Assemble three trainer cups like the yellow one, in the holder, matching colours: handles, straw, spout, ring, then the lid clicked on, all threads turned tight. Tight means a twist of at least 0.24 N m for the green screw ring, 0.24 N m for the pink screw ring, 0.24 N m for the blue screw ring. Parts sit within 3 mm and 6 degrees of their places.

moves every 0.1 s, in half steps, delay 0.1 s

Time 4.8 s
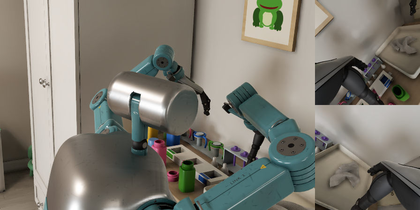C517 R584625523500600500596500530096t515488623i521606624m504606625e574588445 L535616602500600500405500470096t515512623i521394624m504394625e460614613

hold
L487500493500504500500
L468500483500510500500
L443500469500518500500
L422500457500526500500
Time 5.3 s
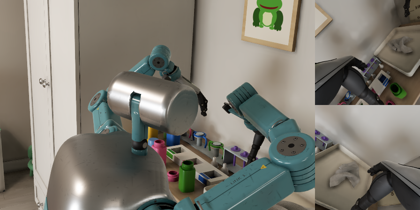C517 R584625523500600500596500530096t515488623i521606624m504606625e574588445 L529616599500600500403500477096t515512623i521394624m504394625e457617613

L407500450500532500500
L403500448500534500500
Re500500498 L411500452498530502500e461528485
L422500459498526502500e467518487
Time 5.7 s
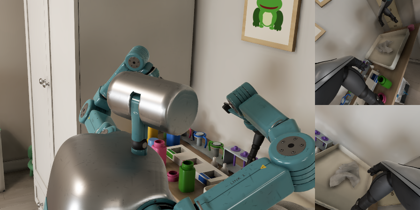C517 R584625523500600500596500530096t515488623i521606624m504606625e574588445 L510616589501600501400501499096t515512623i521394624m504394625e448625610

L443500469498520502500e477512490
L464500481500512502500
L483500489500506502500
L494500497
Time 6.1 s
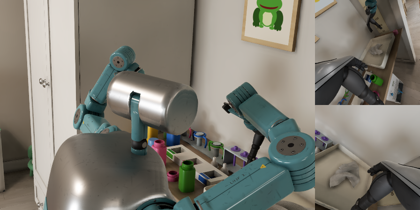C517 R584625523500600500596500530096t515488623i521606624m504606625e574588445 L501616584500600501400500509096t515512623i521394624m504394625e444627609

hold
hold
hold
B500503502
B499512509
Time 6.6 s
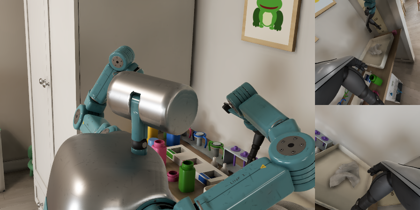C517 R584625523500600500596500530096t515488623i521606624m504606625e574588445 L501616584500600501400500510096t515512623i521394624m504394625e444627609

B499523517
B498535526
B497545533
B496553539
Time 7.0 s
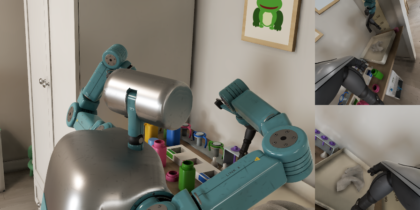C517 R577625541500600500594500535096t515488623i521606624m504606625e571588466 L490616596500600501400500503096t515512623i521394624m504394625e429627620

B496559543
B495562546
B495564548
B495564548
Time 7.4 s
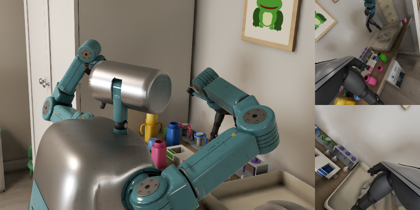C517 R556625579500600500588500548096t515488623i521606624m504606625e561588505 L463616622500600501401500490096t515512623i521394624m504394625e399627637

B495561546
B495556542
B496550537
B497542531
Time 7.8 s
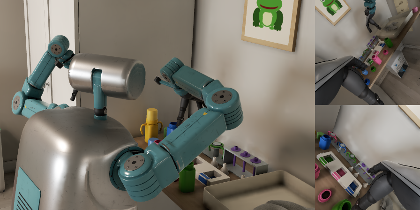C517 R531625614500600500581500559096t515488623i521606624m504606625e546588540 L433616644500600500403500476096t515512623i521394624m504394625e368627650

B498532524
B499520516
B500509507
hold
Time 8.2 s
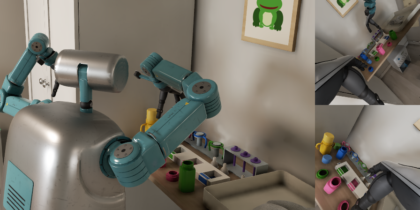C517 R517625629500600500577500564096t515488623i521606624m504606625e539588553 L417616653500600500405500470096t515512623i521394624m504394625e356627653

hold
hold
L498500500
hold
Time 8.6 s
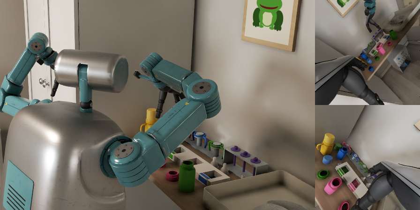C517 R518625629500600500577500564096t515488623i521606624m504606625e539588553 L418616653500600501405500470096t515512623i521394624m504394625e356627653

hold
hold
R498492500e498492498 L498494500e491490491
R498476498e493478495 L498478498e478468478
R498460496e489462491 L498462496e471448470
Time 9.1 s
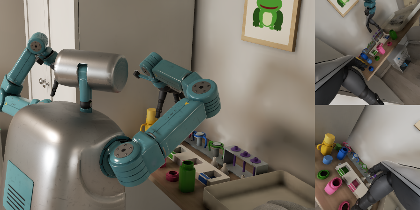C517 R517623629500600500577500564096t515488623i521606624m504606625e539586552 L417615653500600501405500470096t515512623i521394624m504394625e354624652

R498448498e487456491 L498450496e476438476
R500446500e485452491 L500448500e478436478
R500458500e489458493 L500458502e480446480
R500462500e491460493 L500462500e480448478
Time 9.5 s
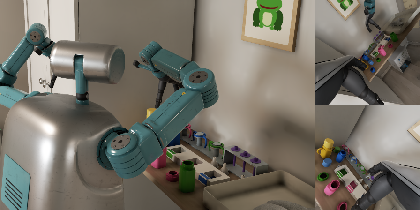C517 R517613628500600500577500564096t515488623i521606624m504606625e536577551 L417604652500600501405500470096t515512623i521394624m504394625e350611647

R500460500e491458493 L502460500e480444478
R500460500e491458493 L500458500e478440476
R502458502e491456493 L502456502e478436474
R502466502e492458495 L502464502e473436466
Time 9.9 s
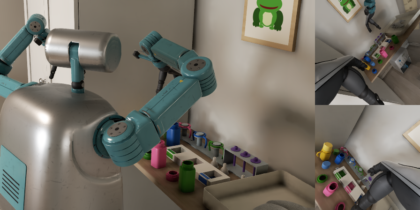C517 R517604628500600500577500564096t515488623i521606624m504606625e534568549 L417596652500600501405500470096t515512623i521394624m504394625e345598643

R502480502e496470496 L502478502e473444462
R502494502 Le481468472
hold
L502500502
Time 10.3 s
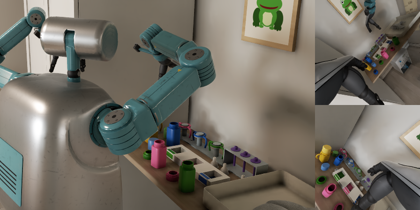C517 R517601629500600500577500564096t515488623i521606624m504606625e533564549 L417592652500600501405500470096t515512623i521394624m504394625e341591637

hold
hold
hold
R500500500500500502500
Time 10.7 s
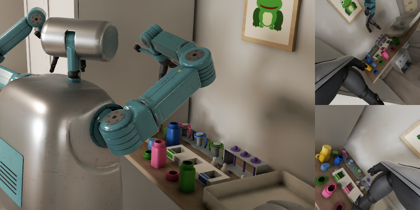C517 R517601629500600500577500564096t515488623i521606624m504606625e533564549 L418592653500600501405500470096t515512623i521394624m504394625e342591637

R496502500503500506500
R488506499503502514500e504498496
R480508500506502522500e507496489
R470510499509504529500e511496485
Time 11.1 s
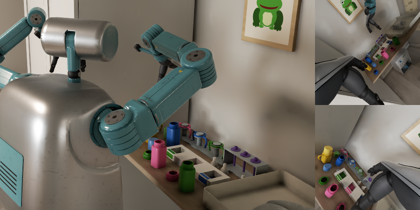C517 R515602629493600502577504564096t515488623i521606624m504606625e534564547 L418592653500600501405500470096t515512623i521394624m504394625e342591637

R462510497509506539500e514498481
R455506496508510549500e516500479
R449502492509514557500e520502474
R443492491510518567500e523502468
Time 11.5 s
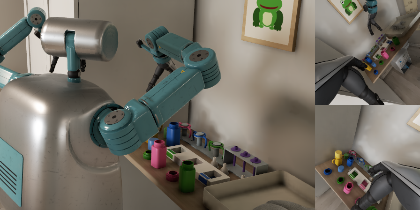C517 R506603629464593509576524560096t515488623i521606624m504606625e538564543 L418592653500600501405500470096t515512623i521394624m504394625e342591637

R439482489509524576500e525502464
R439468489505530584500e527506462
R443454487502536592500e527506460
R451438488497540601500e526506454
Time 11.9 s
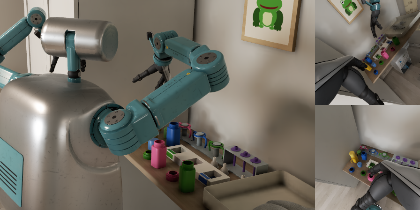C517 R491597627423559525563561549096t515488623i521606624m504606625e543565535 L418592653500600501405500470096t515512623i521394624m504394625e342591637

R467422491491546607500e526506450
R488412495486550614500e526510448
R512406499482554618500e525510444
R540410500477556623500e523512442
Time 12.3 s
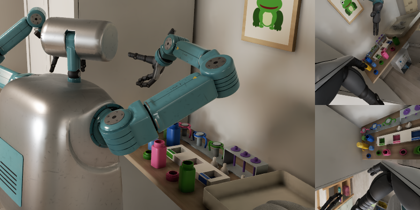C517 R485578627416494554512595529096t515488623i521606624m504606625e548566524 L418592653500600501405500470096t515512623i521394624m504394625e342591637

R568418500471558627500e521514440
R594434500469558631500e519518442
R616456496468558633500e517518438
R630486489466558634500
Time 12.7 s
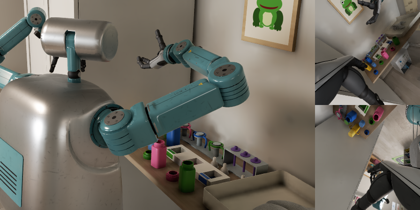C517 R504560628476454585437574522096t515488623i521606624m504606625e552569511 L418592653500600501405500470096t515512623i521394624m504394625e342591637

R637514480463558632500
R636542468463558630500
R627566455467560627500
R611590442466560621500
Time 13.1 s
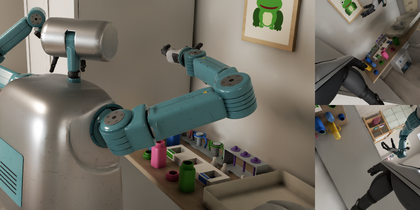C517 R535566623546490588412504547096t515488623i521606624m504606625e553573499 L418592653500600501405500470096t515512623i521394624m504394625e342591637

R594606429468560615500
R571612419469560607500
R549614413469558601500e496516450
R528610409470556591500e492510457
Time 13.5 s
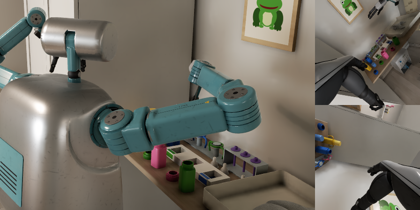C517 R553591606560555558458461582096t515488623i521606624m504606625e553578487 L418592653500600501405500470096t515512623i521394624m504394625e342591637

R510602409471554581500
R496592412470550571500
R487582417471544563500
R481568425474538552500
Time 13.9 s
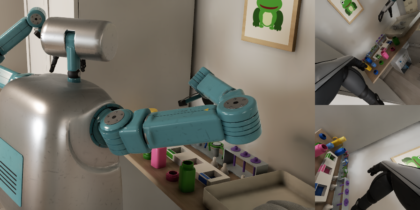C517 R554614586532592523514471595096t515488623i521606624m504606625e552581479 L418592653500600501405500470096t515512623i521394624m504394625e342591637

R478554434478534544500
R479542444481528534500
R480530458484520525500
R485520471488514519500
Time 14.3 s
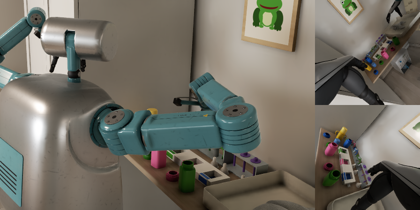C517 R548625572507600505541493591096t515488623i521606624m504606625e550583475 L418592653500600501405500470096t515512623i521394624m504394625e342591637

R492512483493508511500
hold
hold
hold
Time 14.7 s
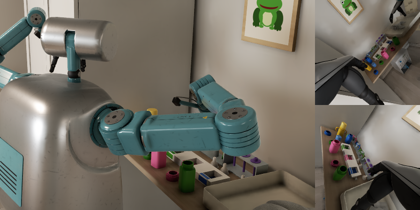C517 R546627568500600500546500589096t515488623i521606624m504606625e550583474 L418592653500600501405500470096t515512623i521394624m504394625e342591637

B501504505
B503515519
B506530537
B508540548
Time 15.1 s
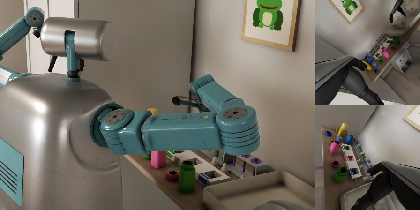C517 R544627575500600501542499591096t515488623i521606624m504606625e551583487 L412591655499600501406500467096t515512623i521394624m504394625e333591638

B508541549
R498500500 B506532539
R501500494500500500500 B503517521
B505507507
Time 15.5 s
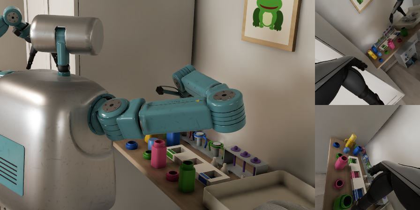C517 R529627605500600500530500595096t515488623i521606624m504606625e549583514 L388592667500600500411500455096t515512623i521394624m504394625e315591638

B514509505
R504502502 B526518511
B536527518
B542533522
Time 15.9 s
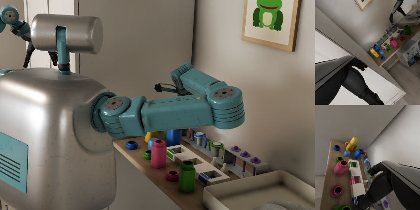C517 R529627616500600500527500596096t515488623i521606624m504606625e551583530 L386591674500600501412500452096t515512623i521394624m504394625e314591647

B544535522
B542533521
B535527518
B525519513
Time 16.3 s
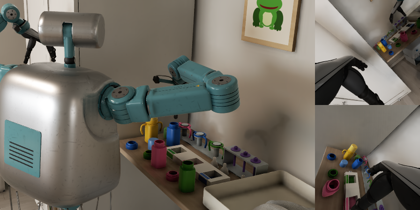C517 R525627648500600500521500598096t515488623i521606624m504606625e554583561 L379592696500600500416500446096t515512623i521394624m504394625e309591663

B513510506
hold
hold
hold
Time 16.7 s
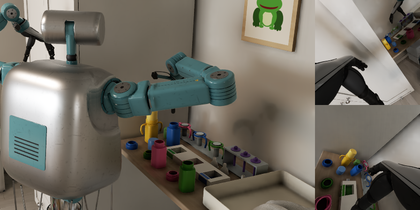C517 R524627656500600500519500598096t515488623i521606624m504606625e554583567 L377592701500600500416500445096t515512623i521394624m504394625e308591666

hold
hold
hold
hold
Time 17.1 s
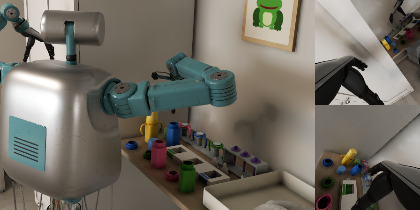C517 R524627656500600500519500598096t515488623i521606624m504606625e554583566 L377592701500600501416500445096t515512623i521394624m504394625e308591665

R493512495500486500500t500503501i500497501m500497500
R485526489500472500500t500508501i500492501m500491500
R481532486500466500500t500512501i500489501m500488500
R481534486500464500500t500512500i500488500m500488500
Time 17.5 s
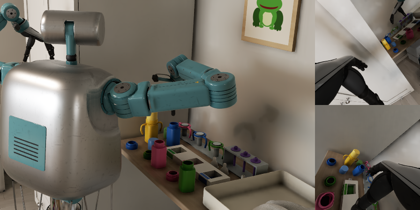C517 R522630654500600500506500600092t515493624i521599626m504601625e554586564 L377592701500600501416500445096t515512623i521394624m504394625e308591665

R481534486500462500500t500511500i500489500m500488500
R481534486500462500500t500505500i500499500m500498500
R481534486500462500500t500506500i500497500m500497500
R479536484500462502500t500503500m500498500
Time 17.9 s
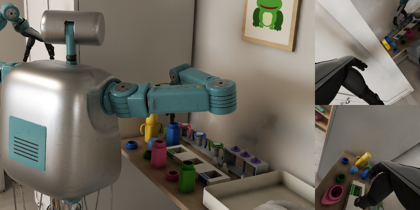C517 R518638651501600500479500598070t515505624i521590626m504590625e554590561 L377592701500600501416500445096t515512623i521394624m504394625e308591665

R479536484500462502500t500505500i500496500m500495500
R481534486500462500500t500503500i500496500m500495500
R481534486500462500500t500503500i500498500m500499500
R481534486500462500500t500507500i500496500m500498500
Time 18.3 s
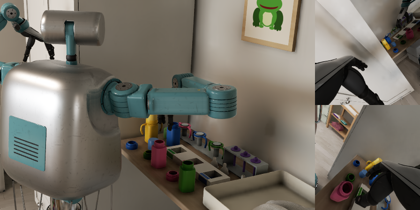C517 R514645648500600500453500588061t515509624i521586626m504585625e554593561 L377592701500600501416500445096t515512623i521394624m504394625e308591665

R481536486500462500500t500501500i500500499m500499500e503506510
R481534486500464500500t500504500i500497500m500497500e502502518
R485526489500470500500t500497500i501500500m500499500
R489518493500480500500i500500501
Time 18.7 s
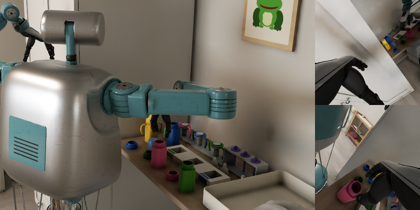C517 R509652645500600500431500573055t515513624i521583625m504584625e555594564 L377592701500600501416500445096t515512623i521394624m504394625e308591666

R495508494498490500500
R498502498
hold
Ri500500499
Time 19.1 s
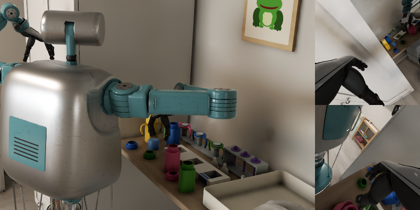C517 R508654644500600500427500568058t515510624i521584626m504583625e555595565 L377592701500600501416500445096t515512623i521394624m504394625e308591666

hold
hold
hold
R513500491500510500500
R528500479500520500500
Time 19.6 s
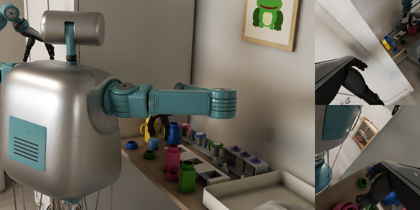C517 R509654644500600499428500570058t515510624i521584625m504584625e555595563 L377592701500600501416500445096t515512623i521394624m504394625e308591666

R538500471502528500500
R541500468500530500500
R542502470500530500500
R538502475500528500500
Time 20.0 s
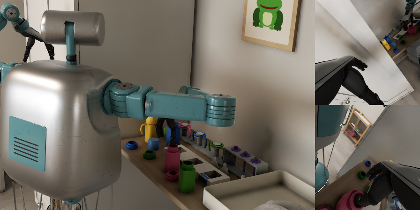C517 R518654637500600500444500583058t515510624i521584625m504584625e551597550 L377592701500600501416500445096t515512623i521394624m504394625e308591666

R528500479500522500500
R517500486500512500500
R508500495500506498500
hold
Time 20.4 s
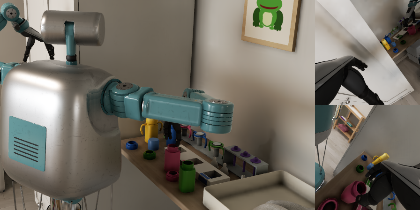C517 R522654634500600500454500589058t515510624i521584625m504584625e548599544 L377592701500600501416500445096t515512623i521394624m504394625e308591666

hold
hold
hold
R500516500t500505500i500494500m500495500
R500532500
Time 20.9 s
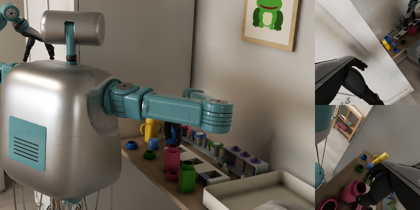C517 R522655634500600500454500589057t515511624i521583625m504583625e549599544 L377592701500600501416500445096t515512623i521394624m504394625e308591666

R500534500i500494500m500495500
R500524500t500504500i500495500m500495500
R500512500t500504500i500495500m500495500
Rt500504500i500496500m500495500
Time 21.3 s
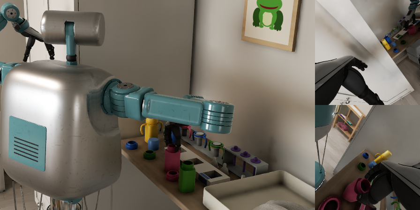C517 R522660634500600500454500589044t515517624i521575625m504576625e549599545 L377592701500600501416500445096t515512623i521394624m504394625e308591666

Rt500504500i500496500m500495500
Rt500504500i500496500m500495500
Rt500504500i500496500m500495500
R500496500t500499500i500496500m500499500
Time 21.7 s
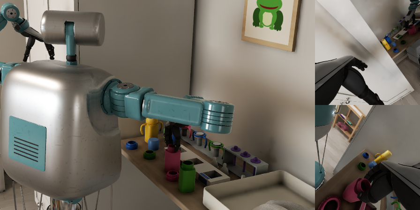C517 R522660634500600500454500589036t515520625i521571625m504571626e549599545 L377592701500600501416500445096t515512623i521394624m504394625e308591666

R500476500t500503499i500499500m500499499
R502454500t500508499i500498500m500498499
R508446503500500502500t500511498i500497499m500497499
R523452508498502502500t500508499
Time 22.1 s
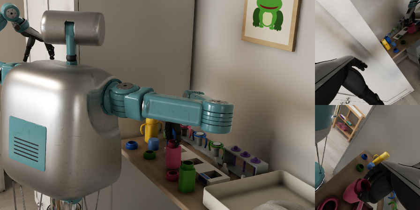C517 R523653635500600500454500589035t515521624i521571625m504571625e549598544 L377592701500600501416500445096t515512623i521394624m504394625e308591666

R554470517498508500500t500508499i500496499
R580490525500514500500t500509499i500495499m500496499
R587504527500514500500t501510498
R578508523500512500500t501511498i499493499m500494499
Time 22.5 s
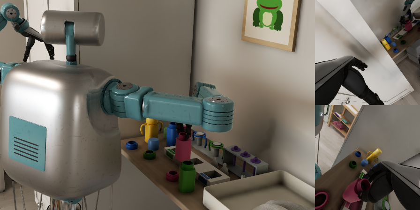C517 R537649639499600500461500592034t515521624i521571625m504571625e550598547 L377592701500600501416500445096t515512623i521394624m504394625e308591666

R554506515500508500500
R531504509500506498500
R514502505
hold
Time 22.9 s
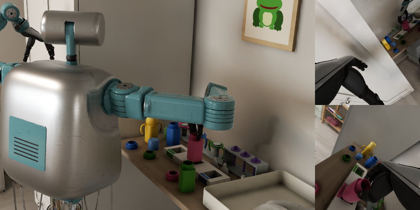C517 R545650641500600499465501594034t516521624i521570625m504570626e551597549 L377592701500600501416500445096t515512623i521394624m504394625e308591666

hold
hold
hold
R498502500504498500500
R498508500506494499500
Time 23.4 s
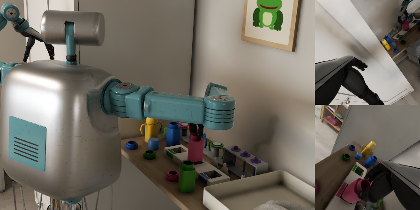C517 R545651641500600500465500594034t516521624i521570625m504570626e551597549 L377592701500600501416500445096t515512623i521394624m504394625e308591666

R498518498
R500528498
R500530500
R500528500t499511498
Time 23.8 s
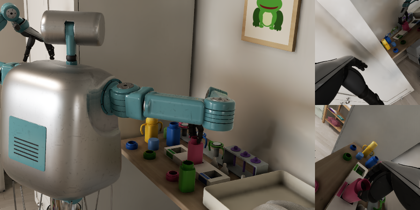C517 R545656641500600502463498593034t516521624i521570625m504570626e550598548 L377592701500600501416500445096t515512623i521394624m504394625e308591666

R500520500e502498502
R500514500e502494504
R500508500
R500504500
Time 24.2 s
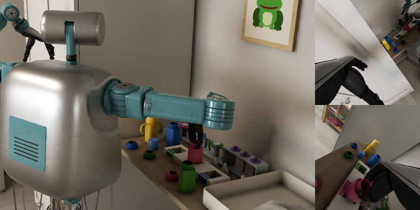C517 R545659641500600502463498593034t515521624i521570625m504570626e551598549 L377592701500600501416500445096t515512623i521394624m504394625e308591665

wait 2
Rt500505499i500497499m500497499
Rt500499500i500499500m500499500
Ri500501500m500501500
R500498500t500499500i500502500m500502500
R500482498t500499500i500503500m500503500
R498464496502500500500t500497500i500503500m500503500
R494460478t500492500i500508500m500509500
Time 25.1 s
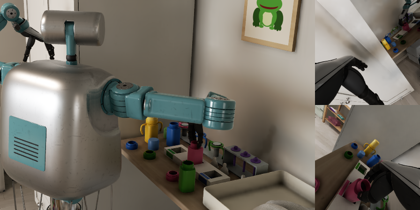C517 R545657641500600502463498593039t515519624i521573625m504573626e550598548 L377592701500600501416500445096t515512623i521394624m504394625e308591665

R490466457500502500500t500491500i500510500m500511500
R484482431498504500500
R480494411498504500500m500504499
R477504402498504500500
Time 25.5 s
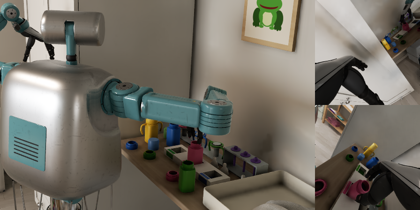C517 R542651630501600502465498594058t515510625i521583625m504584626e543600534 L377592701500600501416500445096t515512623i521394624m504394625e308591665

R477508402498506502500
R477510402e416528415
R478510406498504500500e411528421
R481510417498504500500e416524437
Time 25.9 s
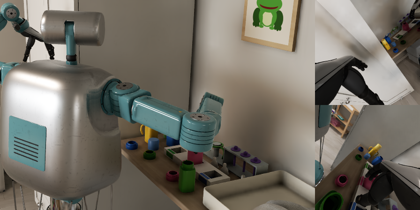C517 R537652610500600502468498595059t515510624i521583625m504584625e526606516 L377592701500600500416500445096t515512623i521394624m504394625e308591665

R484508433
R490506455498502500500
R494504474
R499502488
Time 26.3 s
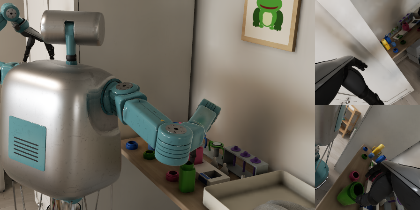C517 R534654597501600501470499595059t515510624i521583625m504584625e514608510 L377592701500600501416500445096t515512623i521394624m504394625e308591665

hold
R500500500
hold
hold
hold
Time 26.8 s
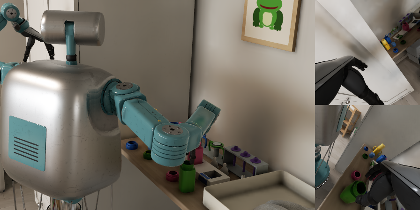C517 R534654596500600501470499595059t515510624i521583625m504584625e514608509 L377592701500600501416500445096t515512623i521394624m504394625e308591665

R500518500t500506500i500495500m500495500
R500534500498502502500
R500534500i500495500m500495500
R500524500t500504500i500495500m500495500
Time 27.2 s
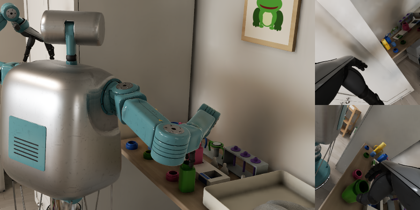C517 R534659596499600500471500596049t515515625i521579625m504579625e514607510 L377592701500600501416500445096t515512623i521394624m504394625e308591665

R500512500t500504500i500495500m500495500
Rt500504500i500495500m500495500
Rt500504500i500495500m500495500
Rt500504500i500495500m500495500
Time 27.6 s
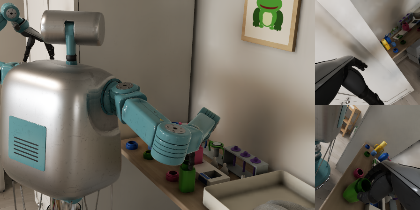C517 R534661596499600500471500596039t515519625i521573625m504573625e514607510 L377592701500600501416500445096t515512623i521394624m504394625e308591665

Rt500504500i500495500m500495500
R500496504t500499500i500499500m500495500
R500482518500498500500t500503499i500498499m500500499
R497466536500496500500t500508498i500496499m501500499e536500521
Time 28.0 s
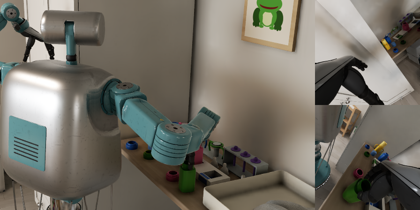C517 R534659597500600500470500596036t515518625i521570625m504570625e516607510 L377592701500600501416500445096t515512623i521394624m504394625e308591665

R495446557500494500500t501513498i500494499m501499499e559494537
R496430573500494500500m500497499e577486553
R495424583500494500500i500493498m500496499e584482565
R495422585500492500500i499492498
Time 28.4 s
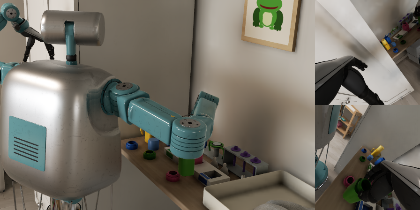C517 R533646612500600499466500594034t515522624i521570625m504571625e531605521 L377592701500600501416500445096t515512623i521394624m504394625e308591665

R495422585500492500500
R496428587502492500500
R494442593502492500500
R494458597500492502500
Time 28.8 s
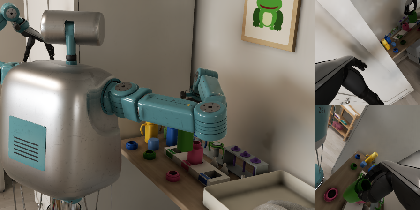C517 R532631630500600500460500592034t515521624i521570625m504570625e546597539 L377592701500600501416500445096t515512623i521394624m504394625e308591665

R494478593500492500500
R495496581502494500500
R496520571502494500500
R496542567502494500500
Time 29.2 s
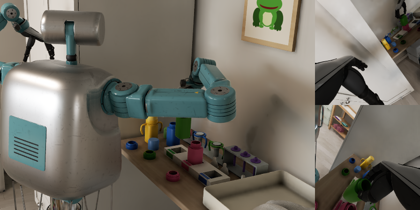C517 R531630648499600499456500590034t515521624i521570625m504570625e553592558 L377592701500600501416500445096t515512623i521394624m504394625e308591665

R496564571502494500500e514498567
R497576575500494500500
R498572568500494500500
R497564558502496500500
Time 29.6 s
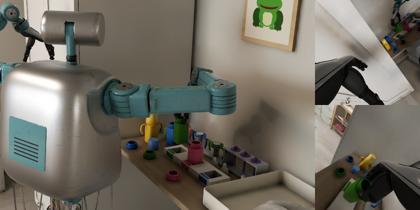C517 R530644663499600499452501588034t515521624i521570625m504570625e556593573 L377592701500600501416500445096t515512623i521394624m504394625e308591666

R497544538502496498500
R498526522
R501510510
hold
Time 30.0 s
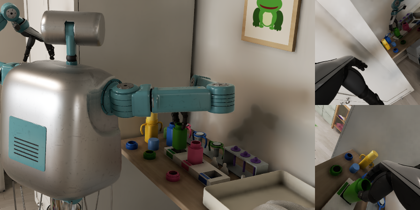C517 R530651669500600499450501587034t515521624i521570625m504570625e556595579 L377592701500600501416500445096t515512623i521394624m504394625e308591666

hold
hold
hold
R498504500502502500500
R498508498502504502500
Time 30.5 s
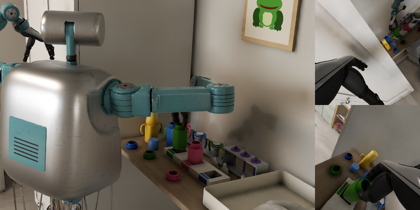C517 R530651669500600500451500587034t515521624i521570625m504570625e556595579 L377592701500600501416500445096t515512623i521394624m504394625e308591666

R498518498
R500526498
R500530500
R500528500
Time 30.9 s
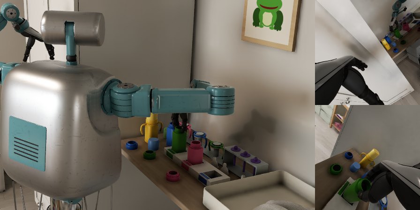C517 R530656669499600500452499588034t515521624i521570625m504570625e556597579 L377592701500600501416500445096t515512623i521394624m504394625e308591666

R500522500
R500516500
hold
hold
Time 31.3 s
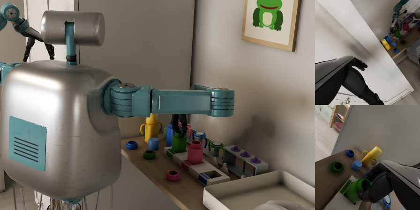C517 R530659669499600500452499588034t515521624i521570625m504570625e556598579 L377592701500600501416500445096t515512623i521394624m504394625e308591666

R500500500
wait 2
Rt501505499i500497499m500498499
R500500500500502500500t499500500i500499500m500499500
Rt500499500i500501500m500501500
R500498502t500499500i500502500m500502500
R501482514500508500500t500498500i500503500m500503500
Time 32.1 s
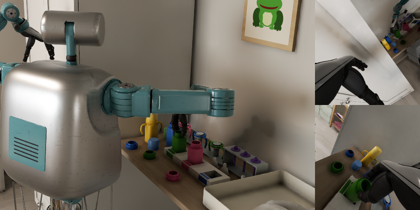C517 R530659669499600500453499588037t515519624i521571625m504572625e556598579 L377592701500600501416500445096t515512623i521394624m504394625e308591666

R505466530500516500500t500497500i500503500m500503500
R506462546500528500500t500492500i500509500m500509500e497472530
R509470557500536500500t500487500i500513500m500513500
R510480565500538500500t500485500i500516500m500516500
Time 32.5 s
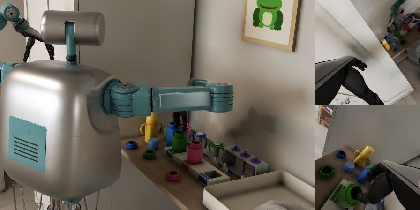C517 R531652677499600500469499595053t515512625i521580625m504580625e555594585 L377592701500600501416500445096t515512623i521394624m504394625e308591666

R512490565500540500500t500490500
R512496565502540500500
R510500565502540500500i500502500
R510504565500540500500m500501500
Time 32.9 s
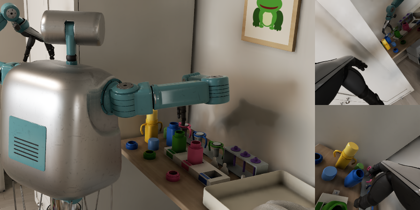C517 R533651691499600501498499600074t515502625i521591625m504591625e553592597 L377592701500600501416500445096t515512623i521394624m504394625e308591666

R510504565500540498500e476488564
R510504565500540498500
R510504565502540498500
R510512565500540500500
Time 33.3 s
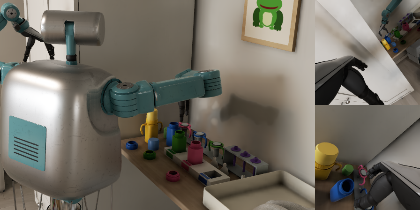C517 R536652705500600500527500596075t515502625i521592625m504592625e547591611 L377592701500600501416500445096t515512623i521394624m504394625e308591665

R512516565500540500500
R512526565500538500500
R510536565502538498500
R509542561502538498500
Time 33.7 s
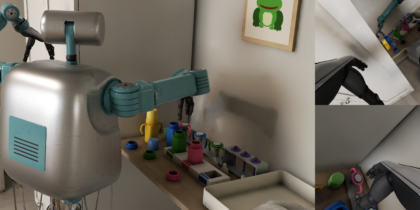C517 R538657719500600500553500585075t515502625i521592625m504592625e537595627 L377592701500600501416500445096t515512623i521394624m504394625e308591665

R509544555500534498500
R505534540500524500500
R502522524500514500500
R503510510
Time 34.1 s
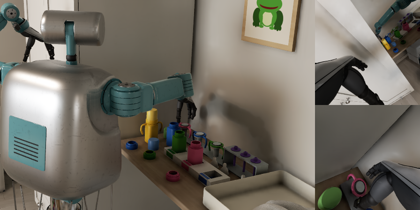C517 R539664728500600500567500574075t515502625i521592625m504592625e525601637 L377592701500600501416500445096t515512623i521394624m504394625e308591665

hold
hold
hold
hold
R500516500t500504500i500495500m500495500
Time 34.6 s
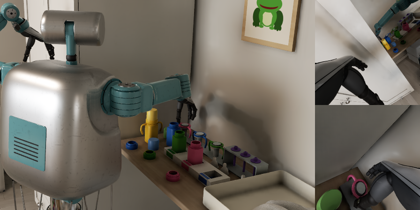C517 R540665728500600500568500574075t515502625i521592625m504592625e524602638 L377592701500600501416500445096t515512623i521394624m504394625e308591665

R502532500
R500534500t500504500i500495500m500495500
R500524500t500504500i500495500m500495500
R500512500t500504500i500495500m500495500
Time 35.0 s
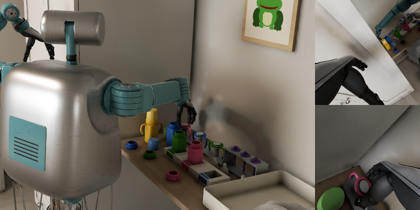C517 R540670728500600500568500574065t515506625i521586625m504586625e523605638 L377592701500600501416500445096t515512623i521394624m504394625e308591665

Rt500504500i500495500m500495500
Rt500504500i500495500m500495500
Rt500504500i500495500m500495500
Rt500504500i500495500m500495500
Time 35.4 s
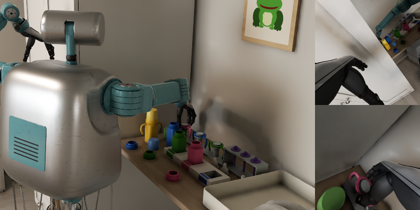C517 R540671728500600500568500574054t515510625i521580625m504580625e523606638 L377592701500600501416500445096t515512623i521394624m504394625e308591665

Rt500499500i501500500m500495500
Rt500502500i500499500m501500500
R500496500t500506500i500497500m500499500e500490502
R500478500t501511499i500494499m500498499
R500454500t501511499i500493499
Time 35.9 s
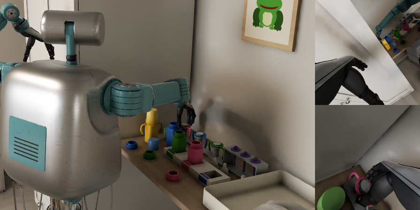C517 R540670728500600500568500574053t515511625i521579626m504578625e524604638 L377592701500600501416500445096t515512623i521394624m504394625e308591666

R502432500t501512499i500492499m500495499
R500422496
R502430476t500511499
R504444449e554450449
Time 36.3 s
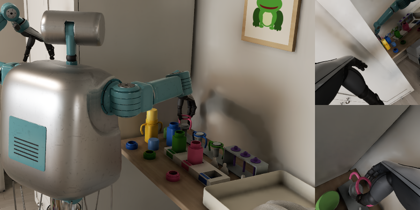C517 R540656727500600500568500574051t515512624i522578625m504578625e528596635 L377592701500600501416500445096t515512623i521394624m504394625e308591666

R507462419500502500500e568450430
R507474399
R507480391
R507480391
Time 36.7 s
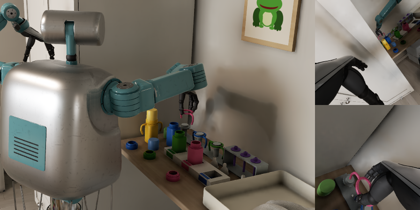C517 R541649710501600501568499573051t515512624i522578625m504578625e542587618 L377592701500600500416500445096t515512623i521394624m504394625e308591665

R507480391e550478403
R507480391e542480404
R506482389e533486401
R508482391e527492399
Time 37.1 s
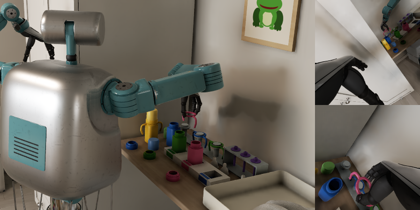C517 R542644687501600501568499573051t515512624i522578625m504578625e551583598 L377592701500600500416500445096t515512623i521394624m504394625e308591665

R509482393e521500398
R507484395e515504396
R507492399e507512401
R508502405498502500500e504522403
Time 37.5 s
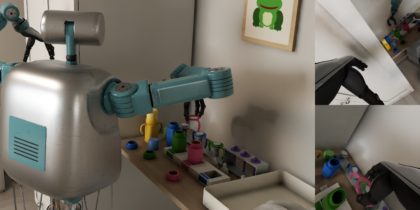C517 R543640665501600501568499573051t515512624i522578625m504578625e554584576 L377592701500600500416500445096t515512623i521394624m504394625e308591665

R506520411e498530410
R505534419e494534414
R502552436e492534432
R502560454e490528455
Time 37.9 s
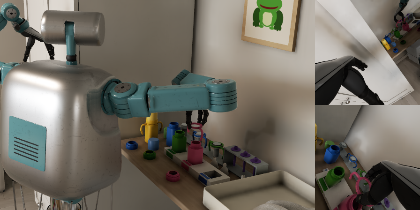C517 R544645647501600501569499572051t515512624i522578625m504578625e553591558 L377592701500600501416500445096t515512623i521394624m504394625e308591666

R502548474
R501530488
R501514494
hold
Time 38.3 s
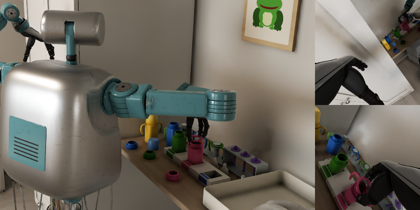C517 R545654642501600500569499572051t515512624i522578625m504578625e553594555 L377592701500600501416500445096t515512623i521394624m504394625e308591665

R500500500
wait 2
R502502504500498500500
R505508506
R504522504500498498500
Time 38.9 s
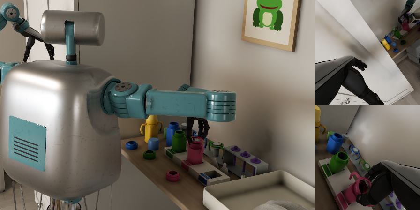C517 R545654642500600500568499573051t515512624i522578625m504578625e553594555 L377592701500600501416500445096t515512623i521394624m504394625e308591665

R502532500
R500532500
R500524500
R500512500
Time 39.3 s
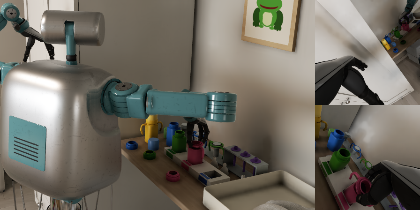C517 R545660642501600500568499573051t515512624i522578625m504578625e553596557 L377592701500600501416500445096t515512623i521394624m504394625e308591665

R500504500
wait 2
Rt500506500i499496500m500498500
Rt500501500i500500501m500499500
R500500500t500499500i500501500m500501500
R500498500t500498500i500501500m500502500
R500480500t500498500i500502499m500503500
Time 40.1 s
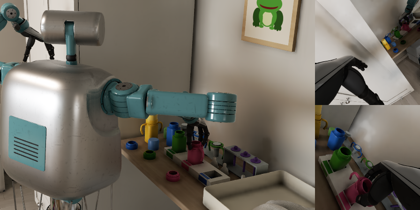C517 R545661642501600500568499573054t515510624i522579626m504579625e553596557 L377592701500600501416500445096t515512623i521394624m504394625e308591665

R500460502t500497500i500503500m500503500
R507452509502502500500t500493500i500510500m500509500
R516456519502504500500t500492500i500511500m500511500
R534472539500508500500t500495500
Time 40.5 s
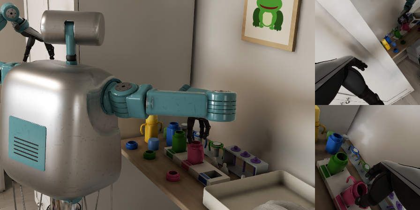C517 R547652644501600501569498572069t515504625i522588626m504588626e553594557 L377592701500600501416500445096t515512623i521394624m504394625e308591665

R551488558498510500500
R560506571500512502500e512478569
R563522573500512502500
R560536569500512500500
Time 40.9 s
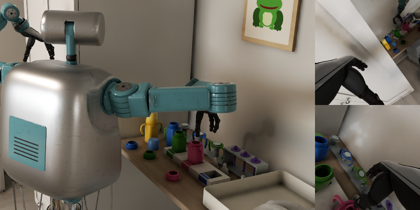C517 R559653658500600500575500567075t515502624i522591625m504592625e555590570 L377592701500600501416500445096t515512623i521394624m504394625e308591665

R556548563500512500500
R547550554502510500500
R538542541502506500500
R524530526502504498500
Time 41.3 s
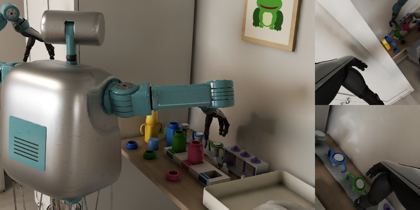C517 R569662669499600500579501561075t515502624i522591625m504592625e555593583 L377592701500600501416500445096t515512623i521394624m504394625e308591665

R513518515
R507508507
hold
hold
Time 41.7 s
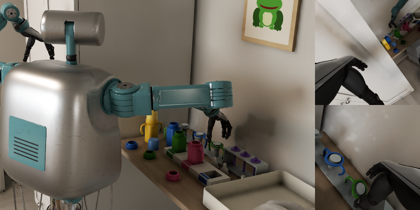C517 R571665671500600500580499561075t515502624i522591625m504592625e555594586 L377592701500600501416500445096t515512623i521394624m504394625e308591665

hold
hold
R500518498500502502500t500505500i499495500m500495500
R500534498498502502500
R500534500i500495500m500495500e499508512
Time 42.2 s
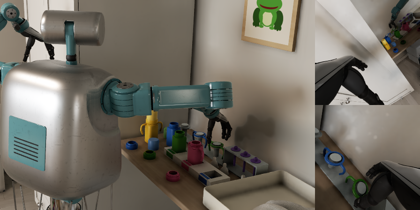C517 R570668671499600500580501560068t515505624i521588625m504588625e555596586 L377592701500600501416500445096t515512623i521394624m504394625e308591665

R498524500t500504500i500495500m500495500
R500512500t500504500i500495500m500495500
Rt500504500i500495500m500495500
Rt500504500i500495500m500495500
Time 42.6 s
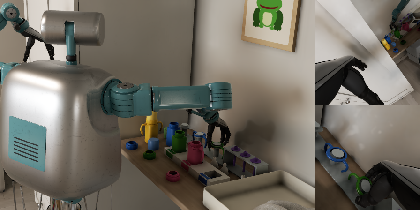C517 R570671671499600500580501560058t515509624i521582625m504583625e555596588 L377592701500600501416500445096t515512623i521394624m504394625e308591666

Rt500504500i500495500m500495500
Rt500504500i500495500m500495500
R500496500t500499500i500501500m500495500
R500478500t500503500i500499500m500499500
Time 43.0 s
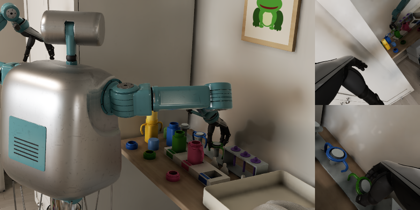C517 R570671671499600500580501560053t515510625i521579625m504578626e555596588 L377592701500600501416500445096t515512623i521394624m504394625e308591666

R494456501t500507499i500496499m500499499
R470440499t501513499i500493499m500498499
R444432497t501511499
R419436495t501512499i500492499m500495499e496466502
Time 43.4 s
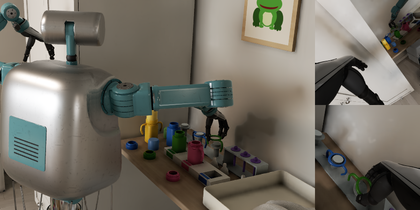C517 R564660671499600500580500560051t515512624i521578625m504578625e555592585 L377592701500600501416500445096t515512623i521394624m504394625e308591666

R407444496e495466510
R401450497e494470519
R405454496e490472525
R421470495
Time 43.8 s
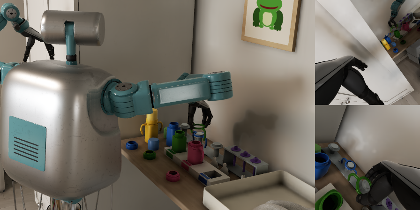C517 R545649670500600500580500560051t515512624i521578625m504578625e554585588 L377592701500600501416500445096t515512623i521394624m504394625e308591666

R438490497
R448518499
R454538498
R466538499
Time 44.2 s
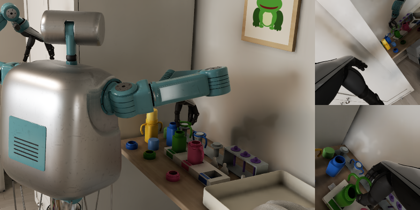C517 R533651669500600500580500560051t515512624i521578625m504578625e553585594 L377592701500600501416500445096t515512623i521394624m504394625e308591666

R480526500
R492512499
hold
hold
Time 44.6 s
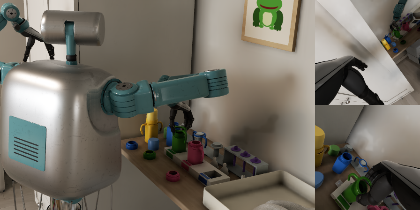C517 R530654669499600500580501560051t515512624i521578625m504578625e552587597 L377592701500600501416500445096t515512623i521394624m504394625e308591666

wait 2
R502504500502502500500
R502510502
R502522500
R500530500
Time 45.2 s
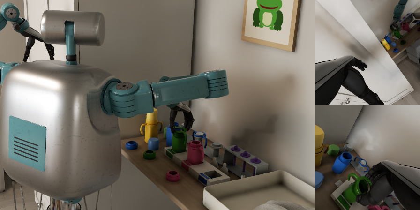C517 R530657669499600501581500559051t515512624i521578625m504578625e552588597 L377592701500600501416500445096t515512623i521394624m504394625e308591665

R500530500e502510502
R500524500e500506504
R500512500e502502500
Re500502502
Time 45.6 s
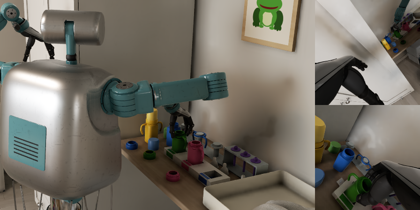C517 R530661669499600501581500559051t515512624i521578625m504578625e552590598 L377592701500600501416500445096t515512623i521394624m504394625e308591665

hold
hold
R500500500
Rt500506500i500496500m500498500
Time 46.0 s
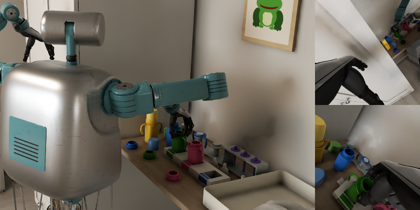C517 R530661669499600501581500559052t515511624i522579625m504578625e552590598 L377592701500600501416500445096t515512623i521394624m504394625e308591666

Rt500501500i500499500m500499500
Rt500499500i500501500m500501500
Rt500499500i500502500m500502500
R500490500t500498500i500503500m500503500
R500470502t500497500i500503500m500503500
R497456512500494500500t500493500i500508500m500509500
R494458529500480500500t500495500
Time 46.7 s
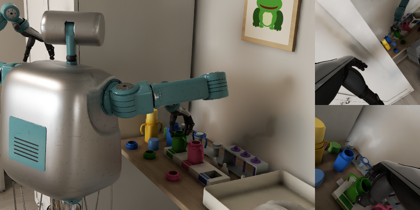C517 R530657670499600501580500560058t515508624i522582625m504582625e552588597 L377592701500600501416500445096t515512623i521394624m504394625e308591666

R492468545500470500500t500497500
R491482553500464500500e493488515
R491492557502462498500e490492523
R491498557502462500500
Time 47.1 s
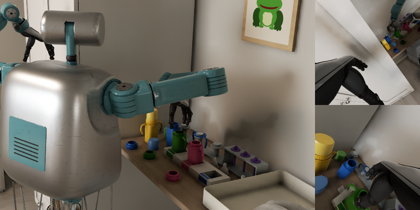C517 R529652679499600500565500576069t515504624i522588625m504589625e551585600 L377592701500600501416500445096t515512623i521394624m504394625e308591666

R491504557500462500500
R491506557500462500500
R489508555500464500500
R489508553500464500500
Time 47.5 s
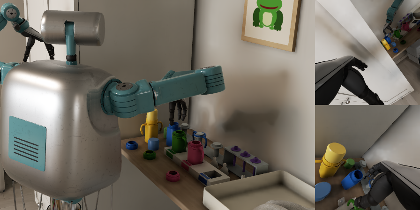C517 R527653691500600500542500591069t515504624i522588625m504589625e549587606 L377592701500600501416500445096t515512623i521394624m504394625e308591666

R492508545502468500500
R497506532502478500500
R498504518502488500500
hold
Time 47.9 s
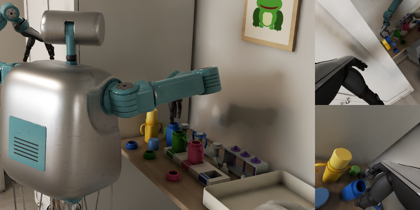C517 R525654700500600500524500597069t515504624i522588625m504589625e547588610 L377592701500600501416500445096t515512623i521394624m504394625e308591666

R498500500500500500500
hold
R500500500
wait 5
R500500498
hold
hold
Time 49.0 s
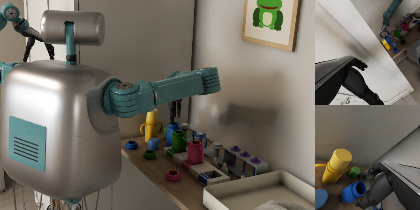C517 R525654700500600500523500597069t515504624i522588625m504589625e547589610 L377592701500600501416500445096t515512623i521394624m504394625e308591666

hold
Rt500505500i500494500m501495500
R500504500
R500518498498500500500t500505500i500494500m500495500e498504504
R500532498498498500500t500505500i500495500m500495500e498506504
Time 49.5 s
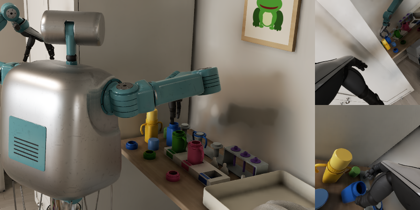C517 R525655700500600500523500597060t515509624i522583625m504584625e547589610 L377592701500600501416500445096t515512623i521394624m504394625e308591666

R500532500t500504500i500495500m500495500
R500524500t500504500i500495500m500495500
R500514500t500504500i500495500m500495500
Rt500504500i500495500m500495500
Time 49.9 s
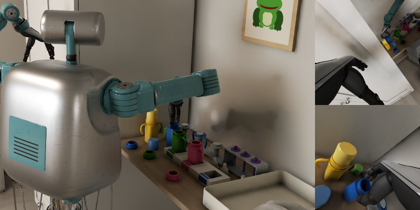C517 R525661700500600500522500598049t515513624i522577625m504578625e547591611 L377592701500600501416500445096t515512623i521394624m504394625e308591665

R500500500t500504500i500495500m500495500
Rt500504500i500496500m500495500
Rt500504500i500496500m500495500
Rt500504500i500496500m500495500
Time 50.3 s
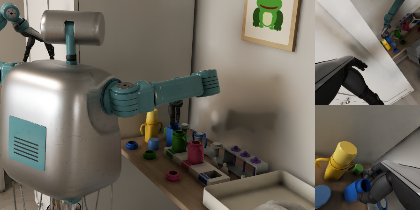C517 R525661700500600500522500598039t515518624i521571625m504572625e547591611 L377592701500600501416500445096t515512623i521394624m504394625e308591665

Rt500505500i500496500m500495500
R500496498t500499500i500501500m500495500
R503478494t500504499i499498499m500499499
R505454488t500508499i499496499m500499499
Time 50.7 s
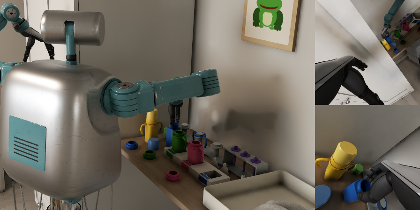C517 R525659699500600500522500598037t515518625i521570625m504569626e547590610 L377592701500600501416500445096t515512623i521394624m504394625e308591665

R508426479500502500500t501512498i500494499m500499499
R511406471t500508499i500496499
R513396467500502500500t500508499i500495499m500497499e508448453
R515400463500504500500t500509499i500494499m500496499e506450451
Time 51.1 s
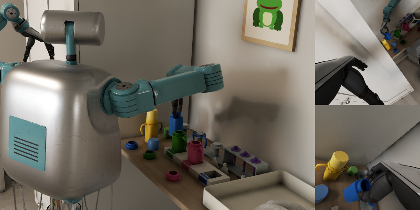C517 R528641694500600500523500597035t515520624i521570625m504570625e549582602 L377592701500600501416500445096t515512623i521394624m504394625e308591665

R520422450i500493499e507464447
R525448438498504500500t501511498m500495499
R533470421498506500500m500496499
R540488406498508500500
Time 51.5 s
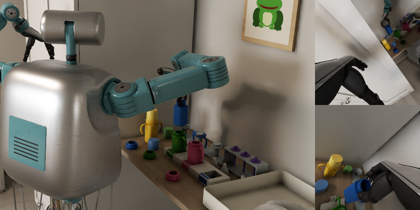C517 R533629681500600500527500596034t515520624i522569625m504569626e552577588 L377592701500600500416500445096t515512623i521394624m504394625e308591665

R541498398500510500500
R541500396500508500500
R541500396498508500500
R543500398498508500500
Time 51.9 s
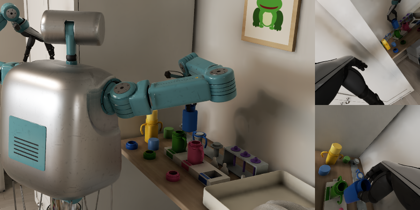C517 R541628659500600500533500594034t515520624i522569625m504569626e554584565 L377592701500600501416500445096t515512623i521394624m504394625e308591665

R543500398498508500500
R541500398498508500500
R539500400498508500500
R538502406500508500500
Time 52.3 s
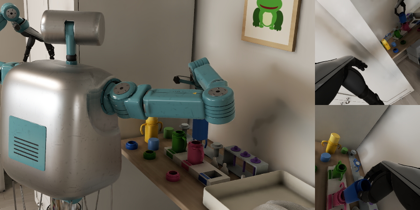C517 R550628637500600500538500592034t515520624i522569625m504569626e548594544 L377592701500600501416500445096t515512623i521394624m504394625e308591665

R535512415498508500500
R532526425498506500500e459550441
R527552437498506500500e459552449
R522574448e456548452
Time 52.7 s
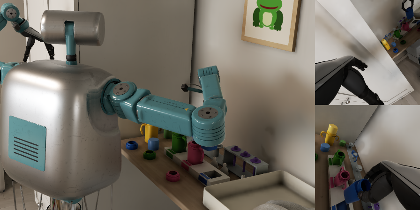C517 R557634621500600500543500590034t515520624i522569625m504569626e539605530 L377592701500600501416500445096t515512623i521394624m504394625e308591666

R516582458500504500500e458536459
R511574471e467524471
R508554481
R505530490
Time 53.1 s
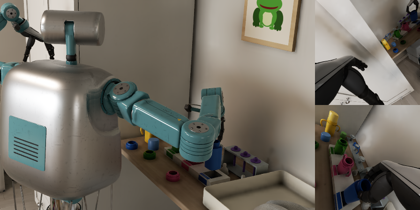C517 R559649614500600500544500590034t515520624i522569625m504569626e532611523 L377592701500600501416500445096t515512623i521394624m504394625e308591665

R502514496
hold
hold
R500498500
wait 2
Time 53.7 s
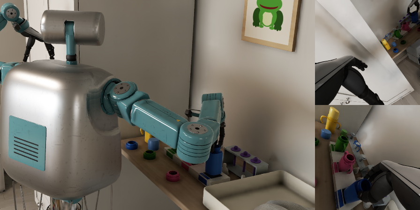C517 R559651614500600500544500590034t515520624i522569625m504569626e531611522 L377592701500600501416500445096t515512623i521394624m504394625e308591665

hold
R502502502502504502500
R502506504504508504500
R502516502
R500526500
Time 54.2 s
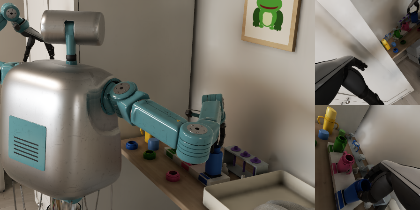C517 R560652614498600502548499588034t515520624i522570625m504569626e531611522 L377592701500600501416500445096t515512623i521394624m504394625e308591665

R500530500
R500528500
R500522500
R500514500
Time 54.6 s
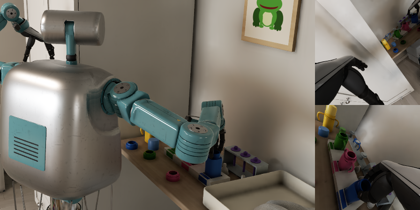C517 R560658614498600502548499588034t515520624i522569625m504569626e531611522 L377592701500600501416500445096t515512623i521394624m504394625e308591665

R500508500
hold
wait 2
Rt501505499i499496499m500498499
Rt500499500i500499500m500499500
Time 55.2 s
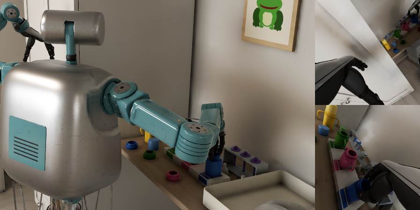C517 R560659614498600502547499588034t515520624i522570625m504569626e531611522 L377592701500600501416500445096t515512623i521394624m504394625e308591665

Ri500501500m500501500
R500496500t500499500i500502500m500502500
R500480500t500499500i500503500m500503500
R504462502t500498500i500503500m500503500e502504502
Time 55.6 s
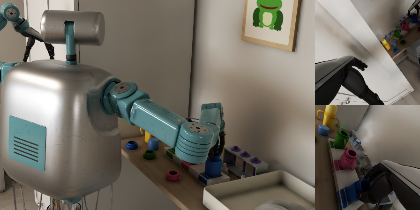C517 R560658614498600502548499588038t515518624i521571625m504571626e531611522 L377592701500600501416500445096t515512623i521394624m504394625e308591665

R519458510t500493500i500509500m500510500e515498515
R538466519500498500500t500495500
R563484533498494500500t500497500
R582500541498492498500
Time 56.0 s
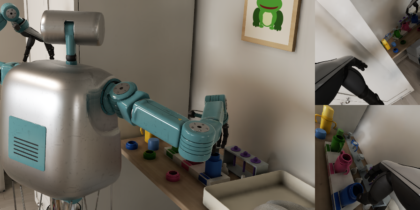C517 R565651617498600502547499588052t515513624i521579625m504580626e536608527 L377592701500600501416500445096t515512623i521394624m504394625e308591665

R590514544498492498500
R590520544500492498500
R580520539500494498500
R565516532500496496500
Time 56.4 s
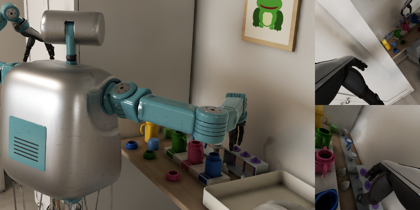C517 R584654626498600500541501591053t515513624i521580625m504581626e546599540 L377592701500600501416500445096t515512623i521394624m504394625e308591665

R542512520500496496500
R525508512
hold
R504500502500500500500
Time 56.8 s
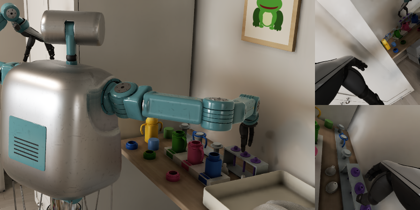C517 R592656630500600500539500592053t515513624i521580625m504581626e549597546 L377592701500600501416500445096t515512623i521394624m504394625e308591665

hold
hold
hold
Rt500507500i500495500m500495500
R500500500500502500500
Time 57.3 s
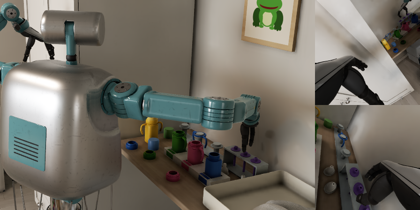C517 R592656630500600500539500592051t515514625i521580625m504580626e549597546 L377592701500600501416500445096t515512623i521394624m504394625e308591665

Ri500495500m500494500
R498504500500498500500t500505500i500495500m500494500
R498516500t500504500i500495500m500494500
R500528498t500504500i500495500m500494500
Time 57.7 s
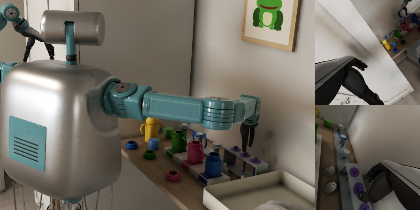C517 R592657630500600500539500592037t515521625i521573625m504572626e549597546 L377592701500600501416500445096t515512623i521394624m504394625e308591665

R500528500t500504500i500495500m500494500
R500522500t500505500i500495500m500494500
R500512500t500505500i500495500m500494500
Rt500505500i500495500m500494500
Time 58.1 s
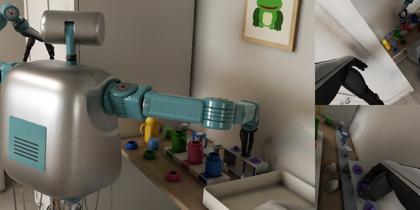C517 R592662630500600500539500592025t515526625i521567626m504565626e550597546 L377592701500600501416500445096t515512623i521394624m504394625e308591665

Rt500505500i500494500m500494500
Rt500505500i500494500m500494500
Rt500505500i500494500m500494500
Rt500505500i500494500m500494500
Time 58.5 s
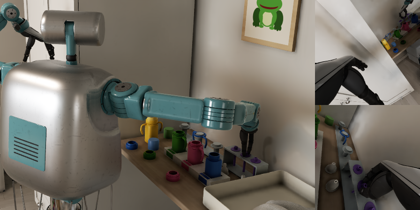C517 R592662630500600500539500592012t515532625i521560626m504558626e550597546 L377592701500600501416500445096t515512623i521394624m504394625e308591665

Rt500505500i500494500m500494500
Rt500502499i500498499m500498499
Rt500506498i499497498m500498498
Rt501511496i499495497m501497497
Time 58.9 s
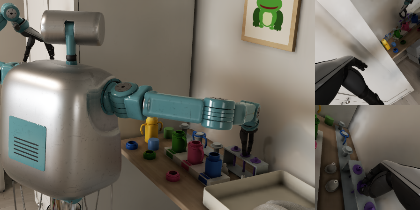C517 R592662630500600500539500592009t515532625i521557626m504556626e550597546 L377592701500600501416500445096t515512623i521394624m504394625e308591665

Rt501513496i499493498
R500496500
R500476500t500510497m500496498
R500452500i500492497
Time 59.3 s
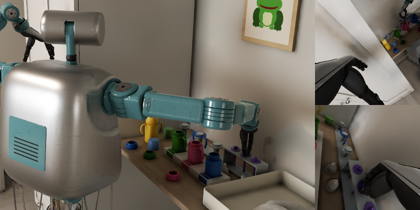C517 R592660630500600500539501592008t516534624i521558626m504556625e549597546 L377592701500600501416500445096t515512623i521394624m504394625e308591665

R500426500
R496412500
R486418503t500507498i499495498m500497499
R470436507
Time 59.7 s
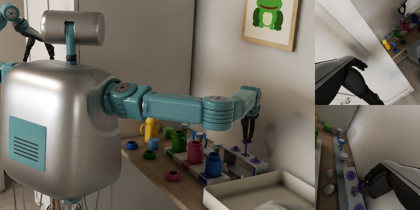C517 R591644630500600500539500592008t515534624i522557625m504556625e549596544 L377592701500600501416500445096t515512623i521394624m504394625e308591665

R441458515
R414474522
R398482525
R392486526t501509498i500494498
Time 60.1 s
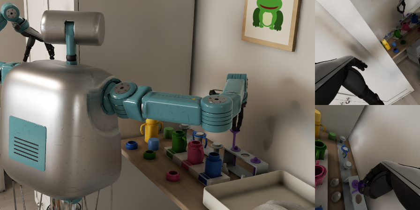C517 R575637634500600500539500592008t515533624i521557625m504556625e548596542 L377592701500600501416500445096t515512623i521394624m504394625e308591666

R392488526t501510497i499493498m501496499
R394490525t501511497
R404496523
R419502519m500496498
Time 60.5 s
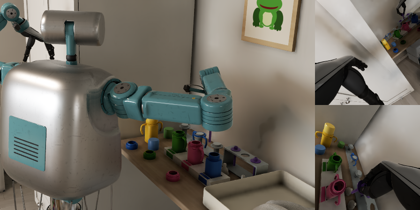C517 R553635639501600500539500592008t515534624i521557626m504556626e549595545 L377592701500600501416500445096t515512623i521394624m504394625e308591666

R445504513i500492497e505486516
R468504507e501490510
R486502503e498494504
Re500498500
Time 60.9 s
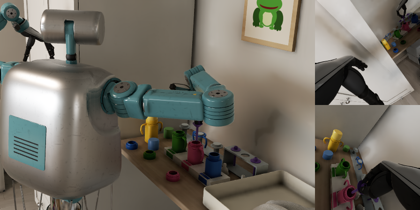C517 R545635641500600500539500592007t515534624i522557625m504555626e550593547 L377592701500600501416500445096t515512623i521394624m504394625e308591665

Rt500507498i499495498m500497499
hold
hold
R500520502500500504500
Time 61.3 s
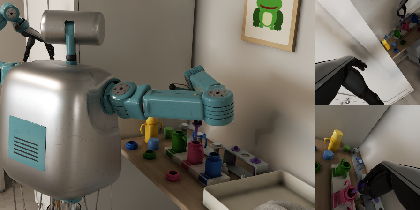C517 R545635641500600500539500592008t515533624i521557625m504555626e550592547 L377592701500600501416500445096t515512623i521394624m504394625e308591665

R502542504501500506500
R502560502
R502564500
R500558500
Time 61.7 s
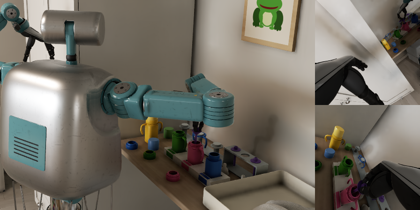C517 R545646642497600500539501592008t515533624i521557625m504555626e550595547 L377592701500600501416500445096t515512623i521394624m504394625e308591665

R500548500
R500536500
R500524500
hold
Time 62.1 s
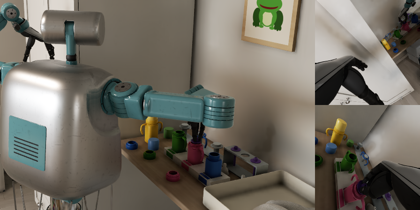C517 R545654642497600500539501592008t515533624i521557625m504555626e550596548 L377592701500600501416500445096t515512623i521394624m504394625e308591665

R500502500
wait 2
Rt500504499i500497499m500499499
R500500500500502500500t501500500i500499500m500499500
Rt500499500i500501500m500501500
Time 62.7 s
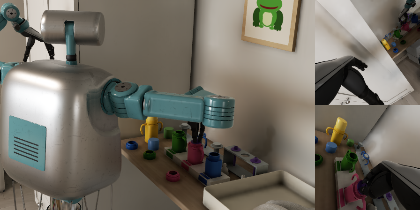C517 R545655642497600500539501592008t515533624i521557625m503555626e550596548 L377592701500600501416500445096t515512623i521394624m504394625e308591665

R500496500500500500500t500498500i500502500m500502500
R500480500500498500500t500498500i500503500m500503500
R506464501t500497500i500503500m500503500
R528468502502492498500t500493500i500508500m500511500
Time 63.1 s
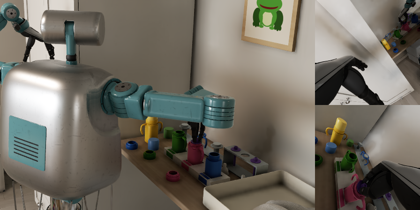C517 R545652642497600500539501592013t515530625i521560626m503558626e550596547 L377592701500600501416500445096t515512623i521394624m504394625e308591665

R554482501502486498500t500491500i500511500m500514500
R583502503500480500500t500494500i500509500
R599516505500476498500m501505500
R607524507500472498500
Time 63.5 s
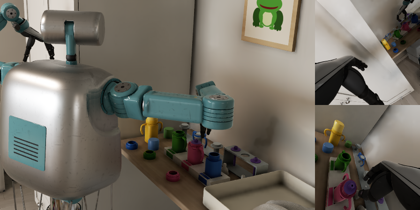C517 R558650642498600500528500596033t515523625i521570626m503571626e550596547 L377592701500600501416500445096t515512623i521394624m504394625e308591665

R605526505500472498500e515490533
R595522504502476496500e515488539
R581516503502480496500
R554512501500486498500
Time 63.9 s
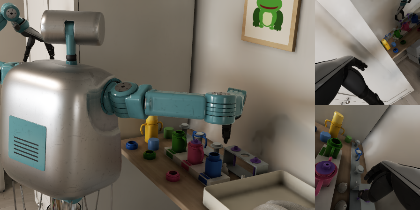C517 R579654643499600500510500599034t515522625i521571626m504571626e553594555 L377592701500600501416500445096t515512623i521394624m504394625e308591665

R530508501500492498500
R514504499
R504500500
hold
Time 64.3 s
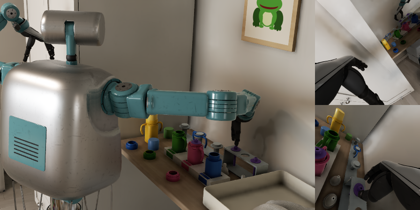C517 R585656643500600500505500600034t515522625i521571626m504571626e553594557 L377592701500600501416500445096t515512623i521394624m504394625e308591665

hold
hold
hold
R500516498t500507500i500494500m500494500
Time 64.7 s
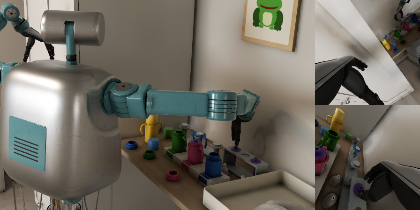C517 R585656643500600500505500600034t515522625i521571626m504571626e553594557 L377592701500600501416500445096t515512623i521394624m504394625e308591666

R500530498
R500532498t500507500i500494500m500494500
R500522500500498500500t500506500i500494500m500494500
R500510500t500505500i500494500m500494500
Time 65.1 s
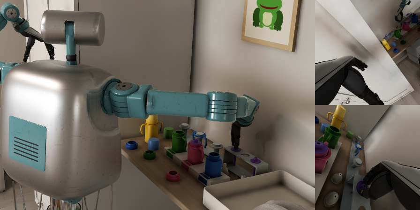C517 R585661643500600500505500600019t515530625i521564626m504564626e553596558 L377592701500600501416500445096t515512623i521394624m504394625e308591666

Rt500505500i500494500m500494500
Rt500505499i500494499m500493499
Rt500506499i500494499m500493499
Rt500503499i500498499m500498499
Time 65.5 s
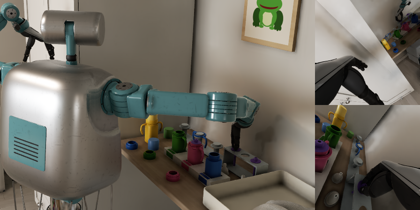C517 R585662643500600500504500600009t516534625i521558625m504558626e554596558 L377592701500600501416500445096t515512623i521394624m504394625e308591666

Rt500507498i500497499
Rt500511496i499495498m500498498
R500496500t500512496i499494498m500496498
R500476500t500507498i499496499m500496498
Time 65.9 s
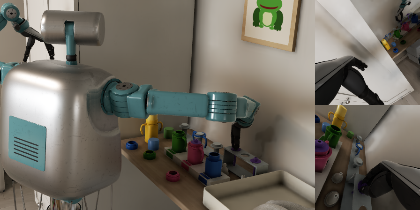C517 R585661643500600500504500600008t515536624i521558625m504559626e553596558 L377592701500600501416500445096t515512623i521394624m504394625e308591665

R500452500
R498426500
R496412500i500495498
R488418505
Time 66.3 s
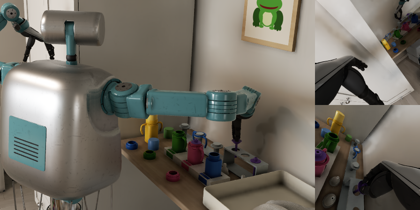C517 R585647643500600500504500600008t515535624i521558625m504558626e553593556 L377592701500600501416500445096t515512623i521394624m504394625e308591665

R473438512e496480500
R444460527e498480504
R419476539
R404486545
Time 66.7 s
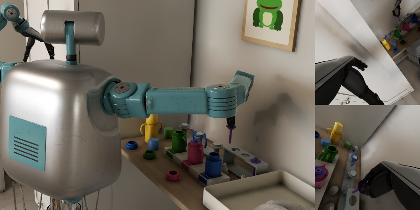C517 R574638648500600500504500600008t515535624i521557625m504558625e553590556 L377592701500600501416500445096t515512623i521394624m504394625e308591665

R398488547t501509498
R398488547t501510497i499495498
R400490547i499494498e503472540
R400492549m500496498e502464548
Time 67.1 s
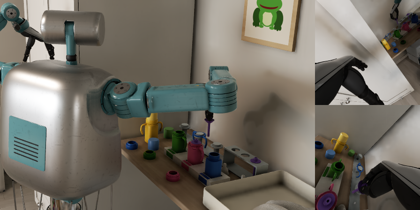C517 R553635658500600500504500600007t515535624i521558625m504558625e553586562 L377592701500600501416500445096t515512623i521394624m504394625e308591666

R400494547i500494498
R409498542
R425502535
R448504523
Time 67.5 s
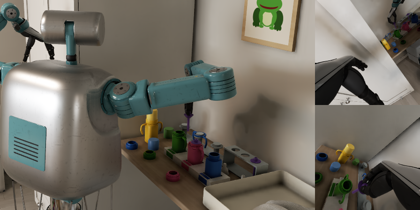C517 R534635667500600500504500600007t515536624i521558625m504558625e553580573 L377592701500600501416500445096t515512623i521394624m504394625e308591666

R469504513
R486502505t500506498i499496499m501497499
hold
hold
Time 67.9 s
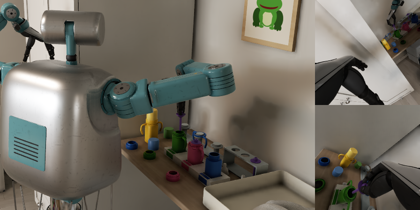C517 R530635669500600500504500600008t515535624i521558625m504558626e553579576 L377592701500600501416500445096t515512623i521394624m504394625e308591666

hold
hold
R502520500502500502500
R502542498504502502500
R500560498e504520504
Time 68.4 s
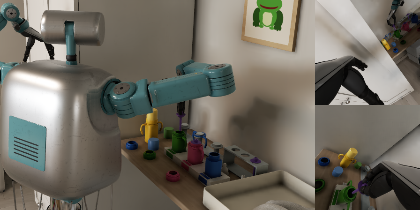C517 R530638669499600501505499600008t515535624i521558625m504559626e554581576 L377592701500600501416500445096t515512623i521394624m504394625e308591665

R500566500e505518508
R500562500
R500550500
R500534500
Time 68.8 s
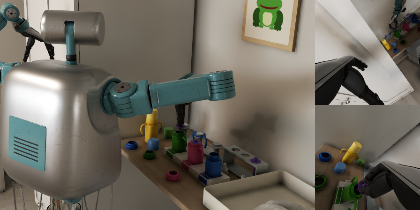C517 R530651669499600502505498600008t515535624i521558625m504559626e555585578 L377592701500600501416500445096t515512623i521394624m504394625e308591665

R500522500
R500512500
hold
hold
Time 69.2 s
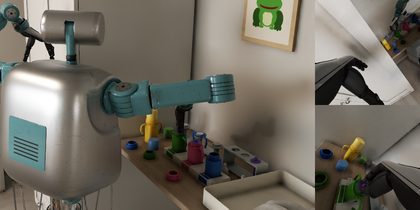C517 R530655669499600502505498600008t515535624i521558625m504558626e555587578 L377592701500600501416500445096t515512623i521394624m504394625e308591665

Rt500506499i500497499m500497499
R500500500500502500500t500502500i500499500m500499500
Rt500499500i500501500m500501500
R502498500500500500500t500499500i500501500m500501500
R506482497500498500500t500498500i500502500m500502500
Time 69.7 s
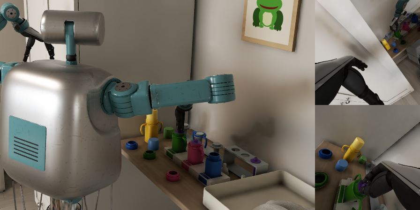C517 R530655669499600502506498600010t515534625i521559626m504559626e555587578 L377592701500600501416500445096t515512623i521394624m504394625e308591665

R515466493500496500500t500497500i500503500m500503500
R538468477498494500500t500494500i500507500m500507500
R561482461498492500500t500489500i500511500m500511500
R578496449498490500500t500485500i500515500m500514500
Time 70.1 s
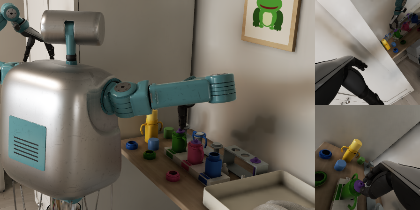C517 R535649665499600501503499600019t515529625i521564625m504565626e555586570 L377592701500600501416500445096t515512623i521394624m504394625e308591665

R584508446498488500500t500487500i500513500m500512500e494520434
R580520451498488498500e494520450
R570532456500488498500e493522464
R559552461498490498500e496522476
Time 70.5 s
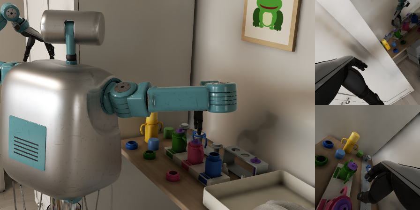C517 R552652655499600500495499600047t515516625i521578626m504578626e553591559 L377592701500600501416500445096t515512623i521394624m504394625e308591665

R553568465498492498500e499522490
R546570472498494498500e500522496
R538562477500496500500e502516504
R525542486500496500500e500512502
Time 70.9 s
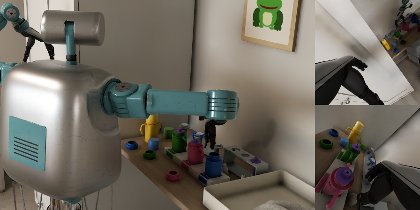C517 R563665648499600500489500599049t515515625i521578626m504579626e553595558 L377592701500600501416500445096t515512623i521394624m504394625e308591665

R513524491e500506500
R506510495
hold
hold
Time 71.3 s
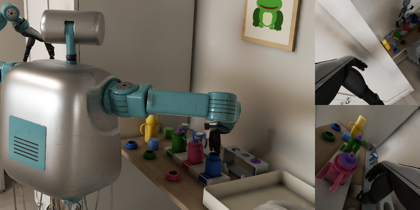C517 R565670646499600500488500599049t515515625i521578626m504579626e554596558 L377592701500600501416500445096t515512623i521394624m504394625e308590665

hold
hold
R498520500t500507500i500495500m500494499
R498540498502498498500
R498554498i500495500m500494500
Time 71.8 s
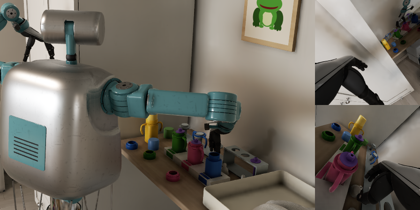C517 R565672646500600500488500599043t515518625i521576626m504576625e554597559 L377592701500600501416500445096t515512623i521394624m504394625e308590665

R500552500t500505500i500495500m500495500
R500542502t500505500i500495500m500495500
R500526500t500505500i500494500m500495500
R500512500t500505500i500494500m500495500
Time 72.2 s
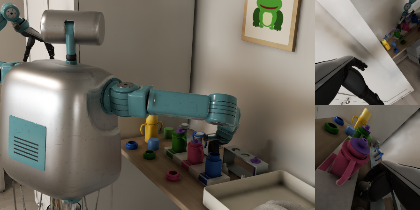C517 R565682646500600500487500599030t515524625i521570626m504569625e554600562 L377592701500600501416500445096t515512623i521394624m504394625e308590665

Rt500506500i500494500m500495500
Rt500501500i500499500m500499500
R500498500t500506498i500497499m500499499
R500482500t501510497i500495498m500498499
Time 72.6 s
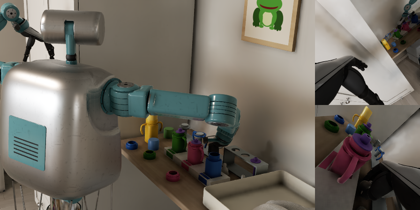C517 R565683646501600500487500599026t515525625i521567626m504566626e554600562 L377592701500600501416500445096t515512623i521394624m504394625e308590665

R496458500t501513497i500493498m500497499
R487432507t501511497
R477418516i499493498m500495498
R470410523t501507499i499495499m500496499
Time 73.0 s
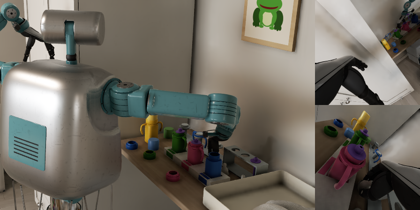C517 R563673647501600500487500599024t515527624i521566625m504567626e554597558 L377592701500600501416500445096t515512623i521394624m504394625e308590665

R464412523
R460420526t501508498i500495499
R456432528m501497499
R447446535
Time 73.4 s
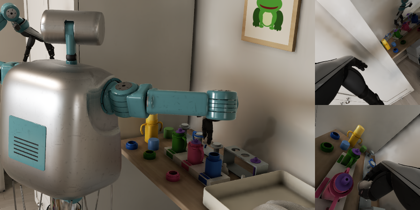C517 R556655652501600500487500599024t515527625i521566625m504566626e554593559 L377592701500600501416500445096t515512623i521394624m504394625e308590665

R434460544
R422478551e505472552
R420494551500500502500e504472564
R430504546
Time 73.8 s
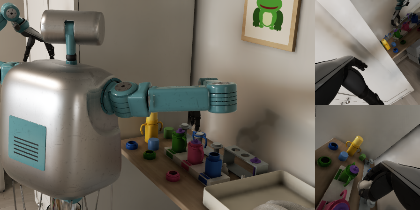C517 R541648662501600500487500599024t515527624i521566625m504566626e555587569 L377592701500600501416500445096t515512623i521394624m504394625e308591665

R443508537
R460508524
R477506514
R491502507
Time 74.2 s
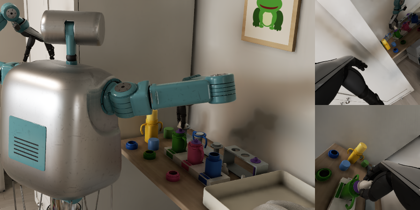C517 R531649668500600500487500599024t515527624i521566625m504566626e555586577 L377592701500600501416500445096t515512623i521394624m504394625e308591666

hold
hold
hold
hold
R500504498502500498500
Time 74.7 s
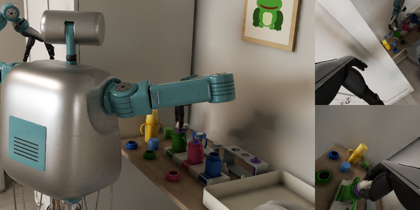C517 R530649669500600500487500599024t515527624i521566625m504566626e555586577 L377592701500600501416500445096t515512623i521394624m504394625e308591665

R498508496504500496500
R498516496
R500522500
R500522500
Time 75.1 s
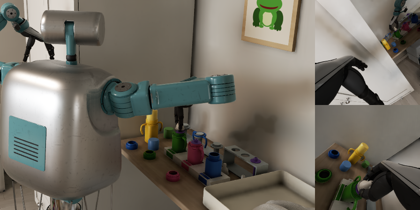C517 R530652669502600502487498599024t515527624i521566625m504566626e555587577 L377592701500600501416500445096t515512623i521394624m504394625e308591665

R500516500
R500508500
Rt501509498i500494498
Rt501510498i500493498m500496499
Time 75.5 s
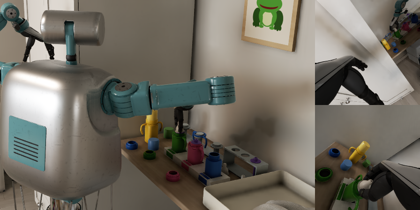C517 R530654669502600502487498599024t515527624i522566625m504566625e555588577 L377592701500600501416500445096t515512623i521394624m504394625e308591665

Rt501511498
hold
R502502500503500506500
R504498498506500518500
R506498497508500519500
R502498500505500512500
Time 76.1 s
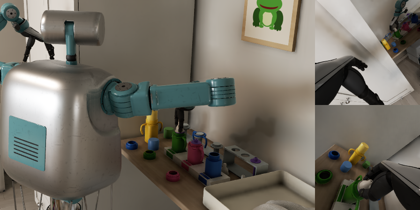C517 R530654669493600505487494599024t515527624i522566625m504566625e555590575 L377592701500600501416500445096t515512623i521394624m504394625e308591665

R498500502500500504500
hold
R498500500
hold
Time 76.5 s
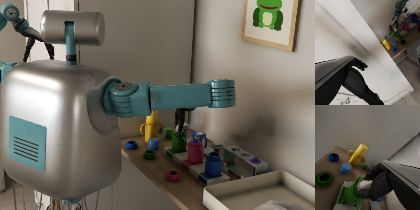C517 R529654669492600506488493599024t515527625i522566625m504566625e555590575 L377592701500600501416500445096t515512623i521394624m504394625e308591665

R500502500
R502504500
R504504500
R504504498
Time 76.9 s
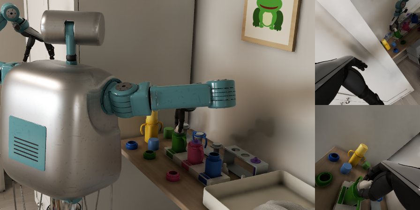C517 R530654669492599506488493599024t515527625i522566625m504566625e555590575 L377592701500600501416500445096t515512623i521394624m504394625e308591665

hold
R500504500
Re500494502
hold
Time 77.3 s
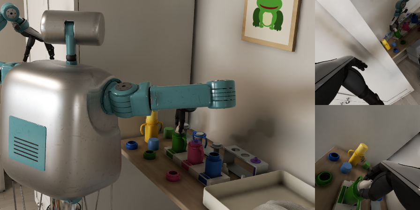C517 R530654669492599506488493599024t515527625i522566625m504566625e555590575 L377592701500600501416500445096t515512623i521394624m504394625e308591665

hold
hold
R500502500500502500500t501505499i499496499m500498499
Rt500499500i500499500m500499500
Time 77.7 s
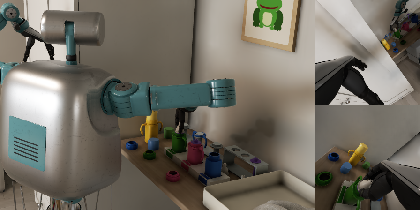C517 R530654669492599506488493599024t515527625i522566625m504566625e555589575 L377592701500600501416500445096t515512623i521394624m504394625e308591666

Ri500501500m500501500
R502500500t500499500i500502500m500502500
R509482507500506500500t500498500i500503500m500503500
R516460519498514498500t500497500i500503500m500503500
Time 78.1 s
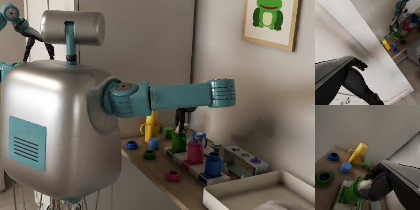C517 R531653669492600506490494599028t515525625i521568626m504568625e555589575 L377592701500600501416500445096t515512623i521394624m504394625e308591666

R523438532498524498500t500492500i500508500m500508500
R530430542498532498500t500488500i500512500m500513500
R534448543498536498500t500484500i500516500m500516500e491466539
R534476543496536498500t500483500i500516500m500516500e492472543
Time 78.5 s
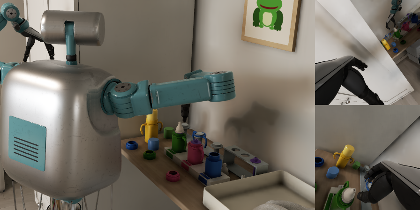C517 R537641677494600505511495599052t515513625i522581626m504581625e554583580 L377592701500600501416500445096t515512623i521394624m504394625e308591666

R534506541496534498500e492484547
R532528539498532496500
R534548541498534496500
R536560545496536498500
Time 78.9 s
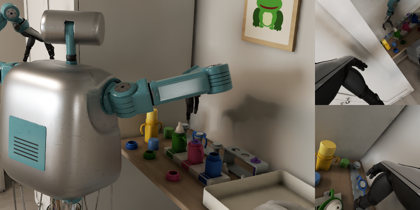C517 R544646685497600504535498594075t515501625i522591626m504591625e553582591 L377592701500600501416500445096t515512623i521394624m504394625e308591665

R536566549496538498500
R536566549496538496500
R534560545498536496500
R532554539498532496500
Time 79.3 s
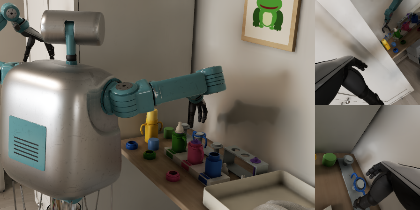C517 R552659695499600501559500581075t515501625i522591626m504591625e549588606 L377592701500600501416500445096t515512623i521394624m504394625e308591665

R522538526498524498500
R513522515500514498500
R507510507e493500513
hold
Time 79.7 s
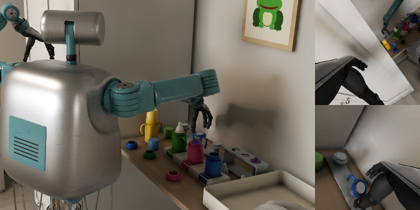C517 R555665699500600500568500573075t515501625i522591626m504591625e546591612 L377592701500600501416500445096t515512623i521394624m504394625e308591665

hold
hold
hold
R498516500t500502500i500498500m500497500
R498532500t500504500i500496500m500495500
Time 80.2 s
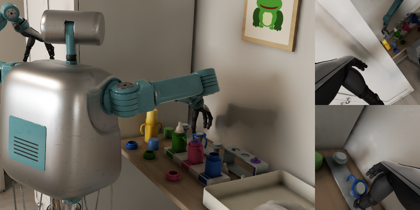C517 R555666699500600500568500573075t515501625i522591626m504591625e546591613 L377592701500600501416500445096t515512623i521394624m504394625e308591665

R498534500
R500522500t500504500i500496500m500495500
R500512500t500504500i500496500m500495500
Ri500496500m500495500
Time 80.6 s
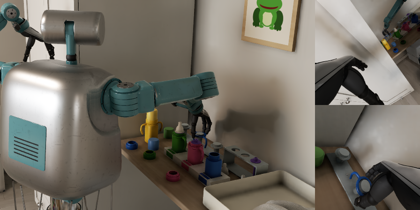C517 R555671699500600500568500573064t515506625i522586626m504585625e546595614 L377592701500600501416500445096t515512623i521394624m504394625e308591665

Rt500504500i500496500m500495500
Rt500504500i500496500m500495500
Ri500495500m500495500
Rt500504500i500495500m500495500
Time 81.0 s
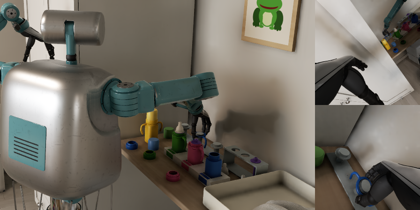C517 R555671699500600500568500573055t515510625i521581626m504579626e546595614 L377592701500600501416500445096t515512623i521394624m504394625e308591665

Rt500504500i500495500m500499500
R500496500t500499500i500498500
R500476500t500503499i499498499m500498499
R500452500t500508499i499496499m500496499
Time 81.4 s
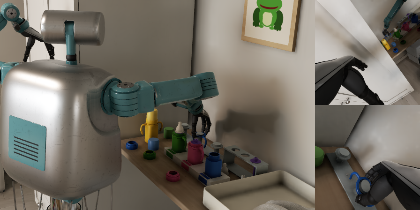C517 R555669700500600500568500573053t515510625i521578626m504578626e546594613 L377592701500600501416500445096t515512623i521394624m504394625e308591665

R500434498t500512499i500494499m500496499
R499428492e504458482
R503434466t500512499i500493499m500494499e513456463
R504448435
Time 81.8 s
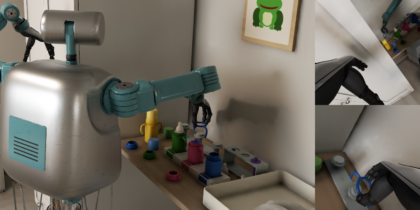C517 R555655697500600500568499573051t515512624i522578625m504578625e548586608 L377592701500600501416500445096t515512623i521394624m504394625e308591665

R506462409
R507470395
R507476391
R505476391e514498390
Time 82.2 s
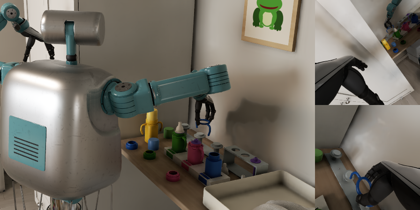C517 R556648676500600501568499573051t515512624i521577625m504577625e553583587 L377592701500600501416500445096t515512623i521394624m504394625e308591665

R507476391e506502389
R506476389e500514382
R506478389498502502500e492526382
R507478391
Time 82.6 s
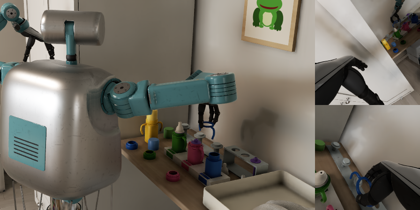C517 R557643653500600501568499573051t515512624i521577625m504577625e553585563 L377592701500600501416500445096t515512623i521394624m504394625e308591665

R507480397
R508484403
R508496407
R506506409
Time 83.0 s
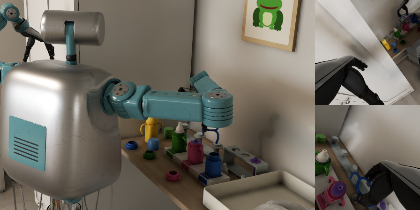C517 R558640632500600501569500573051t515512624i521577625m504577625e547597541 L377592701500600501416500445096t515512623i521394624m504394625e308591665

R505520419
R504534433e453558442
R503550447e456550454
R503560462e460540461
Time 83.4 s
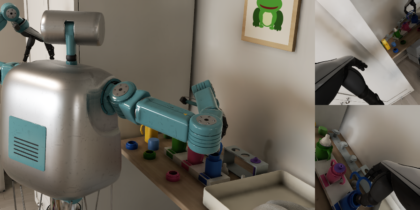C517 R559647618500600500569500573051t515512624i521577625m504577625e537610527 L377592701500600501416500445096t515512623i521394624m504394625e308591666

R502550476
R501532486
hold
R500504498
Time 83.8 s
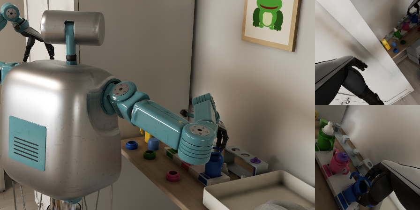C517 R559654614500600500569500573051t515512624i521577625m504577625e533613524 L377592701500600501416500445096t515512623i521394624m504394625e308591666

R500500500
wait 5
R500498502
hold
hold
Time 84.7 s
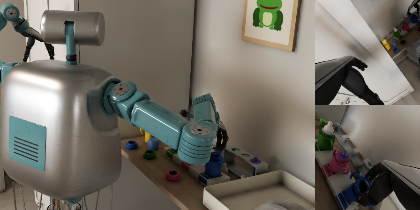C517 R559654614499600500569500573051t515512624i521577625m504577625e533613524 L377592701500600501416500445096t515512623i521394624m504394625e308591665

hold
R502504502498496496500
R502510504495492494500
R502522504497494494500
R502532502e502486498
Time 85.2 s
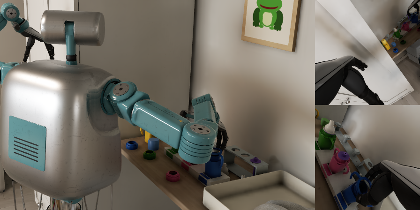C517 R560655615502600498566500575051t515512624i521577625m504577625e533612524 L377592701500600501416500445096t515512623i521394624m504394625e308591665

R500532500e502482498
R500524500e502488500
R500514500e502492500
Re500500500
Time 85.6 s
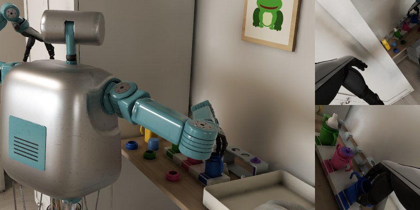C517 R560661615503600498566499575051t515512624i521577625m504577625e534609524 L377592701500600501416500445096t515512623i521394624m504394625e308591665

hold
hold
hold
Rt501509500i500495500m500496499
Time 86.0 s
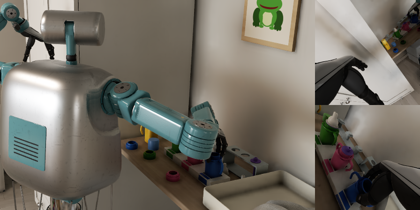C517 R560661615503600498566499575051t515512624i521577625m504577625e534609524 L377592701500600501416500445096t515512623i521394624m504394625e308591665

R500500500500502500500t500503500i500498500m500498500
Rt500499500i500501500m500501500
R500498500500500500500t500499500
R500482500t500499500i500502500m500502500
R502462500500498498500t500498500i500502500m500503500
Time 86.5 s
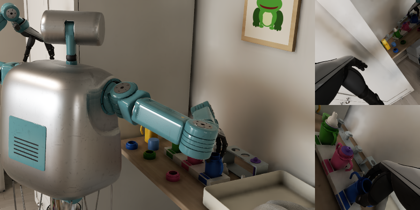C517 R560660615503600498566499575054t515509624i521579625m504579625e534609524 L377592701500600501416500445096t515512623i521394624m504394625e308591665

R508454501500496498500t500495500i500506500m500506500
R520456502500492500500t500494500i500509500m500509500
R546472502500484502500t500496500
R571492504500474502500t500499500
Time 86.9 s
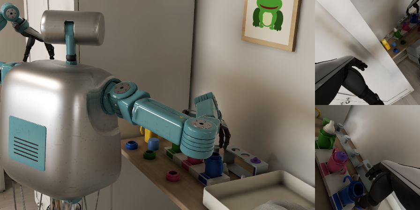C517 R565652615503600499561499579068t515504624i522587625m504587625e535608525 L377592701500600501416500445096t515512623i521394624m504394625e308591665

R587506504500468502500
R595512506502466502500
R597514506502466502500
R595516504500466502500
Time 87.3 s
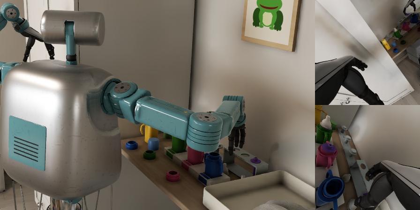C517 R584654616501600500541500591069t515505624i522588625m504589625e540604531 L377592701500600501416500445096t515512623i521394624m504394625e308591665

R583512503500470500500
R566510502500476500500
R544504502502484500500
R526502502500492500500
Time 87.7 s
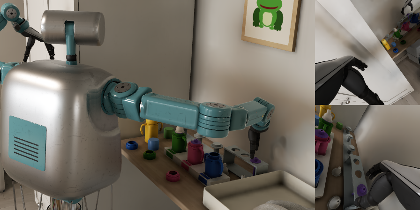C517 R598656617500600500524500597069t515505624i522588625m504589625e547599541 L377592701500600501416500445096t515512623i521394624m504394625e308591665

R510502501500496498500
hold
R500500500
hold
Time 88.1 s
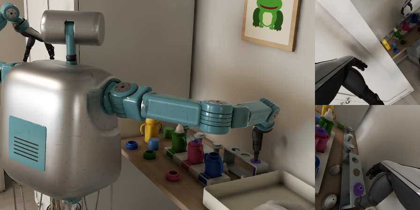C517 R599656617500600500522500598069t515505624i522588625m504589625e547598542 L377592701500600501416500445096t515512623i521394624m504394625e308591665

hold
Rt500506500i500494500m500495500
R500500498500502500500
Ri500494500m500495500
R500500500500500500500t500505500i500495500m500495500
Rt500504500i500495500m500495500
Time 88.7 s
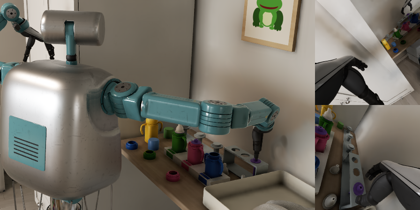C517 R599656617501600500523500597058t515510624i522582625m504583625e547599542 L377592701500600501416500445096t515512623i521394624m504394625e308591665

Rt500504500i500495500m500495500
Rt500504500i500495500m500495500
Rt500504500i500495500m500495500
Rt500504500i500495500m500495500
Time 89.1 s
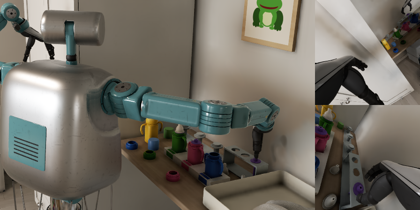C517 R599656617501600500523500597047t515515624i521576625m504577626e547599542 L377592701500600501416500445096t515512623i521394624m504394625e308591665

R500502500t500504500i500496500m500495500
R498516498t500504500i500496500m500494500
R498528498498498502500t500504500i500496500m500495500
R500528498t500504500i500496500m500494500
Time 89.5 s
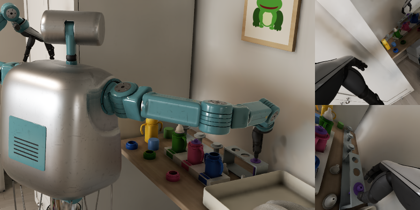C517 R599658617500600500522500597036t515519624i521571625m504570626e548599542 L377592701500600501416500445096t515512623i521394624m504394625e308591665

R500522500t500504500i500496500m500494500
Rt500505500i500496500m500494500
Rt500505500i500496500m500494500
R500500500t500505500i500496500m500494500
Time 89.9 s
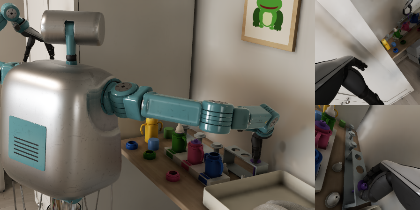C517 R599662616500600499522501598025t515524624i521566625m504563626e548599543 L377592701500600501416500445096t515512623i521394624m504394625e308591665

Rt500505500i500496500m500494500
Rt500505500i500495500m500494500
Rt500505500i500495500m500494500
Rt500505500i500495500m500499499
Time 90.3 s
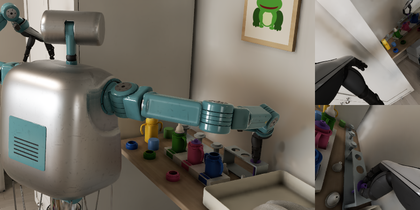C517 R599662616500600500522501598013t516530625i521561625m504557626e548599543 L377592701500600501416500445096t515512623i521394624m504394625e308591665

Rt500505500i500495500
Rt499500500i500495500
Rt500504499i499498499m500496499
Rt500508498i499496498m500494499
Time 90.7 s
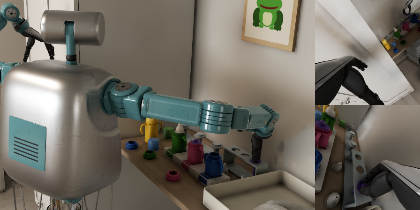C517 R599662617500600500522500598010t515532625i522557626m504557625e548599543 L377592701500600501416500445096t515512623i521394624m504394625e308591665

R500498498
R500482498t501509497i500495498
R500460500
R500432500
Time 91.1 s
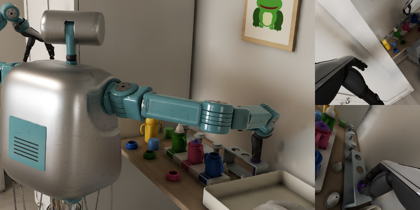C517 R599659616500600499522501598008t516533625i521557625m503555626e548599542 L377592701500600501416500445096t515512623i521394624m504394625e308591665

R500416502t500508498
R494422501
R486436499
R459452496
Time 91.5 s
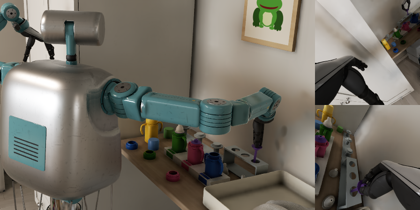C517 R598644616500600500522500598008t516533625i521557625m503555626e547598540 L377592701500600501416500445096t515512623i521394624m504394625e308591665

R431464494
R411474494
R403482494t500510497i499494498m501496498
R401486495t500511497m501495498e468532461
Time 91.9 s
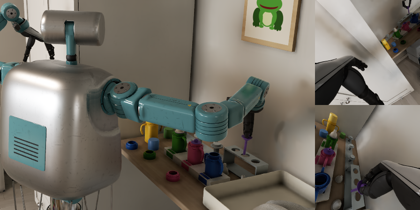C517 R583636615500600500522500598008t516533625i521557625m503555626e541602532 L377592701500600501416500445096t515512623i521394624m504394625e308591665

R403490492i499493498
R415496493
R433504496500500502500
R456504498
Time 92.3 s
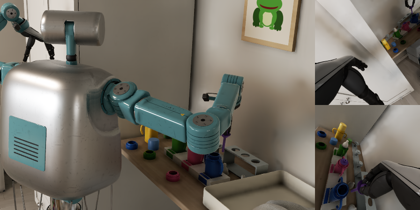C517 R565635614500600500522500598007t516533625i521557625m504555626e536607526 L377592701500600501416500445096t515512623i521394624m504394625e308591666

R474502498
R488502499t499510497i500495498m500496498
Rt499508497i500496498
hold
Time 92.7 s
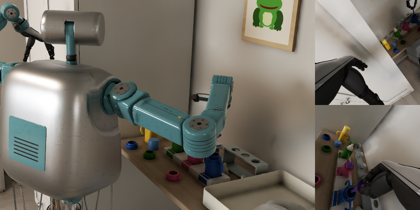C517 R559635614500600500522500598007t516533625i521557625m504555626e535608525 L377592701500600501416500445096t515512623i521394624m504394625e308591666

Rt499508498
hold
hold
R500518502494500499500
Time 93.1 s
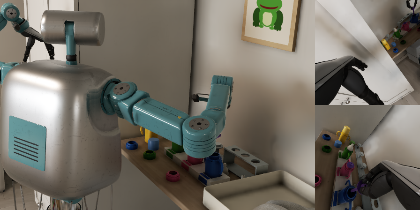C517 R560635614500600500522500598008t515533625i521557625m504554626e535608525 L377592701500600501416500445096t515512623i521394624m504394625e308591665

R500540504490500495500
R498558504
R498564502
R500560500e494510497
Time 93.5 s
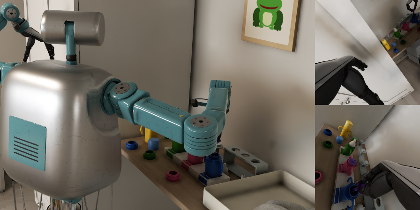C517 R560644614502600495522504597008t515533625i521557625m504555626e535607525 L377592701500600501416500445096t515512623i521394624m504394625e308591665

R500548500
R500534500
R500524498
R500512500
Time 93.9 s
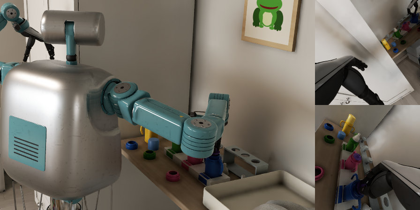C517 R560654614502600495522504597008t515533625i521557625m504555626e534608524 L377592701500600501416500445096t515512623i521394624m504394625e308591665

hold
R500500500
hold
hold
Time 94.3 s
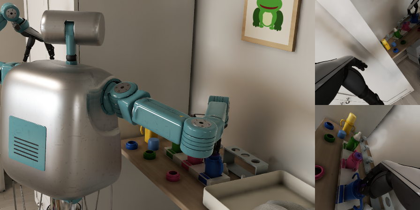C517 R560655614502600495522504597008t515533625i521557625m504554626e534608524 L377592701500600501416500445096t515512623i521394624m504394625e308591665

Rt500505499i500498500m500498500
R500500500500502500500t501500500i500499500m500499500
Rt500499500i500501500m500501500
R500500500500500500500t500498500i500502500m500502500
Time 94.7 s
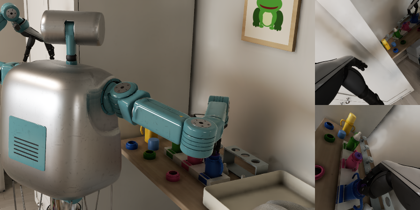C517 R560655614502600495523504597009t516532625i522557625m503555626e534608524 L377592701500600501416500445096t515512623i521394624m504394625e308591665

R500494500500498500500t499498500i500503500m500503500
R504488500500496500500t500497500i500503500m500503500
R518478496500488500500t500493500i500508500m500512499
R533474491500476500500t500493499i500509500m500513499
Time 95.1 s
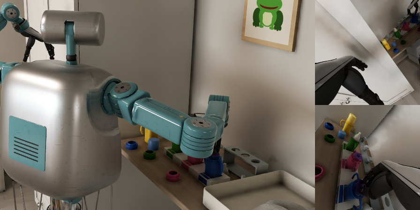C517 R560653614502600495521504598015t516529625i522560625m503558626e534607524 L377592701500600501416500445096t515512623i521394624m504394625e308591665

R545482488502466502500t500496499i500508500m501510499
R551496487502462502500
R553516487502462502500
R553534485502460502500
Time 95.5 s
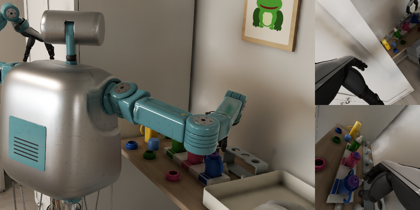C517 R570650612502600497497503600031t516524624i522569625m504570625e538605528 L377592701500600501416500445096t515512623i521394624m504394625e308591665

R555552485502460502500
R555564485502460500500
R551566485502464500500
R545560488502468500500
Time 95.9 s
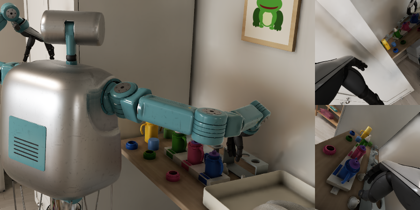C517 R581662608500600499468501595031t516524624i522570625m504570625e545601538 L377592701500600501416500445096t515512623i521394624m504394625e308591665

R531542491502476500500
R520526496500486498500
R508512497500494498500
hold
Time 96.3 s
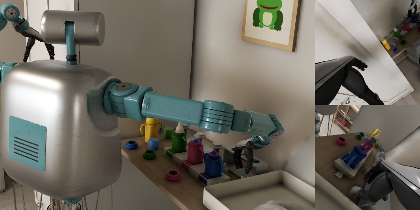C517 R587670607500600500455500589031t516524624i522570625m504570625e549599545 L377592701500600501416500445096t515512623i521394624m504394625e308591665

hold
R500498502500500500500
hold
R500500500
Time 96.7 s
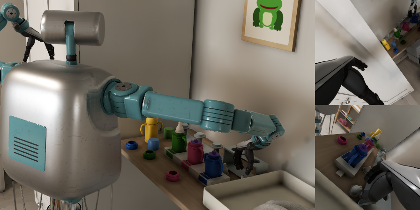C517 R587670607500600500454500589031t516524624i522570625m504570625e549599545 L377592701500600501416500445096t515512623i521394624m504394625e308591665

hold
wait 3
R500518500t500502500i500497500m500498500
R500536498t500504500i500495500m500496500
R500538498500498502500m500496500
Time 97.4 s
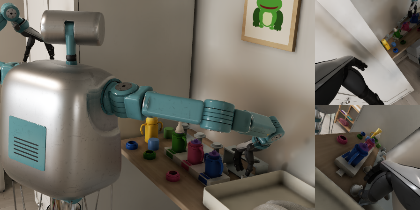C517 R587673607500600500454500589027t516525624i522567625m504568625e550599546 L377592701500600501416500445096t515512623i521394624m504394625e308591665

R502526500t499503500i500495500m500496500
R500512500500500500500t499503500i500495500m500496500
Rt500503500i500495500m500496500
R500500500t500503500i500495500m500496500
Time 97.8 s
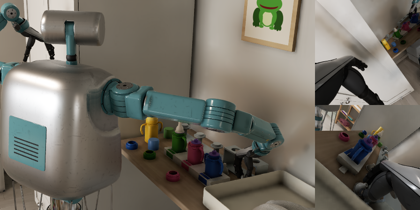C517 R587677607500600500454500589018t515529624i522561625m504563625e550600548 L377592701500600501416500445096t515512623i521394624m504394625e308591666

Rt500503500i500495500m500496500
Rt500503500i500495500m500496500
Rt500503500i500494500m500496500
Rt500503500i500494500m500495500
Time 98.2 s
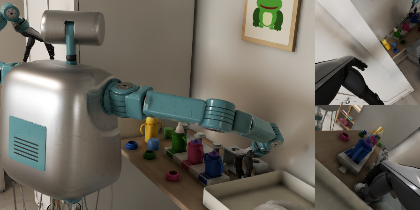C517 R587677607500600500454500589009t515532624i522556626m504558625e550600548 L377592701500600501416500445096t515512623i521394624m504394625e308591665

Rt500504500m500495500
Rt500499500i499499499m500495500
R498498500t500501500i499499499m499500500
R492482503500504500500t501505498i499495498m500500499
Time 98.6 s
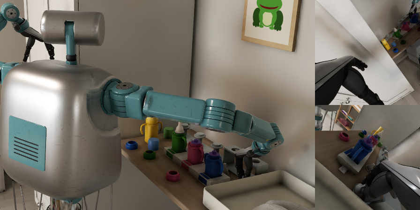C517 R587677607500600500454500589007t515532625i521553626m504554626e550600548 L377592701500600501416500445096t515512623i521394624m504394625e308591665

R486460505500508500500t501511497i499492498m500499499
R476434506500514500500t501509498i500493498
R470418507500516500500m500498499
R466408507500518500500m500497498
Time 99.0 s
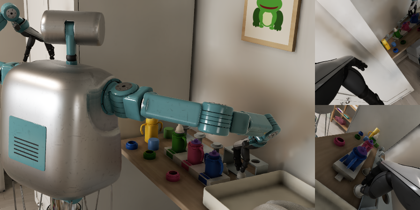C517 R582664608500600500462500592004t515535624i521551625m504556625e546600539 L377592701500600501416500445096t515512623i521394624m504394625e308591666

R464406507500520502500t500508498m500496498
R461410509500522502500t500508498m501495498
R457422512500524502500t500509497i499495498
R451448512500526502500m501494497
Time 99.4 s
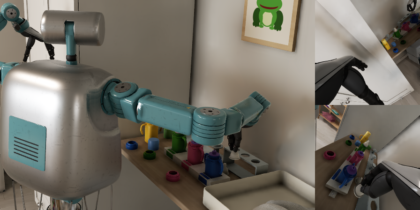C517 R574646610500600500477500597002t515536624i522550625m504556626e540603531 L377592701500600501416500445096t515512623i521394624m504394625e308591666

R447472513500530502500
R445490515500530500500m500493497
R447498515500530500500
R459502510500522502500
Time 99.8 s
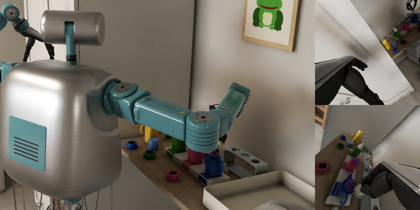C517 R563642613500600500498500600002t515536624i521549625m504556625e536605525 L377592701500600501416500445096t515512623i521394624m504394625e308591666

R474500506502514502500
R488502503
hold
hold
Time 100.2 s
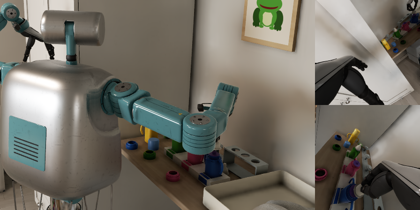C517 R560642614500600501504499600002t515535624i521549625m504556625e534605524 L377592701500600501416500445096t515512623i521394624m504394625e308591666

hold
hold
R498502498508500499500
R494504499514502497500
R494504497514502497500
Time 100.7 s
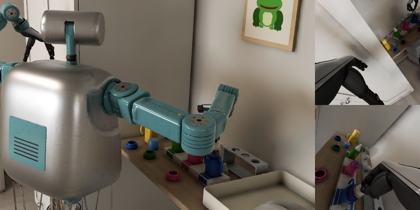C517 R559643614501600506505494600002t515535624i521549625m504556625e532606522 L377592701500600501416500445096t515512623i521394624m504394625e308591666

R496506498510500497500
R498516500506500499500t500509497i499497499
R500528500
R500528500
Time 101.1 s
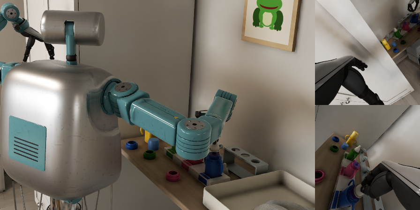C517 R559646614502599510505490599002t515536624i521550625m504556625e530607520 L377592701500600501416500445096t515512623i521394624m504394625e308591665

R500520500
R500512500
hold
hold
hold
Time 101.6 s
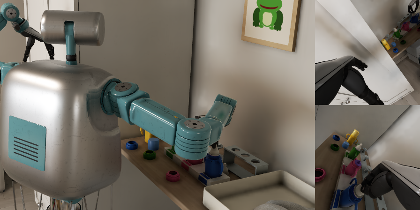C517 R559648614502599511505489599003t515535624i521550625m504556625e530607520 L377592701500600501416500445096t515512623i521394624m504394625e308591665

Rt500504499i500498499m500496498
R500502500t500499500i500499500m500499500
Ri500501500m500501500
R500500500t500499500i500502500m500502500
R500496500t500498500i500503500m500503500
R502486500t500497500i500504500m500503500
R507470507498492500500t500491500i500514500m500509499
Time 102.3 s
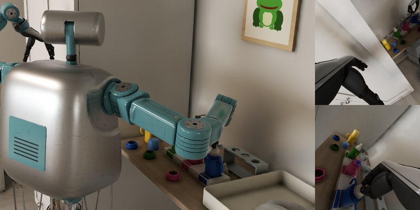C517 R559647614502599510505490599008t515533624i521552625m504559626e530607520 L377592701500600501416500445096t515512623i521394624m504394625e308591665

R514460517496480500500t500486500i500519500m500513499
R520466526496472498500t500483501i500522501m501517500
R525480530496470498500t500487500i500516500m501513500
R523498528496470498500t500494500i500509500
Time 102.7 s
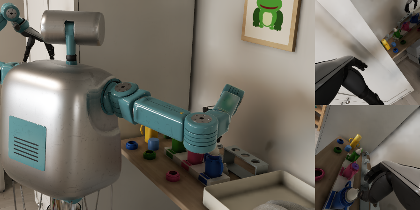C517 R562641618501600508488492599044t515516625i521575626m504576625e538603527 L377592701500600501416500445096t515512623i521394624m504394625e308591665

R522520526496470500500m500503500
R523548528494468499500
R525572532494466499500
R527586534494464499500
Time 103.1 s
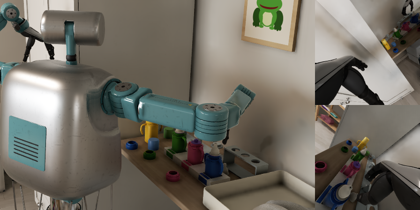C517 R567650624499600504465496593049t515515624i521578625m504579625e546599539 L377592701500600501416500445096t515512623i521394624m504394625e308591665

R527588534496464498500
R525580530496468498500
R520568524496474498500
R514546517498482498500
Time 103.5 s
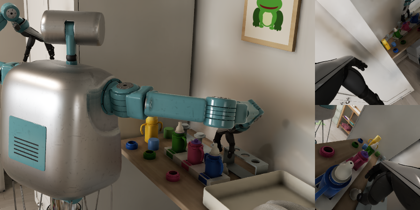C517 R572666631499600500444499583049t515515624i521578625m504579625e553598555 L377592701500600501416500445096t515512623i521394624m504394625e308591665

R507526509498488498500
R502510504
hold
hold
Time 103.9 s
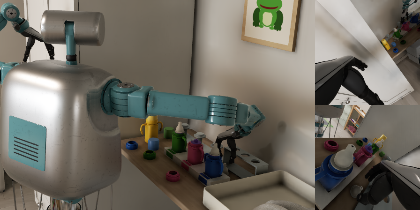C517 R573670632500600499440501580049t515515624i521578625m504579625e554599559 L377592701500600501416500445096t515512623i521394624m504394625e308591665

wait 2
R502520498502500500500t500506500i500495500m500495500
R502540498
R502552500i500495500m500495500e504510518
R500552502t500504500i500495500m500495500e504512520
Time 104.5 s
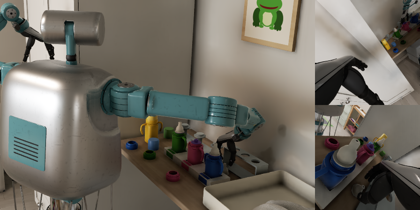C517 R574675632500600500440500580040t515519624i521574625m504575625e554601561 L377592701500600501416500445096t515512623i521394624m504394625e308591665

R500540500t500504500i500495500m500495500e501510512
R500526498i500495500m500495500e501508508
Rt500504500i500495500m500495500
R500504500t500504500i500495500m500495500
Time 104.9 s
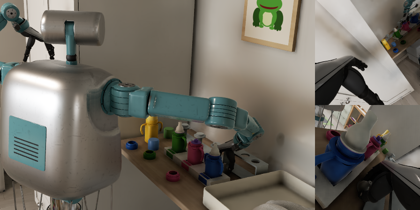C517 R574683632500600500440500580031t515523624i521568625m504569625e555603563 L377592701500600501416500445096t515512623i521394624m504394625e308591665

Rt500504500i500495500m500495500
R498498500t500499500i500499500m500495500
R492482501502504500500t500503500i500498500m500500499
R486460503502508500500t501507498i500496499m500500499
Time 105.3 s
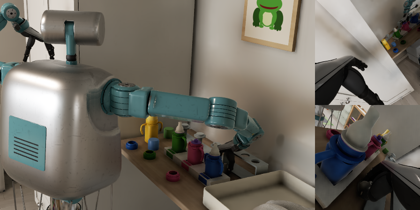C517 R573682632500600500440500580026t515523625i521565626m504564626e554602562 L377592701500600501416500445096t515512623i521394624m504394625e308591665

R477434508500512500500t501511497i500495498m500499499
R469416511500516500500t501510498
R465406511500518500500t500510498i500493498m500496499
R465404511500518500500i499492498
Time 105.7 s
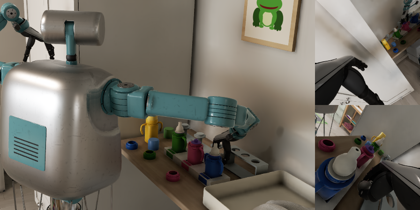C517 R568668633500600501448500585024t515526624i521565625m504566625e552598553 L377592701500600501416500445096t515512623i521394624m504394625e308591665

R461410513500520502500
R453422516500524502500t501510498m500496499
R445450517500528502500
R439476519500532502500
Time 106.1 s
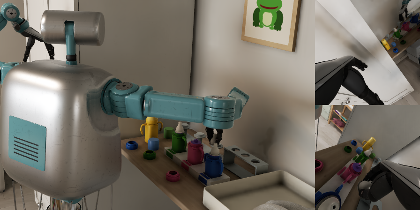C517 R559650637501600501462500593024t515526624i521564625m504565625e550597547 L377592701500600501416500445096t515512623i521394624m504394625e308591665

R439494519500532502500
R443502519500530502500
R457504514500522502500
R475504508500514502500
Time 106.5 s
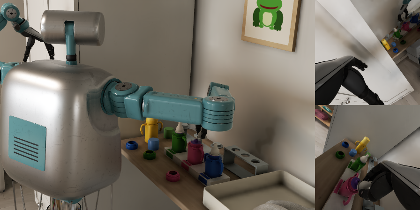C517 R547649640500600501483500599024t515526624i521564625m504565625e549597545 L377592701500600501416500445096t515512623i521394624m504394625e308591665

R488502503
R496502500
R500502500500500500500
hold
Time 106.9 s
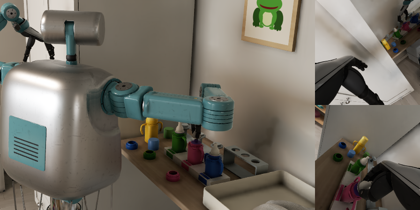C517 R545649641500600501487499599024t515526624i521564625m504565625e549597546 L377592701500600501416500445096t515512623i521394624m504394625e308591665

R500500500
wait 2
R500504500498500500500
R498508502
R498516502
R500520500
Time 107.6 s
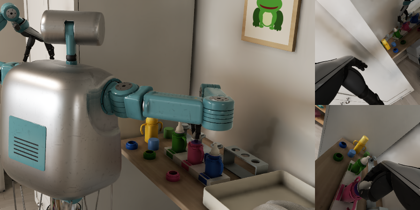C517 R545650641500600500487500599024t515526624i521564625m504565625e550597546 L377592701500600501416500445096t515512623i521394624m504394625e308591665

R500520500
R500516500
R500510500
hold
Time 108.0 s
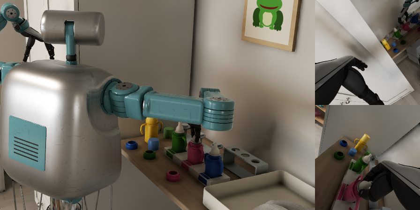C517 R545654641500600500487500599024t515526624i521564625m504565625e550597547 L377592701500600501416500445096t515512623i521394624m504394625e308591665

Rt500511498
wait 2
Rt500505499i500497499m500498499
R500500500t501500500i500499500m500499500
Rt500499500i500501500m500501500
R500500498500498498500t500498500i500502500m500502500
R493492491500488498500t500498500i500503500m500503500
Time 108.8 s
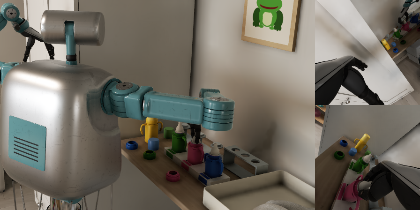C517 R545654641500600500487500599027t515524625i521566625m504566625e550597546 L377592701500600501416500445096t515512623i521394624m504394625e308591665

R484486481500476500500t500497500i500503500m500503500
R478482476500468500500t500493500i500509500m500509500
R478486474500464500500t500488500i500514500m500514500
R478496476500462500500t500484500i500517500m500518500
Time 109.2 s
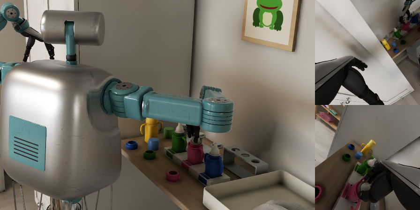C517 R540651637501600500466500594043t515517625i521575625m504575625e548598544 L377592701500600501416500445096t515512623i521394624m504394625e308591665

R478508476500464500500t500487500i500515500m500515500
R478518474500464500500
R477526472498464500500
R478530474498464500500
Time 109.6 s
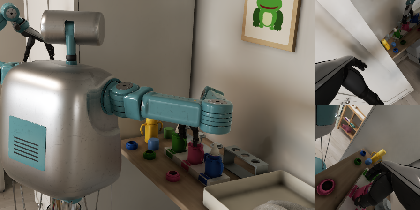C517 R536654631501600500443501582070t515505625i521589625m504589625e548598543 L377592701500600501416500445096t515512623i521394624m504394625e308591665

R478532476500464500500
R478534474500464500500
R478536474500464500500
R478536474500464500500
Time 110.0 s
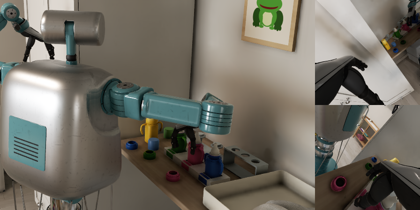C517 R531661626501600500423501564071t515504625i521590625m504590625e548599543 L377592701500600501416500445096t515512623i521394624m504394625e308591665

R476534474500464500500
R478534474500464500500
R478534474498464500500
R478534474498464500500
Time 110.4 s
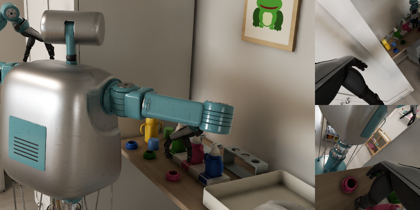C517 R526669620501600500409501542071t515504625i521590625m504590625e549600545 L377592701500600501416500445096t515512623i521394624m504394625e308591665

R478532476500466500500
R482524481500474500500
R489514489500484500500
R495508494500492500500
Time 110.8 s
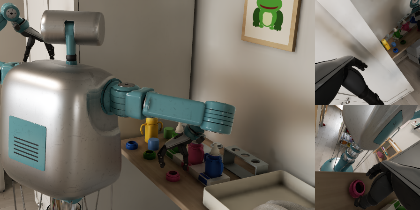C517 R522674616501600501403501523071t515504625i521590625m504590625e550601548 L377592701500600501416500445096t515512623i521394624m504394625e308591665

hold
hold
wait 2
R502512500498500500500t500504500i500495500m501495500
R502526500498500502500
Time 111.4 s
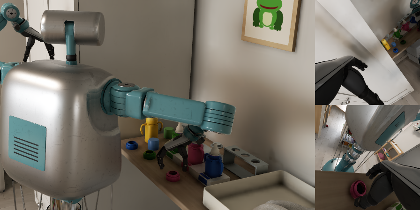C517 R522674616501600501403501522070t515504625i521590625m504590625e550601548 L377592701500600501416500445096t515512623i521394624m504394625e308591665

R502534500t500504500i500495500m500495500e508498517
R500532500t500504500i500495500m500495500e505498516
R500522502i500495500m500495500e503504510
R500516500t500503500i500495500m500495500e503502506
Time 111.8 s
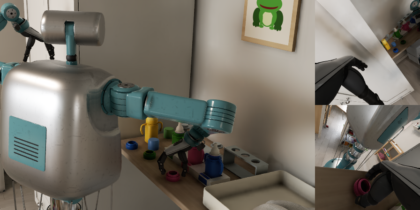C517 R523681616500600500402500522059t515509625i521583625m504583625e551602551 L377592701500600501416500445096t515512623i521394624m504394625e308591665

Rt500504500i500495500m500495500e500502502
Ri500495500m500495500
Rt500504500i500495500m500495500
R500500500t500499500i500495500m500495500
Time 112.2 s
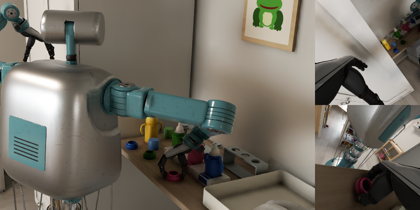C517 R523682616500600500403500522050t515512625i521577625m504577626e552602552 L377592701500600501416500445096t515512623i521394624m504394625e308591665

Rt500504500i500498500m500499500
R500498502t501515498i500492499m500497499
R507480505t502526495i500487497m500494498
R513460513t502528494i500484496m500492497
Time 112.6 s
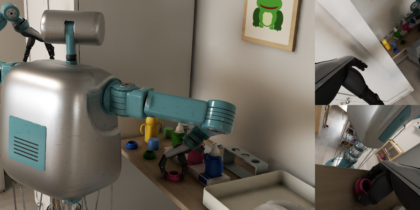C517 R523682616500600500402500522047t515514625i521575626m504576626e552602552 L377592701500600501416500445096t515512623i521394624m504394625e308591665

R520436522t502528494i499481496m500489497
R525418530m500488497
R529408532
R529406534
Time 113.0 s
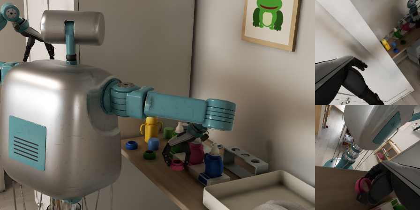C517 R527667621500600500403500522045t515515624i521574626m504575625e552599552 L377592701500600501416500445096t515512623i521394624m504394625e308591665

R529404534
R531408535e511468529
R538420543e508468541
R547438552
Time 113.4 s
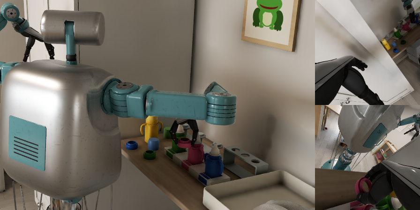C517 R534648628500600500403500522045t515514624i521574626m504575625e553593558 L377592701500600501416500445096t515512623i521394624m504394625e308591666

R549466554
R545492550
R531502537
R520504520
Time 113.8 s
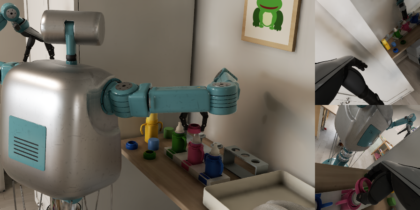C517 R543642639499600500402499522045t515514624i521574626m504575625e555591570 L377592701500600501416500445096t515512623i521394624m504394625e308591665

R509502509
hold
hold
hold
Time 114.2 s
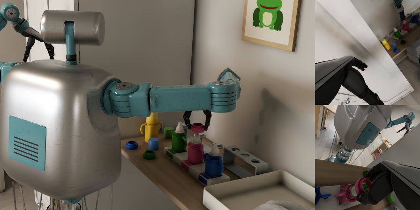C517 R545642641500600500402500522045t515514624i521574626m504575625e555591571 L377592701500600501416500445096t515512623i521394624m504394625e308591665

Rt501528494m501490498
hold
hold
R498516498
R496534498
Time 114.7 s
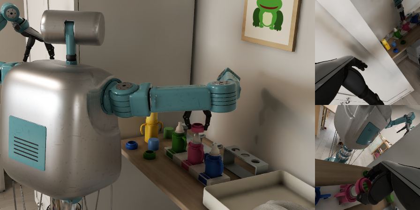C517 R545642641500600500403500522045t515514624i521574626m504575626e555591571 L377592701500600501416500445096t515512623i521394624m504394625e308591665

R498546498
R500550498
R500544500e500504502
R500534500e500502504
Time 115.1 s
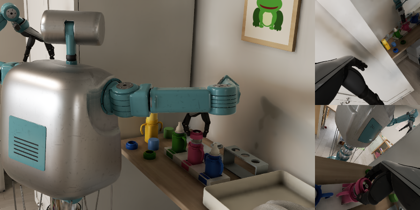C517 R545652641500600500403500522045t515514624i521574626m504575626e556594571 L377592701500600501416500445096t515512623i521394624m504394625e308591665

R500522500
R500516500500502500500
R500508500500518500500
R500504500500540500500
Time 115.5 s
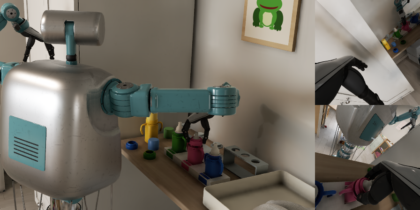C517 R545656641500600500403500524045t515515624i521574626m504575626e555595570 L377592701500600501416500445096t515512623i521394624m504394625e308591665

R500504500500564500500
R500506502500584500500
R502506502500596500500
R502506500500598500500
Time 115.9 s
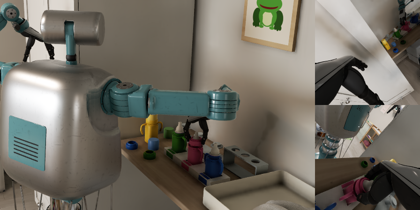C517 R544656641500600500426500567045t514515624i521574626m504575626e553596557 L377592701500600501416500445096t515512623i521394624m504394625e308591665

R502506500500594500500
R502506500500590500500
R502506500500586500500
R502506500500586502500
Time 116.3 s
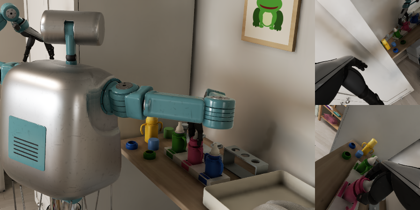C517 R544656642500600500483500599045t514515624i521574626m504575626e550598547 L377592701500600501416500445096t515512623i521394624m504394625e308591665

R502506500500586502500
R504506500500588500500e510494519
R504506500500592500500
R504506498500598500500
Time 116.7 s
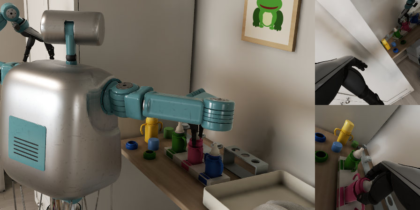C517 R545656642500600500543500590045t514515624i521574626m504575626e551597550 L377592701500600501416500445096t515512623i521394624m504394625e308591665

R504506498500594500500
R504506498500586500500
R502506498498570500500
R502506498498554500500
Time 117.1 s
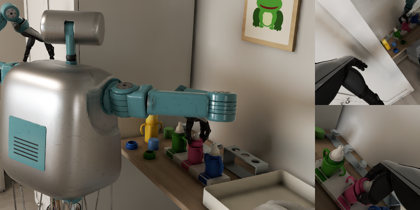C517 R545656642500600501588499547045t514515624i521574626m504575626e555596566 L377592701500600501416500445096t515512623i521394624m504394625e308591665

R502504498498530500500
R502504498500512500500t504528494m500489497
hold
hold
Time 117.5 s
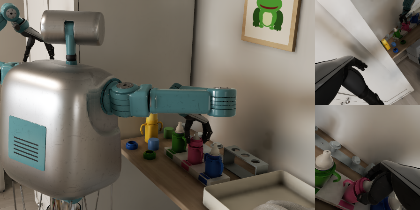C517 R546656642500600501595499530045t515514624i521574626m504575626e555595570 L377592701500600501416500445096t515512623i521394624m504394625e308591665

hold
Rt501515498i500491498m500495499
Rt499500500i501500500m500500501
Rt500499500i500501500m500501500
R500502498500496500500t500499500i500502500m500502500
R500500498500482500500t500499500i499502500m500502499
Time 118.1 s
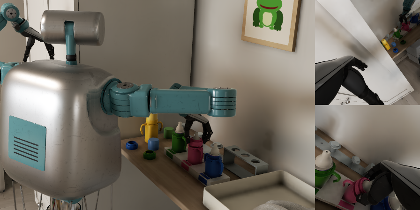C517 R546656642500600501595499530049t516512625i521576626m504576626e555596570 L377592701500600501416500445096t515512623i521394624m504394625e308591665

R500500500500462500500t500498500i500503500m500503500
R500500500500436500500t499494500i500508500m500508500
R498498500500416500500
R498498498500406500500t500498500i500505500
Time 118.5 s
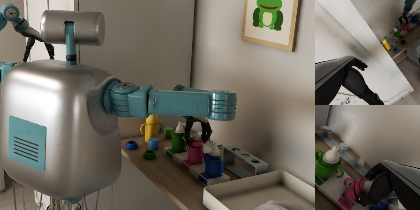C517 R545657642500600500579500561058t515508625i521581626m504581626e553597557 L377592701500600501416500445096t515512623i521394624m504394625e308591665

R498500498500404500500t500502500
R498500498502406500500
R500498500502412500500
R500498500500416500500
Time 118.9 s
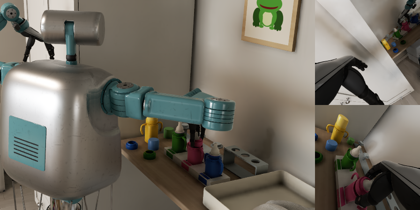C517 R545657641500600500523500597061t515509625i521584626m504585626e549598546 L377592701500600501416500445096t515512623i521394624m504394625e308591665

R500500500500416500500
R500500500500416500500
R500500498500412500500e518486541
R498498498500402500500
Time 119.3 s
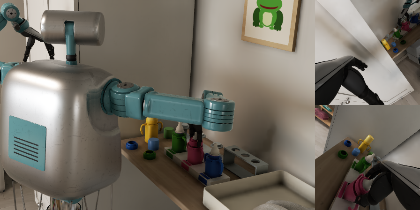C517 R545657641500600499464501593060t515509625i521584626m504585626e551597551 L377592701500600501416500445096t515512623i521394624m504394625e308591665

R500496498502398500500
R498500498500402500500
R498500500500416500500
R498500500500434500500
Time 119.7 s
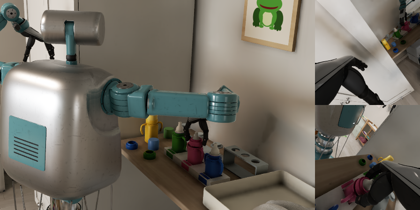C517 R545656641500600500412500548060t515509625i521584626m504585626e555596566 L377592701500600501416500445096t515512623i521394624m504394625e308591665

R500500500500454500500
R500500498500476500500
R500500500
hold
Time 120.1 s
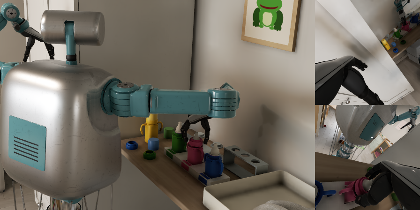C517 R545656641500600500402500522060t515509625i521584626m504585626e556596571 L377592701500600501416500445096t515512623i521394624m504394625e308591665

hold
R500502500m500498500
Rt500504500i500496500m500495500
Rm500495500
Rt500504500i500496500m500494500
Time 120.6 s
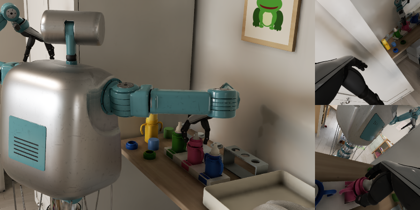C517 R545656641500600500402500522055t515511625i521582626m504581626e556597571 L377592701500600501416500445096t515512623i521394624m504394625e308591665

Rt500504500i500495500m500494500
R500500500500502500500t500504500i500495500m500494500
R500500500500516500500t500499500i500495500m500497500
R500500500500534500500t500500499i500499500e498494472
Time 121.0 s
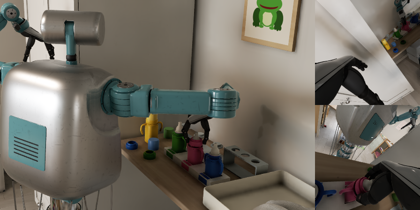C517 R545656641500600500404500526049t515513625i521577626m504576626e556597570 L377592701500600501416500445096t515512623i521394624m504394625e308591665

R500500500500556500500t500510499i500494499m500496499
R500500500500572500500t502522497i500489498m501493498
R500502500500586500500t503529495i499484497m501490497
R500500502500594500500
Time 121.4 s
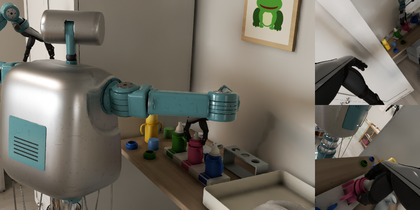C517 R545656641500600500427500569046t515515624i521576625m504576626e553597558 L377592701500600501416500445096t515512623i521394624m504394625e308590665

R500500502500594500500t503527494i499482496m500488497
R500502502500590500500t503527494
R500502502500586502500
R502502502500584502500
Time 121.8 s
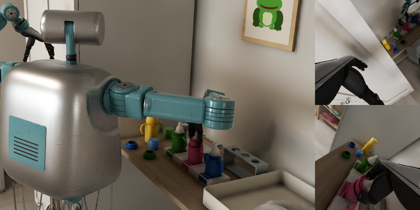C517 R545657641500600499484501599045t515515624i521575625m504576626e550598547 L377592701500600501416500445096t515512623i521394624m504394625e308590665

R502502502500584500500
R502502502500586500500
R502502502500590500500e515492531
R504502500500596500500
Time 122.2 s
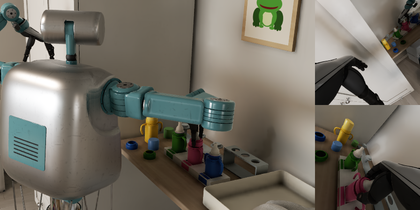C517 R545657642499600499544501590045t515515624i521575625m504576626e551598549 L377592701500600501416500445096t515512623i521394624m504394625e308591665

R504502500500596500500
R504502502502586500500
R502502502500574498500e517488581
R502502500500558500500
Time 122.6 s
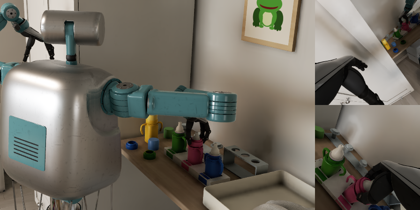C517 R545657642500600500588500547045t515515624i521575625m504575626e555596564 L377592701500600501416500445096t515512623i521394624m504394625e308591666

R502502500500540500500
R502500498500520500500
hold
hold
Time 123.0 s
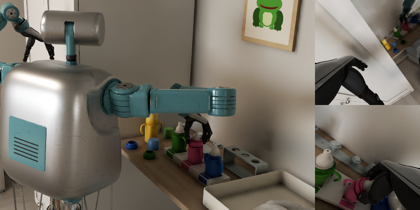C517 R545657642500600500595500530045t516515624i521575625m504575626e556595570 L377592701500600501416500445096t515512623i521394624m504394625e308591666

Rt502525495i499484497m500489497
Rt501511499i500493499m500495499
Rt500499500i500501500m500501500
R500502500500498500500t500499500
R500502500500482500500t500499500i500502500m500502500
R500500498500460500500t500499500i500502500m500502500
R500500498500436500500t500497500i500504500m500504500
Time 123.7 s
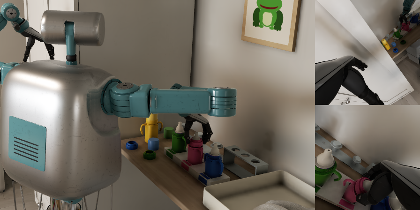C517 R545657642500600500592500539050t516512625i521577626m504577626e555596566 L377592701500600501416500445096t515512623i521394624m504394625e308591666

R498500500502418500500t500494500i500507500m500507500
R498500500502406500500t500497500
R498500498500402500500i500503500
R498498498500406500500
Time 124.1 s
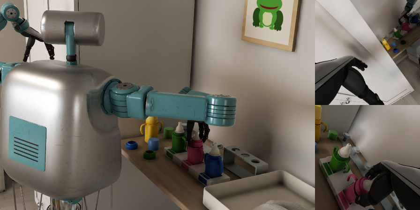C517 R545657641500600499554501584061t516508625i521584626m504584626e551598549 L377592701500600501416500445096t515512623i521394624m504394625e308591666

R500498500502412500500t499501500
R500500500502416500500
R500500500500416500500e507492511
R500500500500416500500
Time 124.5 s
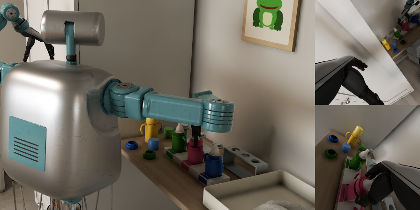C517 R545657641500600500494500600060t515509625i521584626m504584626e550598547 L377592701500600501416500445096t515512623i521394624m504394625e308591666

R500498500500412500500
R498500498500402500500
R498498498500398500500e520490571
R498500500500404502500
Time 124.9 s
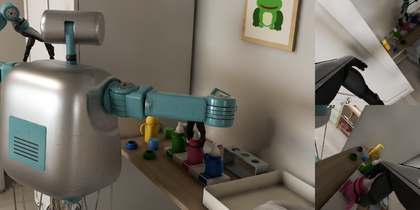C517 R545657641500600499433500575060t515509625i521584626m504584626e554596558 L377592701500600501416500445096t515512623i521394624m504394625e308591665

R500498500500416500500
R500500498500434500500
R500500498500454500500e503492540
R500500500500476500500
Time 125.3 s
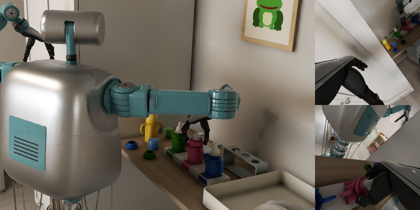C517 R545657641500600500404500528060t515509625i521584626m504584626e556596571 L377592701500600501416500445096t515512623i521394624m504394625e308591665

hold
hold
Ri500499500m500498500
R500502500500500498500t500504500i500495500m500494500
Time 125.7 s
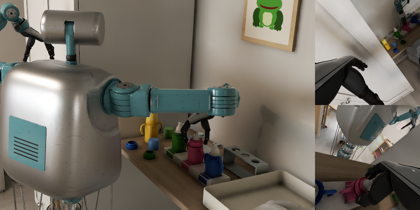C517 R545657641500600500402500522060t515509625i521584626m504584626e556595572 L377592701500600501416500445096t515512623i521394624m504394625e308591665

hold
R500500500500500500500t500504500i500495500m500494499
Rt500504500i500495500m500494499
R500500500500502500500t500504500i500495500m500494500
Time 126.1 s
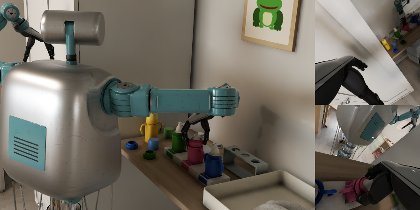C517 R545657641500600500402500522050t515513625i521578626m504577625e556595572 L377592701500600501416500445096t515512623i521394624m504394625e308591665

R500500500500516500500t500499500i500495500m501500500
R500500500500534500500t500504499i500497499m500499499
R500500500500556500500t501515498i499492498m500496498
R500500502500572500500t502526495i499487497m500492498
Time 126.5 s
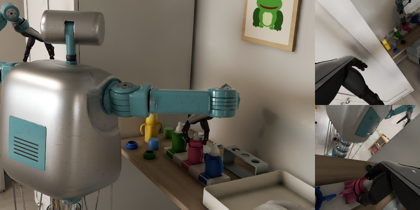C517 R545657641500600499410501544047t514514624i522575625m504576625e555596566 L377592701500600501416500445096t515512623i521394624m504394625e308591665

R500500502502586500500t503527495i499484497m500491498
R500500502502594500500t503527495i499483497m501489498
R500500500500592500500i499482496
R500502502500588502500t503526494
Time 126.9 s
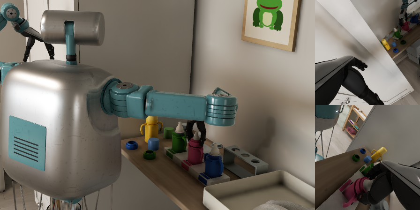C517 R545657641501600499454501589045t515515624i522575625m504576625e552597551 L377592701500600501416500445096t515512623i521394624m504394625e308591665

R500502502500586502500
R502502500500584502500
R502502500500582500500
R502502502500584500500
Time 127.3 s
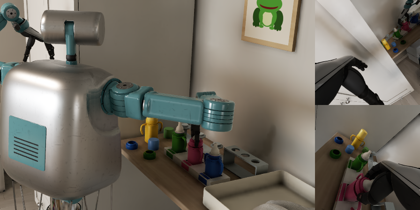C517 R545657642500600500512500599045t515515624i522575625m504575625e550598546 L377592701500600501416500445096t515512623i521394624m504394625e308591665

R502502502500586500500e513492529
R504502502500592500500
R504502500500596500500
R502502500500588500500e521484582
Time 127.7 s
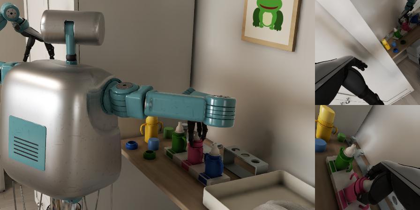C517 R545657642500600500570500571045t515515624i522575625m504575625e553597555 L377592701500600501416500445096t515512623i521394624m504394625e308591665

R502502500500576500500
R502502500500560500500
R502502500500546500500
R502502500500526500500
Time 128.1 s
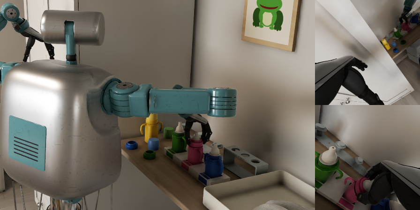C517 R545657642500600501594500533045t515515624i522575625m504575625e555595569 L377592701500600501416500445096t515512623i521394624m504394625e308591665

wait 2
Rt502521497i499487498m500492498
Rt501507499i500496499m500497499
Rt500499500i500501500m500501500
R502502500500498500500t500499500i500501500
R500502500500484500500t500499500i500502500m500502500
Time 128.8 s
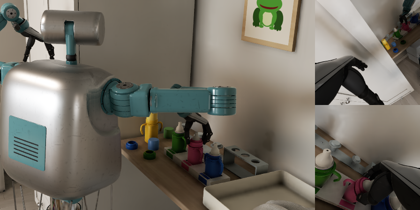C517 R545657642500600500595500530048t515513624i522576625m504576625e555595570 L377592701500600501416500445096t515512623i521394624m504394625e308591665

R500500500500466500500t500499500i500502500m500503500
R498500498500444500500t500496500i500506500m500507500
R500500498502428500500t500495500i499506500m500507500
R498500500502414500500t500497500i499505500m500505500
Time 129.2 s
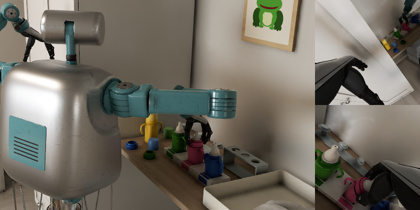C517 R545658642500600500582500557055t515510624i522580625m504581625e554596559 L377592701500600501416500445096t515512623i521394624m504394625e308591665

R498498500500406500500
R498498500500408500500t500501500
R500498500502412500500
R500498500502416500500
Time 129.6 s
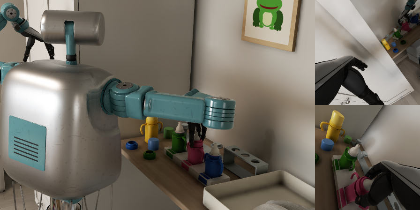C517 R545658642500600499531501595060t515509624i521584625m504584625e550598547 L377592701500600501416500445096t515512623i521394624m504394625e308591665

R500498500502418500500
R500500498500416500500
R500500498500414500500e515490535
R498500498500410500500
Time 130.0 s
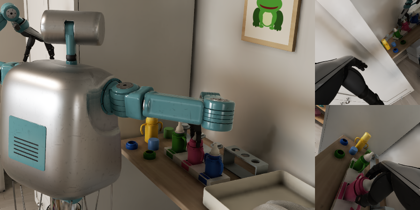C517 R545657641500600500472500596060t515509624i521584625m504584625e551597550 L377592701500600501416500445096t515512623i521394624m504394625e308591665

R498498500500406500500
R498500498500404500500
R498500498500412500500e517490575
R500500498500426500500 Le500500500
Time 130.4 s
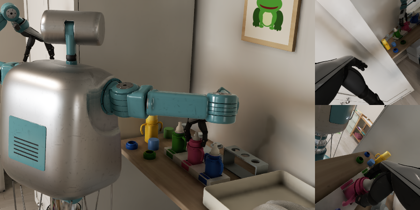C517 R545657641500600500418500558060t515509624i521584625m504584625e555596563 L377592701500600501416500445096t515512623i521394624m504394625e308591666

R500498500500442500500
R500498500500458500500
R500502498500478500500
hold
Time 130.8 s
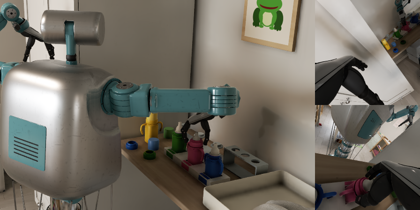C517 R545657641499600500403499523060t515509624i521584625m504584625e556594572 L377592701500600501416500445096t515512623i521394624m504394625e308591665

hold
Rt500501500i500499500m500499500
R500500502500500498500t500505500i500495500m500495500
R500500502500502498500
Rt500505500i500495500m500495500
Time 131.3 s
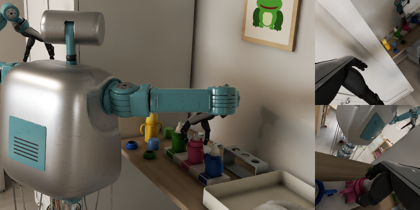C517 R545657641500600500403500522055t515512624i521581625m504582625e556594572 L377592701500600501416500445096t515512623i521394624m504394625e308591665

R500500498500500500500t500504500i500495500m500495500
Rt500504500i500495500m500495500
R500500500500502500500t500499500i500501500m500495500
R500500500500516500500t500506500i500497500m500499500
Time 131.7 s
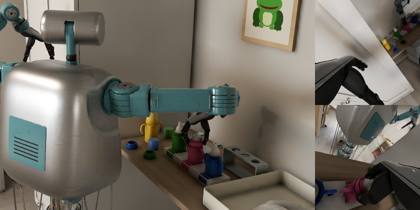C517 R545657641500600500403500523048t515513624i521577625m504577626e556594572 L377592701500600501416500445096t515512623i521394624m504394625e308591665

R500500500500534500500t501517498i500491499m500497499
R500500500500556500500t502527495i500484497m500493498
R500502502500576500500t502527494i499484496m501491497
R500502502500590500500t503527494i499482496m501489497
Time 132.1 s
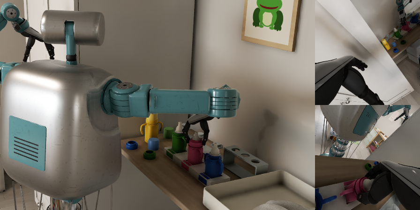C517 R545657641500600499414501551045t515516624i522576625m504577626e554595562 L377592701500600501416500445096t515512623i521394624m504394625e308591665

R500500502500596500500i499482496
R500500502500592502500
R500502502502588502500
R502502502502584500500
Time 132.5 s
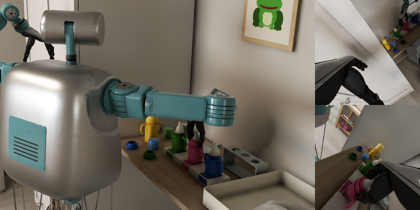C517 R545657641500600499464501593045t515516624i522576625m504576625e551597549 L377592701500600501416500445096t515512623i521394624m504394625e308591665

R502502500500582500500
R502502502498582500500
R502502502500584500500
R502502502502586500500e513490531
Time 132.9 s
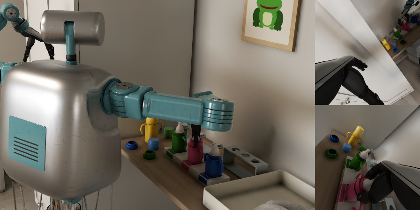C517 R545657642500600499522501598045t515516625i522576625m504576625e550598547 L377592701500600501416500445096t515512623i521394624m504394625e308591665

R504502502502584500500
R504500502500580500500
R504500502500570500500
R504502500502560500500
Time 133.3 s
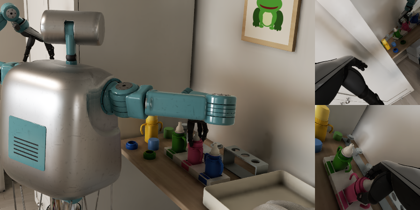C517 R545657642500600500572500570045t513516624i522575625m505577625e554596558 L377592701500600501416500445096t515512623i521394624m504394625e308591665

R504502500500548500500t508528493
R504502498500536500500
R504502498500522500500t513528494
hold
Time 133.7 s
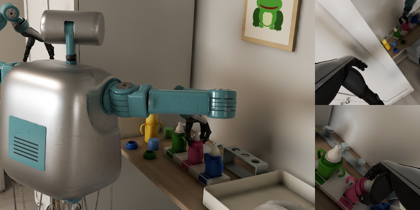C517 R545658642500600501589500546044t508516624i523574625m505577625e555595566 L377592701500600501416500445096t515512623i521394624m504394625e308591665

Rt515528494
Rt516529493m499489497
hold
Rt511518498i498490499m499493499
Rt501503500i500498500m501499500
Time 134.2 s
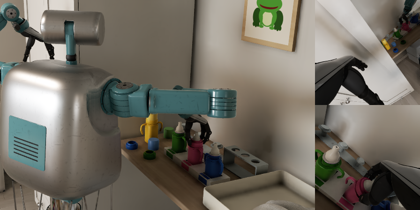C517 R545658642500600501589500545044t509516624i524574625m504577625e555595566 L377592701500600501416500445096t515512623i521394624m504394625e308591665

Rt499499500i500501500m501501500
R502502500500502500500t499499500i500501500m501502500
R500494500t500499500i499502500m500502500e500488502
R500472500t500498500i500502500m500503500
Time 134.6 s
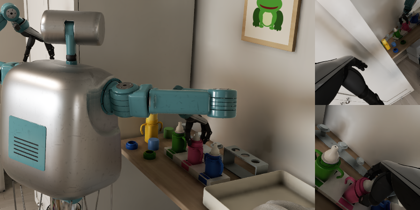C517 R545657642500600501590499544049t508513624i524576626m505578626e555594566 L377592701500600501416500445096t515512623i521394624m504394625e308591665

R492454505500494500500t503494500i499508500m500507500
R474446518500484500500t505489500i498513500m499512500
R456448530500474500500t506492500m499509500
R445456539500466500500
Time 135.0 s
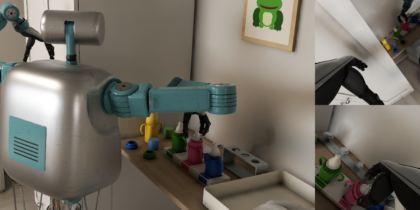C517 R540647645500600501585499553069t512504624i522588626m504589626e555590568 L377592701500600501416500445096t515512623i521394624m504394625e308591665

R440466543500462500500
R440472543500462500500i499500500
R441478541500464502500e496478543
R443488539500466502500t501500501e496478541
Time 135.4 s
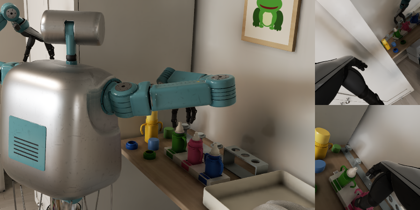C517 R528641654500600501567499574071t514503624i521589626m504590626e555586576 L377592701500600501416500445096t515512623i521394624m504394625e308591665

R443498539500466500500
R442504543500464500500t501501500
R440512543500462500500
R438524544500462500500
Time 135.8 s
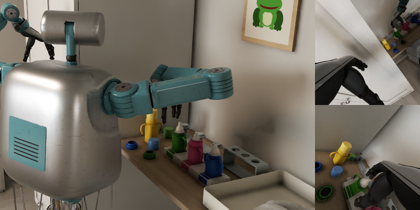C517 R516641663500600500546500589070t515504624i521589626m504590626e554584587 L377592701500600501416500445096t515512623i521394624m504394625e308591666

R438530544500462502500
R438534544500462502500e489510555
R438536544500462500500e485514560
R438538544500462500500e485516558
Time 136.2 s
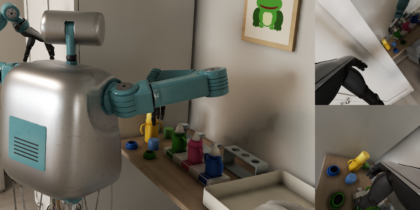C517 R502648673500600500519500598070t515504624i521589626m504590626e551586599 L377592701500600501416500445096t515512623i521394624m504394625e308591666

R438540544500462500500e479520560
R438538546502462502500e475516558
R438544544502462502500e475524556
R439560541500462500500
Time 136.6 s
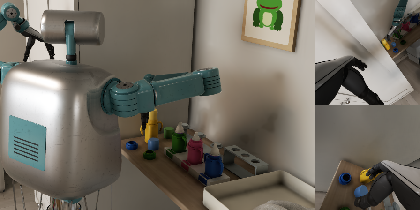C517 R489657682500600500491500600070t515504624i521589626m504590626e546590612 L377592701500600501416500445096t515512623i521394624m504394625e308590665

R447572537500468500500
R460572530500476502500
R474562518500484502500
R485542509502490500500
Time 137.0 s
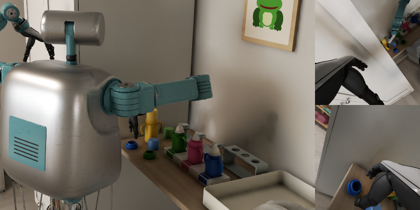C517 R480671688500600499473501596070t515504624i521589626m504590626e541600621 L377592701500600501416500445096t515512623i521394624m504394625e308591666

R492524505
R498510502
hold
hold
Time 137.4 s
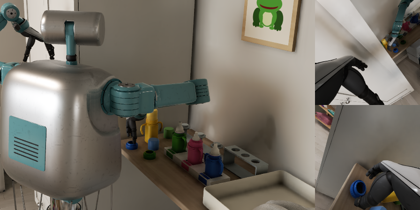C517 R479674689500600500471500596070t515504624i521589626m504590626e540602622 L377592701500600501416500445096t515512623i521394624m504394625e308591666

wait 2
R500520500500498500500t500505500i500497500m500496500
R498540498t500506500i500496500m500495500e494520505
R498542498m500495500
R500528500t500505500i500496500m500495500
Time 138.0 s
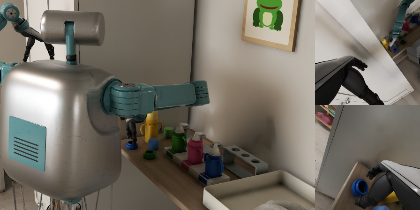C517 R479680689500600500470500595063t515509624i521586626m504586626e540605623 L377592701500600501416500445096t515512623i521394624m504394625e308591665

R500516500t500505500i500496500m500495500
Ri500496500m500495500
Rt500504500i500495500m500495500
Rt500504500i500495500m500495500
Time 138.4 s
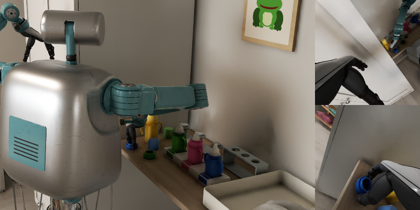C517 R479683689500600500470500595053t515514624i521582626m504580626e539607623 L377592701500600501416500445096t515512623i521394624m504394625e308591665

Rt500504500i500495500m500495500
Rt500499500i500495500m500500499
Rt500509499i500495499m500497499
R502496500t501519497i500489498m500494498
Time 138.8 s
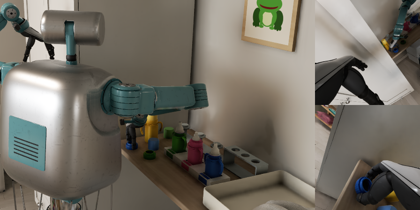C517 R479682689500600500470500595049t515514624i521577626m504577625e539607623 L377592701500600501416500445096t515512623i521394624m504394625e308591665

R511484491500496500500t502528494i500485497m500491498
R524466478500492500500
R539448462500488500500t502527494i499483497m500490498
R550434453500486500500
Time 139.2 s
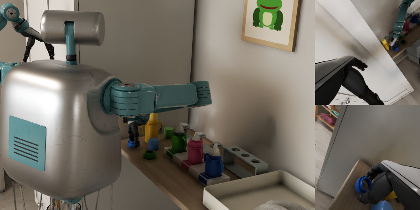C517 R484676685500600500465500594045t515516624i521577625m504577625e544601617 L377592701500600501416500445096t515512623i521394624m504394625e308591665

R558432447498482500500
R563438440498480500500e531424421
R569446436498478500500
R572450433498478500500
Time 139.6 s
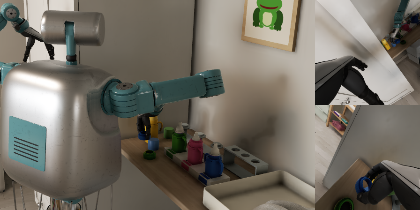C517 R497663672500600500453500588045t515516624i521577625m504576625e551586600 L377592701500600501416500445096t515512623i521394624m504394625e308591666

R572452433500478500500
R572454433500478500500
R572454433498476500500
R572454433498476500500
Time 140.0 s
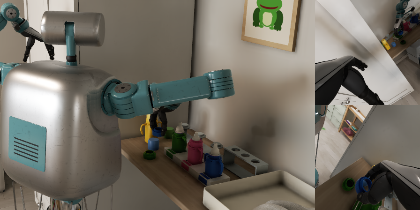C517 R512653658500600501439500579045t515516624i521577625m504576625e555585577 L377592701500600501416500445096t515512623i521394624m504394625e308591666

R572456431498476500500e496514412
R572456431498478500500
R572456433498478500500
R571460436498478500500
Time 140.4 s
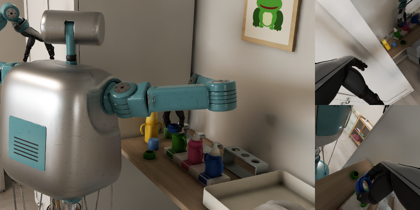C517 R526643644500600501427499569045t515516624i521577625m504576625e553589559 L377592701500600501416500445096t515512623i521394624m504394625e308591665

R563470444498480500500
R556482449498482498500
R558492447498482498500
R565500440498480500500
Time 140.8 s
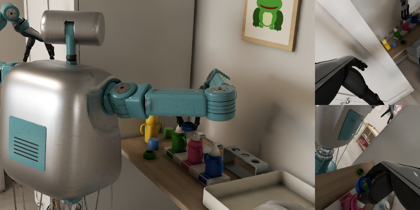C517 R539639633500600500418500558045t515516624i521577625m504576625e551592551 L377592701500600501416500445096t515512623i521394624m504394625e308591665

R574506431498478500500
R578510429498476500500
R569512436498478498500
R556512449498482498500
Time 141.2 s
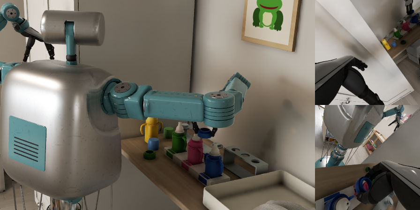C517 R554640619500600500410499544045t515516624i521577625m504576625e550595547 L377592701500600501416500445096t515512623i521394624m504394625e308591665

R539510464498488498500
R522506480
R509502491500498500500
R504500498500498500500
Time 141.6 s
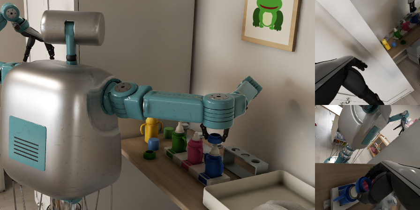C517 R560642613500600500408500539045t515516624i521577625m504576625e550595546 L377592701500600501416500445096t515512623i521394624m504394625e308591665

hold
hold
hold
R500516500500502498500
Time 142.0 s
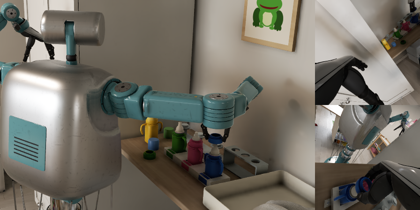C517 R560642613500600500408500538045t515516624i521577625m504576625e550595547 L377592701500600501416500445096t515512623i521394624m504394625e308591665

R502534500
R502546498
R502548500
R500542500
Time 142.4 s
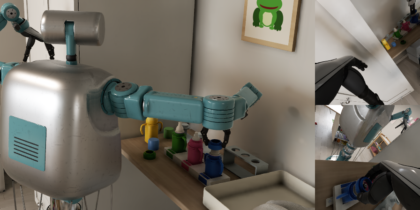C517 R560650613501600500408501539045t515516624i521577625m504576625e550597546 L377592701500600501416500445096t515512623i521394624m504394625e308591665

R500534500
R500524500
R500518500500504500500
R500508500500520500500
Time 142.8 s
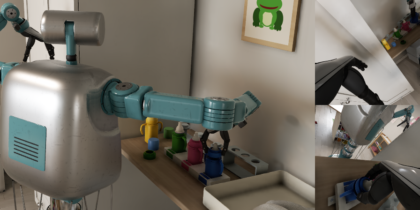C517 R560656613501600500408501540045t515516624i521577625m504576625e550597547 L377592701500600501416500445096t515512623i521394624m504394625e308591665

R500504500500540500500
R500504498500564500500
R500504498500584500500
R500504498500600500500e449534422 Le500500500
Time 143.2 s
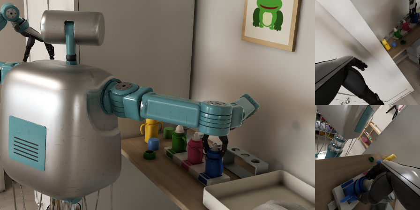C517 R560656613501600500433501574045t515516624i521577625m504576625e545600537 L377592701500600501416500445096t515512623i521394624m504394625e308591665

R500504500500608500500
R500504500500608500500
R500504498500604500500e454522452
R500504500500600500500
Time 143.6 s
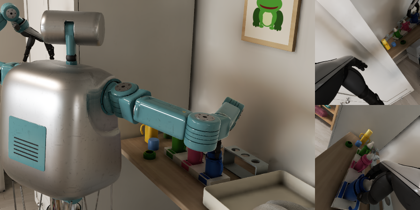C517 R560656614500600499502501600045t515516624i521577625m504576625e534606524 L377592701500600501416500445096t515512623i521394624m504394625e308591665

R500504500500596500500
R500504498500596500500e496504498
R500504498500598500500
R500504500500600500500e533494535
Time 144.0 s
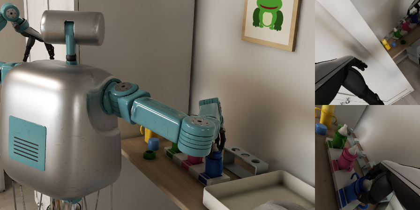C517 R560656614500600499565501576045t515516624i521577625m504576625e533606523 L377592701500600501416500445096t515512623i521394624m504394625e308591665

R502504500500594500500
R502504500500586500500
R500504500500570500500
R500504500500554500500
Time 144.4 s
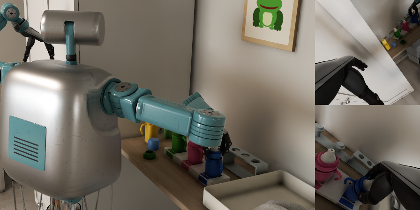C517 R560656614499600500597501526045t515516624i521577625m504576625e543602534 L377592701500600501416500445096t515512623i521394624m504394625e308591665

R500502498498530500500
R500502498498512500500
hold
hold
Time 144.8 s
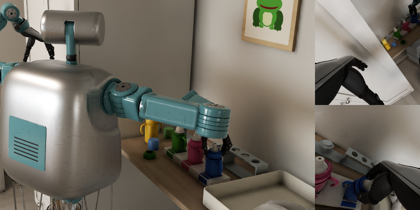C517 R560656614499600500599501513045t515516624i521577625m504576625e545600538 L377592701500600501416500445096t515512623i521394624m504394625e308591665

Rt502520496i499487498m501492498
Rt500507499i500496499m500497499
R500502500t500499500i500501500m500501500
R500502500500498500500t500499500i500501500m500501500
R500502500500484500500t500498500i500502500m500502500
R500500500500466502500t500498500i500502500m500502500
R500500500502446502500t500495500i500505500m500506500
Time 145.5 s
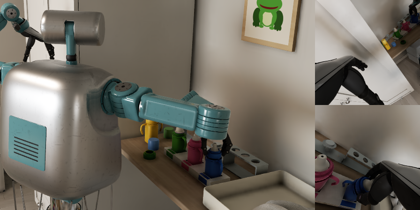C517 R560657614499600500597501524051t515513624i521580625m504579625e543601535 L377592701500600501416500445096t515512623i521394624m504394625e308591665

R498500500502428500500t500495500i500505500e450532438
R498500500502414500500t500497500i500503500
R498498500500406500500e456524454
R500498498500404500500
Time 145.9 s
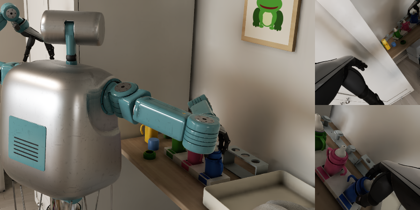C517 R559657614498600499567502574060t515509624i521584625m504584625e534607524 L377592701500600501416500445096t515512623i521394624m504394625e308591665

R500498500502406498500
R500500500502406498500e504498504
R500500500500406500500
R500500500500404500500
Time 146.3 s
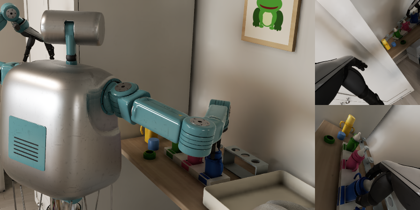C517 R559657614499600499506501600060t515509624i521584625m504584625e534606524 L377592701500600501416500445096t515512623i521394624m504394625e308591665

R498500498502402500500
R498500498502402500500
R500500500500402500500
R500500500500410500500
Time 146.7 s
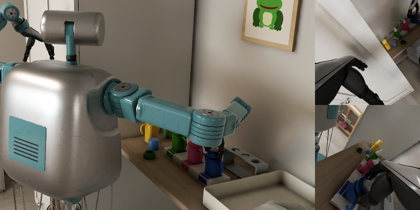C517 R559656614500600500440500580060t515509624i521584625m504584625e543601535 L377592701500600501416500445096t515512623i521394624m504394625e308591665

R500500500500420500500
R500500498500436500500
R500500500500454500500
R500500500500474500500e512488523
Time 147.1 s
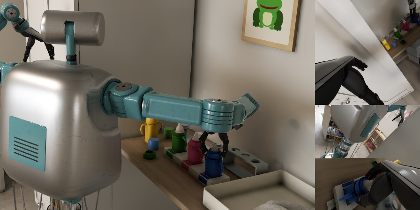C517 R559656614500600500410500543060t515509624i521584625m504584625e549598546 L377592701500600501416500445096t515512623i521394624m504394625e308591665

hold
R500500500500498498500
hold
R500500500
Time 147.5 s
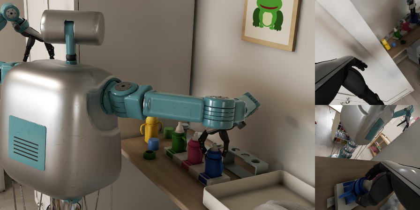C517 R559656614500600500408500539060t515509624i521584625m504584625e550596547 L377592701500600501416500445096t515512623i521394624m504394625e308590665

Rt500506500i500496500m500496500
Ri500495500m500495500
R500500498500502500500t500506500i500495500
Rt500505500i500495500m500495500
R500500500500500500500t500499500i500495500m500495500
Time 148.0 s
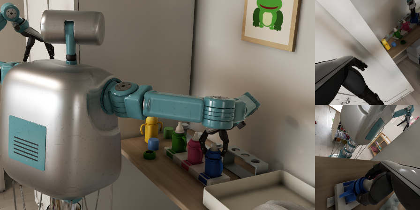C517 R559656613500600500408500540050t515514624i521579625m504580625e550597547 L377592701500600501416500445096t515512623i521394624m504394625e308590665

Ri500499500m500499500
R500500502500506500500t501508499i500496499m500499499
R500500502500524500500t502521497i500491499m500497499
R500500500500546500500t502529494i500485497m501493498
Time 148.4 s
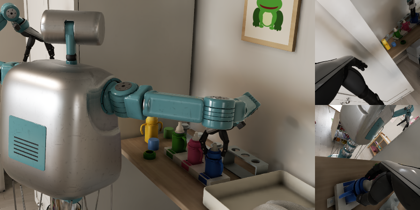C517 R559656614500600500410500543048t515515624i521577625m504578625e549597545 L377592701500600501416500445096t515512623i521394624m504394625e308590665

R498500500500570500500t502526494i499484497m501492498
R498502502500590500500t503526494i499482496m501490498e456532430
R500502502500602500500
R500502502500608500500e446536430
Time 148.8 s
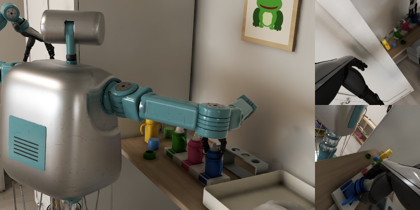C517 R559657614501600499445501584045t514517624i522576625m504578625e541603532 L377592701500600501416500445096t515512623i521394624m504394625e308591665

R500502502500606502500i499483497m500490498
R500502502502600502500e460518459
R502502502500596500500
R502502502500596500500e487504487
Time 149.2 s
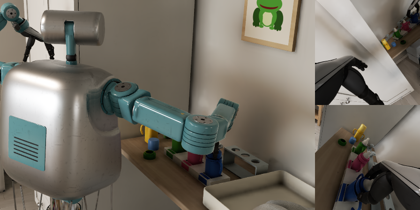C517 R559657614500600499516501599045t514517624i522576625m504577625e533607523 L377592701500600501416500445096t515512623i521394624m504394625e308591665

R502502502500596500500
R502502502500598500500
R504502502500598500500
R504502500502592500500
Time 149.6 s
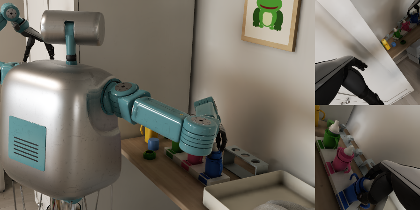C517 R559657615499600500575501566045t514517624i522576625m504577625e537605527 L377592701500600501416500445096t515512623i521394624m504394625e308591665

R504502500500582500500
R504502500498564500500
R502502500498544500500
R502502498498524500500
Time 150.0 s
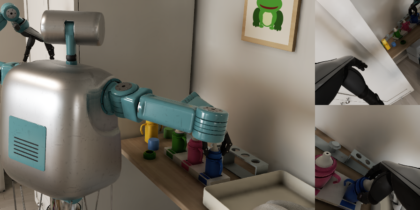C517 R560657615500600501598500519045t514517624i522576625m504577625e545600537 L377592701500600501416500445096t515512623i521394624m504394625e308591665

hold
hold
hold
Rt502517497i499490498m500494499
Rt500503500i500498500m500499500
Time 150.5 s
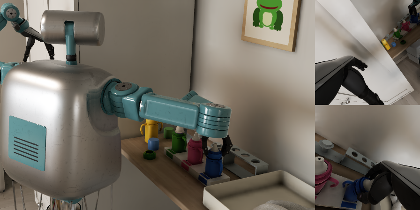C517 R560657614500600500599500512047t514515624i522577625m504578625e546600539 L377592701500600501416500445096t515512623i521394624m504394625e308591665

Rt500499500i500501500m500501500
R500502500502498500500t500499500i500502500m500502500
R500502500502484500500t500499500i500502500m500502500
R498500500500468500500t500498500i500503500m500503500
R498500500500446500500t500494500i500506500m500506500e461526449
R498500500500428500500m500504500
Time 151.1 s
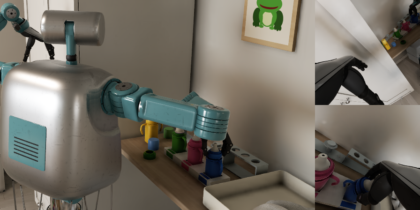C517 R560657614500600500596500528052t514513624i522580625m504580625e541603532 L377592701500600501416500445096t515512623i521394624m504394625e308590665

R498500500500414502500t501497500
R498500498500406500500e454522452
R500498500502404500500
R500498500502404498500
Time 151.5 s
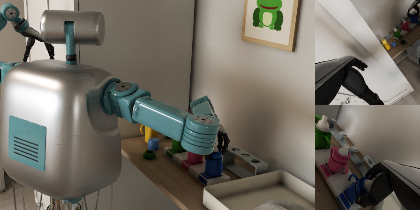C517 R559657614499600500561501579060t515509624i522584625m504584625e533607522 L377592701500600501416500445096t515512623i521394624m504394625e308591665

R500500498500406498500i499500500
R500500498500406500500
R498498500500404500500
R498498500500402500500
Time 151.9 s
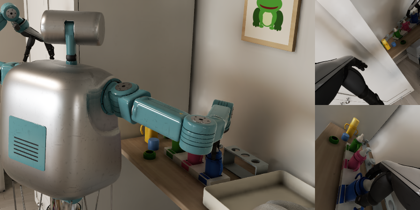C517 R559657614499600499498501600060t515509624i521584625m504584625e536604526 L377592701500600501416500445096t515512623i521394624m504394625e308591665

R498500500500400500500t500501500
R498500498500402500500
R500500498500410500500
R500500498500420500500
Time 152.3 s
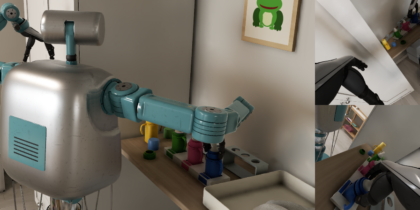C517 R559657614500600499434501575060t515509624i521584625m504584625e546600538 L377592701500600501416500445096t515512623i521394624m504394625e308591665

R500500500500436500500
R500498500500452500500
R500500500500474500500
R500500500500490500500
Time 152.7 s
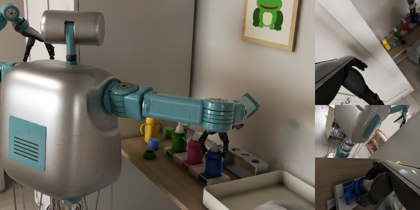C517 R559657614500600500409500541060t515509624i521584625m504584625e550598547 L377592701500600501416500445096t515512623i521394624m504394625e308591665

hold
hold
Rt500502500i500498500m501498500
R500500498500502500500t500505500i500495500m501495500
Rm500495500
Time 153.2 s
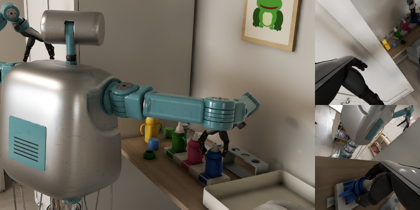C517 R559657614500600500408500539058t515510624i521583625m504583625e550598547 L377592701500600501416500445096t515512623i521394624m504394625e308591665

R500500500t500505500i500495500m500495500
Rt500504500i500495500m500495500
R500500502500502500500t500499500i500495500m500495500
R500500500500518500500t500504500i500498500m500499500
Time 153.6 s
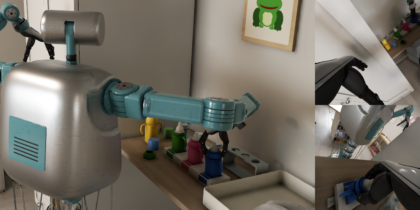C517 R559657614500600500408500540049t515514625i521578625m504577625e550598547 L377592701500600501416500445096t515512623i521394624m504394625e308591665

R500502500500538500500t501515498i500493499m500497499
R500502500500564500500t502526495i500488497m500495498
R498500502500584500500t502528494i500485497m500493498
R498500502500600500500t503528494i499483497m500490498e449526424
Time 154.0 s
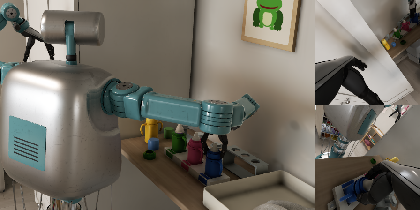C517 R559657614500600499427500568046t515515624i521576625m504576625e545600537 L377592701500600501416500445096t515512623i521394624m504394625e308591665

R500502502500608500500
R500502502500604500500e451522442
R500502502500598500500
R500502502502594502500e469508471
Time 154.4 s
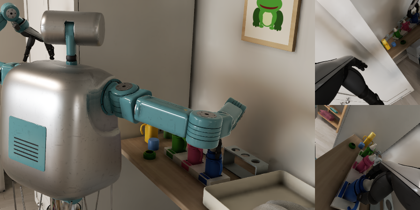C517 R559657614500600499492501600045t515515624i521576625m504576625e535604525 L377592701500600501416500445096t515512623i521394624m504394625e308590665

R500502500500592502500
R502502502500592500500e493508495
R502502502498594500500
R502502500500598500500
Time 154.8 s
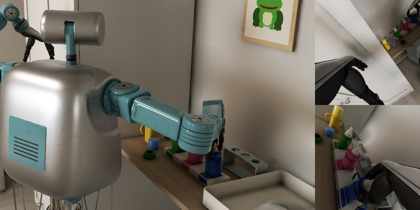C517 R559657614500600500556500583045t515515624i521576625m504576625e533605523 L377592701500600501416500445096t515512623i521394624m504394625e308590665

R504502500500596500500
R504502500500590500500
R504502500498574500500
R502502500498556500500
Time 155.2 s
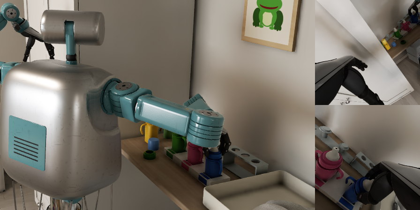C517 R560657615500600501595500532045t515516624i521576625m504576625e543601534 L377592701500600501416500445096t515512623i521394624m504394625e308590665

R502502498498532500500
R502502498498514500500
hold
hold
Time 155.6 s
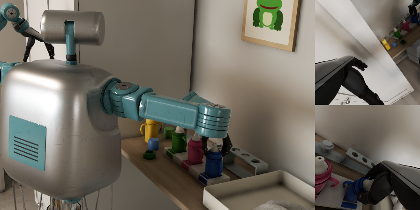C517 R560657614500600501599500512045t515515624i521576625m504576625e546600538 L377592701500600501416500445096t515512623i521394624m504394625e308590665

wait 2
Rt502517497i500490498m500495499
Rt500503500i500498500m500499500
Rt500499500i500501500m500501500
R500500500500498500500t500499500i500502500m500502500
R500500500500484500500t500499500i500502500m500502500
R500500502502466500500t500498500i500502500m500503500
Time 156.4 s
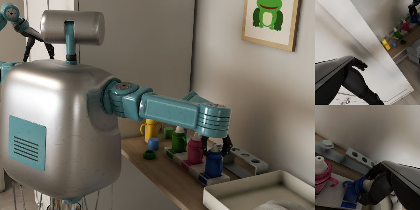C517 R560657614500600500599500517050t515513624i521579625m504578625e545600537 L377592701500600501416500445096t515512623i521394624m504394625e308590665

R498502500500446500500t500494500i500506500m500506500e463522447
R498500500500428500500t500496500
R498500500500414500500t500498500i500504500
R498498498500406500500e453518450
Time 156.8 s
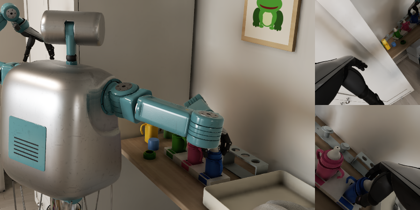C517 R560657615499600500579501561060t515509624i521584625m503583625e536604526 L377592701500600501416500445096t515512623i521394624m504394625e308591665

R498500498500406500500
R500498500502408500500
R500500498502410500500
R500500500500412498500
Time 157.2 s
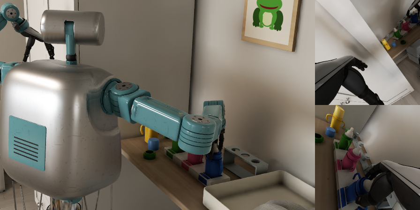C517 R559657614499600500524500597060t515509624i521584625m504584625e533604522 L377592701500600501416500445096t515512623i521394624m504394625e308590665

R498500500500408498500
R498500498500404500500
R498500498500402500500
R500498500500400500500
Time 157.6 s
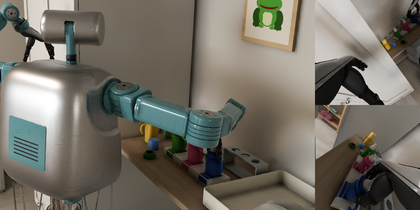C517 R559657614500600499459500591060t515509624i521584625m504584625e540602531 L377592701500600501416500445096t515512623i521394624m504394625e308590665

R500498500500408500500
R500500498500418500500
R498500498500434500500
R500500500500450500500
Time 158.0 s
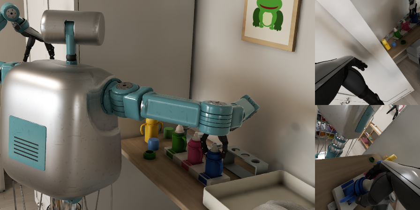C517 R559657614500600500414500552060t515509624i521584625m504584625e548598544 L377592701500600501416500445096t515512623i521394624m504394625e308590665

R500500500500468500500
hold
hold
hold
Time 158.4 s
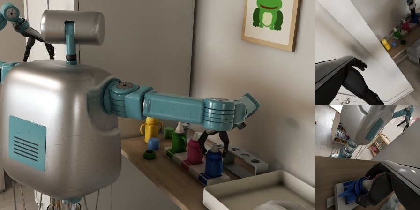C517 R559657614500600500408500539060t515509624i521584625m504584625e550598547 L377592701500600501416500445096t515512623i521394624m504394625e308590665

hold
Rt500504500i500497500m501497500
R502500498500502498500t500506500i500495500m501495500
hold
R500500500500500500500t500504500i500495500m500495500
Rt500504500i500495500m500495500
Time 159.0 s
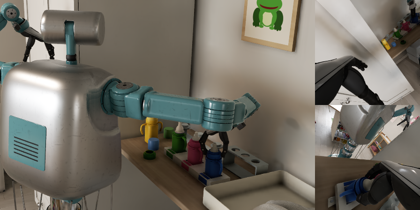C517 R559657613500600500408500540050t515514625i521579625m504579625e550598547 L377592701500600501416500445096t515512623i521394624m504394625e308590665

R500500502498502500500t500499500i500495500m500495500
R500500502500516500500t501500500i500499500m500499500
R498500502500534500500t501511499i500495499m500498499
R500502500500558500500t502522496i500489498m500495498
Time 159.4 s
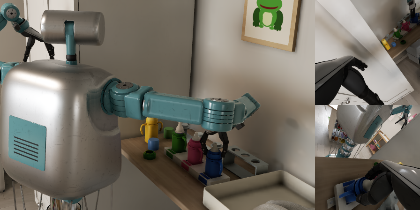C517 R559657614500600499414500550048t515513625i521576625m504577625e549598544 L377592701500600501416500445096t515512623i521394624m504394625e308590665

R500502500500576500500t502529494i500484497m500492498
R500500500500590500500t502527494e456518430
R500500502500596500500t502527494i499482496m500489498
R500500502500600500500e450520438
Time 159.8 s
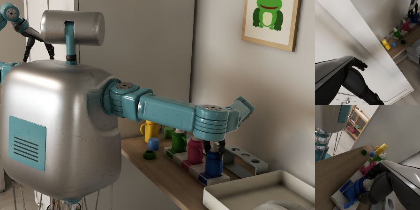C517 R559657614500600499459501591045t514516624i522576625m504577625e541601531 L377592701500600501416500445096t515512623i521394624m504394625e308591666

R500502502500600500500t503527494
R500502502502596500500
R502500500502592500500e476504476 Le500500502
R502502500500590502500
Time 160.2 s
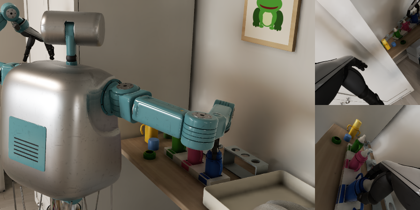C517 R559657614500600499526501597045t514516624i521575625m504576625e533603522 L377592701500600501416500445096t515512623i521394624m504394625e308591666

R502502502500592502500
R502502502500590500500
R504500500500584500500
R504500500500574500500t507527494
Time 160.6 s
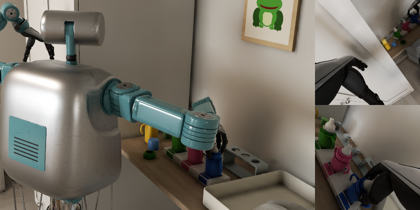C517 R559657615499600500578500563045t509516624i522575625m504577626e536602526 L377592701500600501416500445096t515512623i521394624m504394625e308591666

R504500500500564500500t510527494i498484496m500489497
R504500498500552500500t514527494
R504500496498542500500t517528495m500488497
R504500496498530500500t519528494
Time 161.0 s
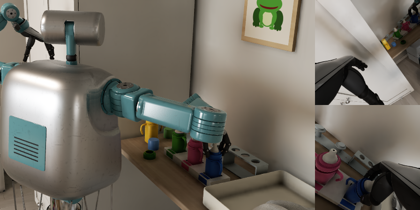C517 R560657615500600501595500532044t505516623i524573625m505577626e542601533 L377592701500600501416500445096t515512623i521394624m504394625e308591666

hold
Rt522529494
Rt514528493i496486497
hold
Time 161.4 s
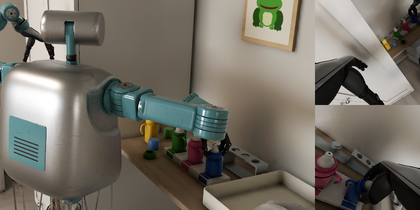C517 R560657615500600500596500527043t514517624i523572625m505577626e544600535 L377592701500600500416500445096t515512623i521394624m504394625e308591666

Rt508521496i498489498m499490498
R503502494t496504499i500498499m500497499
R501502494t493496500i501502500m501501500
R502502496500502502500t493496500i501503500m501502500
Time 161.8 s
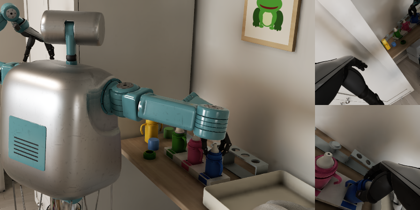C517 R560657615500600501597500526042t519517624i523572625m504578626e544600536 L377592701500600500416500445096t515512623i521394624m504394625e308591666

R500498498500500500500t495496500i500503500m500502500
R500480500500498500500t497497500i500503500m500503500
R500460498t498495500i500507500m500506500
R504448480t499490500i499512501m500510500
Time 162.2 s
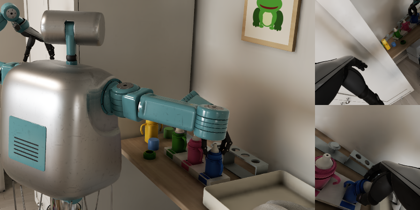C517 R560653615500600501596500526052t515512624i524577625m505581626e543600535 L377592701500600501416500445096t515512623i521394624m504394625e308591666

R510448455500504500500t500493500i498511501m500507500e466518455
R520452426500508500500e446532436 Le500496496
R526458407500510502500m499500500
R527464399500510502500t501500500
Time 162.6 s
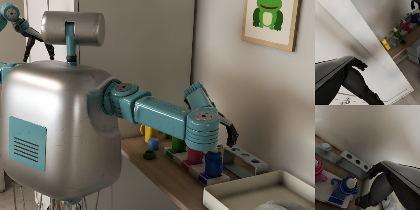C517 R563643601500600501598500522067t515505624i522587626m505588626e533605522 L377591701500600501416500445096t515512623i521394624m504394625e308591665

R529468395500510500500
R529470395498510498500e423532451
R529472395498510500500e430532462
R531476395500512500500e437526471
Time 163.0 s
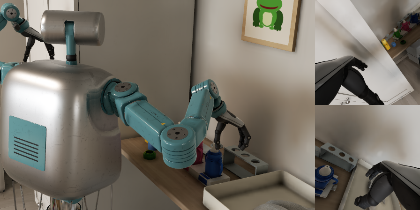C517 R569637579500600501599500515067t515505624i522587626m504588626e516612512 L377592701500600500416500445096t515512623i521394624m504394625e308590665

R531482393500512500500e442518477
R529488393498510500500e444518479
R531492391498510500500
R531500391498512500500
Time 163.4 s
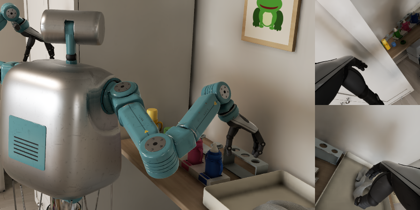C517 R576634556499600501600500507067t515505624i522587626m504588626e505616507 L377592701500600501416500445096t515512623i521394624m504394625e308590665

R531506391500512500500
R529512393500512498500e469512495
R529518393498510498500e478514498
R529524395498510500500
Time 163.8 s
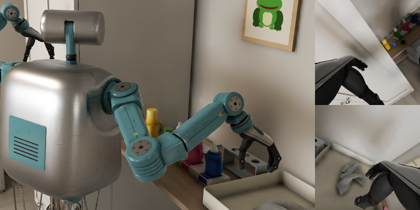C517 R582636533500600501600500499067t515505624i522587626m504588626e498618505 L377592701500600501416500445096t515512623i521394624m504394625e308590665

R529530395500512500500
R529536397500512498500
R529540399498510498500
R527544399498510500500e510510505
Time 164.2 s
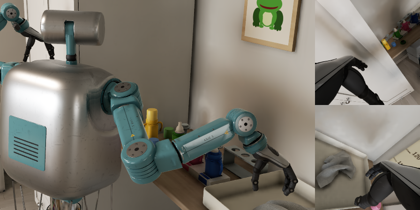C517 R588643511500600501600500491067t515505624i522587626m504588626e496619505 L377592701500600501416500445096t515512623i521394624m504394625e308590665

R527546401498510500500
R528550403498510498500
R528552407498510498500
R526558409500510500500
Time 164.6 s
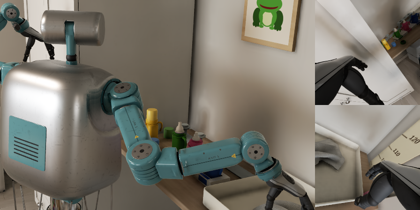C517 R593654491499600501599501484067t515505624i522587626m504588626e501620507 L377592701500600501416500445096t515512623i521394624m504394625e308591665

R527562413500508500500
R524562426498508498500
R519558442498506498500
R513540463498504498500
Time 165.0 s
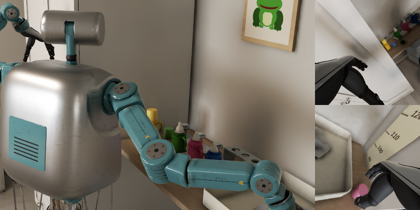C517 R597666474499600501598501479067t515505624i522587626m504588626e510620511 L377592701500600501416500445096t515512623i521394624m504394625e308591665

R508524479
R505510492
hold
hold
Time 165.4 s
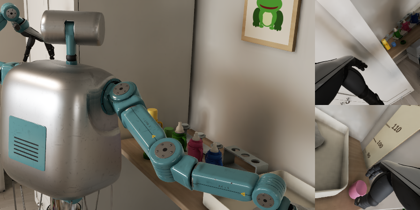C517 R598670472500600500598500478067t515505624i522587626m504588626e514620512 L377592701500600501416500445096t515512623i521394624m504394625e308591665

hold
hold
R500514500t500506500i500497499m500495499
R502528500
R502534500i500496500m500495500
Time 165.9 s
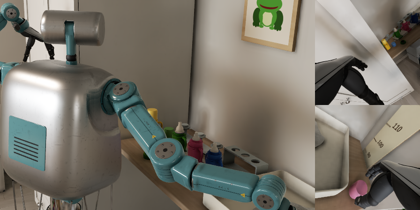C517 R598672472500600500598500478060t515509624i521585625m504584625e514621513 L377592701500600501416500445096t515512623i521394624m504394625e308591665

R502530500t500505500i500494500m500495500
R500522500t500504500m500495500
R500516500t500504500i500495500m500495500
Rt500504500i500495500m500495500
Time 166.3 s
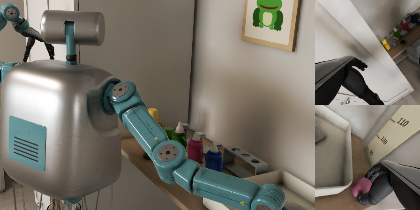C517 R599677472500600500598500478050t515514624i521579625m504578625e516623514 L377592701500600501416500445096t515512623i521394624m504394625e308591665

Rt500504500i500495500m500495500
Rt500504500i500495500m500495500
Rt500499500i500499500m500501500
Rt500509499i499495499m500498499
R500496500t501520496i499490498m500495498
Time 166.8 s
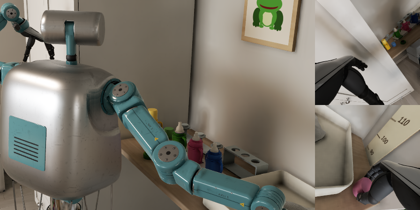C517 R599678472500600500598500478044t515516624i521575625m504575625e516623514 L377592701500600501416500445096t515512623i521394624m504394625e308591665

R499478506500500502500t502527494i499484497m500491498
R495454512500498502500
R492428525500494500500t502525494i500482496m501489498
R487414539500490500500
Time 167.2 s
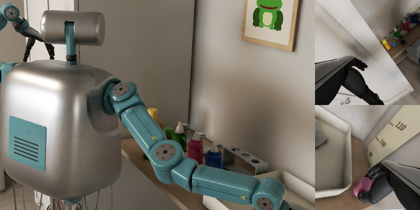C517 R598669474499600500598501480040t516519624i521574625m504574625e511621511 L377592701500600501416500445096t515512623i521394624m504394625e308591665

R479424562500486500500
R471446585500480500500t501526493i499484496m500491497
R468466597500476500500
R467476603502474500500
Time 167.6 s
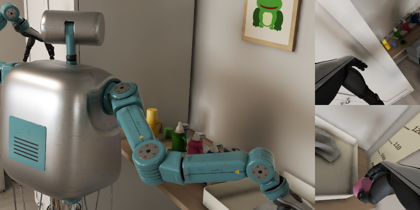C517 R593656490500600499600500493039t515519624i522573625m504573625e500621507 L377592701500600501416500445096t515512623i521394624m504394625e308591665

R465480605502474502500
R465480605502476502500e472514498
R467482607502476502500
R467482607502474500500
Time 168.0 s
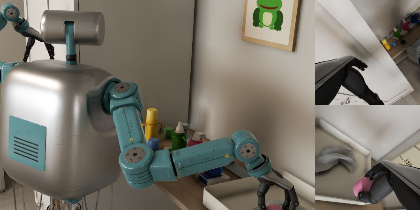C517 R586652512500600499599500510039t515519624i522573625m504574625e493623506 L377592701500600501416500445096t515512623i521394624m504394625e308590665

R467482605502474500500
R467480605502474502500e498502500
R467480607502474502500e506502501
R469480607502474500500e512502503
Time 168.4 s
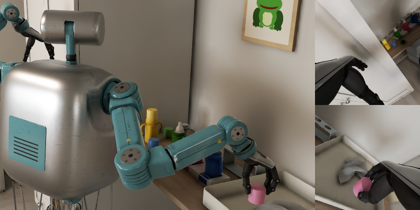C517 R579648535500600499596501529039t515519624i522573625m504574625e492623506 L377592701500600501416500445096t515512623i521394624m504394625e308591665

R467480605502474500500e516498503
R467480603502474502500e524498504
R467480605500476502500e535494505
R467480605500476500500
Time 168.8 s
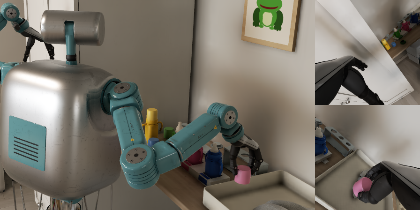C517 R572643557500600499589501545039t515519624i522573625m504574625e497623507 L377592701500600501416500445096t515512623i521394624m504394625e308590665

R467480605502474500500
R467480603502474502500t503525494e555484513
R467480603502476502500e562484517
R467480605500476500500e573478526
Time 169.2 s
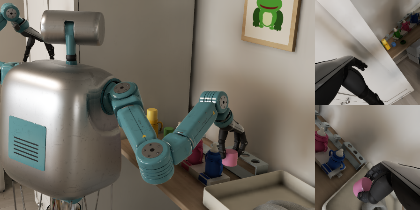C517 R565639579500600500579501561039t516519624i522573625m504573625e508619509 L377592701500600501416500445096t515512623i521394624m504394625e308591665

R467480605500474500500e575472528
R467480603502474500500e578466539
R467484603502476500500e578464545
R465488605500476500500e581458551
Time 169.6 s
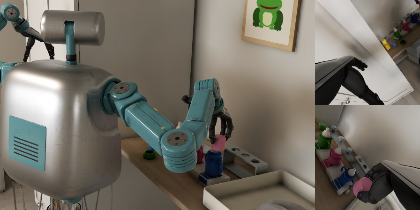C517 R558635601500600499567501574039t516519624i522573625m504573625e525612517 L377592701500600501416500445096t515512623i521394624m504394625e308590665

R465494607500474500500e580454561
R465500607502474502500
R467504605502476502500
R467506601502476500500
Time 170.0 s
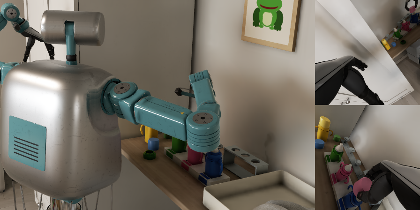C517 R551635623499600499552501585039t516519624i522573625m504573625e541602531 L377592701500600501416500445096t515512623i521394624m504394625e308591665

R470510593502478500500
R475512579502482500500
R484510552500488500500
R490506529500492500500
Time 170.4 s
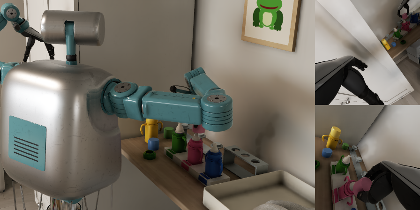C517 R545637640500600499541501591039t516519624i522573625m504573625e549595546 L377592701500600501416500445096t515512623i521394624m504394625e308591665

R497502512t501526494
hold
R500500500502500500500
hold
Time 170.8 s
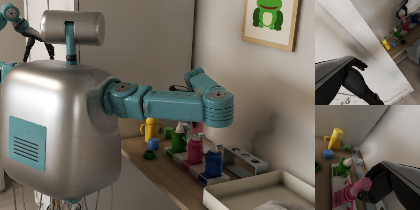C517 R545637642500600499539501592039t516519624i522573625m504573625e550594547 L377592701500600501416500445096t515512623i521394624m504394625e308591665

hold
hold
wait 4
R500516500
R502534500502500500500
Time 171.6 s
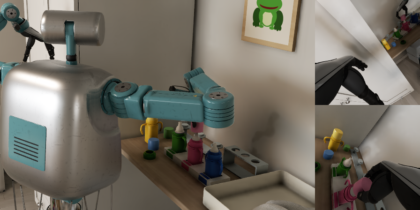C517 R545638642500600500539500592039t516519624i522573625m504573625e550594547 L377592701500600501416500445096t515512623i521394624m504394625e308591665

R500544500
R500542500
R500532500
R500522500
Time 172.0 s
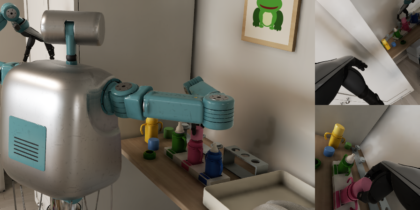C517 R545647642500600501539500592040t516518625i522573625m503573625e550596547 L377592701500600501416500445096t515512623i521394624m504394625e308591665

R500522500
R500528500
R500532498
R502538498
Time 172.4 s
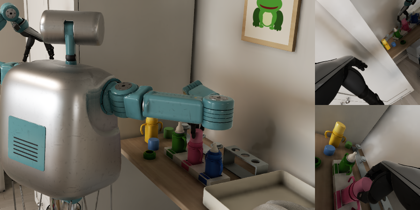C517 R545649642501600502539498592040t515517625i522573625m503573624e550597547 L376592701500600501416500445096t515512623i521394624m504394625e308590665

hold
hold
R502510496
R502496498
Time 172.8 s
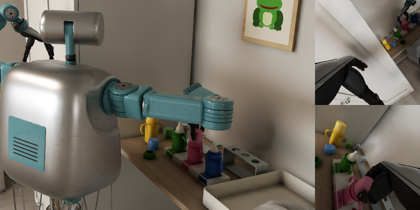C517 R545650642500600502539498592040t515517625i522572625m503573624e550597547 L377592701500600501416500445096t515512623i521394624m504394625e308591665

R502488498498496500500
R500482498500492500500
R500482498500490500500
R500490500498490500500
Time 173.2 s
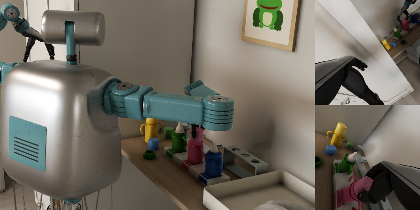C517 R545648642500600501535499594040t515518625i522573625m503573625e549597546 L377592701500600501416500445096t515512623i521394624m504394625e308591665

hold
hold
hold
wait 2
R500506500
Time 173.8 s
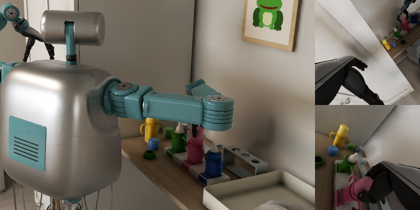C517 R545647642500600501532499595040t515518625i522573625m503573625e549597546 L377592701500600501416500445096t515512623i521394624m504394625e308591665

R500512500
R500514498
R500510498
hold
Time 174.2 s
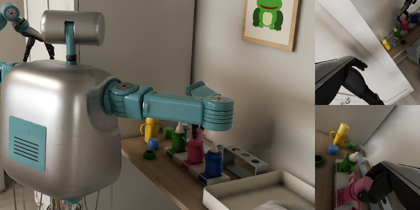C517 R545650642500600501532499595040t515518625i522573625m503573625e549597546 L377592701500600501416500445096t515512623i521394624m504394625e308591665

hold
R500500500
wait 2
Rt501514498i499492499m501495499
R500500500500498500500t500499500i500499500m500499500
Ri500501500m500501500
R498500500t500499500i500502500m500502500
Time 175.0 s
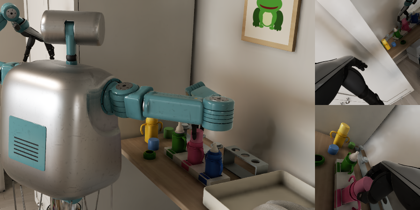C517 R545650642500600501531499595043t515515625i522573625m503574625e549597546 L377592701500600501416500445096t515512623i521394624m504394625e308591665

R485492507498494500500t500499500i500502500m500503500
R467482515498484500500t500498500i500503500m500503500
R448472525500474500500t500493499i500508500m500508500e513480531
R437468532500468500500t500489499i499513500m501513500e515476539
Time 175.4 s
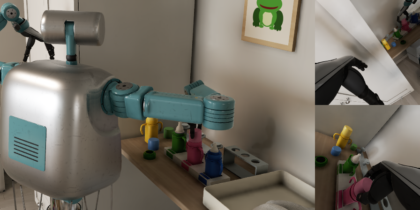C517 R541647644500600500524500597048t515514625i522577625m503577625e551595550 L377592701500600501416500445096t515512623i521394624m504394625e308590665

R431468534500466500500t500491500i499511500e516474547
R433476534500466500500i499507500e511478551
R442492529500470500500e508480547
R450514522500476502500
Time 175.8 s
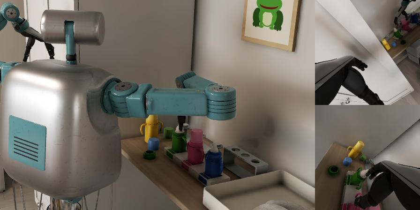C517 R526642651501600500500500600070t515504625i521589625m504589625e554590560 L377592701500600501416500445096t515512623i521394624m504394625e308590665

R452540524500476502500
R448562525500474500500
R446574527500472500500
R444578527500472500500
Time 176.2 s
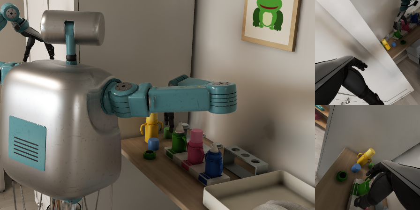C517 R516651656500600500482500598071t515504625i521589625m504590625e555592571 L377592701500600501416500445096t515512623i521394624m504394625e308591665

R442580527500472500500
R444576527500472500500
R452566524500476502500e495524563
R462552519500480502500e494516551
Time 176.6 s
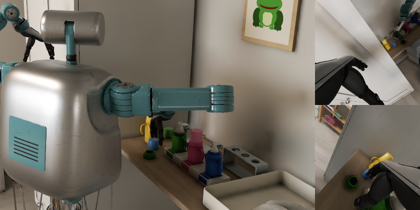C517 R504667662501600499462501592071t515504625i521589625m504590625e555598586 L377592701500600501416500445096t515512623i521394624m504394625e308590665

R475534512502488500500
R486522505500492500500
R494508503
hold
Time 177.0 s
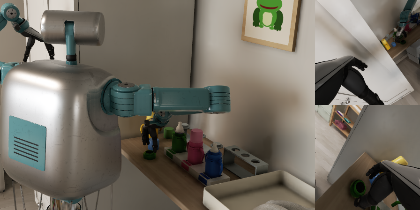C517 R499674664500600499454501589071t515504625i521589625m504590625e554600591 L377592701500600501416500445096t515512623i521394624m504394625e308591665

R500500500
hold
hold
R500514500502500500500t500502500i500497500m500497500
R500528502t500504500i500495500m500495500
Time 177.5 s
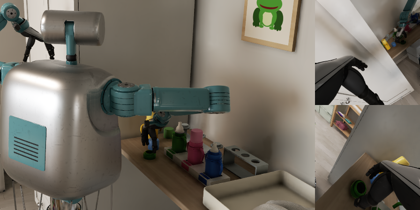C517 R499675664500600500454500589070t515504625i521589625m504589625e554601591 L377592701500600501416500445096t515512623i521394624m504394625e308591665

R500534500502502500500i500495500m500495500
R498532500t500504500i500495500m500495500
R500524500t500504500i500495500m500495500
R500514500t500504500i500495500m500495500
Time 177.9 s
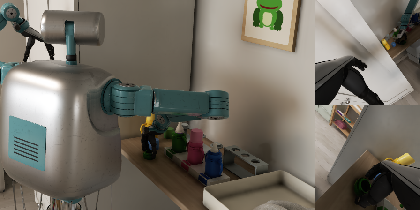C517 R499682664500600500455500589059t515508625i521582625m504583625e554606592 L377592701500600501416500445096t515512623i521394624m504394625e308591665

R500508500t500504500i500495500m500495500
Rt500504500i500495500m500495500
Rt500504500i500495500m500495500
Rt500504500i500495500m500495500
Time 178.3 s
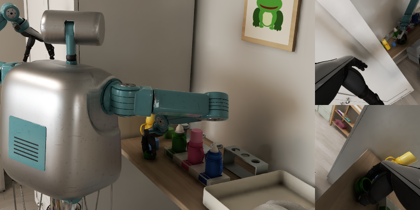C517 R499683664500600501455499589049t515512625i521577625m504577625e554606592 L377592701500600501416500445096t515512623i521394624m504394625e308591665

Rt500499500i500501500m500495500
R500496500500498500500t500506500i500497500m500499500
R508480501500492500500t501517498i500491498m500497499
R516460503500484500500t501527495i499484497m500494498
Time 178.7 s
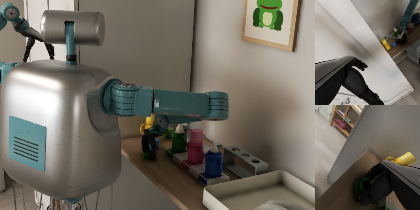C517 R500681664500600501453500588047t516513625i521575625m504576625e554604592 L377592701500600501416500445096t515512623i521394624m504394625e308591665

R526438504498476500500t501527494i499483496m500492497
R533420505498470498500t502528494i499481496m500489497
R537406507500466500500
R537404505500464500500
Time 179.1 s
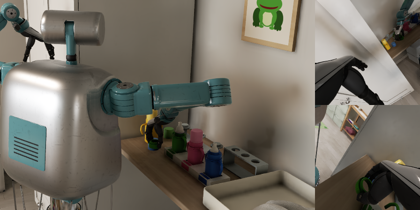C517 R506665665501600500436500577045t515515625i521575625m504575625e554591589 L377592701500600501416500445096t515512623i521394624m504394625e308591665

R537404505500462500500
R537408505500462500500
R537420507498462502500
R537440505498464502500e496488518
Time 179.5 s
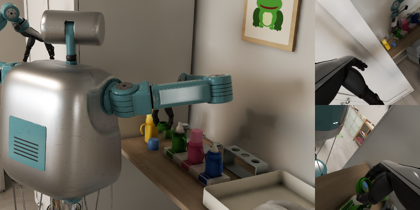C517 R514646666500600500418500557045t515514625i521574625m504575625e554589587 L377592701500600501416500445096t515512623i521394624m504394625e308591665

R537462505500464500500
R537478507500464498500
R537494507500462500500
R537502507500462500500
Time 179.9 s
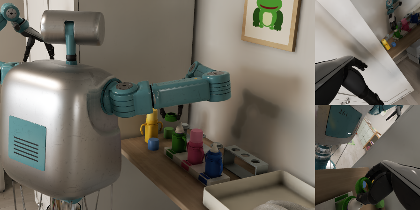C517 R522641668500600501406500533045t515514625i521574625m504575625e553589593 L377592701500600501416500445096t515512623i521394624m504394625e308590665

R537506505500464500500
R537508505500466498500
R528506504500472498500
R518506502500482500500
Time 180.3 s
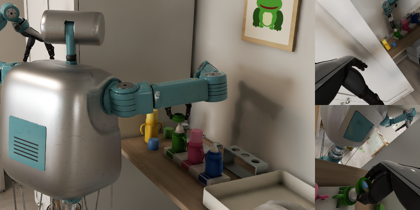C517 R529642669500600501400500509045t515514625i521574625m504575625e552591600 L377592701500600501416500445096t515512623i521394624m504394625e308590665

R508502501500490500500
hold
hold
hold
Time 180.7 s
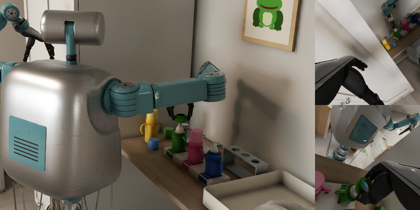C517 R530642669499600501400499505045t515514625i521574625m504575625e551591601 L377592701500600501416500445096t515512623i521394624m504394625e308590665

hold
R502516500498502500500e499498506
R500534500496502500500
R500546500
R500550500
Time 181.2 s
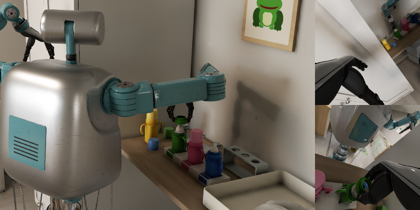C517 R530647669499600499400499506045t515514625i521574625m504575625e551593602 L377592701500600501416500445096t515512623i521394624m504394625e308590665

R500542500
R500532500
R500522500
R500520500500502500500
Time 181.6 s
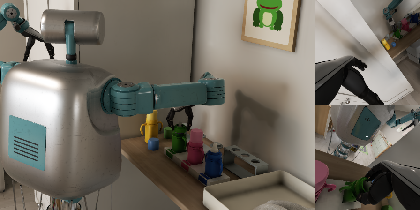C517 R530654669499600499400499506045t515514625i521574625m504574625e551596602 L377592701500600501416500445096t515512623i521394624m504394625e308590665

R500518500498518500500
R502518500498538500500e511496469
R502516500500562498500i499483496m501492499
R502516500498580498500
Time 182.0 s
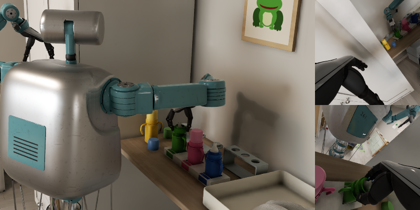C517 R530655669498600499403498524045t515514625i521573625m504574624e553595596 L377592701500600501416500445096t515512623i521394624m504394625e308590665

R504516500498594498500
R504516500498602498500e510470427
R500508500500592500500e503456446
R500504500500576500500e499458468
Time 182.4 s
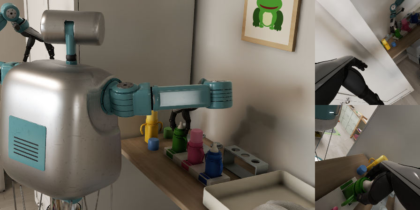C517 R530656669499600499439500579045t515514625i521574625m504574625e555590582 L377592701500600501416500445096t515512623i521394624m504394625e308591665

R500504500500568500500
R500504500500566500500e501488484
R500504500502566502500e503518486 Le500502502
R502504500502568502500e505536492 Le500500502
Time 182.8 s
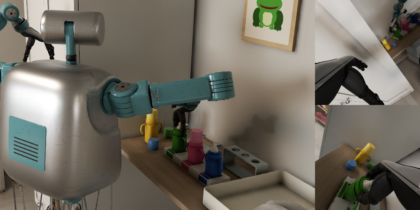C517 R530656669499600500483500599045t514514624i521574625m504575625e555587579 L377592701500600501416500445096t515512623i521394624m504394625e308591666

R502502500502572500500e503534506
R502502502500576500500
R502502502502572500500
R502502502502558498500
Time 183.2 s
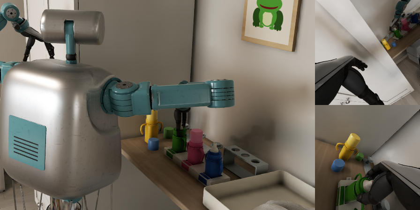C517 R530656669498600501533500594045t514514624i521574625m504575625e555592583 L377592701500600501416500445096t515512623i521394624m504394625e308590665

R502502500500538498500
R502502500500518500500
hold
Rt504529494m500490497
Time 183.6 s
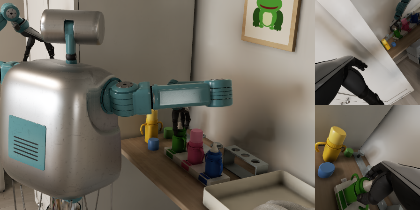C517 R530656670499600501554499584045t514514624i521574625m504575625e555592586 L377592701500600501416500445096t515512623i521394624m504394625e308590665

hold
Rt503522496i499487497m500492498
Rt501507499i500496499m500498499
R502502500500502500500t500499500i500501500m500501500
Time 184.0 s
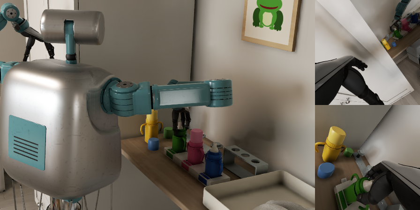C517 R530656670499600501554499584045t515514624i521574625m504575625e555592586 L377592701500600501416500445096t515512623i521394624m504394625e308590665

Rt500499500i500501500m500502500
R500500500500498500500t500498500i500502500m500502500
R500500500500482500500t500498500i500502500m500502500
R500498500500462500500t500495500i500507500m501506500
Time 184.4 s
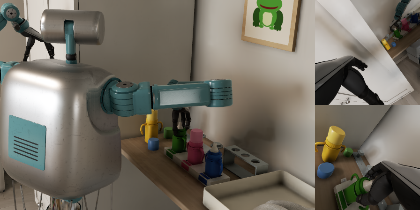C517 R530657670499600501553500585050t515511624i521577625m504577625e555593585 L377592701500600501416500445096t515512623i521394624m504394625e308590665

R500498500500440500500i500507500m500507500e503492466
R498500498500422498500t500499500 Le502500502
R500500498500420498500
R500498500502424500500t501502500m500501500
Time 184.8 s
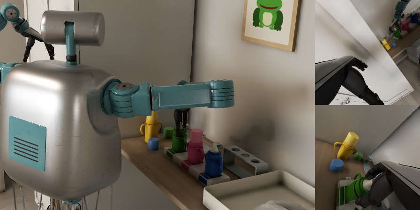C517 R530657669499600500509500600061t514508624i521583625m504584625e555591579 L377592701500600501416500445096t515512623i521394624m504394625e308591665

R500500498500428500500
R500498500500428498500
R500500500500426498500e502534518
R500500498500422500500e500552528
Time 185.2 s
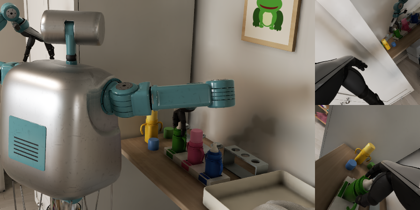C517 R530656669500600500459500591060t515509624i521584625m504584625e556593580 L377592701500600501416500445096t515512623i521394624m504394625e308591665

R500500496500410500500
R500500498500400500500
R498500500500404500500
R498500500500418500500
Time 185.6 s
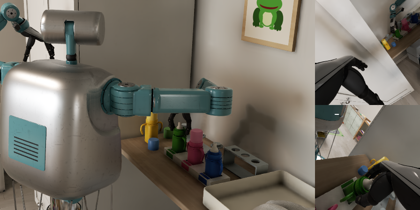C517 R530656669500600499412500547060t515509624i521584625m504584625e554601592 L377592701500600501416500445096t515512623i521394624m504394625e308590665

R500500498500436498500e485500558
R502500498500454498500
R500500500500476498500
R500500500500492500500
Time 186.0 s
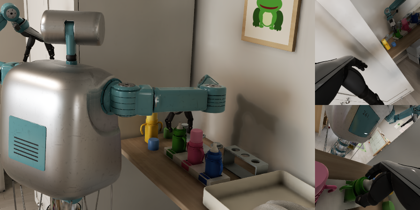C517 R530656669500600500400500507060t515509624i521584625m504584625e552601601 L377592701500600501416500445096t515512623i521394624m504394625e308591665

hold
R500500500
Ri500499500m500499500
Rt500505500i500495500m500495500
R500500500500502500500
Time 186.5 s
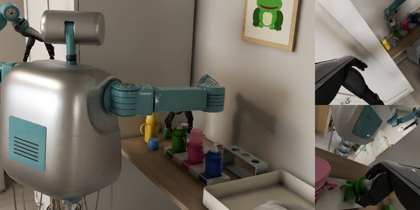C517 R530656669500600500400500506059t515509624i521583625m504584625e552601601 L377592701500600501416500445096t515512623i521394624m504394625e308591665

Rt500505500i500495500m500495500
R500500500500500500500t500504500i500495500m500495500
Rt500499500i500495500m500495500
Ri500501500m500495500
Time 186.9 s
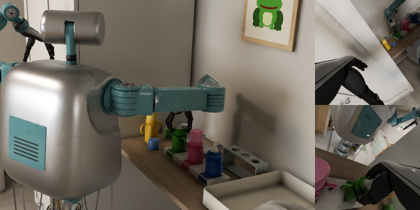C517 R530656669500600500400500506049t515513625i521578625m504577625e552601601 L377592701500600501416500445096t515512623i521394624m504394625e308591665

R500500500500510500500t500505500i500498500m500499500
R500500500500528500500t501517498i499492499m500497499
R502502500500552500500t502527495i499484497m500494498
R500502500500574500500t502527494i499483497m500491497e517490438
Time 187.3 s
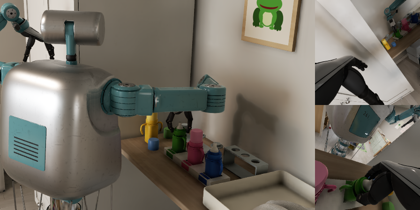C517 R530656669500600500402500519047t515515624i521577625m504576626e553601596 L377592701500600501416500445096t515512623i521394624m504394625e308591665

R500502502500590500500t502528494i500481496m500489497
R500502502500600500500
R500500502500598500500
R500502502500588500500i499482496e504474453
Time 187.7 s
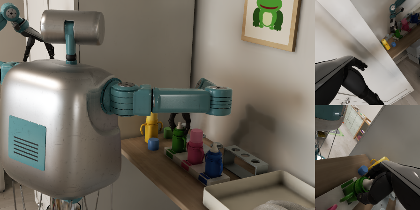C517 R530656669501600499434501575045t515515624i522576625m504575625e556598582 L377592701500600501416500445096t515512623i521394624m504394625e308590665

R500502502500582500500
R500502502500580500500
R500502502500580502500e501518492
R500502502500580502500e501542506
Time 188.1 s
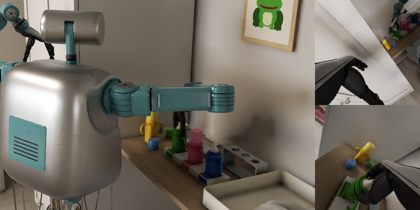C517 R530656669500600499487501599045t514515624i522576625m504575625e556596578 L377592701500600501416500445096t515512623i521394624m504394625e308590665

R502502502500582500500
R502502504500576498500t504528494
R502502504502562500500
R502502502500546500500
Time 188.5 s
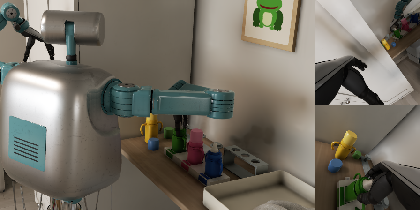C517 R530656670500600500541500591045t514515624i522575625m504575625e555601583 L377592701500600501416500445096t515512623i521394624m504394625e308591666

R502502502500524500500
hold
hold
Rt503519497i499489498m501494499
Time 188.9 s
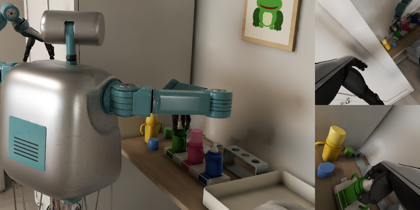C517 R530656670499600500554500584045t514515624i522575625m504575625e555601586 L377592701500600501416500445096t515512623i521394624m504394625e308591666

R502502500500502500500t501504500i500497500m500499500
R502500500t500499500i500501500m500501500
R502500500500498500500t500499500i500501500m500501500
R500500502500482500500t500499500i500502500m500502500
R500500500500462500500t500498500i500503500m500503500
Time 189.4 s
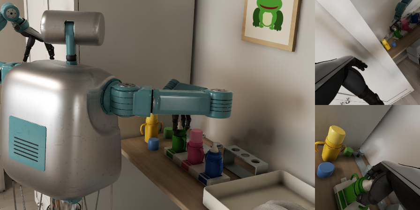C517 R530656670499600500553500585050t514512625i521577625m504577625e555601585 L377592701500600501416500445096t515512623i521394624m504394625e308591665

R500500498500440500500t500495500i500507500m500507500
R500500498500422500500i500506500
R500500498500416500500t501498500e502486472
R500500500500416500500
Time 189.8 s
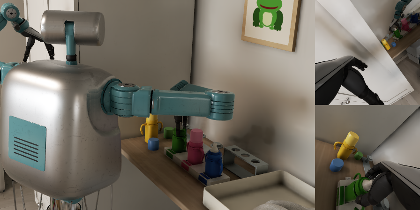C517 R530657669499600499509501600060t514508625i521583625m504583625e556600578 L377592701500600501416500445096t515512623i521394624m504394625e308591665

R500500500502416500500t501501500
R498500498502416500500t500501500
R500500498502416500500
R500500498500410500500
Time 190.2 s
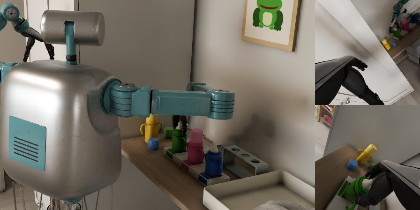C517 R530656669500600500451500587060t515509625i521584625m504584625e556601580 L377592701500600501416500445096t515512623i521394624m504394625e308591666

R498500498500400500500
R498500498500402500500
R500500498500412500500
R500500498500430498500
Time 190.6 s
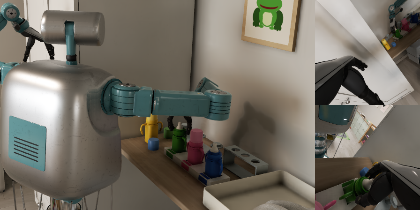C517 R530657669500600500407500537060t515509625i521584625m504584625e553605594 L377592701500600501416500445096t515512623i521394624m504394625e308591666

R500500500500448498500
R500500500500470500500
R500500500500488500500
hold
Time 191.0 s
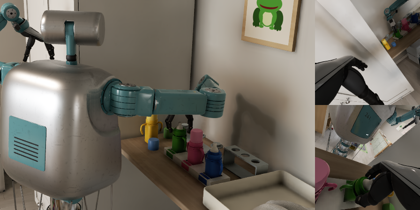C517 R530656669500600500400500506060t515509625i521584625m504584625e551605601 L377592701500600501416500445096t515512623i521394624m504394625e308591666

hold
hold
Rt500504500i500495500m500495500
R500502500500502498500
Rt500504500i500495500m500495500
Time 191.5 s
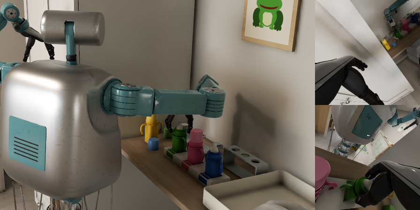C517 R530656669500600500400500506056t515511625i521582625m504581625e551605601 L377592701500600501416500445096t515512623i521394624m504394625e308591666

R500500500500500500500t500504500i500495500m500495500
Rt500504500i500495500m500495500
R500500500500502500500t500499500i499500500m500495500e502490496
R500500500500518500500t500504500i500498500m500499500
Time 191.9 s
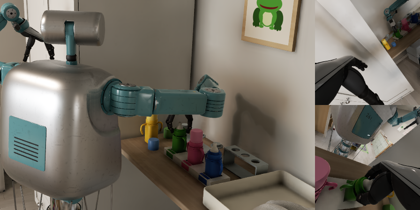C517 R530657669500600500400500506048t515513625i521577625m504576626e552605601 L377592701500600501416500445096t515512623i521394624m504394625e308591666

R500500500500538500500t501515498i499491499m500496499
R500502500500560500500t502526495i500485497m501494498
R500500502500580500500t502527494i499483496m501491497
R500500502500594500500t503528494i499481496m500489497
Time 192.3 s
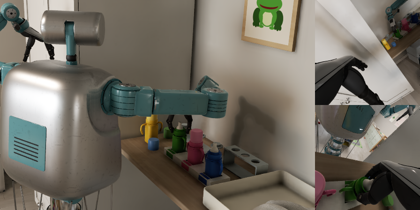C517 R530657669501600499407501538046t515515624i521576625m504576625e554604591 L377592701500600501416500445096t515512623i521394624m504394625e308591666

R500500502502600502500t503527494e511478425
R500500502502596502500
R500500502500588502500
R500502502500584502500
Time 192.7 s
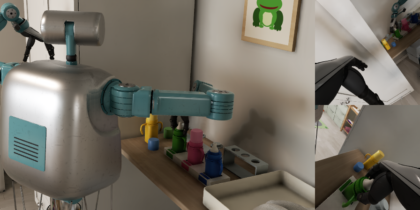C517 R530657669501600499453501588045t515515624i521576625m503575625e556600579 L377592701500600501416500445096t515512623i521394624m504394625e308591666

R500502502500582500500e499512490
R500502502500584500500e498530502
R502500502500584500500
R502500504502582500500
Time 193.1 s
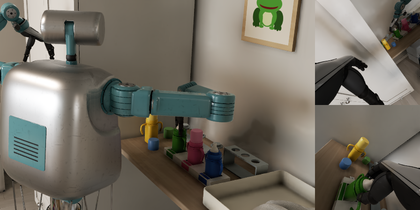C517 R530657669500600499510501599045t515515624i521576625m503575625e556603579 L377592701500600501416500445096t515512623i521394624m504394625e308590665

R502500504502568500500
R502500502502552500500
R502500502500530500500
R500500502500512500500
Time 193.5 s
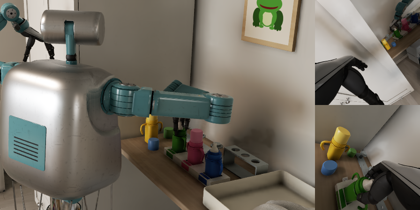C517 R530657670500600500552500585045t515515624i521575625m503575625e555605585 L377592701500600501416500445096t515512623i521394624m504394625e308590665

hold
hold
R502500502500502500500t501517497i500489498m501494498
Rt500503500i500498500m500499500
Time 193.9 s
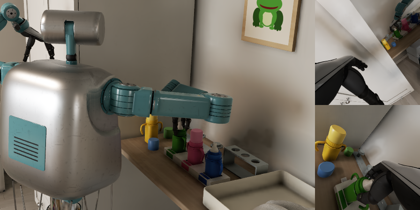C517 R530657670499600500554501584045t515515624i521575625m503575625e555605585 L377592701500600501416500445096t515512623i521394624m504394625e308590665

Rt500499500i500501500m500501500
R500500500500496500500t500499500i500502500m500502500
R500500500500482500500t500499500i500502500m500502500
R500500500500464500500t500499500i500503500m500503500
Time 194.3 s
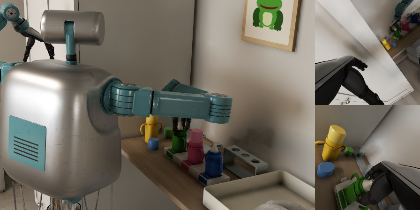C517 R530657670499600500550501586050t515512625i521578625m504577625e555605584 L377592701500600501416500445096t515512623i521394624m504394625e308590665

R500502498500440500500t500495500i500507500m500508500
R500502498500422500500i500506500
R500500496500414500500t500498500e503480470
R500498498502412500500t500501500
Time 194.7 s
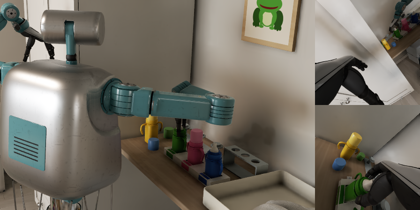C517 R530657669500600499501501600061t515508625i521584625m503584625e556603578 L377592701500600501416500445096t515512623i521394624m504394625e308591665

R500498500502414502500
R500500500500414500500
R498500498500412500500
R498500496500404500500m501500500
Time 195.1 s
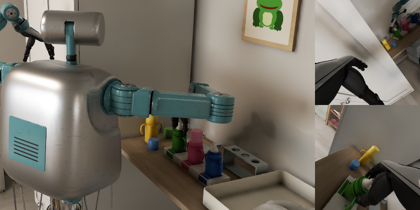C517 R530657669500600499443501582060t515509625i521584625m504584625e556604581 L377592701500600501416500445096t515512623i521394624m504394625e308591666

R500500498500398500500
R500500498500404500500e487508575
R498500498502416500500
R500498498502434500500
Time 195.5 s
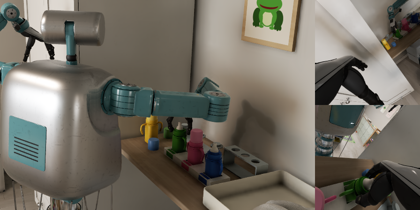C517 R530657669500600500404500528060t515509625i521584625m504584625e553606595 L377592701500600501416500445096t515512623i521394624m504394625e308591666

R500500500500452500500
R500500500498474498500
R500500500500490498500
hold
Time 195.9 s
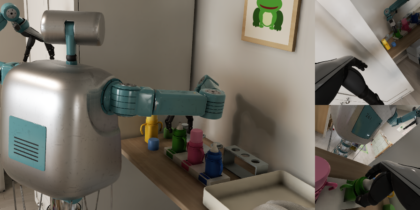C517 R530657669500600500400500505060t515509625i521584625m504584625e551606601 L377592701500600501416500445096t515512623i521394624m504394625e308591666

hold
hold
R500502500498502500500t500505500i500495500m500495500
R498502500
Ri500495500m500495500
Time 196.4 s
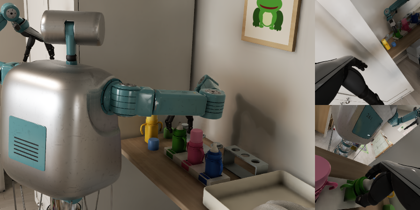C517 R530657669500600499400500506055t515511625i521582625m504582625e551607601 L377592701500600501416500445096t515512623i521394624m504394625e308591665

R500500500t500504500i500495500m500495500
Rt500504500i500495500m500495500
R502498500502502500500t500499500i500499500m500495500
R500500500502518500500t501505499i500497499m500499499
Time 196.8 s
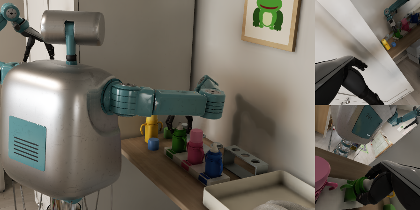C517 R530657669500600499400500506048t515514625i521577626m504577626e551607601 L377592701500600501416500445096t515512623i521394624m504394625e308591665

R500500500500536500500t501516498i500491499m500497499e511494467
R500500502500560500500t502526495i500485497m500494498
R500500502500580500500t502526495i499483497m500492498
R500500502500594500500t503527494i499481496m500489498
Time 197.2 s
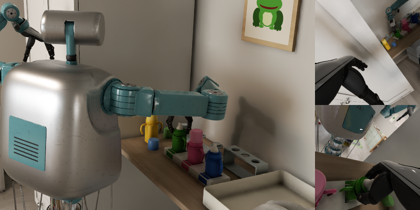C517 R530657669501600500407501538045t515516624i522577625m504577625e554606591 L377592701500600501416500445096t515512623i521394624m504394625e308591665

R500500502500602500500e512480427
R500500502500598500500
R500500502502590502500
R500502502500586502500
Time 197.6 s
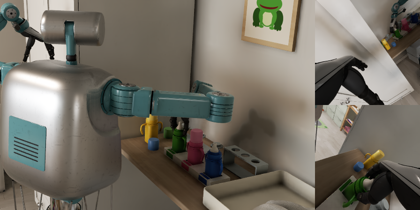C517 R530657669501600499453501588045t515516624i522576625m504576625e556602578 L377592701500600501416500445096t515512623i521394624m504394625e308591665

R500502500500586502500e499514488
R500502502500586500500e498532502
R502500504500586500500
R502500504500580500500
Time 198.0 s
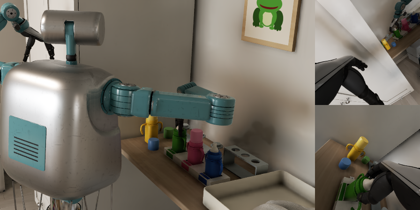C517 R530657669500600499513501599045t515516624i522576625m504576625e555606579 L377592701500600501416500445096t515512623i521394624m504394625e308591665

R502500504502566500500
R502500502502548500500
R502500502500526500500
hold
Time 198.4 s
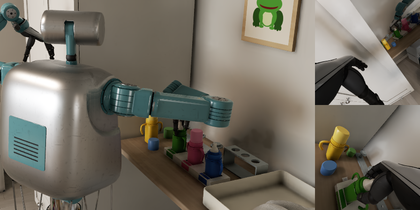C517 R530657670499600500553500585045t515516624i522576625m504576626e555608585 L377592701500600501416500445096t515512623i521394624m504394625e308591665

R502500502500502500500
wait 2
Rt501514498i499491499m500495499
R502500500500502500500t500501500i500500501m500499500
Rt500499500i500501500m500501500
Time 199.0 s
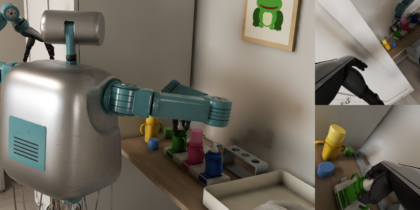C517 R531657670499600500555501584046t515514624i522576626m504576626e555608585 L377592701500600501416500445096t515512623i521394624m504394625e308591665

R500502500500498500500t500499500i500502500m500502500
R500502500500482500500t500499500i500502499m500503500
R500500500500462500500t500498500i500503500m500503500
R500500500500440500500t500494500i500506500m500507500
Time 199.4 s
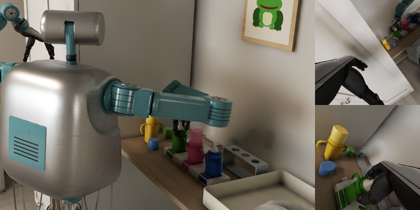C517 R531657670499600499543501590052t515512625i522579625m504579626e555608582 L377592701500600501416500445096t515512623i521394624m504394625e308591665

R500500498500422500500t500496500e504482459
R500500498500412500500
R500498498502410500500t501501500i499502500
R500498498502410502500
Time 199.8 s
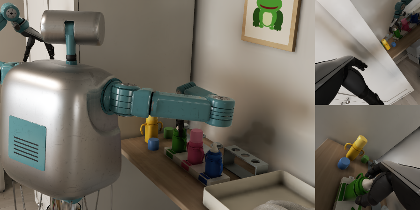C517 R530657669500600499485501599061t515508625i522584626m504585626e556605577 L377592701500600501416500445096t515512623i521394624m504394625e308591665

R500500498500410500500
R498500498500408500500
R498500498500402500500
R498500498500398500500
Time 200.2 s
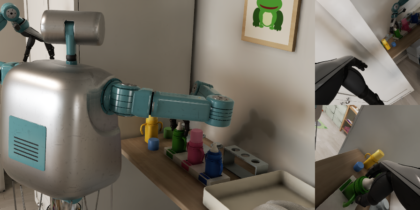C517 R531657669500600499427501568060t515509625i521584626m504585626e555607584 L377592701500600501416500445096t515512623i521394624m504394625e308591665

R498500500502404500500
R500500500502418500500e484500570
R500500498500438500500
R500498498500456498500
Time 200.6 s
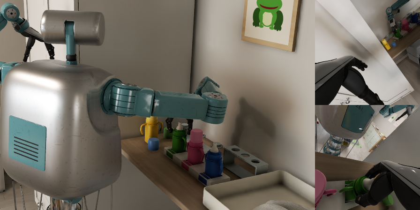C517 R530657669500600500401500516060t515509625i521584626m504585626e552608598 L377592701500600501416500445096t515512623i521394624m504394625e308591665

R500500500500478498500
hold
hold
R498500498t500501500m500498500
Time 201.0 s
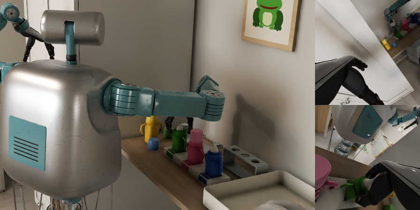C517 R530657669500600500400500506060t515509625i521584626m504585626e551608601 L377592701500600501416500445096t515512623i521394624m504394625e308591665

R498500498500502500500t500505500i500496500m500495500
Rm500495500
Ri500496500m500494500
Rt500504500i500495500m500494500
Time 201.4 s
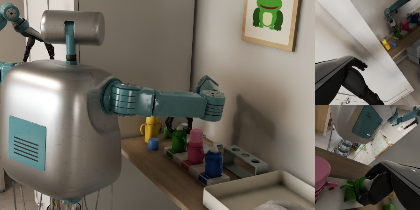C517 R530657668500600500400500507052t516513625i521581626m504579626e551608601 L377592701500600501416500445096t515512623i521394624m504394625e308591665

R502500502500502500500t500504500i500495500m500494500
R502500502500518500500t500499500i500495500m500499500
R500500502500540500500t499500500i500499500m500498499
R500502500500564500500t500511499i500494499m500495499
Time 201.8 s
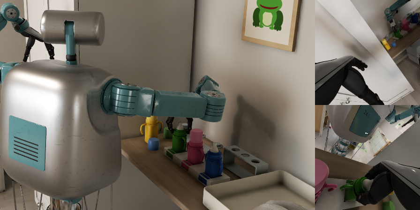C517 R530657669500600500402501520049t515513625i521577626m504577626e552608597 L377592701500600501416500445096t515512623i521394624m504394625e308591665

R500502500500584500500t502522497i500488498m500492498e518492428
R500502502500598500500t503528494i499483496m500490497
R500502502500604500500
R500502502502600500500t503527494i499482496m501488497
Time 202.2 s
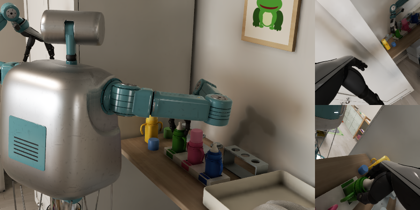C517 R530657669501600499436502577045t515516624i521576625m503576625e555606582 L377592701500600501416500445096t515512623i521394624m504394625e308591665

R500500502502594502500
R500500502500590502500
R500502502500586502500e500492500
R500502504500580500500
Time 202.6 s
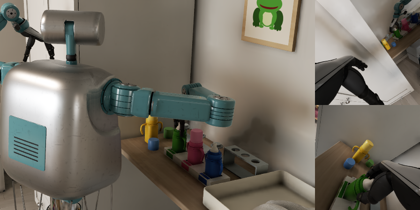C517 R530658669500600499495501600045t516516625i522576625m504575625e556604577 L377592701500600501416500445096t515512623i521394624m504394625e308591665

R502500504502570500500
R502500504502558500500
R502500502502544500500
R502500502500530500500
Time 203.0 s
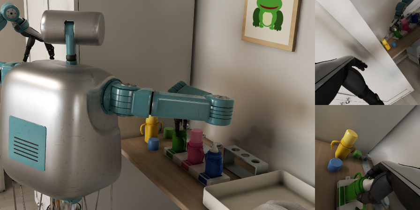C517 R530658669500600500537500593045t515515625i522575625m504575625e555606581 L377592701500600501416500445096t515512623i521394624m504394625e308591665

hold
hold
R502500502502502500500
hold
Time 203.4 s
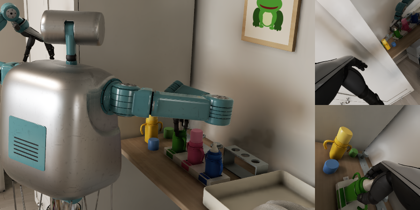C517 R530658670500600500542500591045t513515624i522575625m504575625e555606583 L377592701500600501416500445096t515512623i521394624m504394625e308591665

Rt506528493m500490497
Rt505523495i499487497m500492498
Rt502509499i499495499m500497499
R502500502500502500500t500499500i500501500m500501500
R502500500
R502500500500500500500t500499500i500502500m500502500
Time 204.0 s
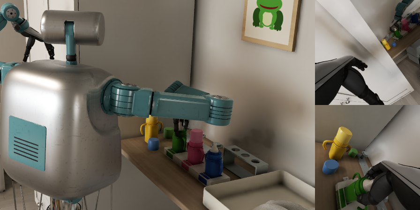C517 R530658670500600500543500590049t513512624i522576625m504576626e555606583 L377592701500600501416500445096t515512623i521394624m504394625e308591665

R502500500500488500500t500499500i500503500m500503500
R500500500500476500500t500496500i500506500m500506500
R500500498500462500500t501495500i500507500m500507500
R498500498500450500500t502497500i499505500
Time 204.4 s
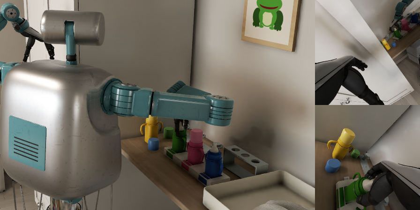C517 R530658670500600499528501596058t513509624i522581625m504582626e555606580 L377592701500600501416500445096t515512623i521394624m504394625e308591665

R498498500500454500500t502500500
R500498500500464500500
R500500500500480500500
Rt500501500
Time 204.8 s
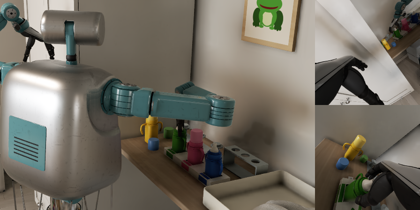C517 R530657670500600500502500600060t515509624i521584625m504584625e556605577 L377592701500600501416500445096t515512623i521394624m504394625e308591665

hold
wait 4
R500502498
hold
hold
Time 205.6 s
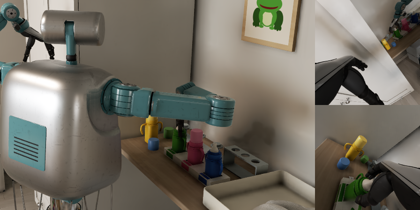C517 R530658669500600499502501600060t515509624i521584625m504584625e555605577 L377592701500600501416500445096t515512623i521394624m504394625e308591665

hold
R498500500t500505500i500495500m500495500
R498498502
Rt500505500i500495500m500495500
R500500500t500504500i500495500m500495500
Rt500504500i500495500m500495500
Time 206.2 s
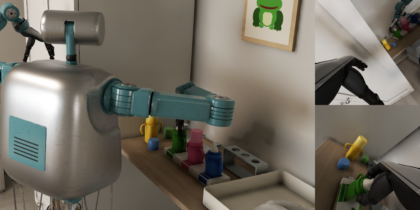C517 R530657670500600499502501600050t515513624i521579625m504579626e556605577 L377592701500600501416500445096t515512623i521394624m504394625e308591665

R500502500500504500500t500499500i501500500m500495500
R502500500500514500500t500501500i500499500m500499500e500492504
R500500500500522500500t501512499i500493499m500498499
R500500500500530500500t502523496i499487497m500495498
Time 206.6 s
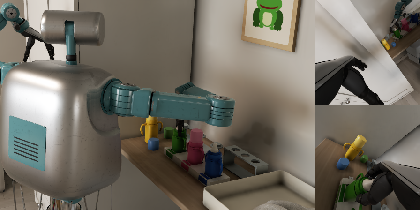C517 R530658669500600499508501600049t515513624i521577626m504576626e556604578 L377592701500600501416500445096t515512623i521394624m504394625e308591665

R500502502500532500500t503528494i499483496m500491497
R502500502500528500500
R502500502502522500500t506528494i499483497m500490498
R502500502502514500500t507528494
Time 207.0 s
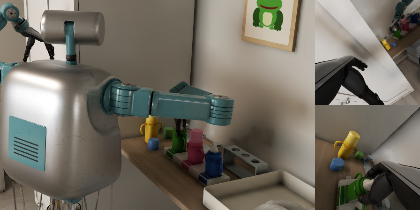C517 R530658669500600499528501596045t511515624i522575625m504576625e555605580 L377592701500600501416500445096t515512623i521394624m504394625e308591665

Rt508528494
hold
Rt510528494
hold
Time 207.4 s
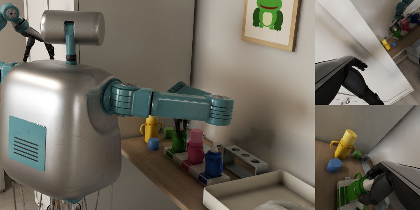C517 R530658670500600500531500595045t511515624i522575625m504576625e555605580 L377592701500600501416500445096t515512623i521394624m504394625e308591665

R502500502500510500500
R502502502500528500500
R502502502500540500500t510528494
R502500502500538500500
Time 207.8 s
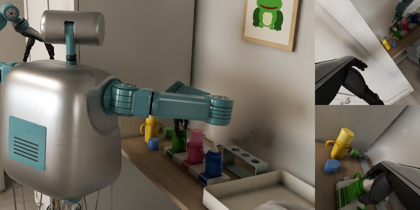C517 R530658670499600500545500589045t510515624i522574625m504576625e555606583 L377592701500600501416500445096t515512623i521394624m504394625e308591665

R502500500500528500500t513529494
hold
Rt514529493
hold
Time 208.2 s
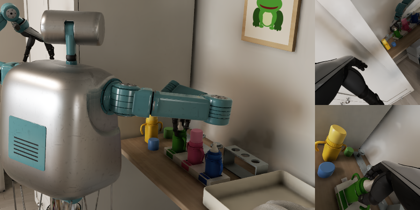C517 R530658670499600500554500584045t510515624i523574625m505576626e555607585 L377592701500600501416500445096t515512623i521394624m504394625e308591665

Rt515529493i497485496
Rt512522496i498489497m499492498
Rt504507499i499496499m500497499
Rt497499500i501500500m500501500
R504502500t497499500i500501500
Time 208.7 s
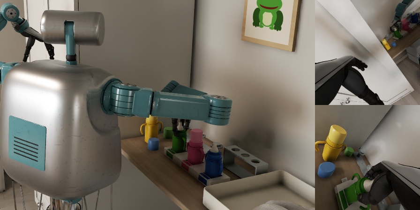C517 R530658670499600500555500584046t513514624i523574625m504577626e555607585 L377592701500600501416500445096t515512623i521394624m504394625e308591665

R502498500t498499500i500502500m500502500
R498478498500500500500t499499500i500503500m500503500
R498456502500498500500t500496500i500507500m500505500
R496446518500496502500t503491500i499512500m500510500
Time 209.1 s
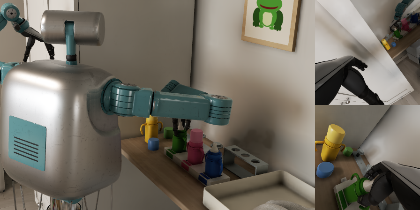C517 R530655670499600501555500583051t511512624i523577625m504579626e555605586 L377592701500600501416500445096t515512623i521394624m504394625e308591665

R493450539500494502500t504494500i498510500m500508500e497474532
R488472569502488504500e491482555
R486496594502484504500t502500500
R485524602503484506500
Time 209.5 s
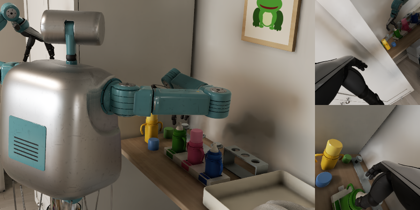C517 R528647680497600501550500587067t514505624i521588625m504588626e553602596 L377592701500600501416500445096t515512623i521394624m504394625e308591666

R485542600503484506500
R484552596502484504500
R484556594502484504500
R484558596504484504500
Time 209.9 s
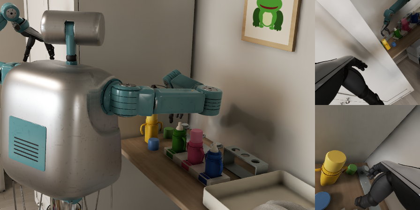C517 R525655701494600501539502592067t515505624i521588625m504588626e546608612 L377592701500600501416500445096t515512623i521394624m504394625e308591666

R484560594505484506500
R487554583504486504500
R490544569504488504500
R492530549502492502500
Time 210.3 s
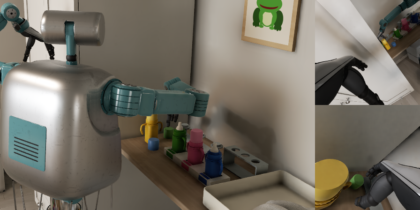C517 R522666720490599502529501596067t515505624i521588625m504588626e536614625 L377592701500600501416500445096t515512623i521394624m504394625e308591666

R496518528502496500500
R499508512502498500500
hold
hold
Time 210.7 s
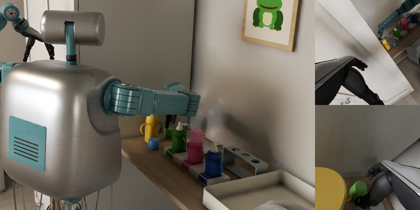C517 R521669725489599502526501597067t515505624i521588625m504588626e533615629 L377592701500600501416500445096t515512623i521394624m504394625e308591666

hold
hold
R498522500t500506500i500494500m500495500e496502502
R498540500
R498540500500498500500m500495500
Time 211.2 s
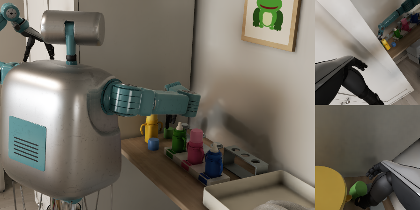C517 R521672725489599502526500597062t515508624i521585625m504586626e532616629 L377592701500600501416500445096t515512623i521394624m504394625e308591665

R500528500t500505500i500495500m500495500
R500516500t500504500i500495500m500495500
Rt500504500i500495500m500494499
Rt500504500i500495500m500494499
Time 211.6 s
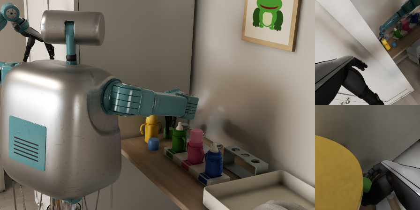C517 R521677725489599502525501597050t515514624i521579625m504579626e531618629 L377592701500600501416500445096t515512623i521394624m504394625e308591665

Rt500504500i500495500m500495500
Rt500504500i500495500m500496500
Ri500498500m500499500
Rt501514498i500493499m500497499
Rt502524495i499487497m500494498
Rt502526494i499484496m500492498
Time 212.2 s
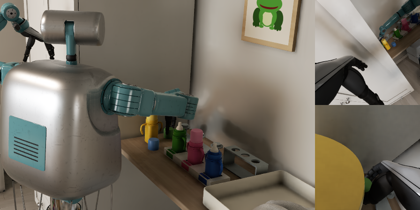C517 R521677725489599502525500597042t515517624i521574625m504575625e531618629 L377592701500600501416500445096t515512623i521394624m504394625e308591665

R500498498t502527493i499482495m500489497
R503484484500498500500t502526494
R507468467500494500500i500482496
R509448447500490500500
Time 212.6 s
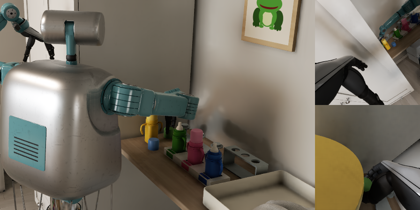C517 R521675723489599502524500597040t515518624i521573625m504573625e535617626 L377592701500600501416500445096t515512623i521394624m504394625e308591665

R510436431500486500500
R513428423500484500500
R513426421500484500500
R513426423498484500500e544460430
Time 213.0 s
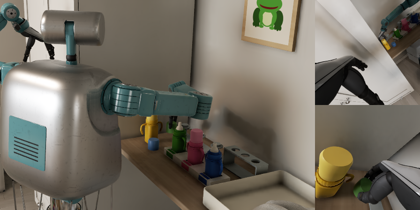C517 R524662709490599502515499599040t515518624i522572625m504573625e546611611 L377592701500600500416500445096t515512623i521394624m504394625e308591665

R513426423498484500500e538458428
R513426421498484502500
R513426421498484502500
R513434417498482500500
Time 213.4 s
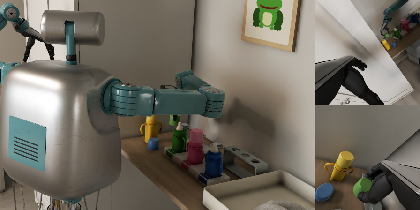C517 R526646692489599501504499600040t515518624i522572625m504573625e553603596 L377592701500600500416500445096t515512623i521394624m504394625e308591665

R515444414498482500500
R513464417498484502500
R512484427500484502500
R510500449498488500500
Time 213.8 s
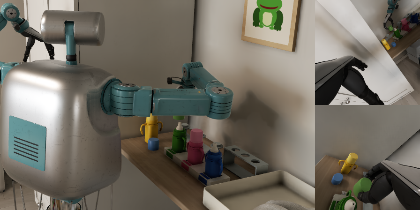C517 R529637675489599500492500600040t515518624i522572625m504573625e556600580 L377592701500600501416500445096t515512623i521394624m504394625e308591665

R506502471498494500500
R501502488
hold
Rt504527493
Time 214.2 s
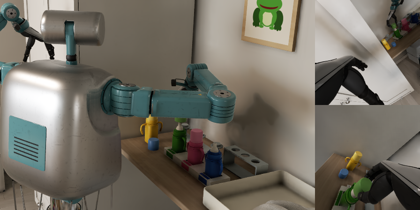C517 R530637669489599499488500599040t515518624i522572625m504573625e556601577 L377592701500600501416500445096t515512623i521394624m504394625e308591665

hold
hold
R500516498500498500500
R500534496502498498500
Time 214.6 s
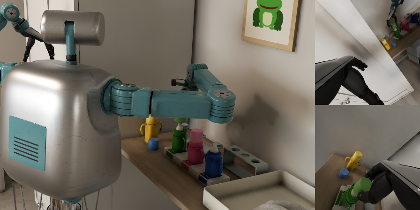C517 R530637669489599499488500599039t516518624i522573625m504573625e556601576 L377592701500600501416500445096t515512623i521394624m504394625e308591665

R500542496
R500538498
R500530500
R500522500e500502498
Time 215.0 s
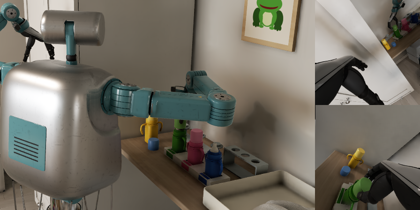C517 R530645668490599499487500599040t516518624i522573625m504573625e556604575 L377592701500600501416500445096t515512623i521394624m504394625e308591665

R500522500
R500532500t501527493
R500538500
R502540500
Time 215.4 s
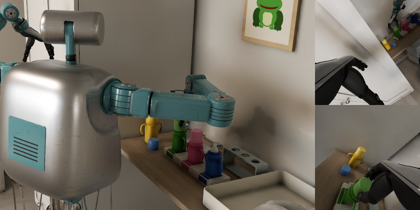C517 R530648669490600501487498599041t516516624i522572625m504572624e556604575 L377592701500600501416500445096t515512623i521394624m504394625e308591665

R504536498
hold
R504514498
R504500498
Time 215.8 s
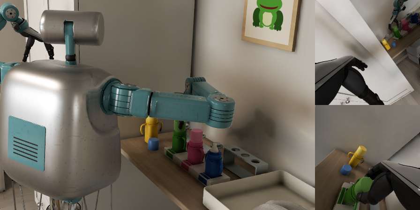C517 R530649669490599501487498599041t517515624i522571625m504572624e556605575 L377592701500600501416500445096t515512623i521394624m504394625e308591665

R502492500496496500500
R500486500498492500500
R500486500500490500500
R500490500500490500500
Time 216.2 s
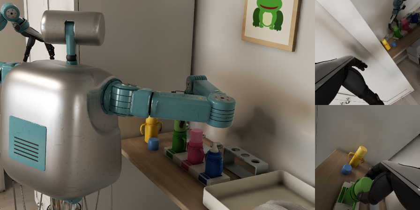C517 R530647669490599499483499599041t516516624i522572625m504573625e556604575 L377592701500600501416500445096t515512623i521394624m504394625e308591665

hold
hold
hold
hold
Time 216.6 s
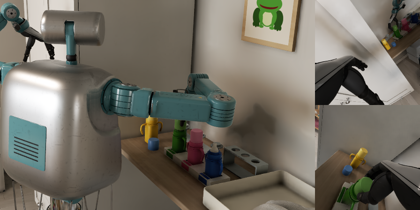C517 R530646669490599499480499598041t516516624i522572625m504573625e556604576 L377592701500600501416500445096t515512623i521394624m504394625e308591665

hold
R500498502490508503500t504538488i498477493m500487496
R501494506482514504500t505541487i498475492m500486496
R499490506486510503500t505542486i498474491m501485495
R500490502
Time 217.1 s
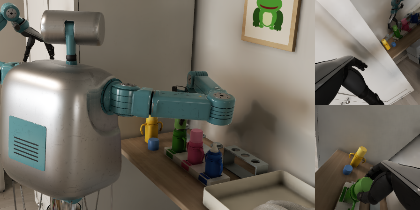C517 R530645669488599491486507599040t517517624i521572625m503573625e556603579 L377592701500600501416500445096t515512623i521394624m504394625e308591665

R500492498
R500498498
R500512500
R500524502
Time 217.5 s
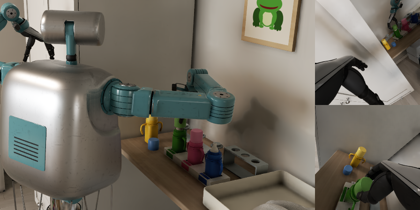C517 R530645669487599491486507599040t517517624i521572625m504573625e556603579 L377592701500600501416500445096t515512623i521394624m504394625e308591665

R500524500
R500520500
R500526500e500502498
R500538498
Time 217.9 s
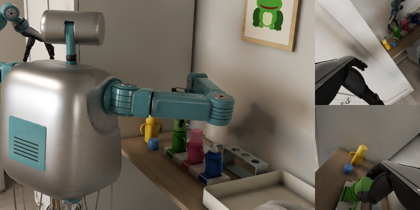C517 R530648669487599492486506599040t518516625i521571625m504572624e556604579 L377592701500600501416500445096t515512623i521394624m504394625e308591665

R502546498t502543485
R504550496i499476493m500488498
R502538496
R501532494
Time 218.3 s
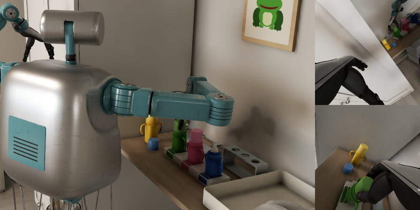C517 R529651670488599493486505599039t519516625i520570624m504571624e555605579 L377592701500600501416500445096t515512623i521394624m504394625e308591665

R504518496
R504502496
R502490496496498500500
R502484496498492500500
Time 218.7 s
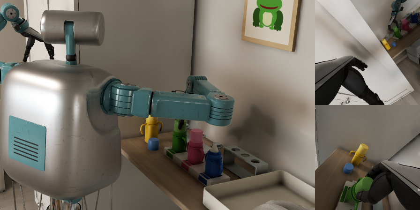C517 R530650669487599492485506599040t517517625i520572625m503573625e556604579 L377592701500600501416500445096t515512623i521394624m504394625e308591665

R500484496498490500500i500474491m501485495
R500490498498490500500
hold
hold
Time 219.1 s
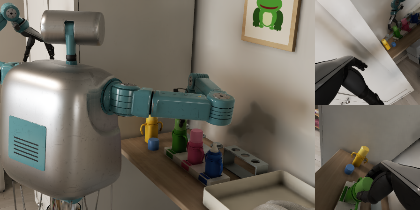C517 R530648669488599492479506598040t517517625i520571625m503573625e556604580 L377592701500600501416500445096t515512623i521394624m504394625e308591665

hold
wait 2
R500504498496506498500
R500508498496510498500
R500510498498508500500
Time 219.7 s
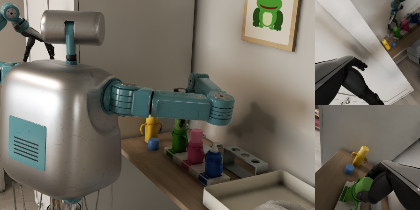C517 R530648669488599491482506598040t517517625i520571625m503573625e556604580 L377592701500600501416500445096t515512623i521394624m504394625e308591665

R502508496498504500500
hold
R500502498t504542485
hold
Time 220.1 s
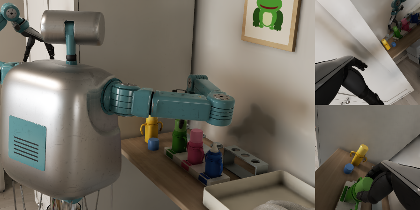C517 R530650669488599492484506599040t517517625i520571625m503573625e555604579 L377592701500600501416500445096t515512623i521394624m504394625e308591665

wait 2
R500502498t502522495i500487497m501492498
R500502498498500500500t499500500i500499500m500499500
Rt500499500i500501500m500501500
Rt500499500i500502500m500502500
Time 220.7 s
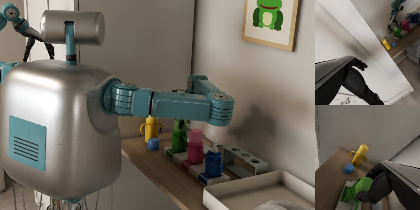C517 R530650669487599492484506599043t517514625i521572625m503573625e556604579 L377592701500600501416500445096t515512623i521394624m504394625e308591665

R500500502500500500500t500500499i500502500m500502500
R500496502t500499500i500502500m500503500
R500478502t499493499i500509500m500509500
R500458502t499489499i500514500m501513500
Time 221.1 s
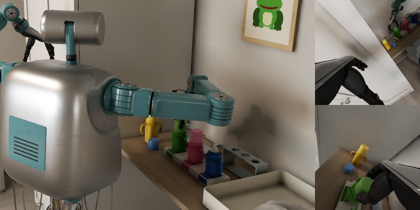C517 R530648669487599492484506599050t517513624i521576625m503578625e556604579 L377592701500600501416500445096t515512623i521394624m504394625e308591665

R492450505500506498500t498492500m501510500
R487452509500514498500t499496500i500506500m501505500
R477472514500524496500t499500500
R470494521499532494500e500484522
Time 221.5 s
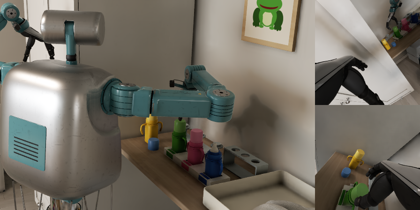C517 R527639671488599493494506600068t516505624i521588625m504588625e556601582 L377592701500600501416500445096t515512623i521394624m504394625e308591665

R466512523501536494500
R466522523502536496500
R466532523502536496500
R466540523502536496500
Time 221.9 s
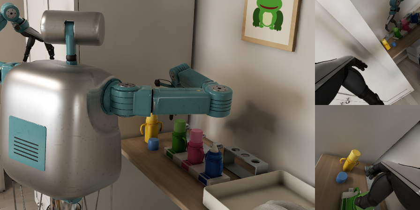C517 R520644676491600496520505598067t515505624i521588625m504588625e555600589 L377592701500600501416500445096t515512623i521394624m504394625e308591666

R466546525501536494500
R464552523499536494500
R466552523500536496500
R466552523502536496500
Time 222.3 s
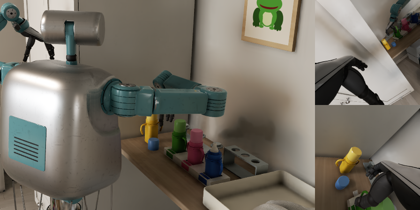C517 R513654681494600498545504589067t515505624i521588625m504588625e551605602 L377592701500600501416500445096t515512623i521394624m504394625e308591666

R466552525501538494500
R466552523499536494500e460528570
R468550523499534494500e457526564
R470544521502530496500
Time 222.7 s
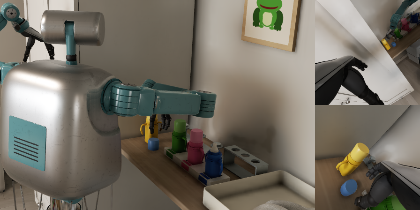C517 R506665686498600500566502575067t515505624i521588625m504588625e543612616 L377592701500600501416500445096t515512623i521394624m504394625e308591665

R477534514502524496500
R487520509500514498500
R494510505500506500500
hold
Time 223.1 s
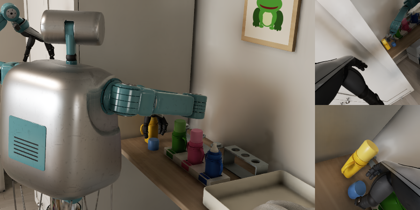C517 R503670689500600500575500566067t515505624i521588625m504588625e538615622 L377592701500600501416500445096t515512623i521394624m504394625e308590665

hold
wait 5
R502498500
hold
R500500500
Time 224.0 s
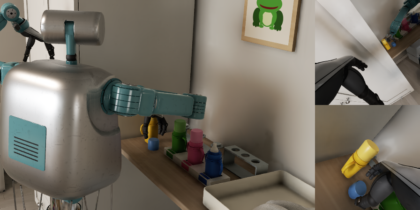C517 R503669689500600500575500566067t515505624i521588625m504588625e538615622 L377592701500600501416500445096t515512623i521394624m504394625e308590665

hold
hold
R500514500t500507500i500494500m500495500
R498528502
R498534502500502498500m500495500
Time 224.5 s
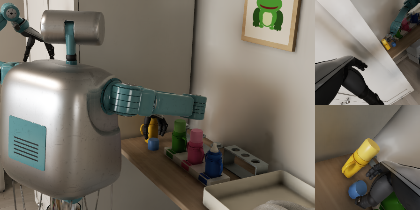C517 R503672689500600500575500566059t515510624i521584625m504584625e538617622 L377592701500600501416500445096t515512623i521394624m504394625e308590665

R500532500t500505500i500495500m500495500
R500526500500500500500t500505500i500495500m500495500
R500518500i500495500m500495500
Rt500504500i500495500m500495500
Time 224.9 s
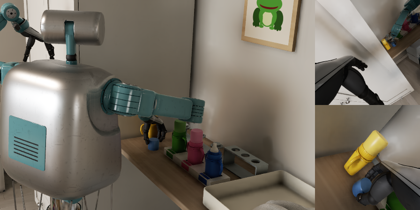C517 R503678689500600500575500566048t516515624i521578625m504579625e537620622 L377592701500600501416500445096t515512623i521394624m504394625e308590665

Rt500503500i500495500m500495500
Rt500499500i501500500m500495500
R502496498t500501500i501500500m500501500
R507478491500498500500t500511499i500494499m500498499
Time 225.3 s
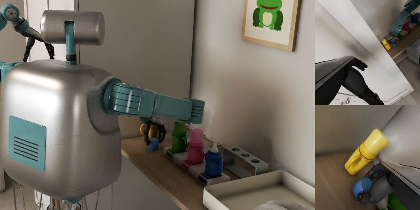C517 R503678689500600500575500566046t515515624i521576625m504575625e537620621 L377592701500600501416500445096t515512623i521394624m504394625e308591665

R513454485t501522497i499487498m500495499e521468488
R520426474500496500500t502526494i499483497m500491498
R523408468500494500500
R527398464500494500500t502526493i499482495m500489497
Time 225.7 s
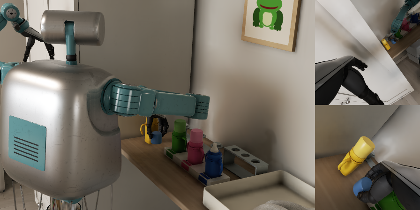C517 R507664684500600501573500568040t516520624i521574625m504575625e543612617 L377592701500600501416500445096t515512623i521394624m504394625e308591665

R527396464498494500500i499481496e533442461
R529396463498494500500e527438462
R531398461498492500500i500482496e528442453
R540414448500490500500e530456433
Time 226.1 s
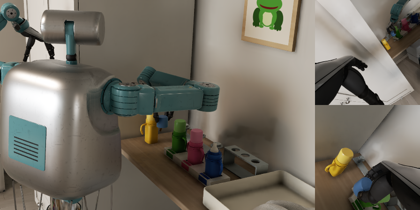C517 R513642676500600500570500572039t516520624i521574625m503574625e549600608 L377592701500600501416500445096t515512623i521394624m504394625e308591665

R550434433500488500500e534468407
R561462420500486500500
R567486412498486500500
R568498410498486500500
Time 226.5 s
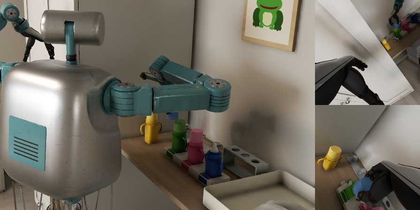C517 R525633660500600500563500578039t516520624i522574626m503574625e555596584 L377592701500600501416500445096t515512623i521394624m504394625e308591665

R568500410500484500500
R570500410500484500500
R570500410498484500500
R567502412498486500500
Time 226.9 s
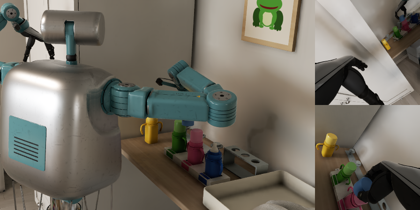C517 R539633641500600500553500585039t516520624i522574626m503574625e552597552 L377592701500600501416500445096t515512623i521394624m504394625e308591665

R563502418500486500500
R560506425500488500500
R556512429500488500500
R552518431498488498500e450500434
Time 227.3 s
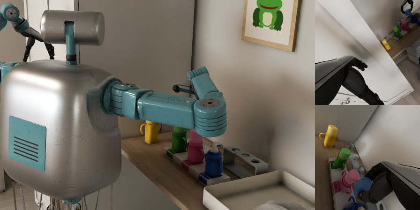C517 R552634624500600500545500589039t516520624i522574626m503574625e540595530 L377592701500600501416500445096t515512623i521394624m504394625e308591665

R547520436498490498500e455506448
R534514455500492500500e467500463
R522510474e482498481
R509504489
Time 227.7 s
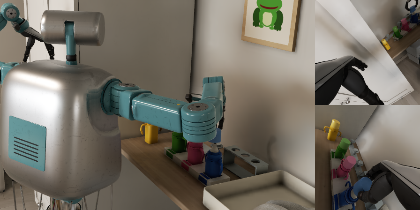C517 R559637614500600500539500592039t516520624i522574626m503574625e533596522 L377592701500600501416500445096t515512623i521394624m504394625e308591665

hold
R500500500
hold
R500500500500498500500
R500500500
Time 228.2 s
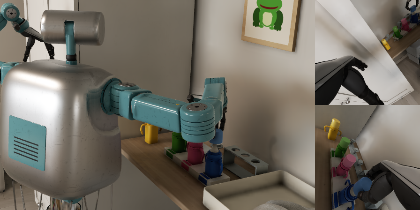C517 R559637614500600500539500592039t516520624i522574626m503574625e532596522 L377592701500600501416500445096t515512623i521394624m504394625e308590665

hold
Rt501525493m501490497
hold
R500508500502500502500
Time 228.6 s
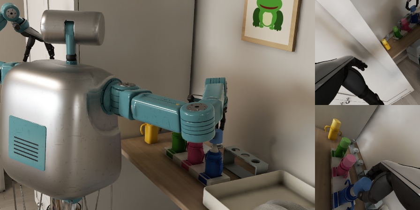C517 R560637614500600500539500592039t515519624i522573625m504574625e532596522 L377592701500600501416500445096t515512623i521394624m504394625e308590665

R500524500504500504500
R500536498505500506500
R500542498
R500536500
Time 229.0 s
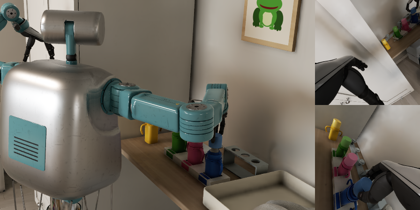C517 R559644614497600503539499592040t515519624i522573625m504574625e531596521 L377592701500600501416500445096t515512623i521394624m504394625e308590665

R500526500
R500522500
R500526500
R500528500
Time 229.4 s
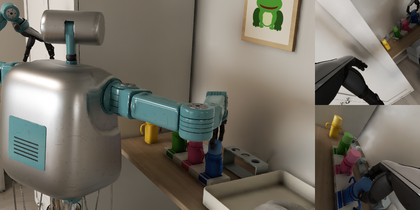C517 R559648614497600503539498592040t515518624i522573625m504574625e532595521 L377592701500600501416500445096t515512623i521394624m504394625e308590665

R500534498t502527493i498483496m501491498
R500534498
R500530496
R500518496
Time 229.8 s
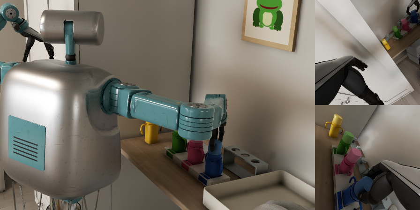C517 R559650614498600504539497592041t514517624i521573625m504574624e532595521 L377592701500600501416500445096t515512623i521394624m504394625e308590665

R500504496
R500494496496498502500
R500486498498496502500
R500482498500494500500
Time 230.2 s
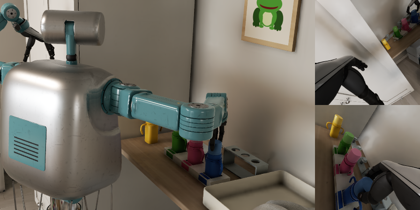C517 R559649614497600503537499593041t514518624i521573625m504574625e532595521 L377592701500600501416500445096t515512623i521394624m504394625e308591665

R500486498500492500500
R500494498498494500500
R500498500498496500500
hold
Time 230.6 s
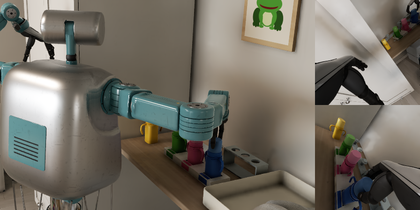C517 R559647614497600503533499594041t514518624i521573625m504574625e532595521 L377592701500600501416500445096t515512623i521394624m504394625e308591665

R500500500
hold
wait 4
R498500498
hold
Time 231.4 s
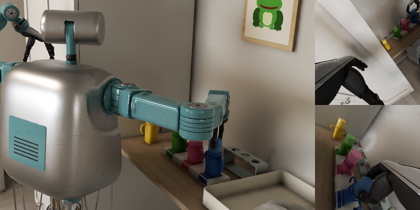C517 R559647614497600503533498594041t514518624i521573625m504574625e532595521 L377592701500600501416500445096t515512623i521394624m504394625e308590665

hold
hold
R500504498498502500500
R500510498498504500500
R500510498e500508498
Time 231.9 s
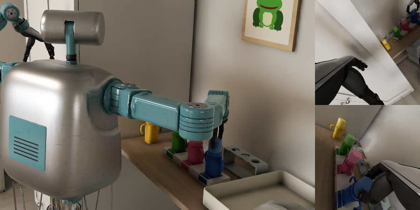C517 R559648614497600503534499594041t514518624i521573625m504574625e532595521 L377592701500600501416500445096t515512623i521394624m504394625e308590665

R500508498
R500504500
hold
hold
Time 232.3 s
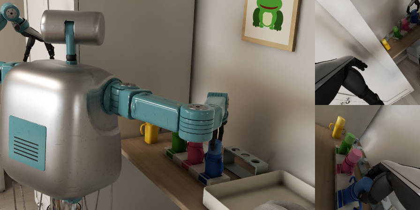C517 R559649614497600502535499594041t514518624i521573625m504574625e532596521 L377592701500600501416500445096t515512623i521394624m504394625e308590665

hold
Rt501514498i500491499m500495499
R500502498t499500500i500499500m500499500
R498502498500500500500t500499500i500501500m500501500
R498496500t500499500i499502500m500502500
R498478500t500499500i500502500m500502500
R500456498t500498500i500503500m500503500
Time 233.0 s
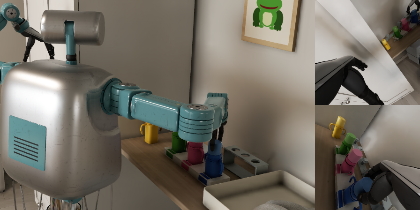C517 R559648614497600503535499594046t514515624i521575626m504576625e531596521 L377592701500600501416500445096t515512623i521394624m504394625e308591665

R497440486t501492500i500508500m500508500
R489434469500498498500t501489500i500513500m500512500
R481438441498494498500t501491500
R475446418498492498500e434508452
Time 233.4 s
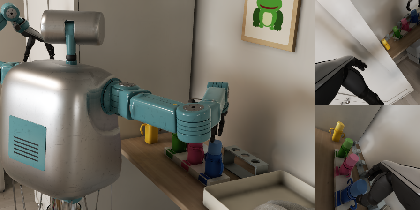C517 R558636609498600502534498594064t515507624i521586626m504586625e526595516 L377592701500600501416500445096t515512623i521394624m504394625e308590665

R472452408498492498500e426514452
R472454406498492498500e422516455
R475458416498492500500e435514468
R478466430498492500500
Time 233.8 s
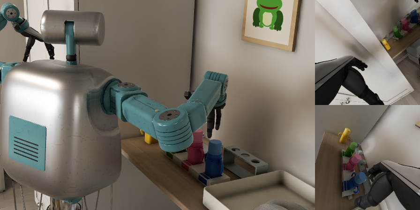C517 R552626590500600501528499596070t515504624i522589626m504589625e510599507 L377592701500600501416500445096t515512623i521394624m504394625e308591665

R486478453
R492488473498498500500
R497494488
R500498496
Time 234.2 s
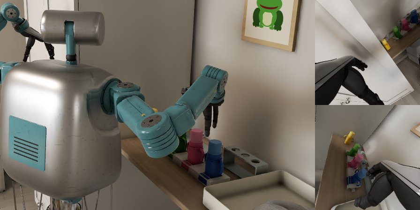C517 R549621581500600500525500597070t515504624i522589626m504589625e505600505 L377592701500600501416500445096t515512623i521394624m504394625e308591665

hold
hold
hold
hold
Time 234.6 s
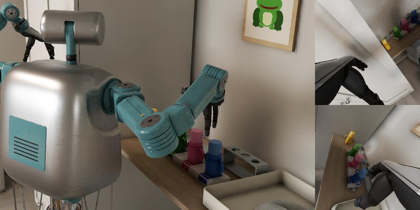C517 R549621581500600500525500597070t515504624i522589626m504589625e505600505 L377592701500600501416500445096t515512623i521394624m504394625e308591665

R502500500
hold
hold
hold
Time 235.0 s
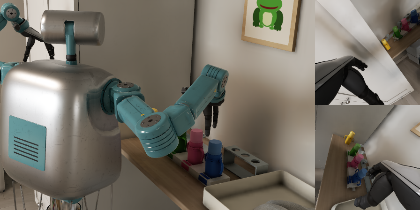C517 R549621581500600500525500597070t515504624i522589626m504589625e505600505 L377592701500600501416500445096t515512623i521394624m504394625e308591665

done
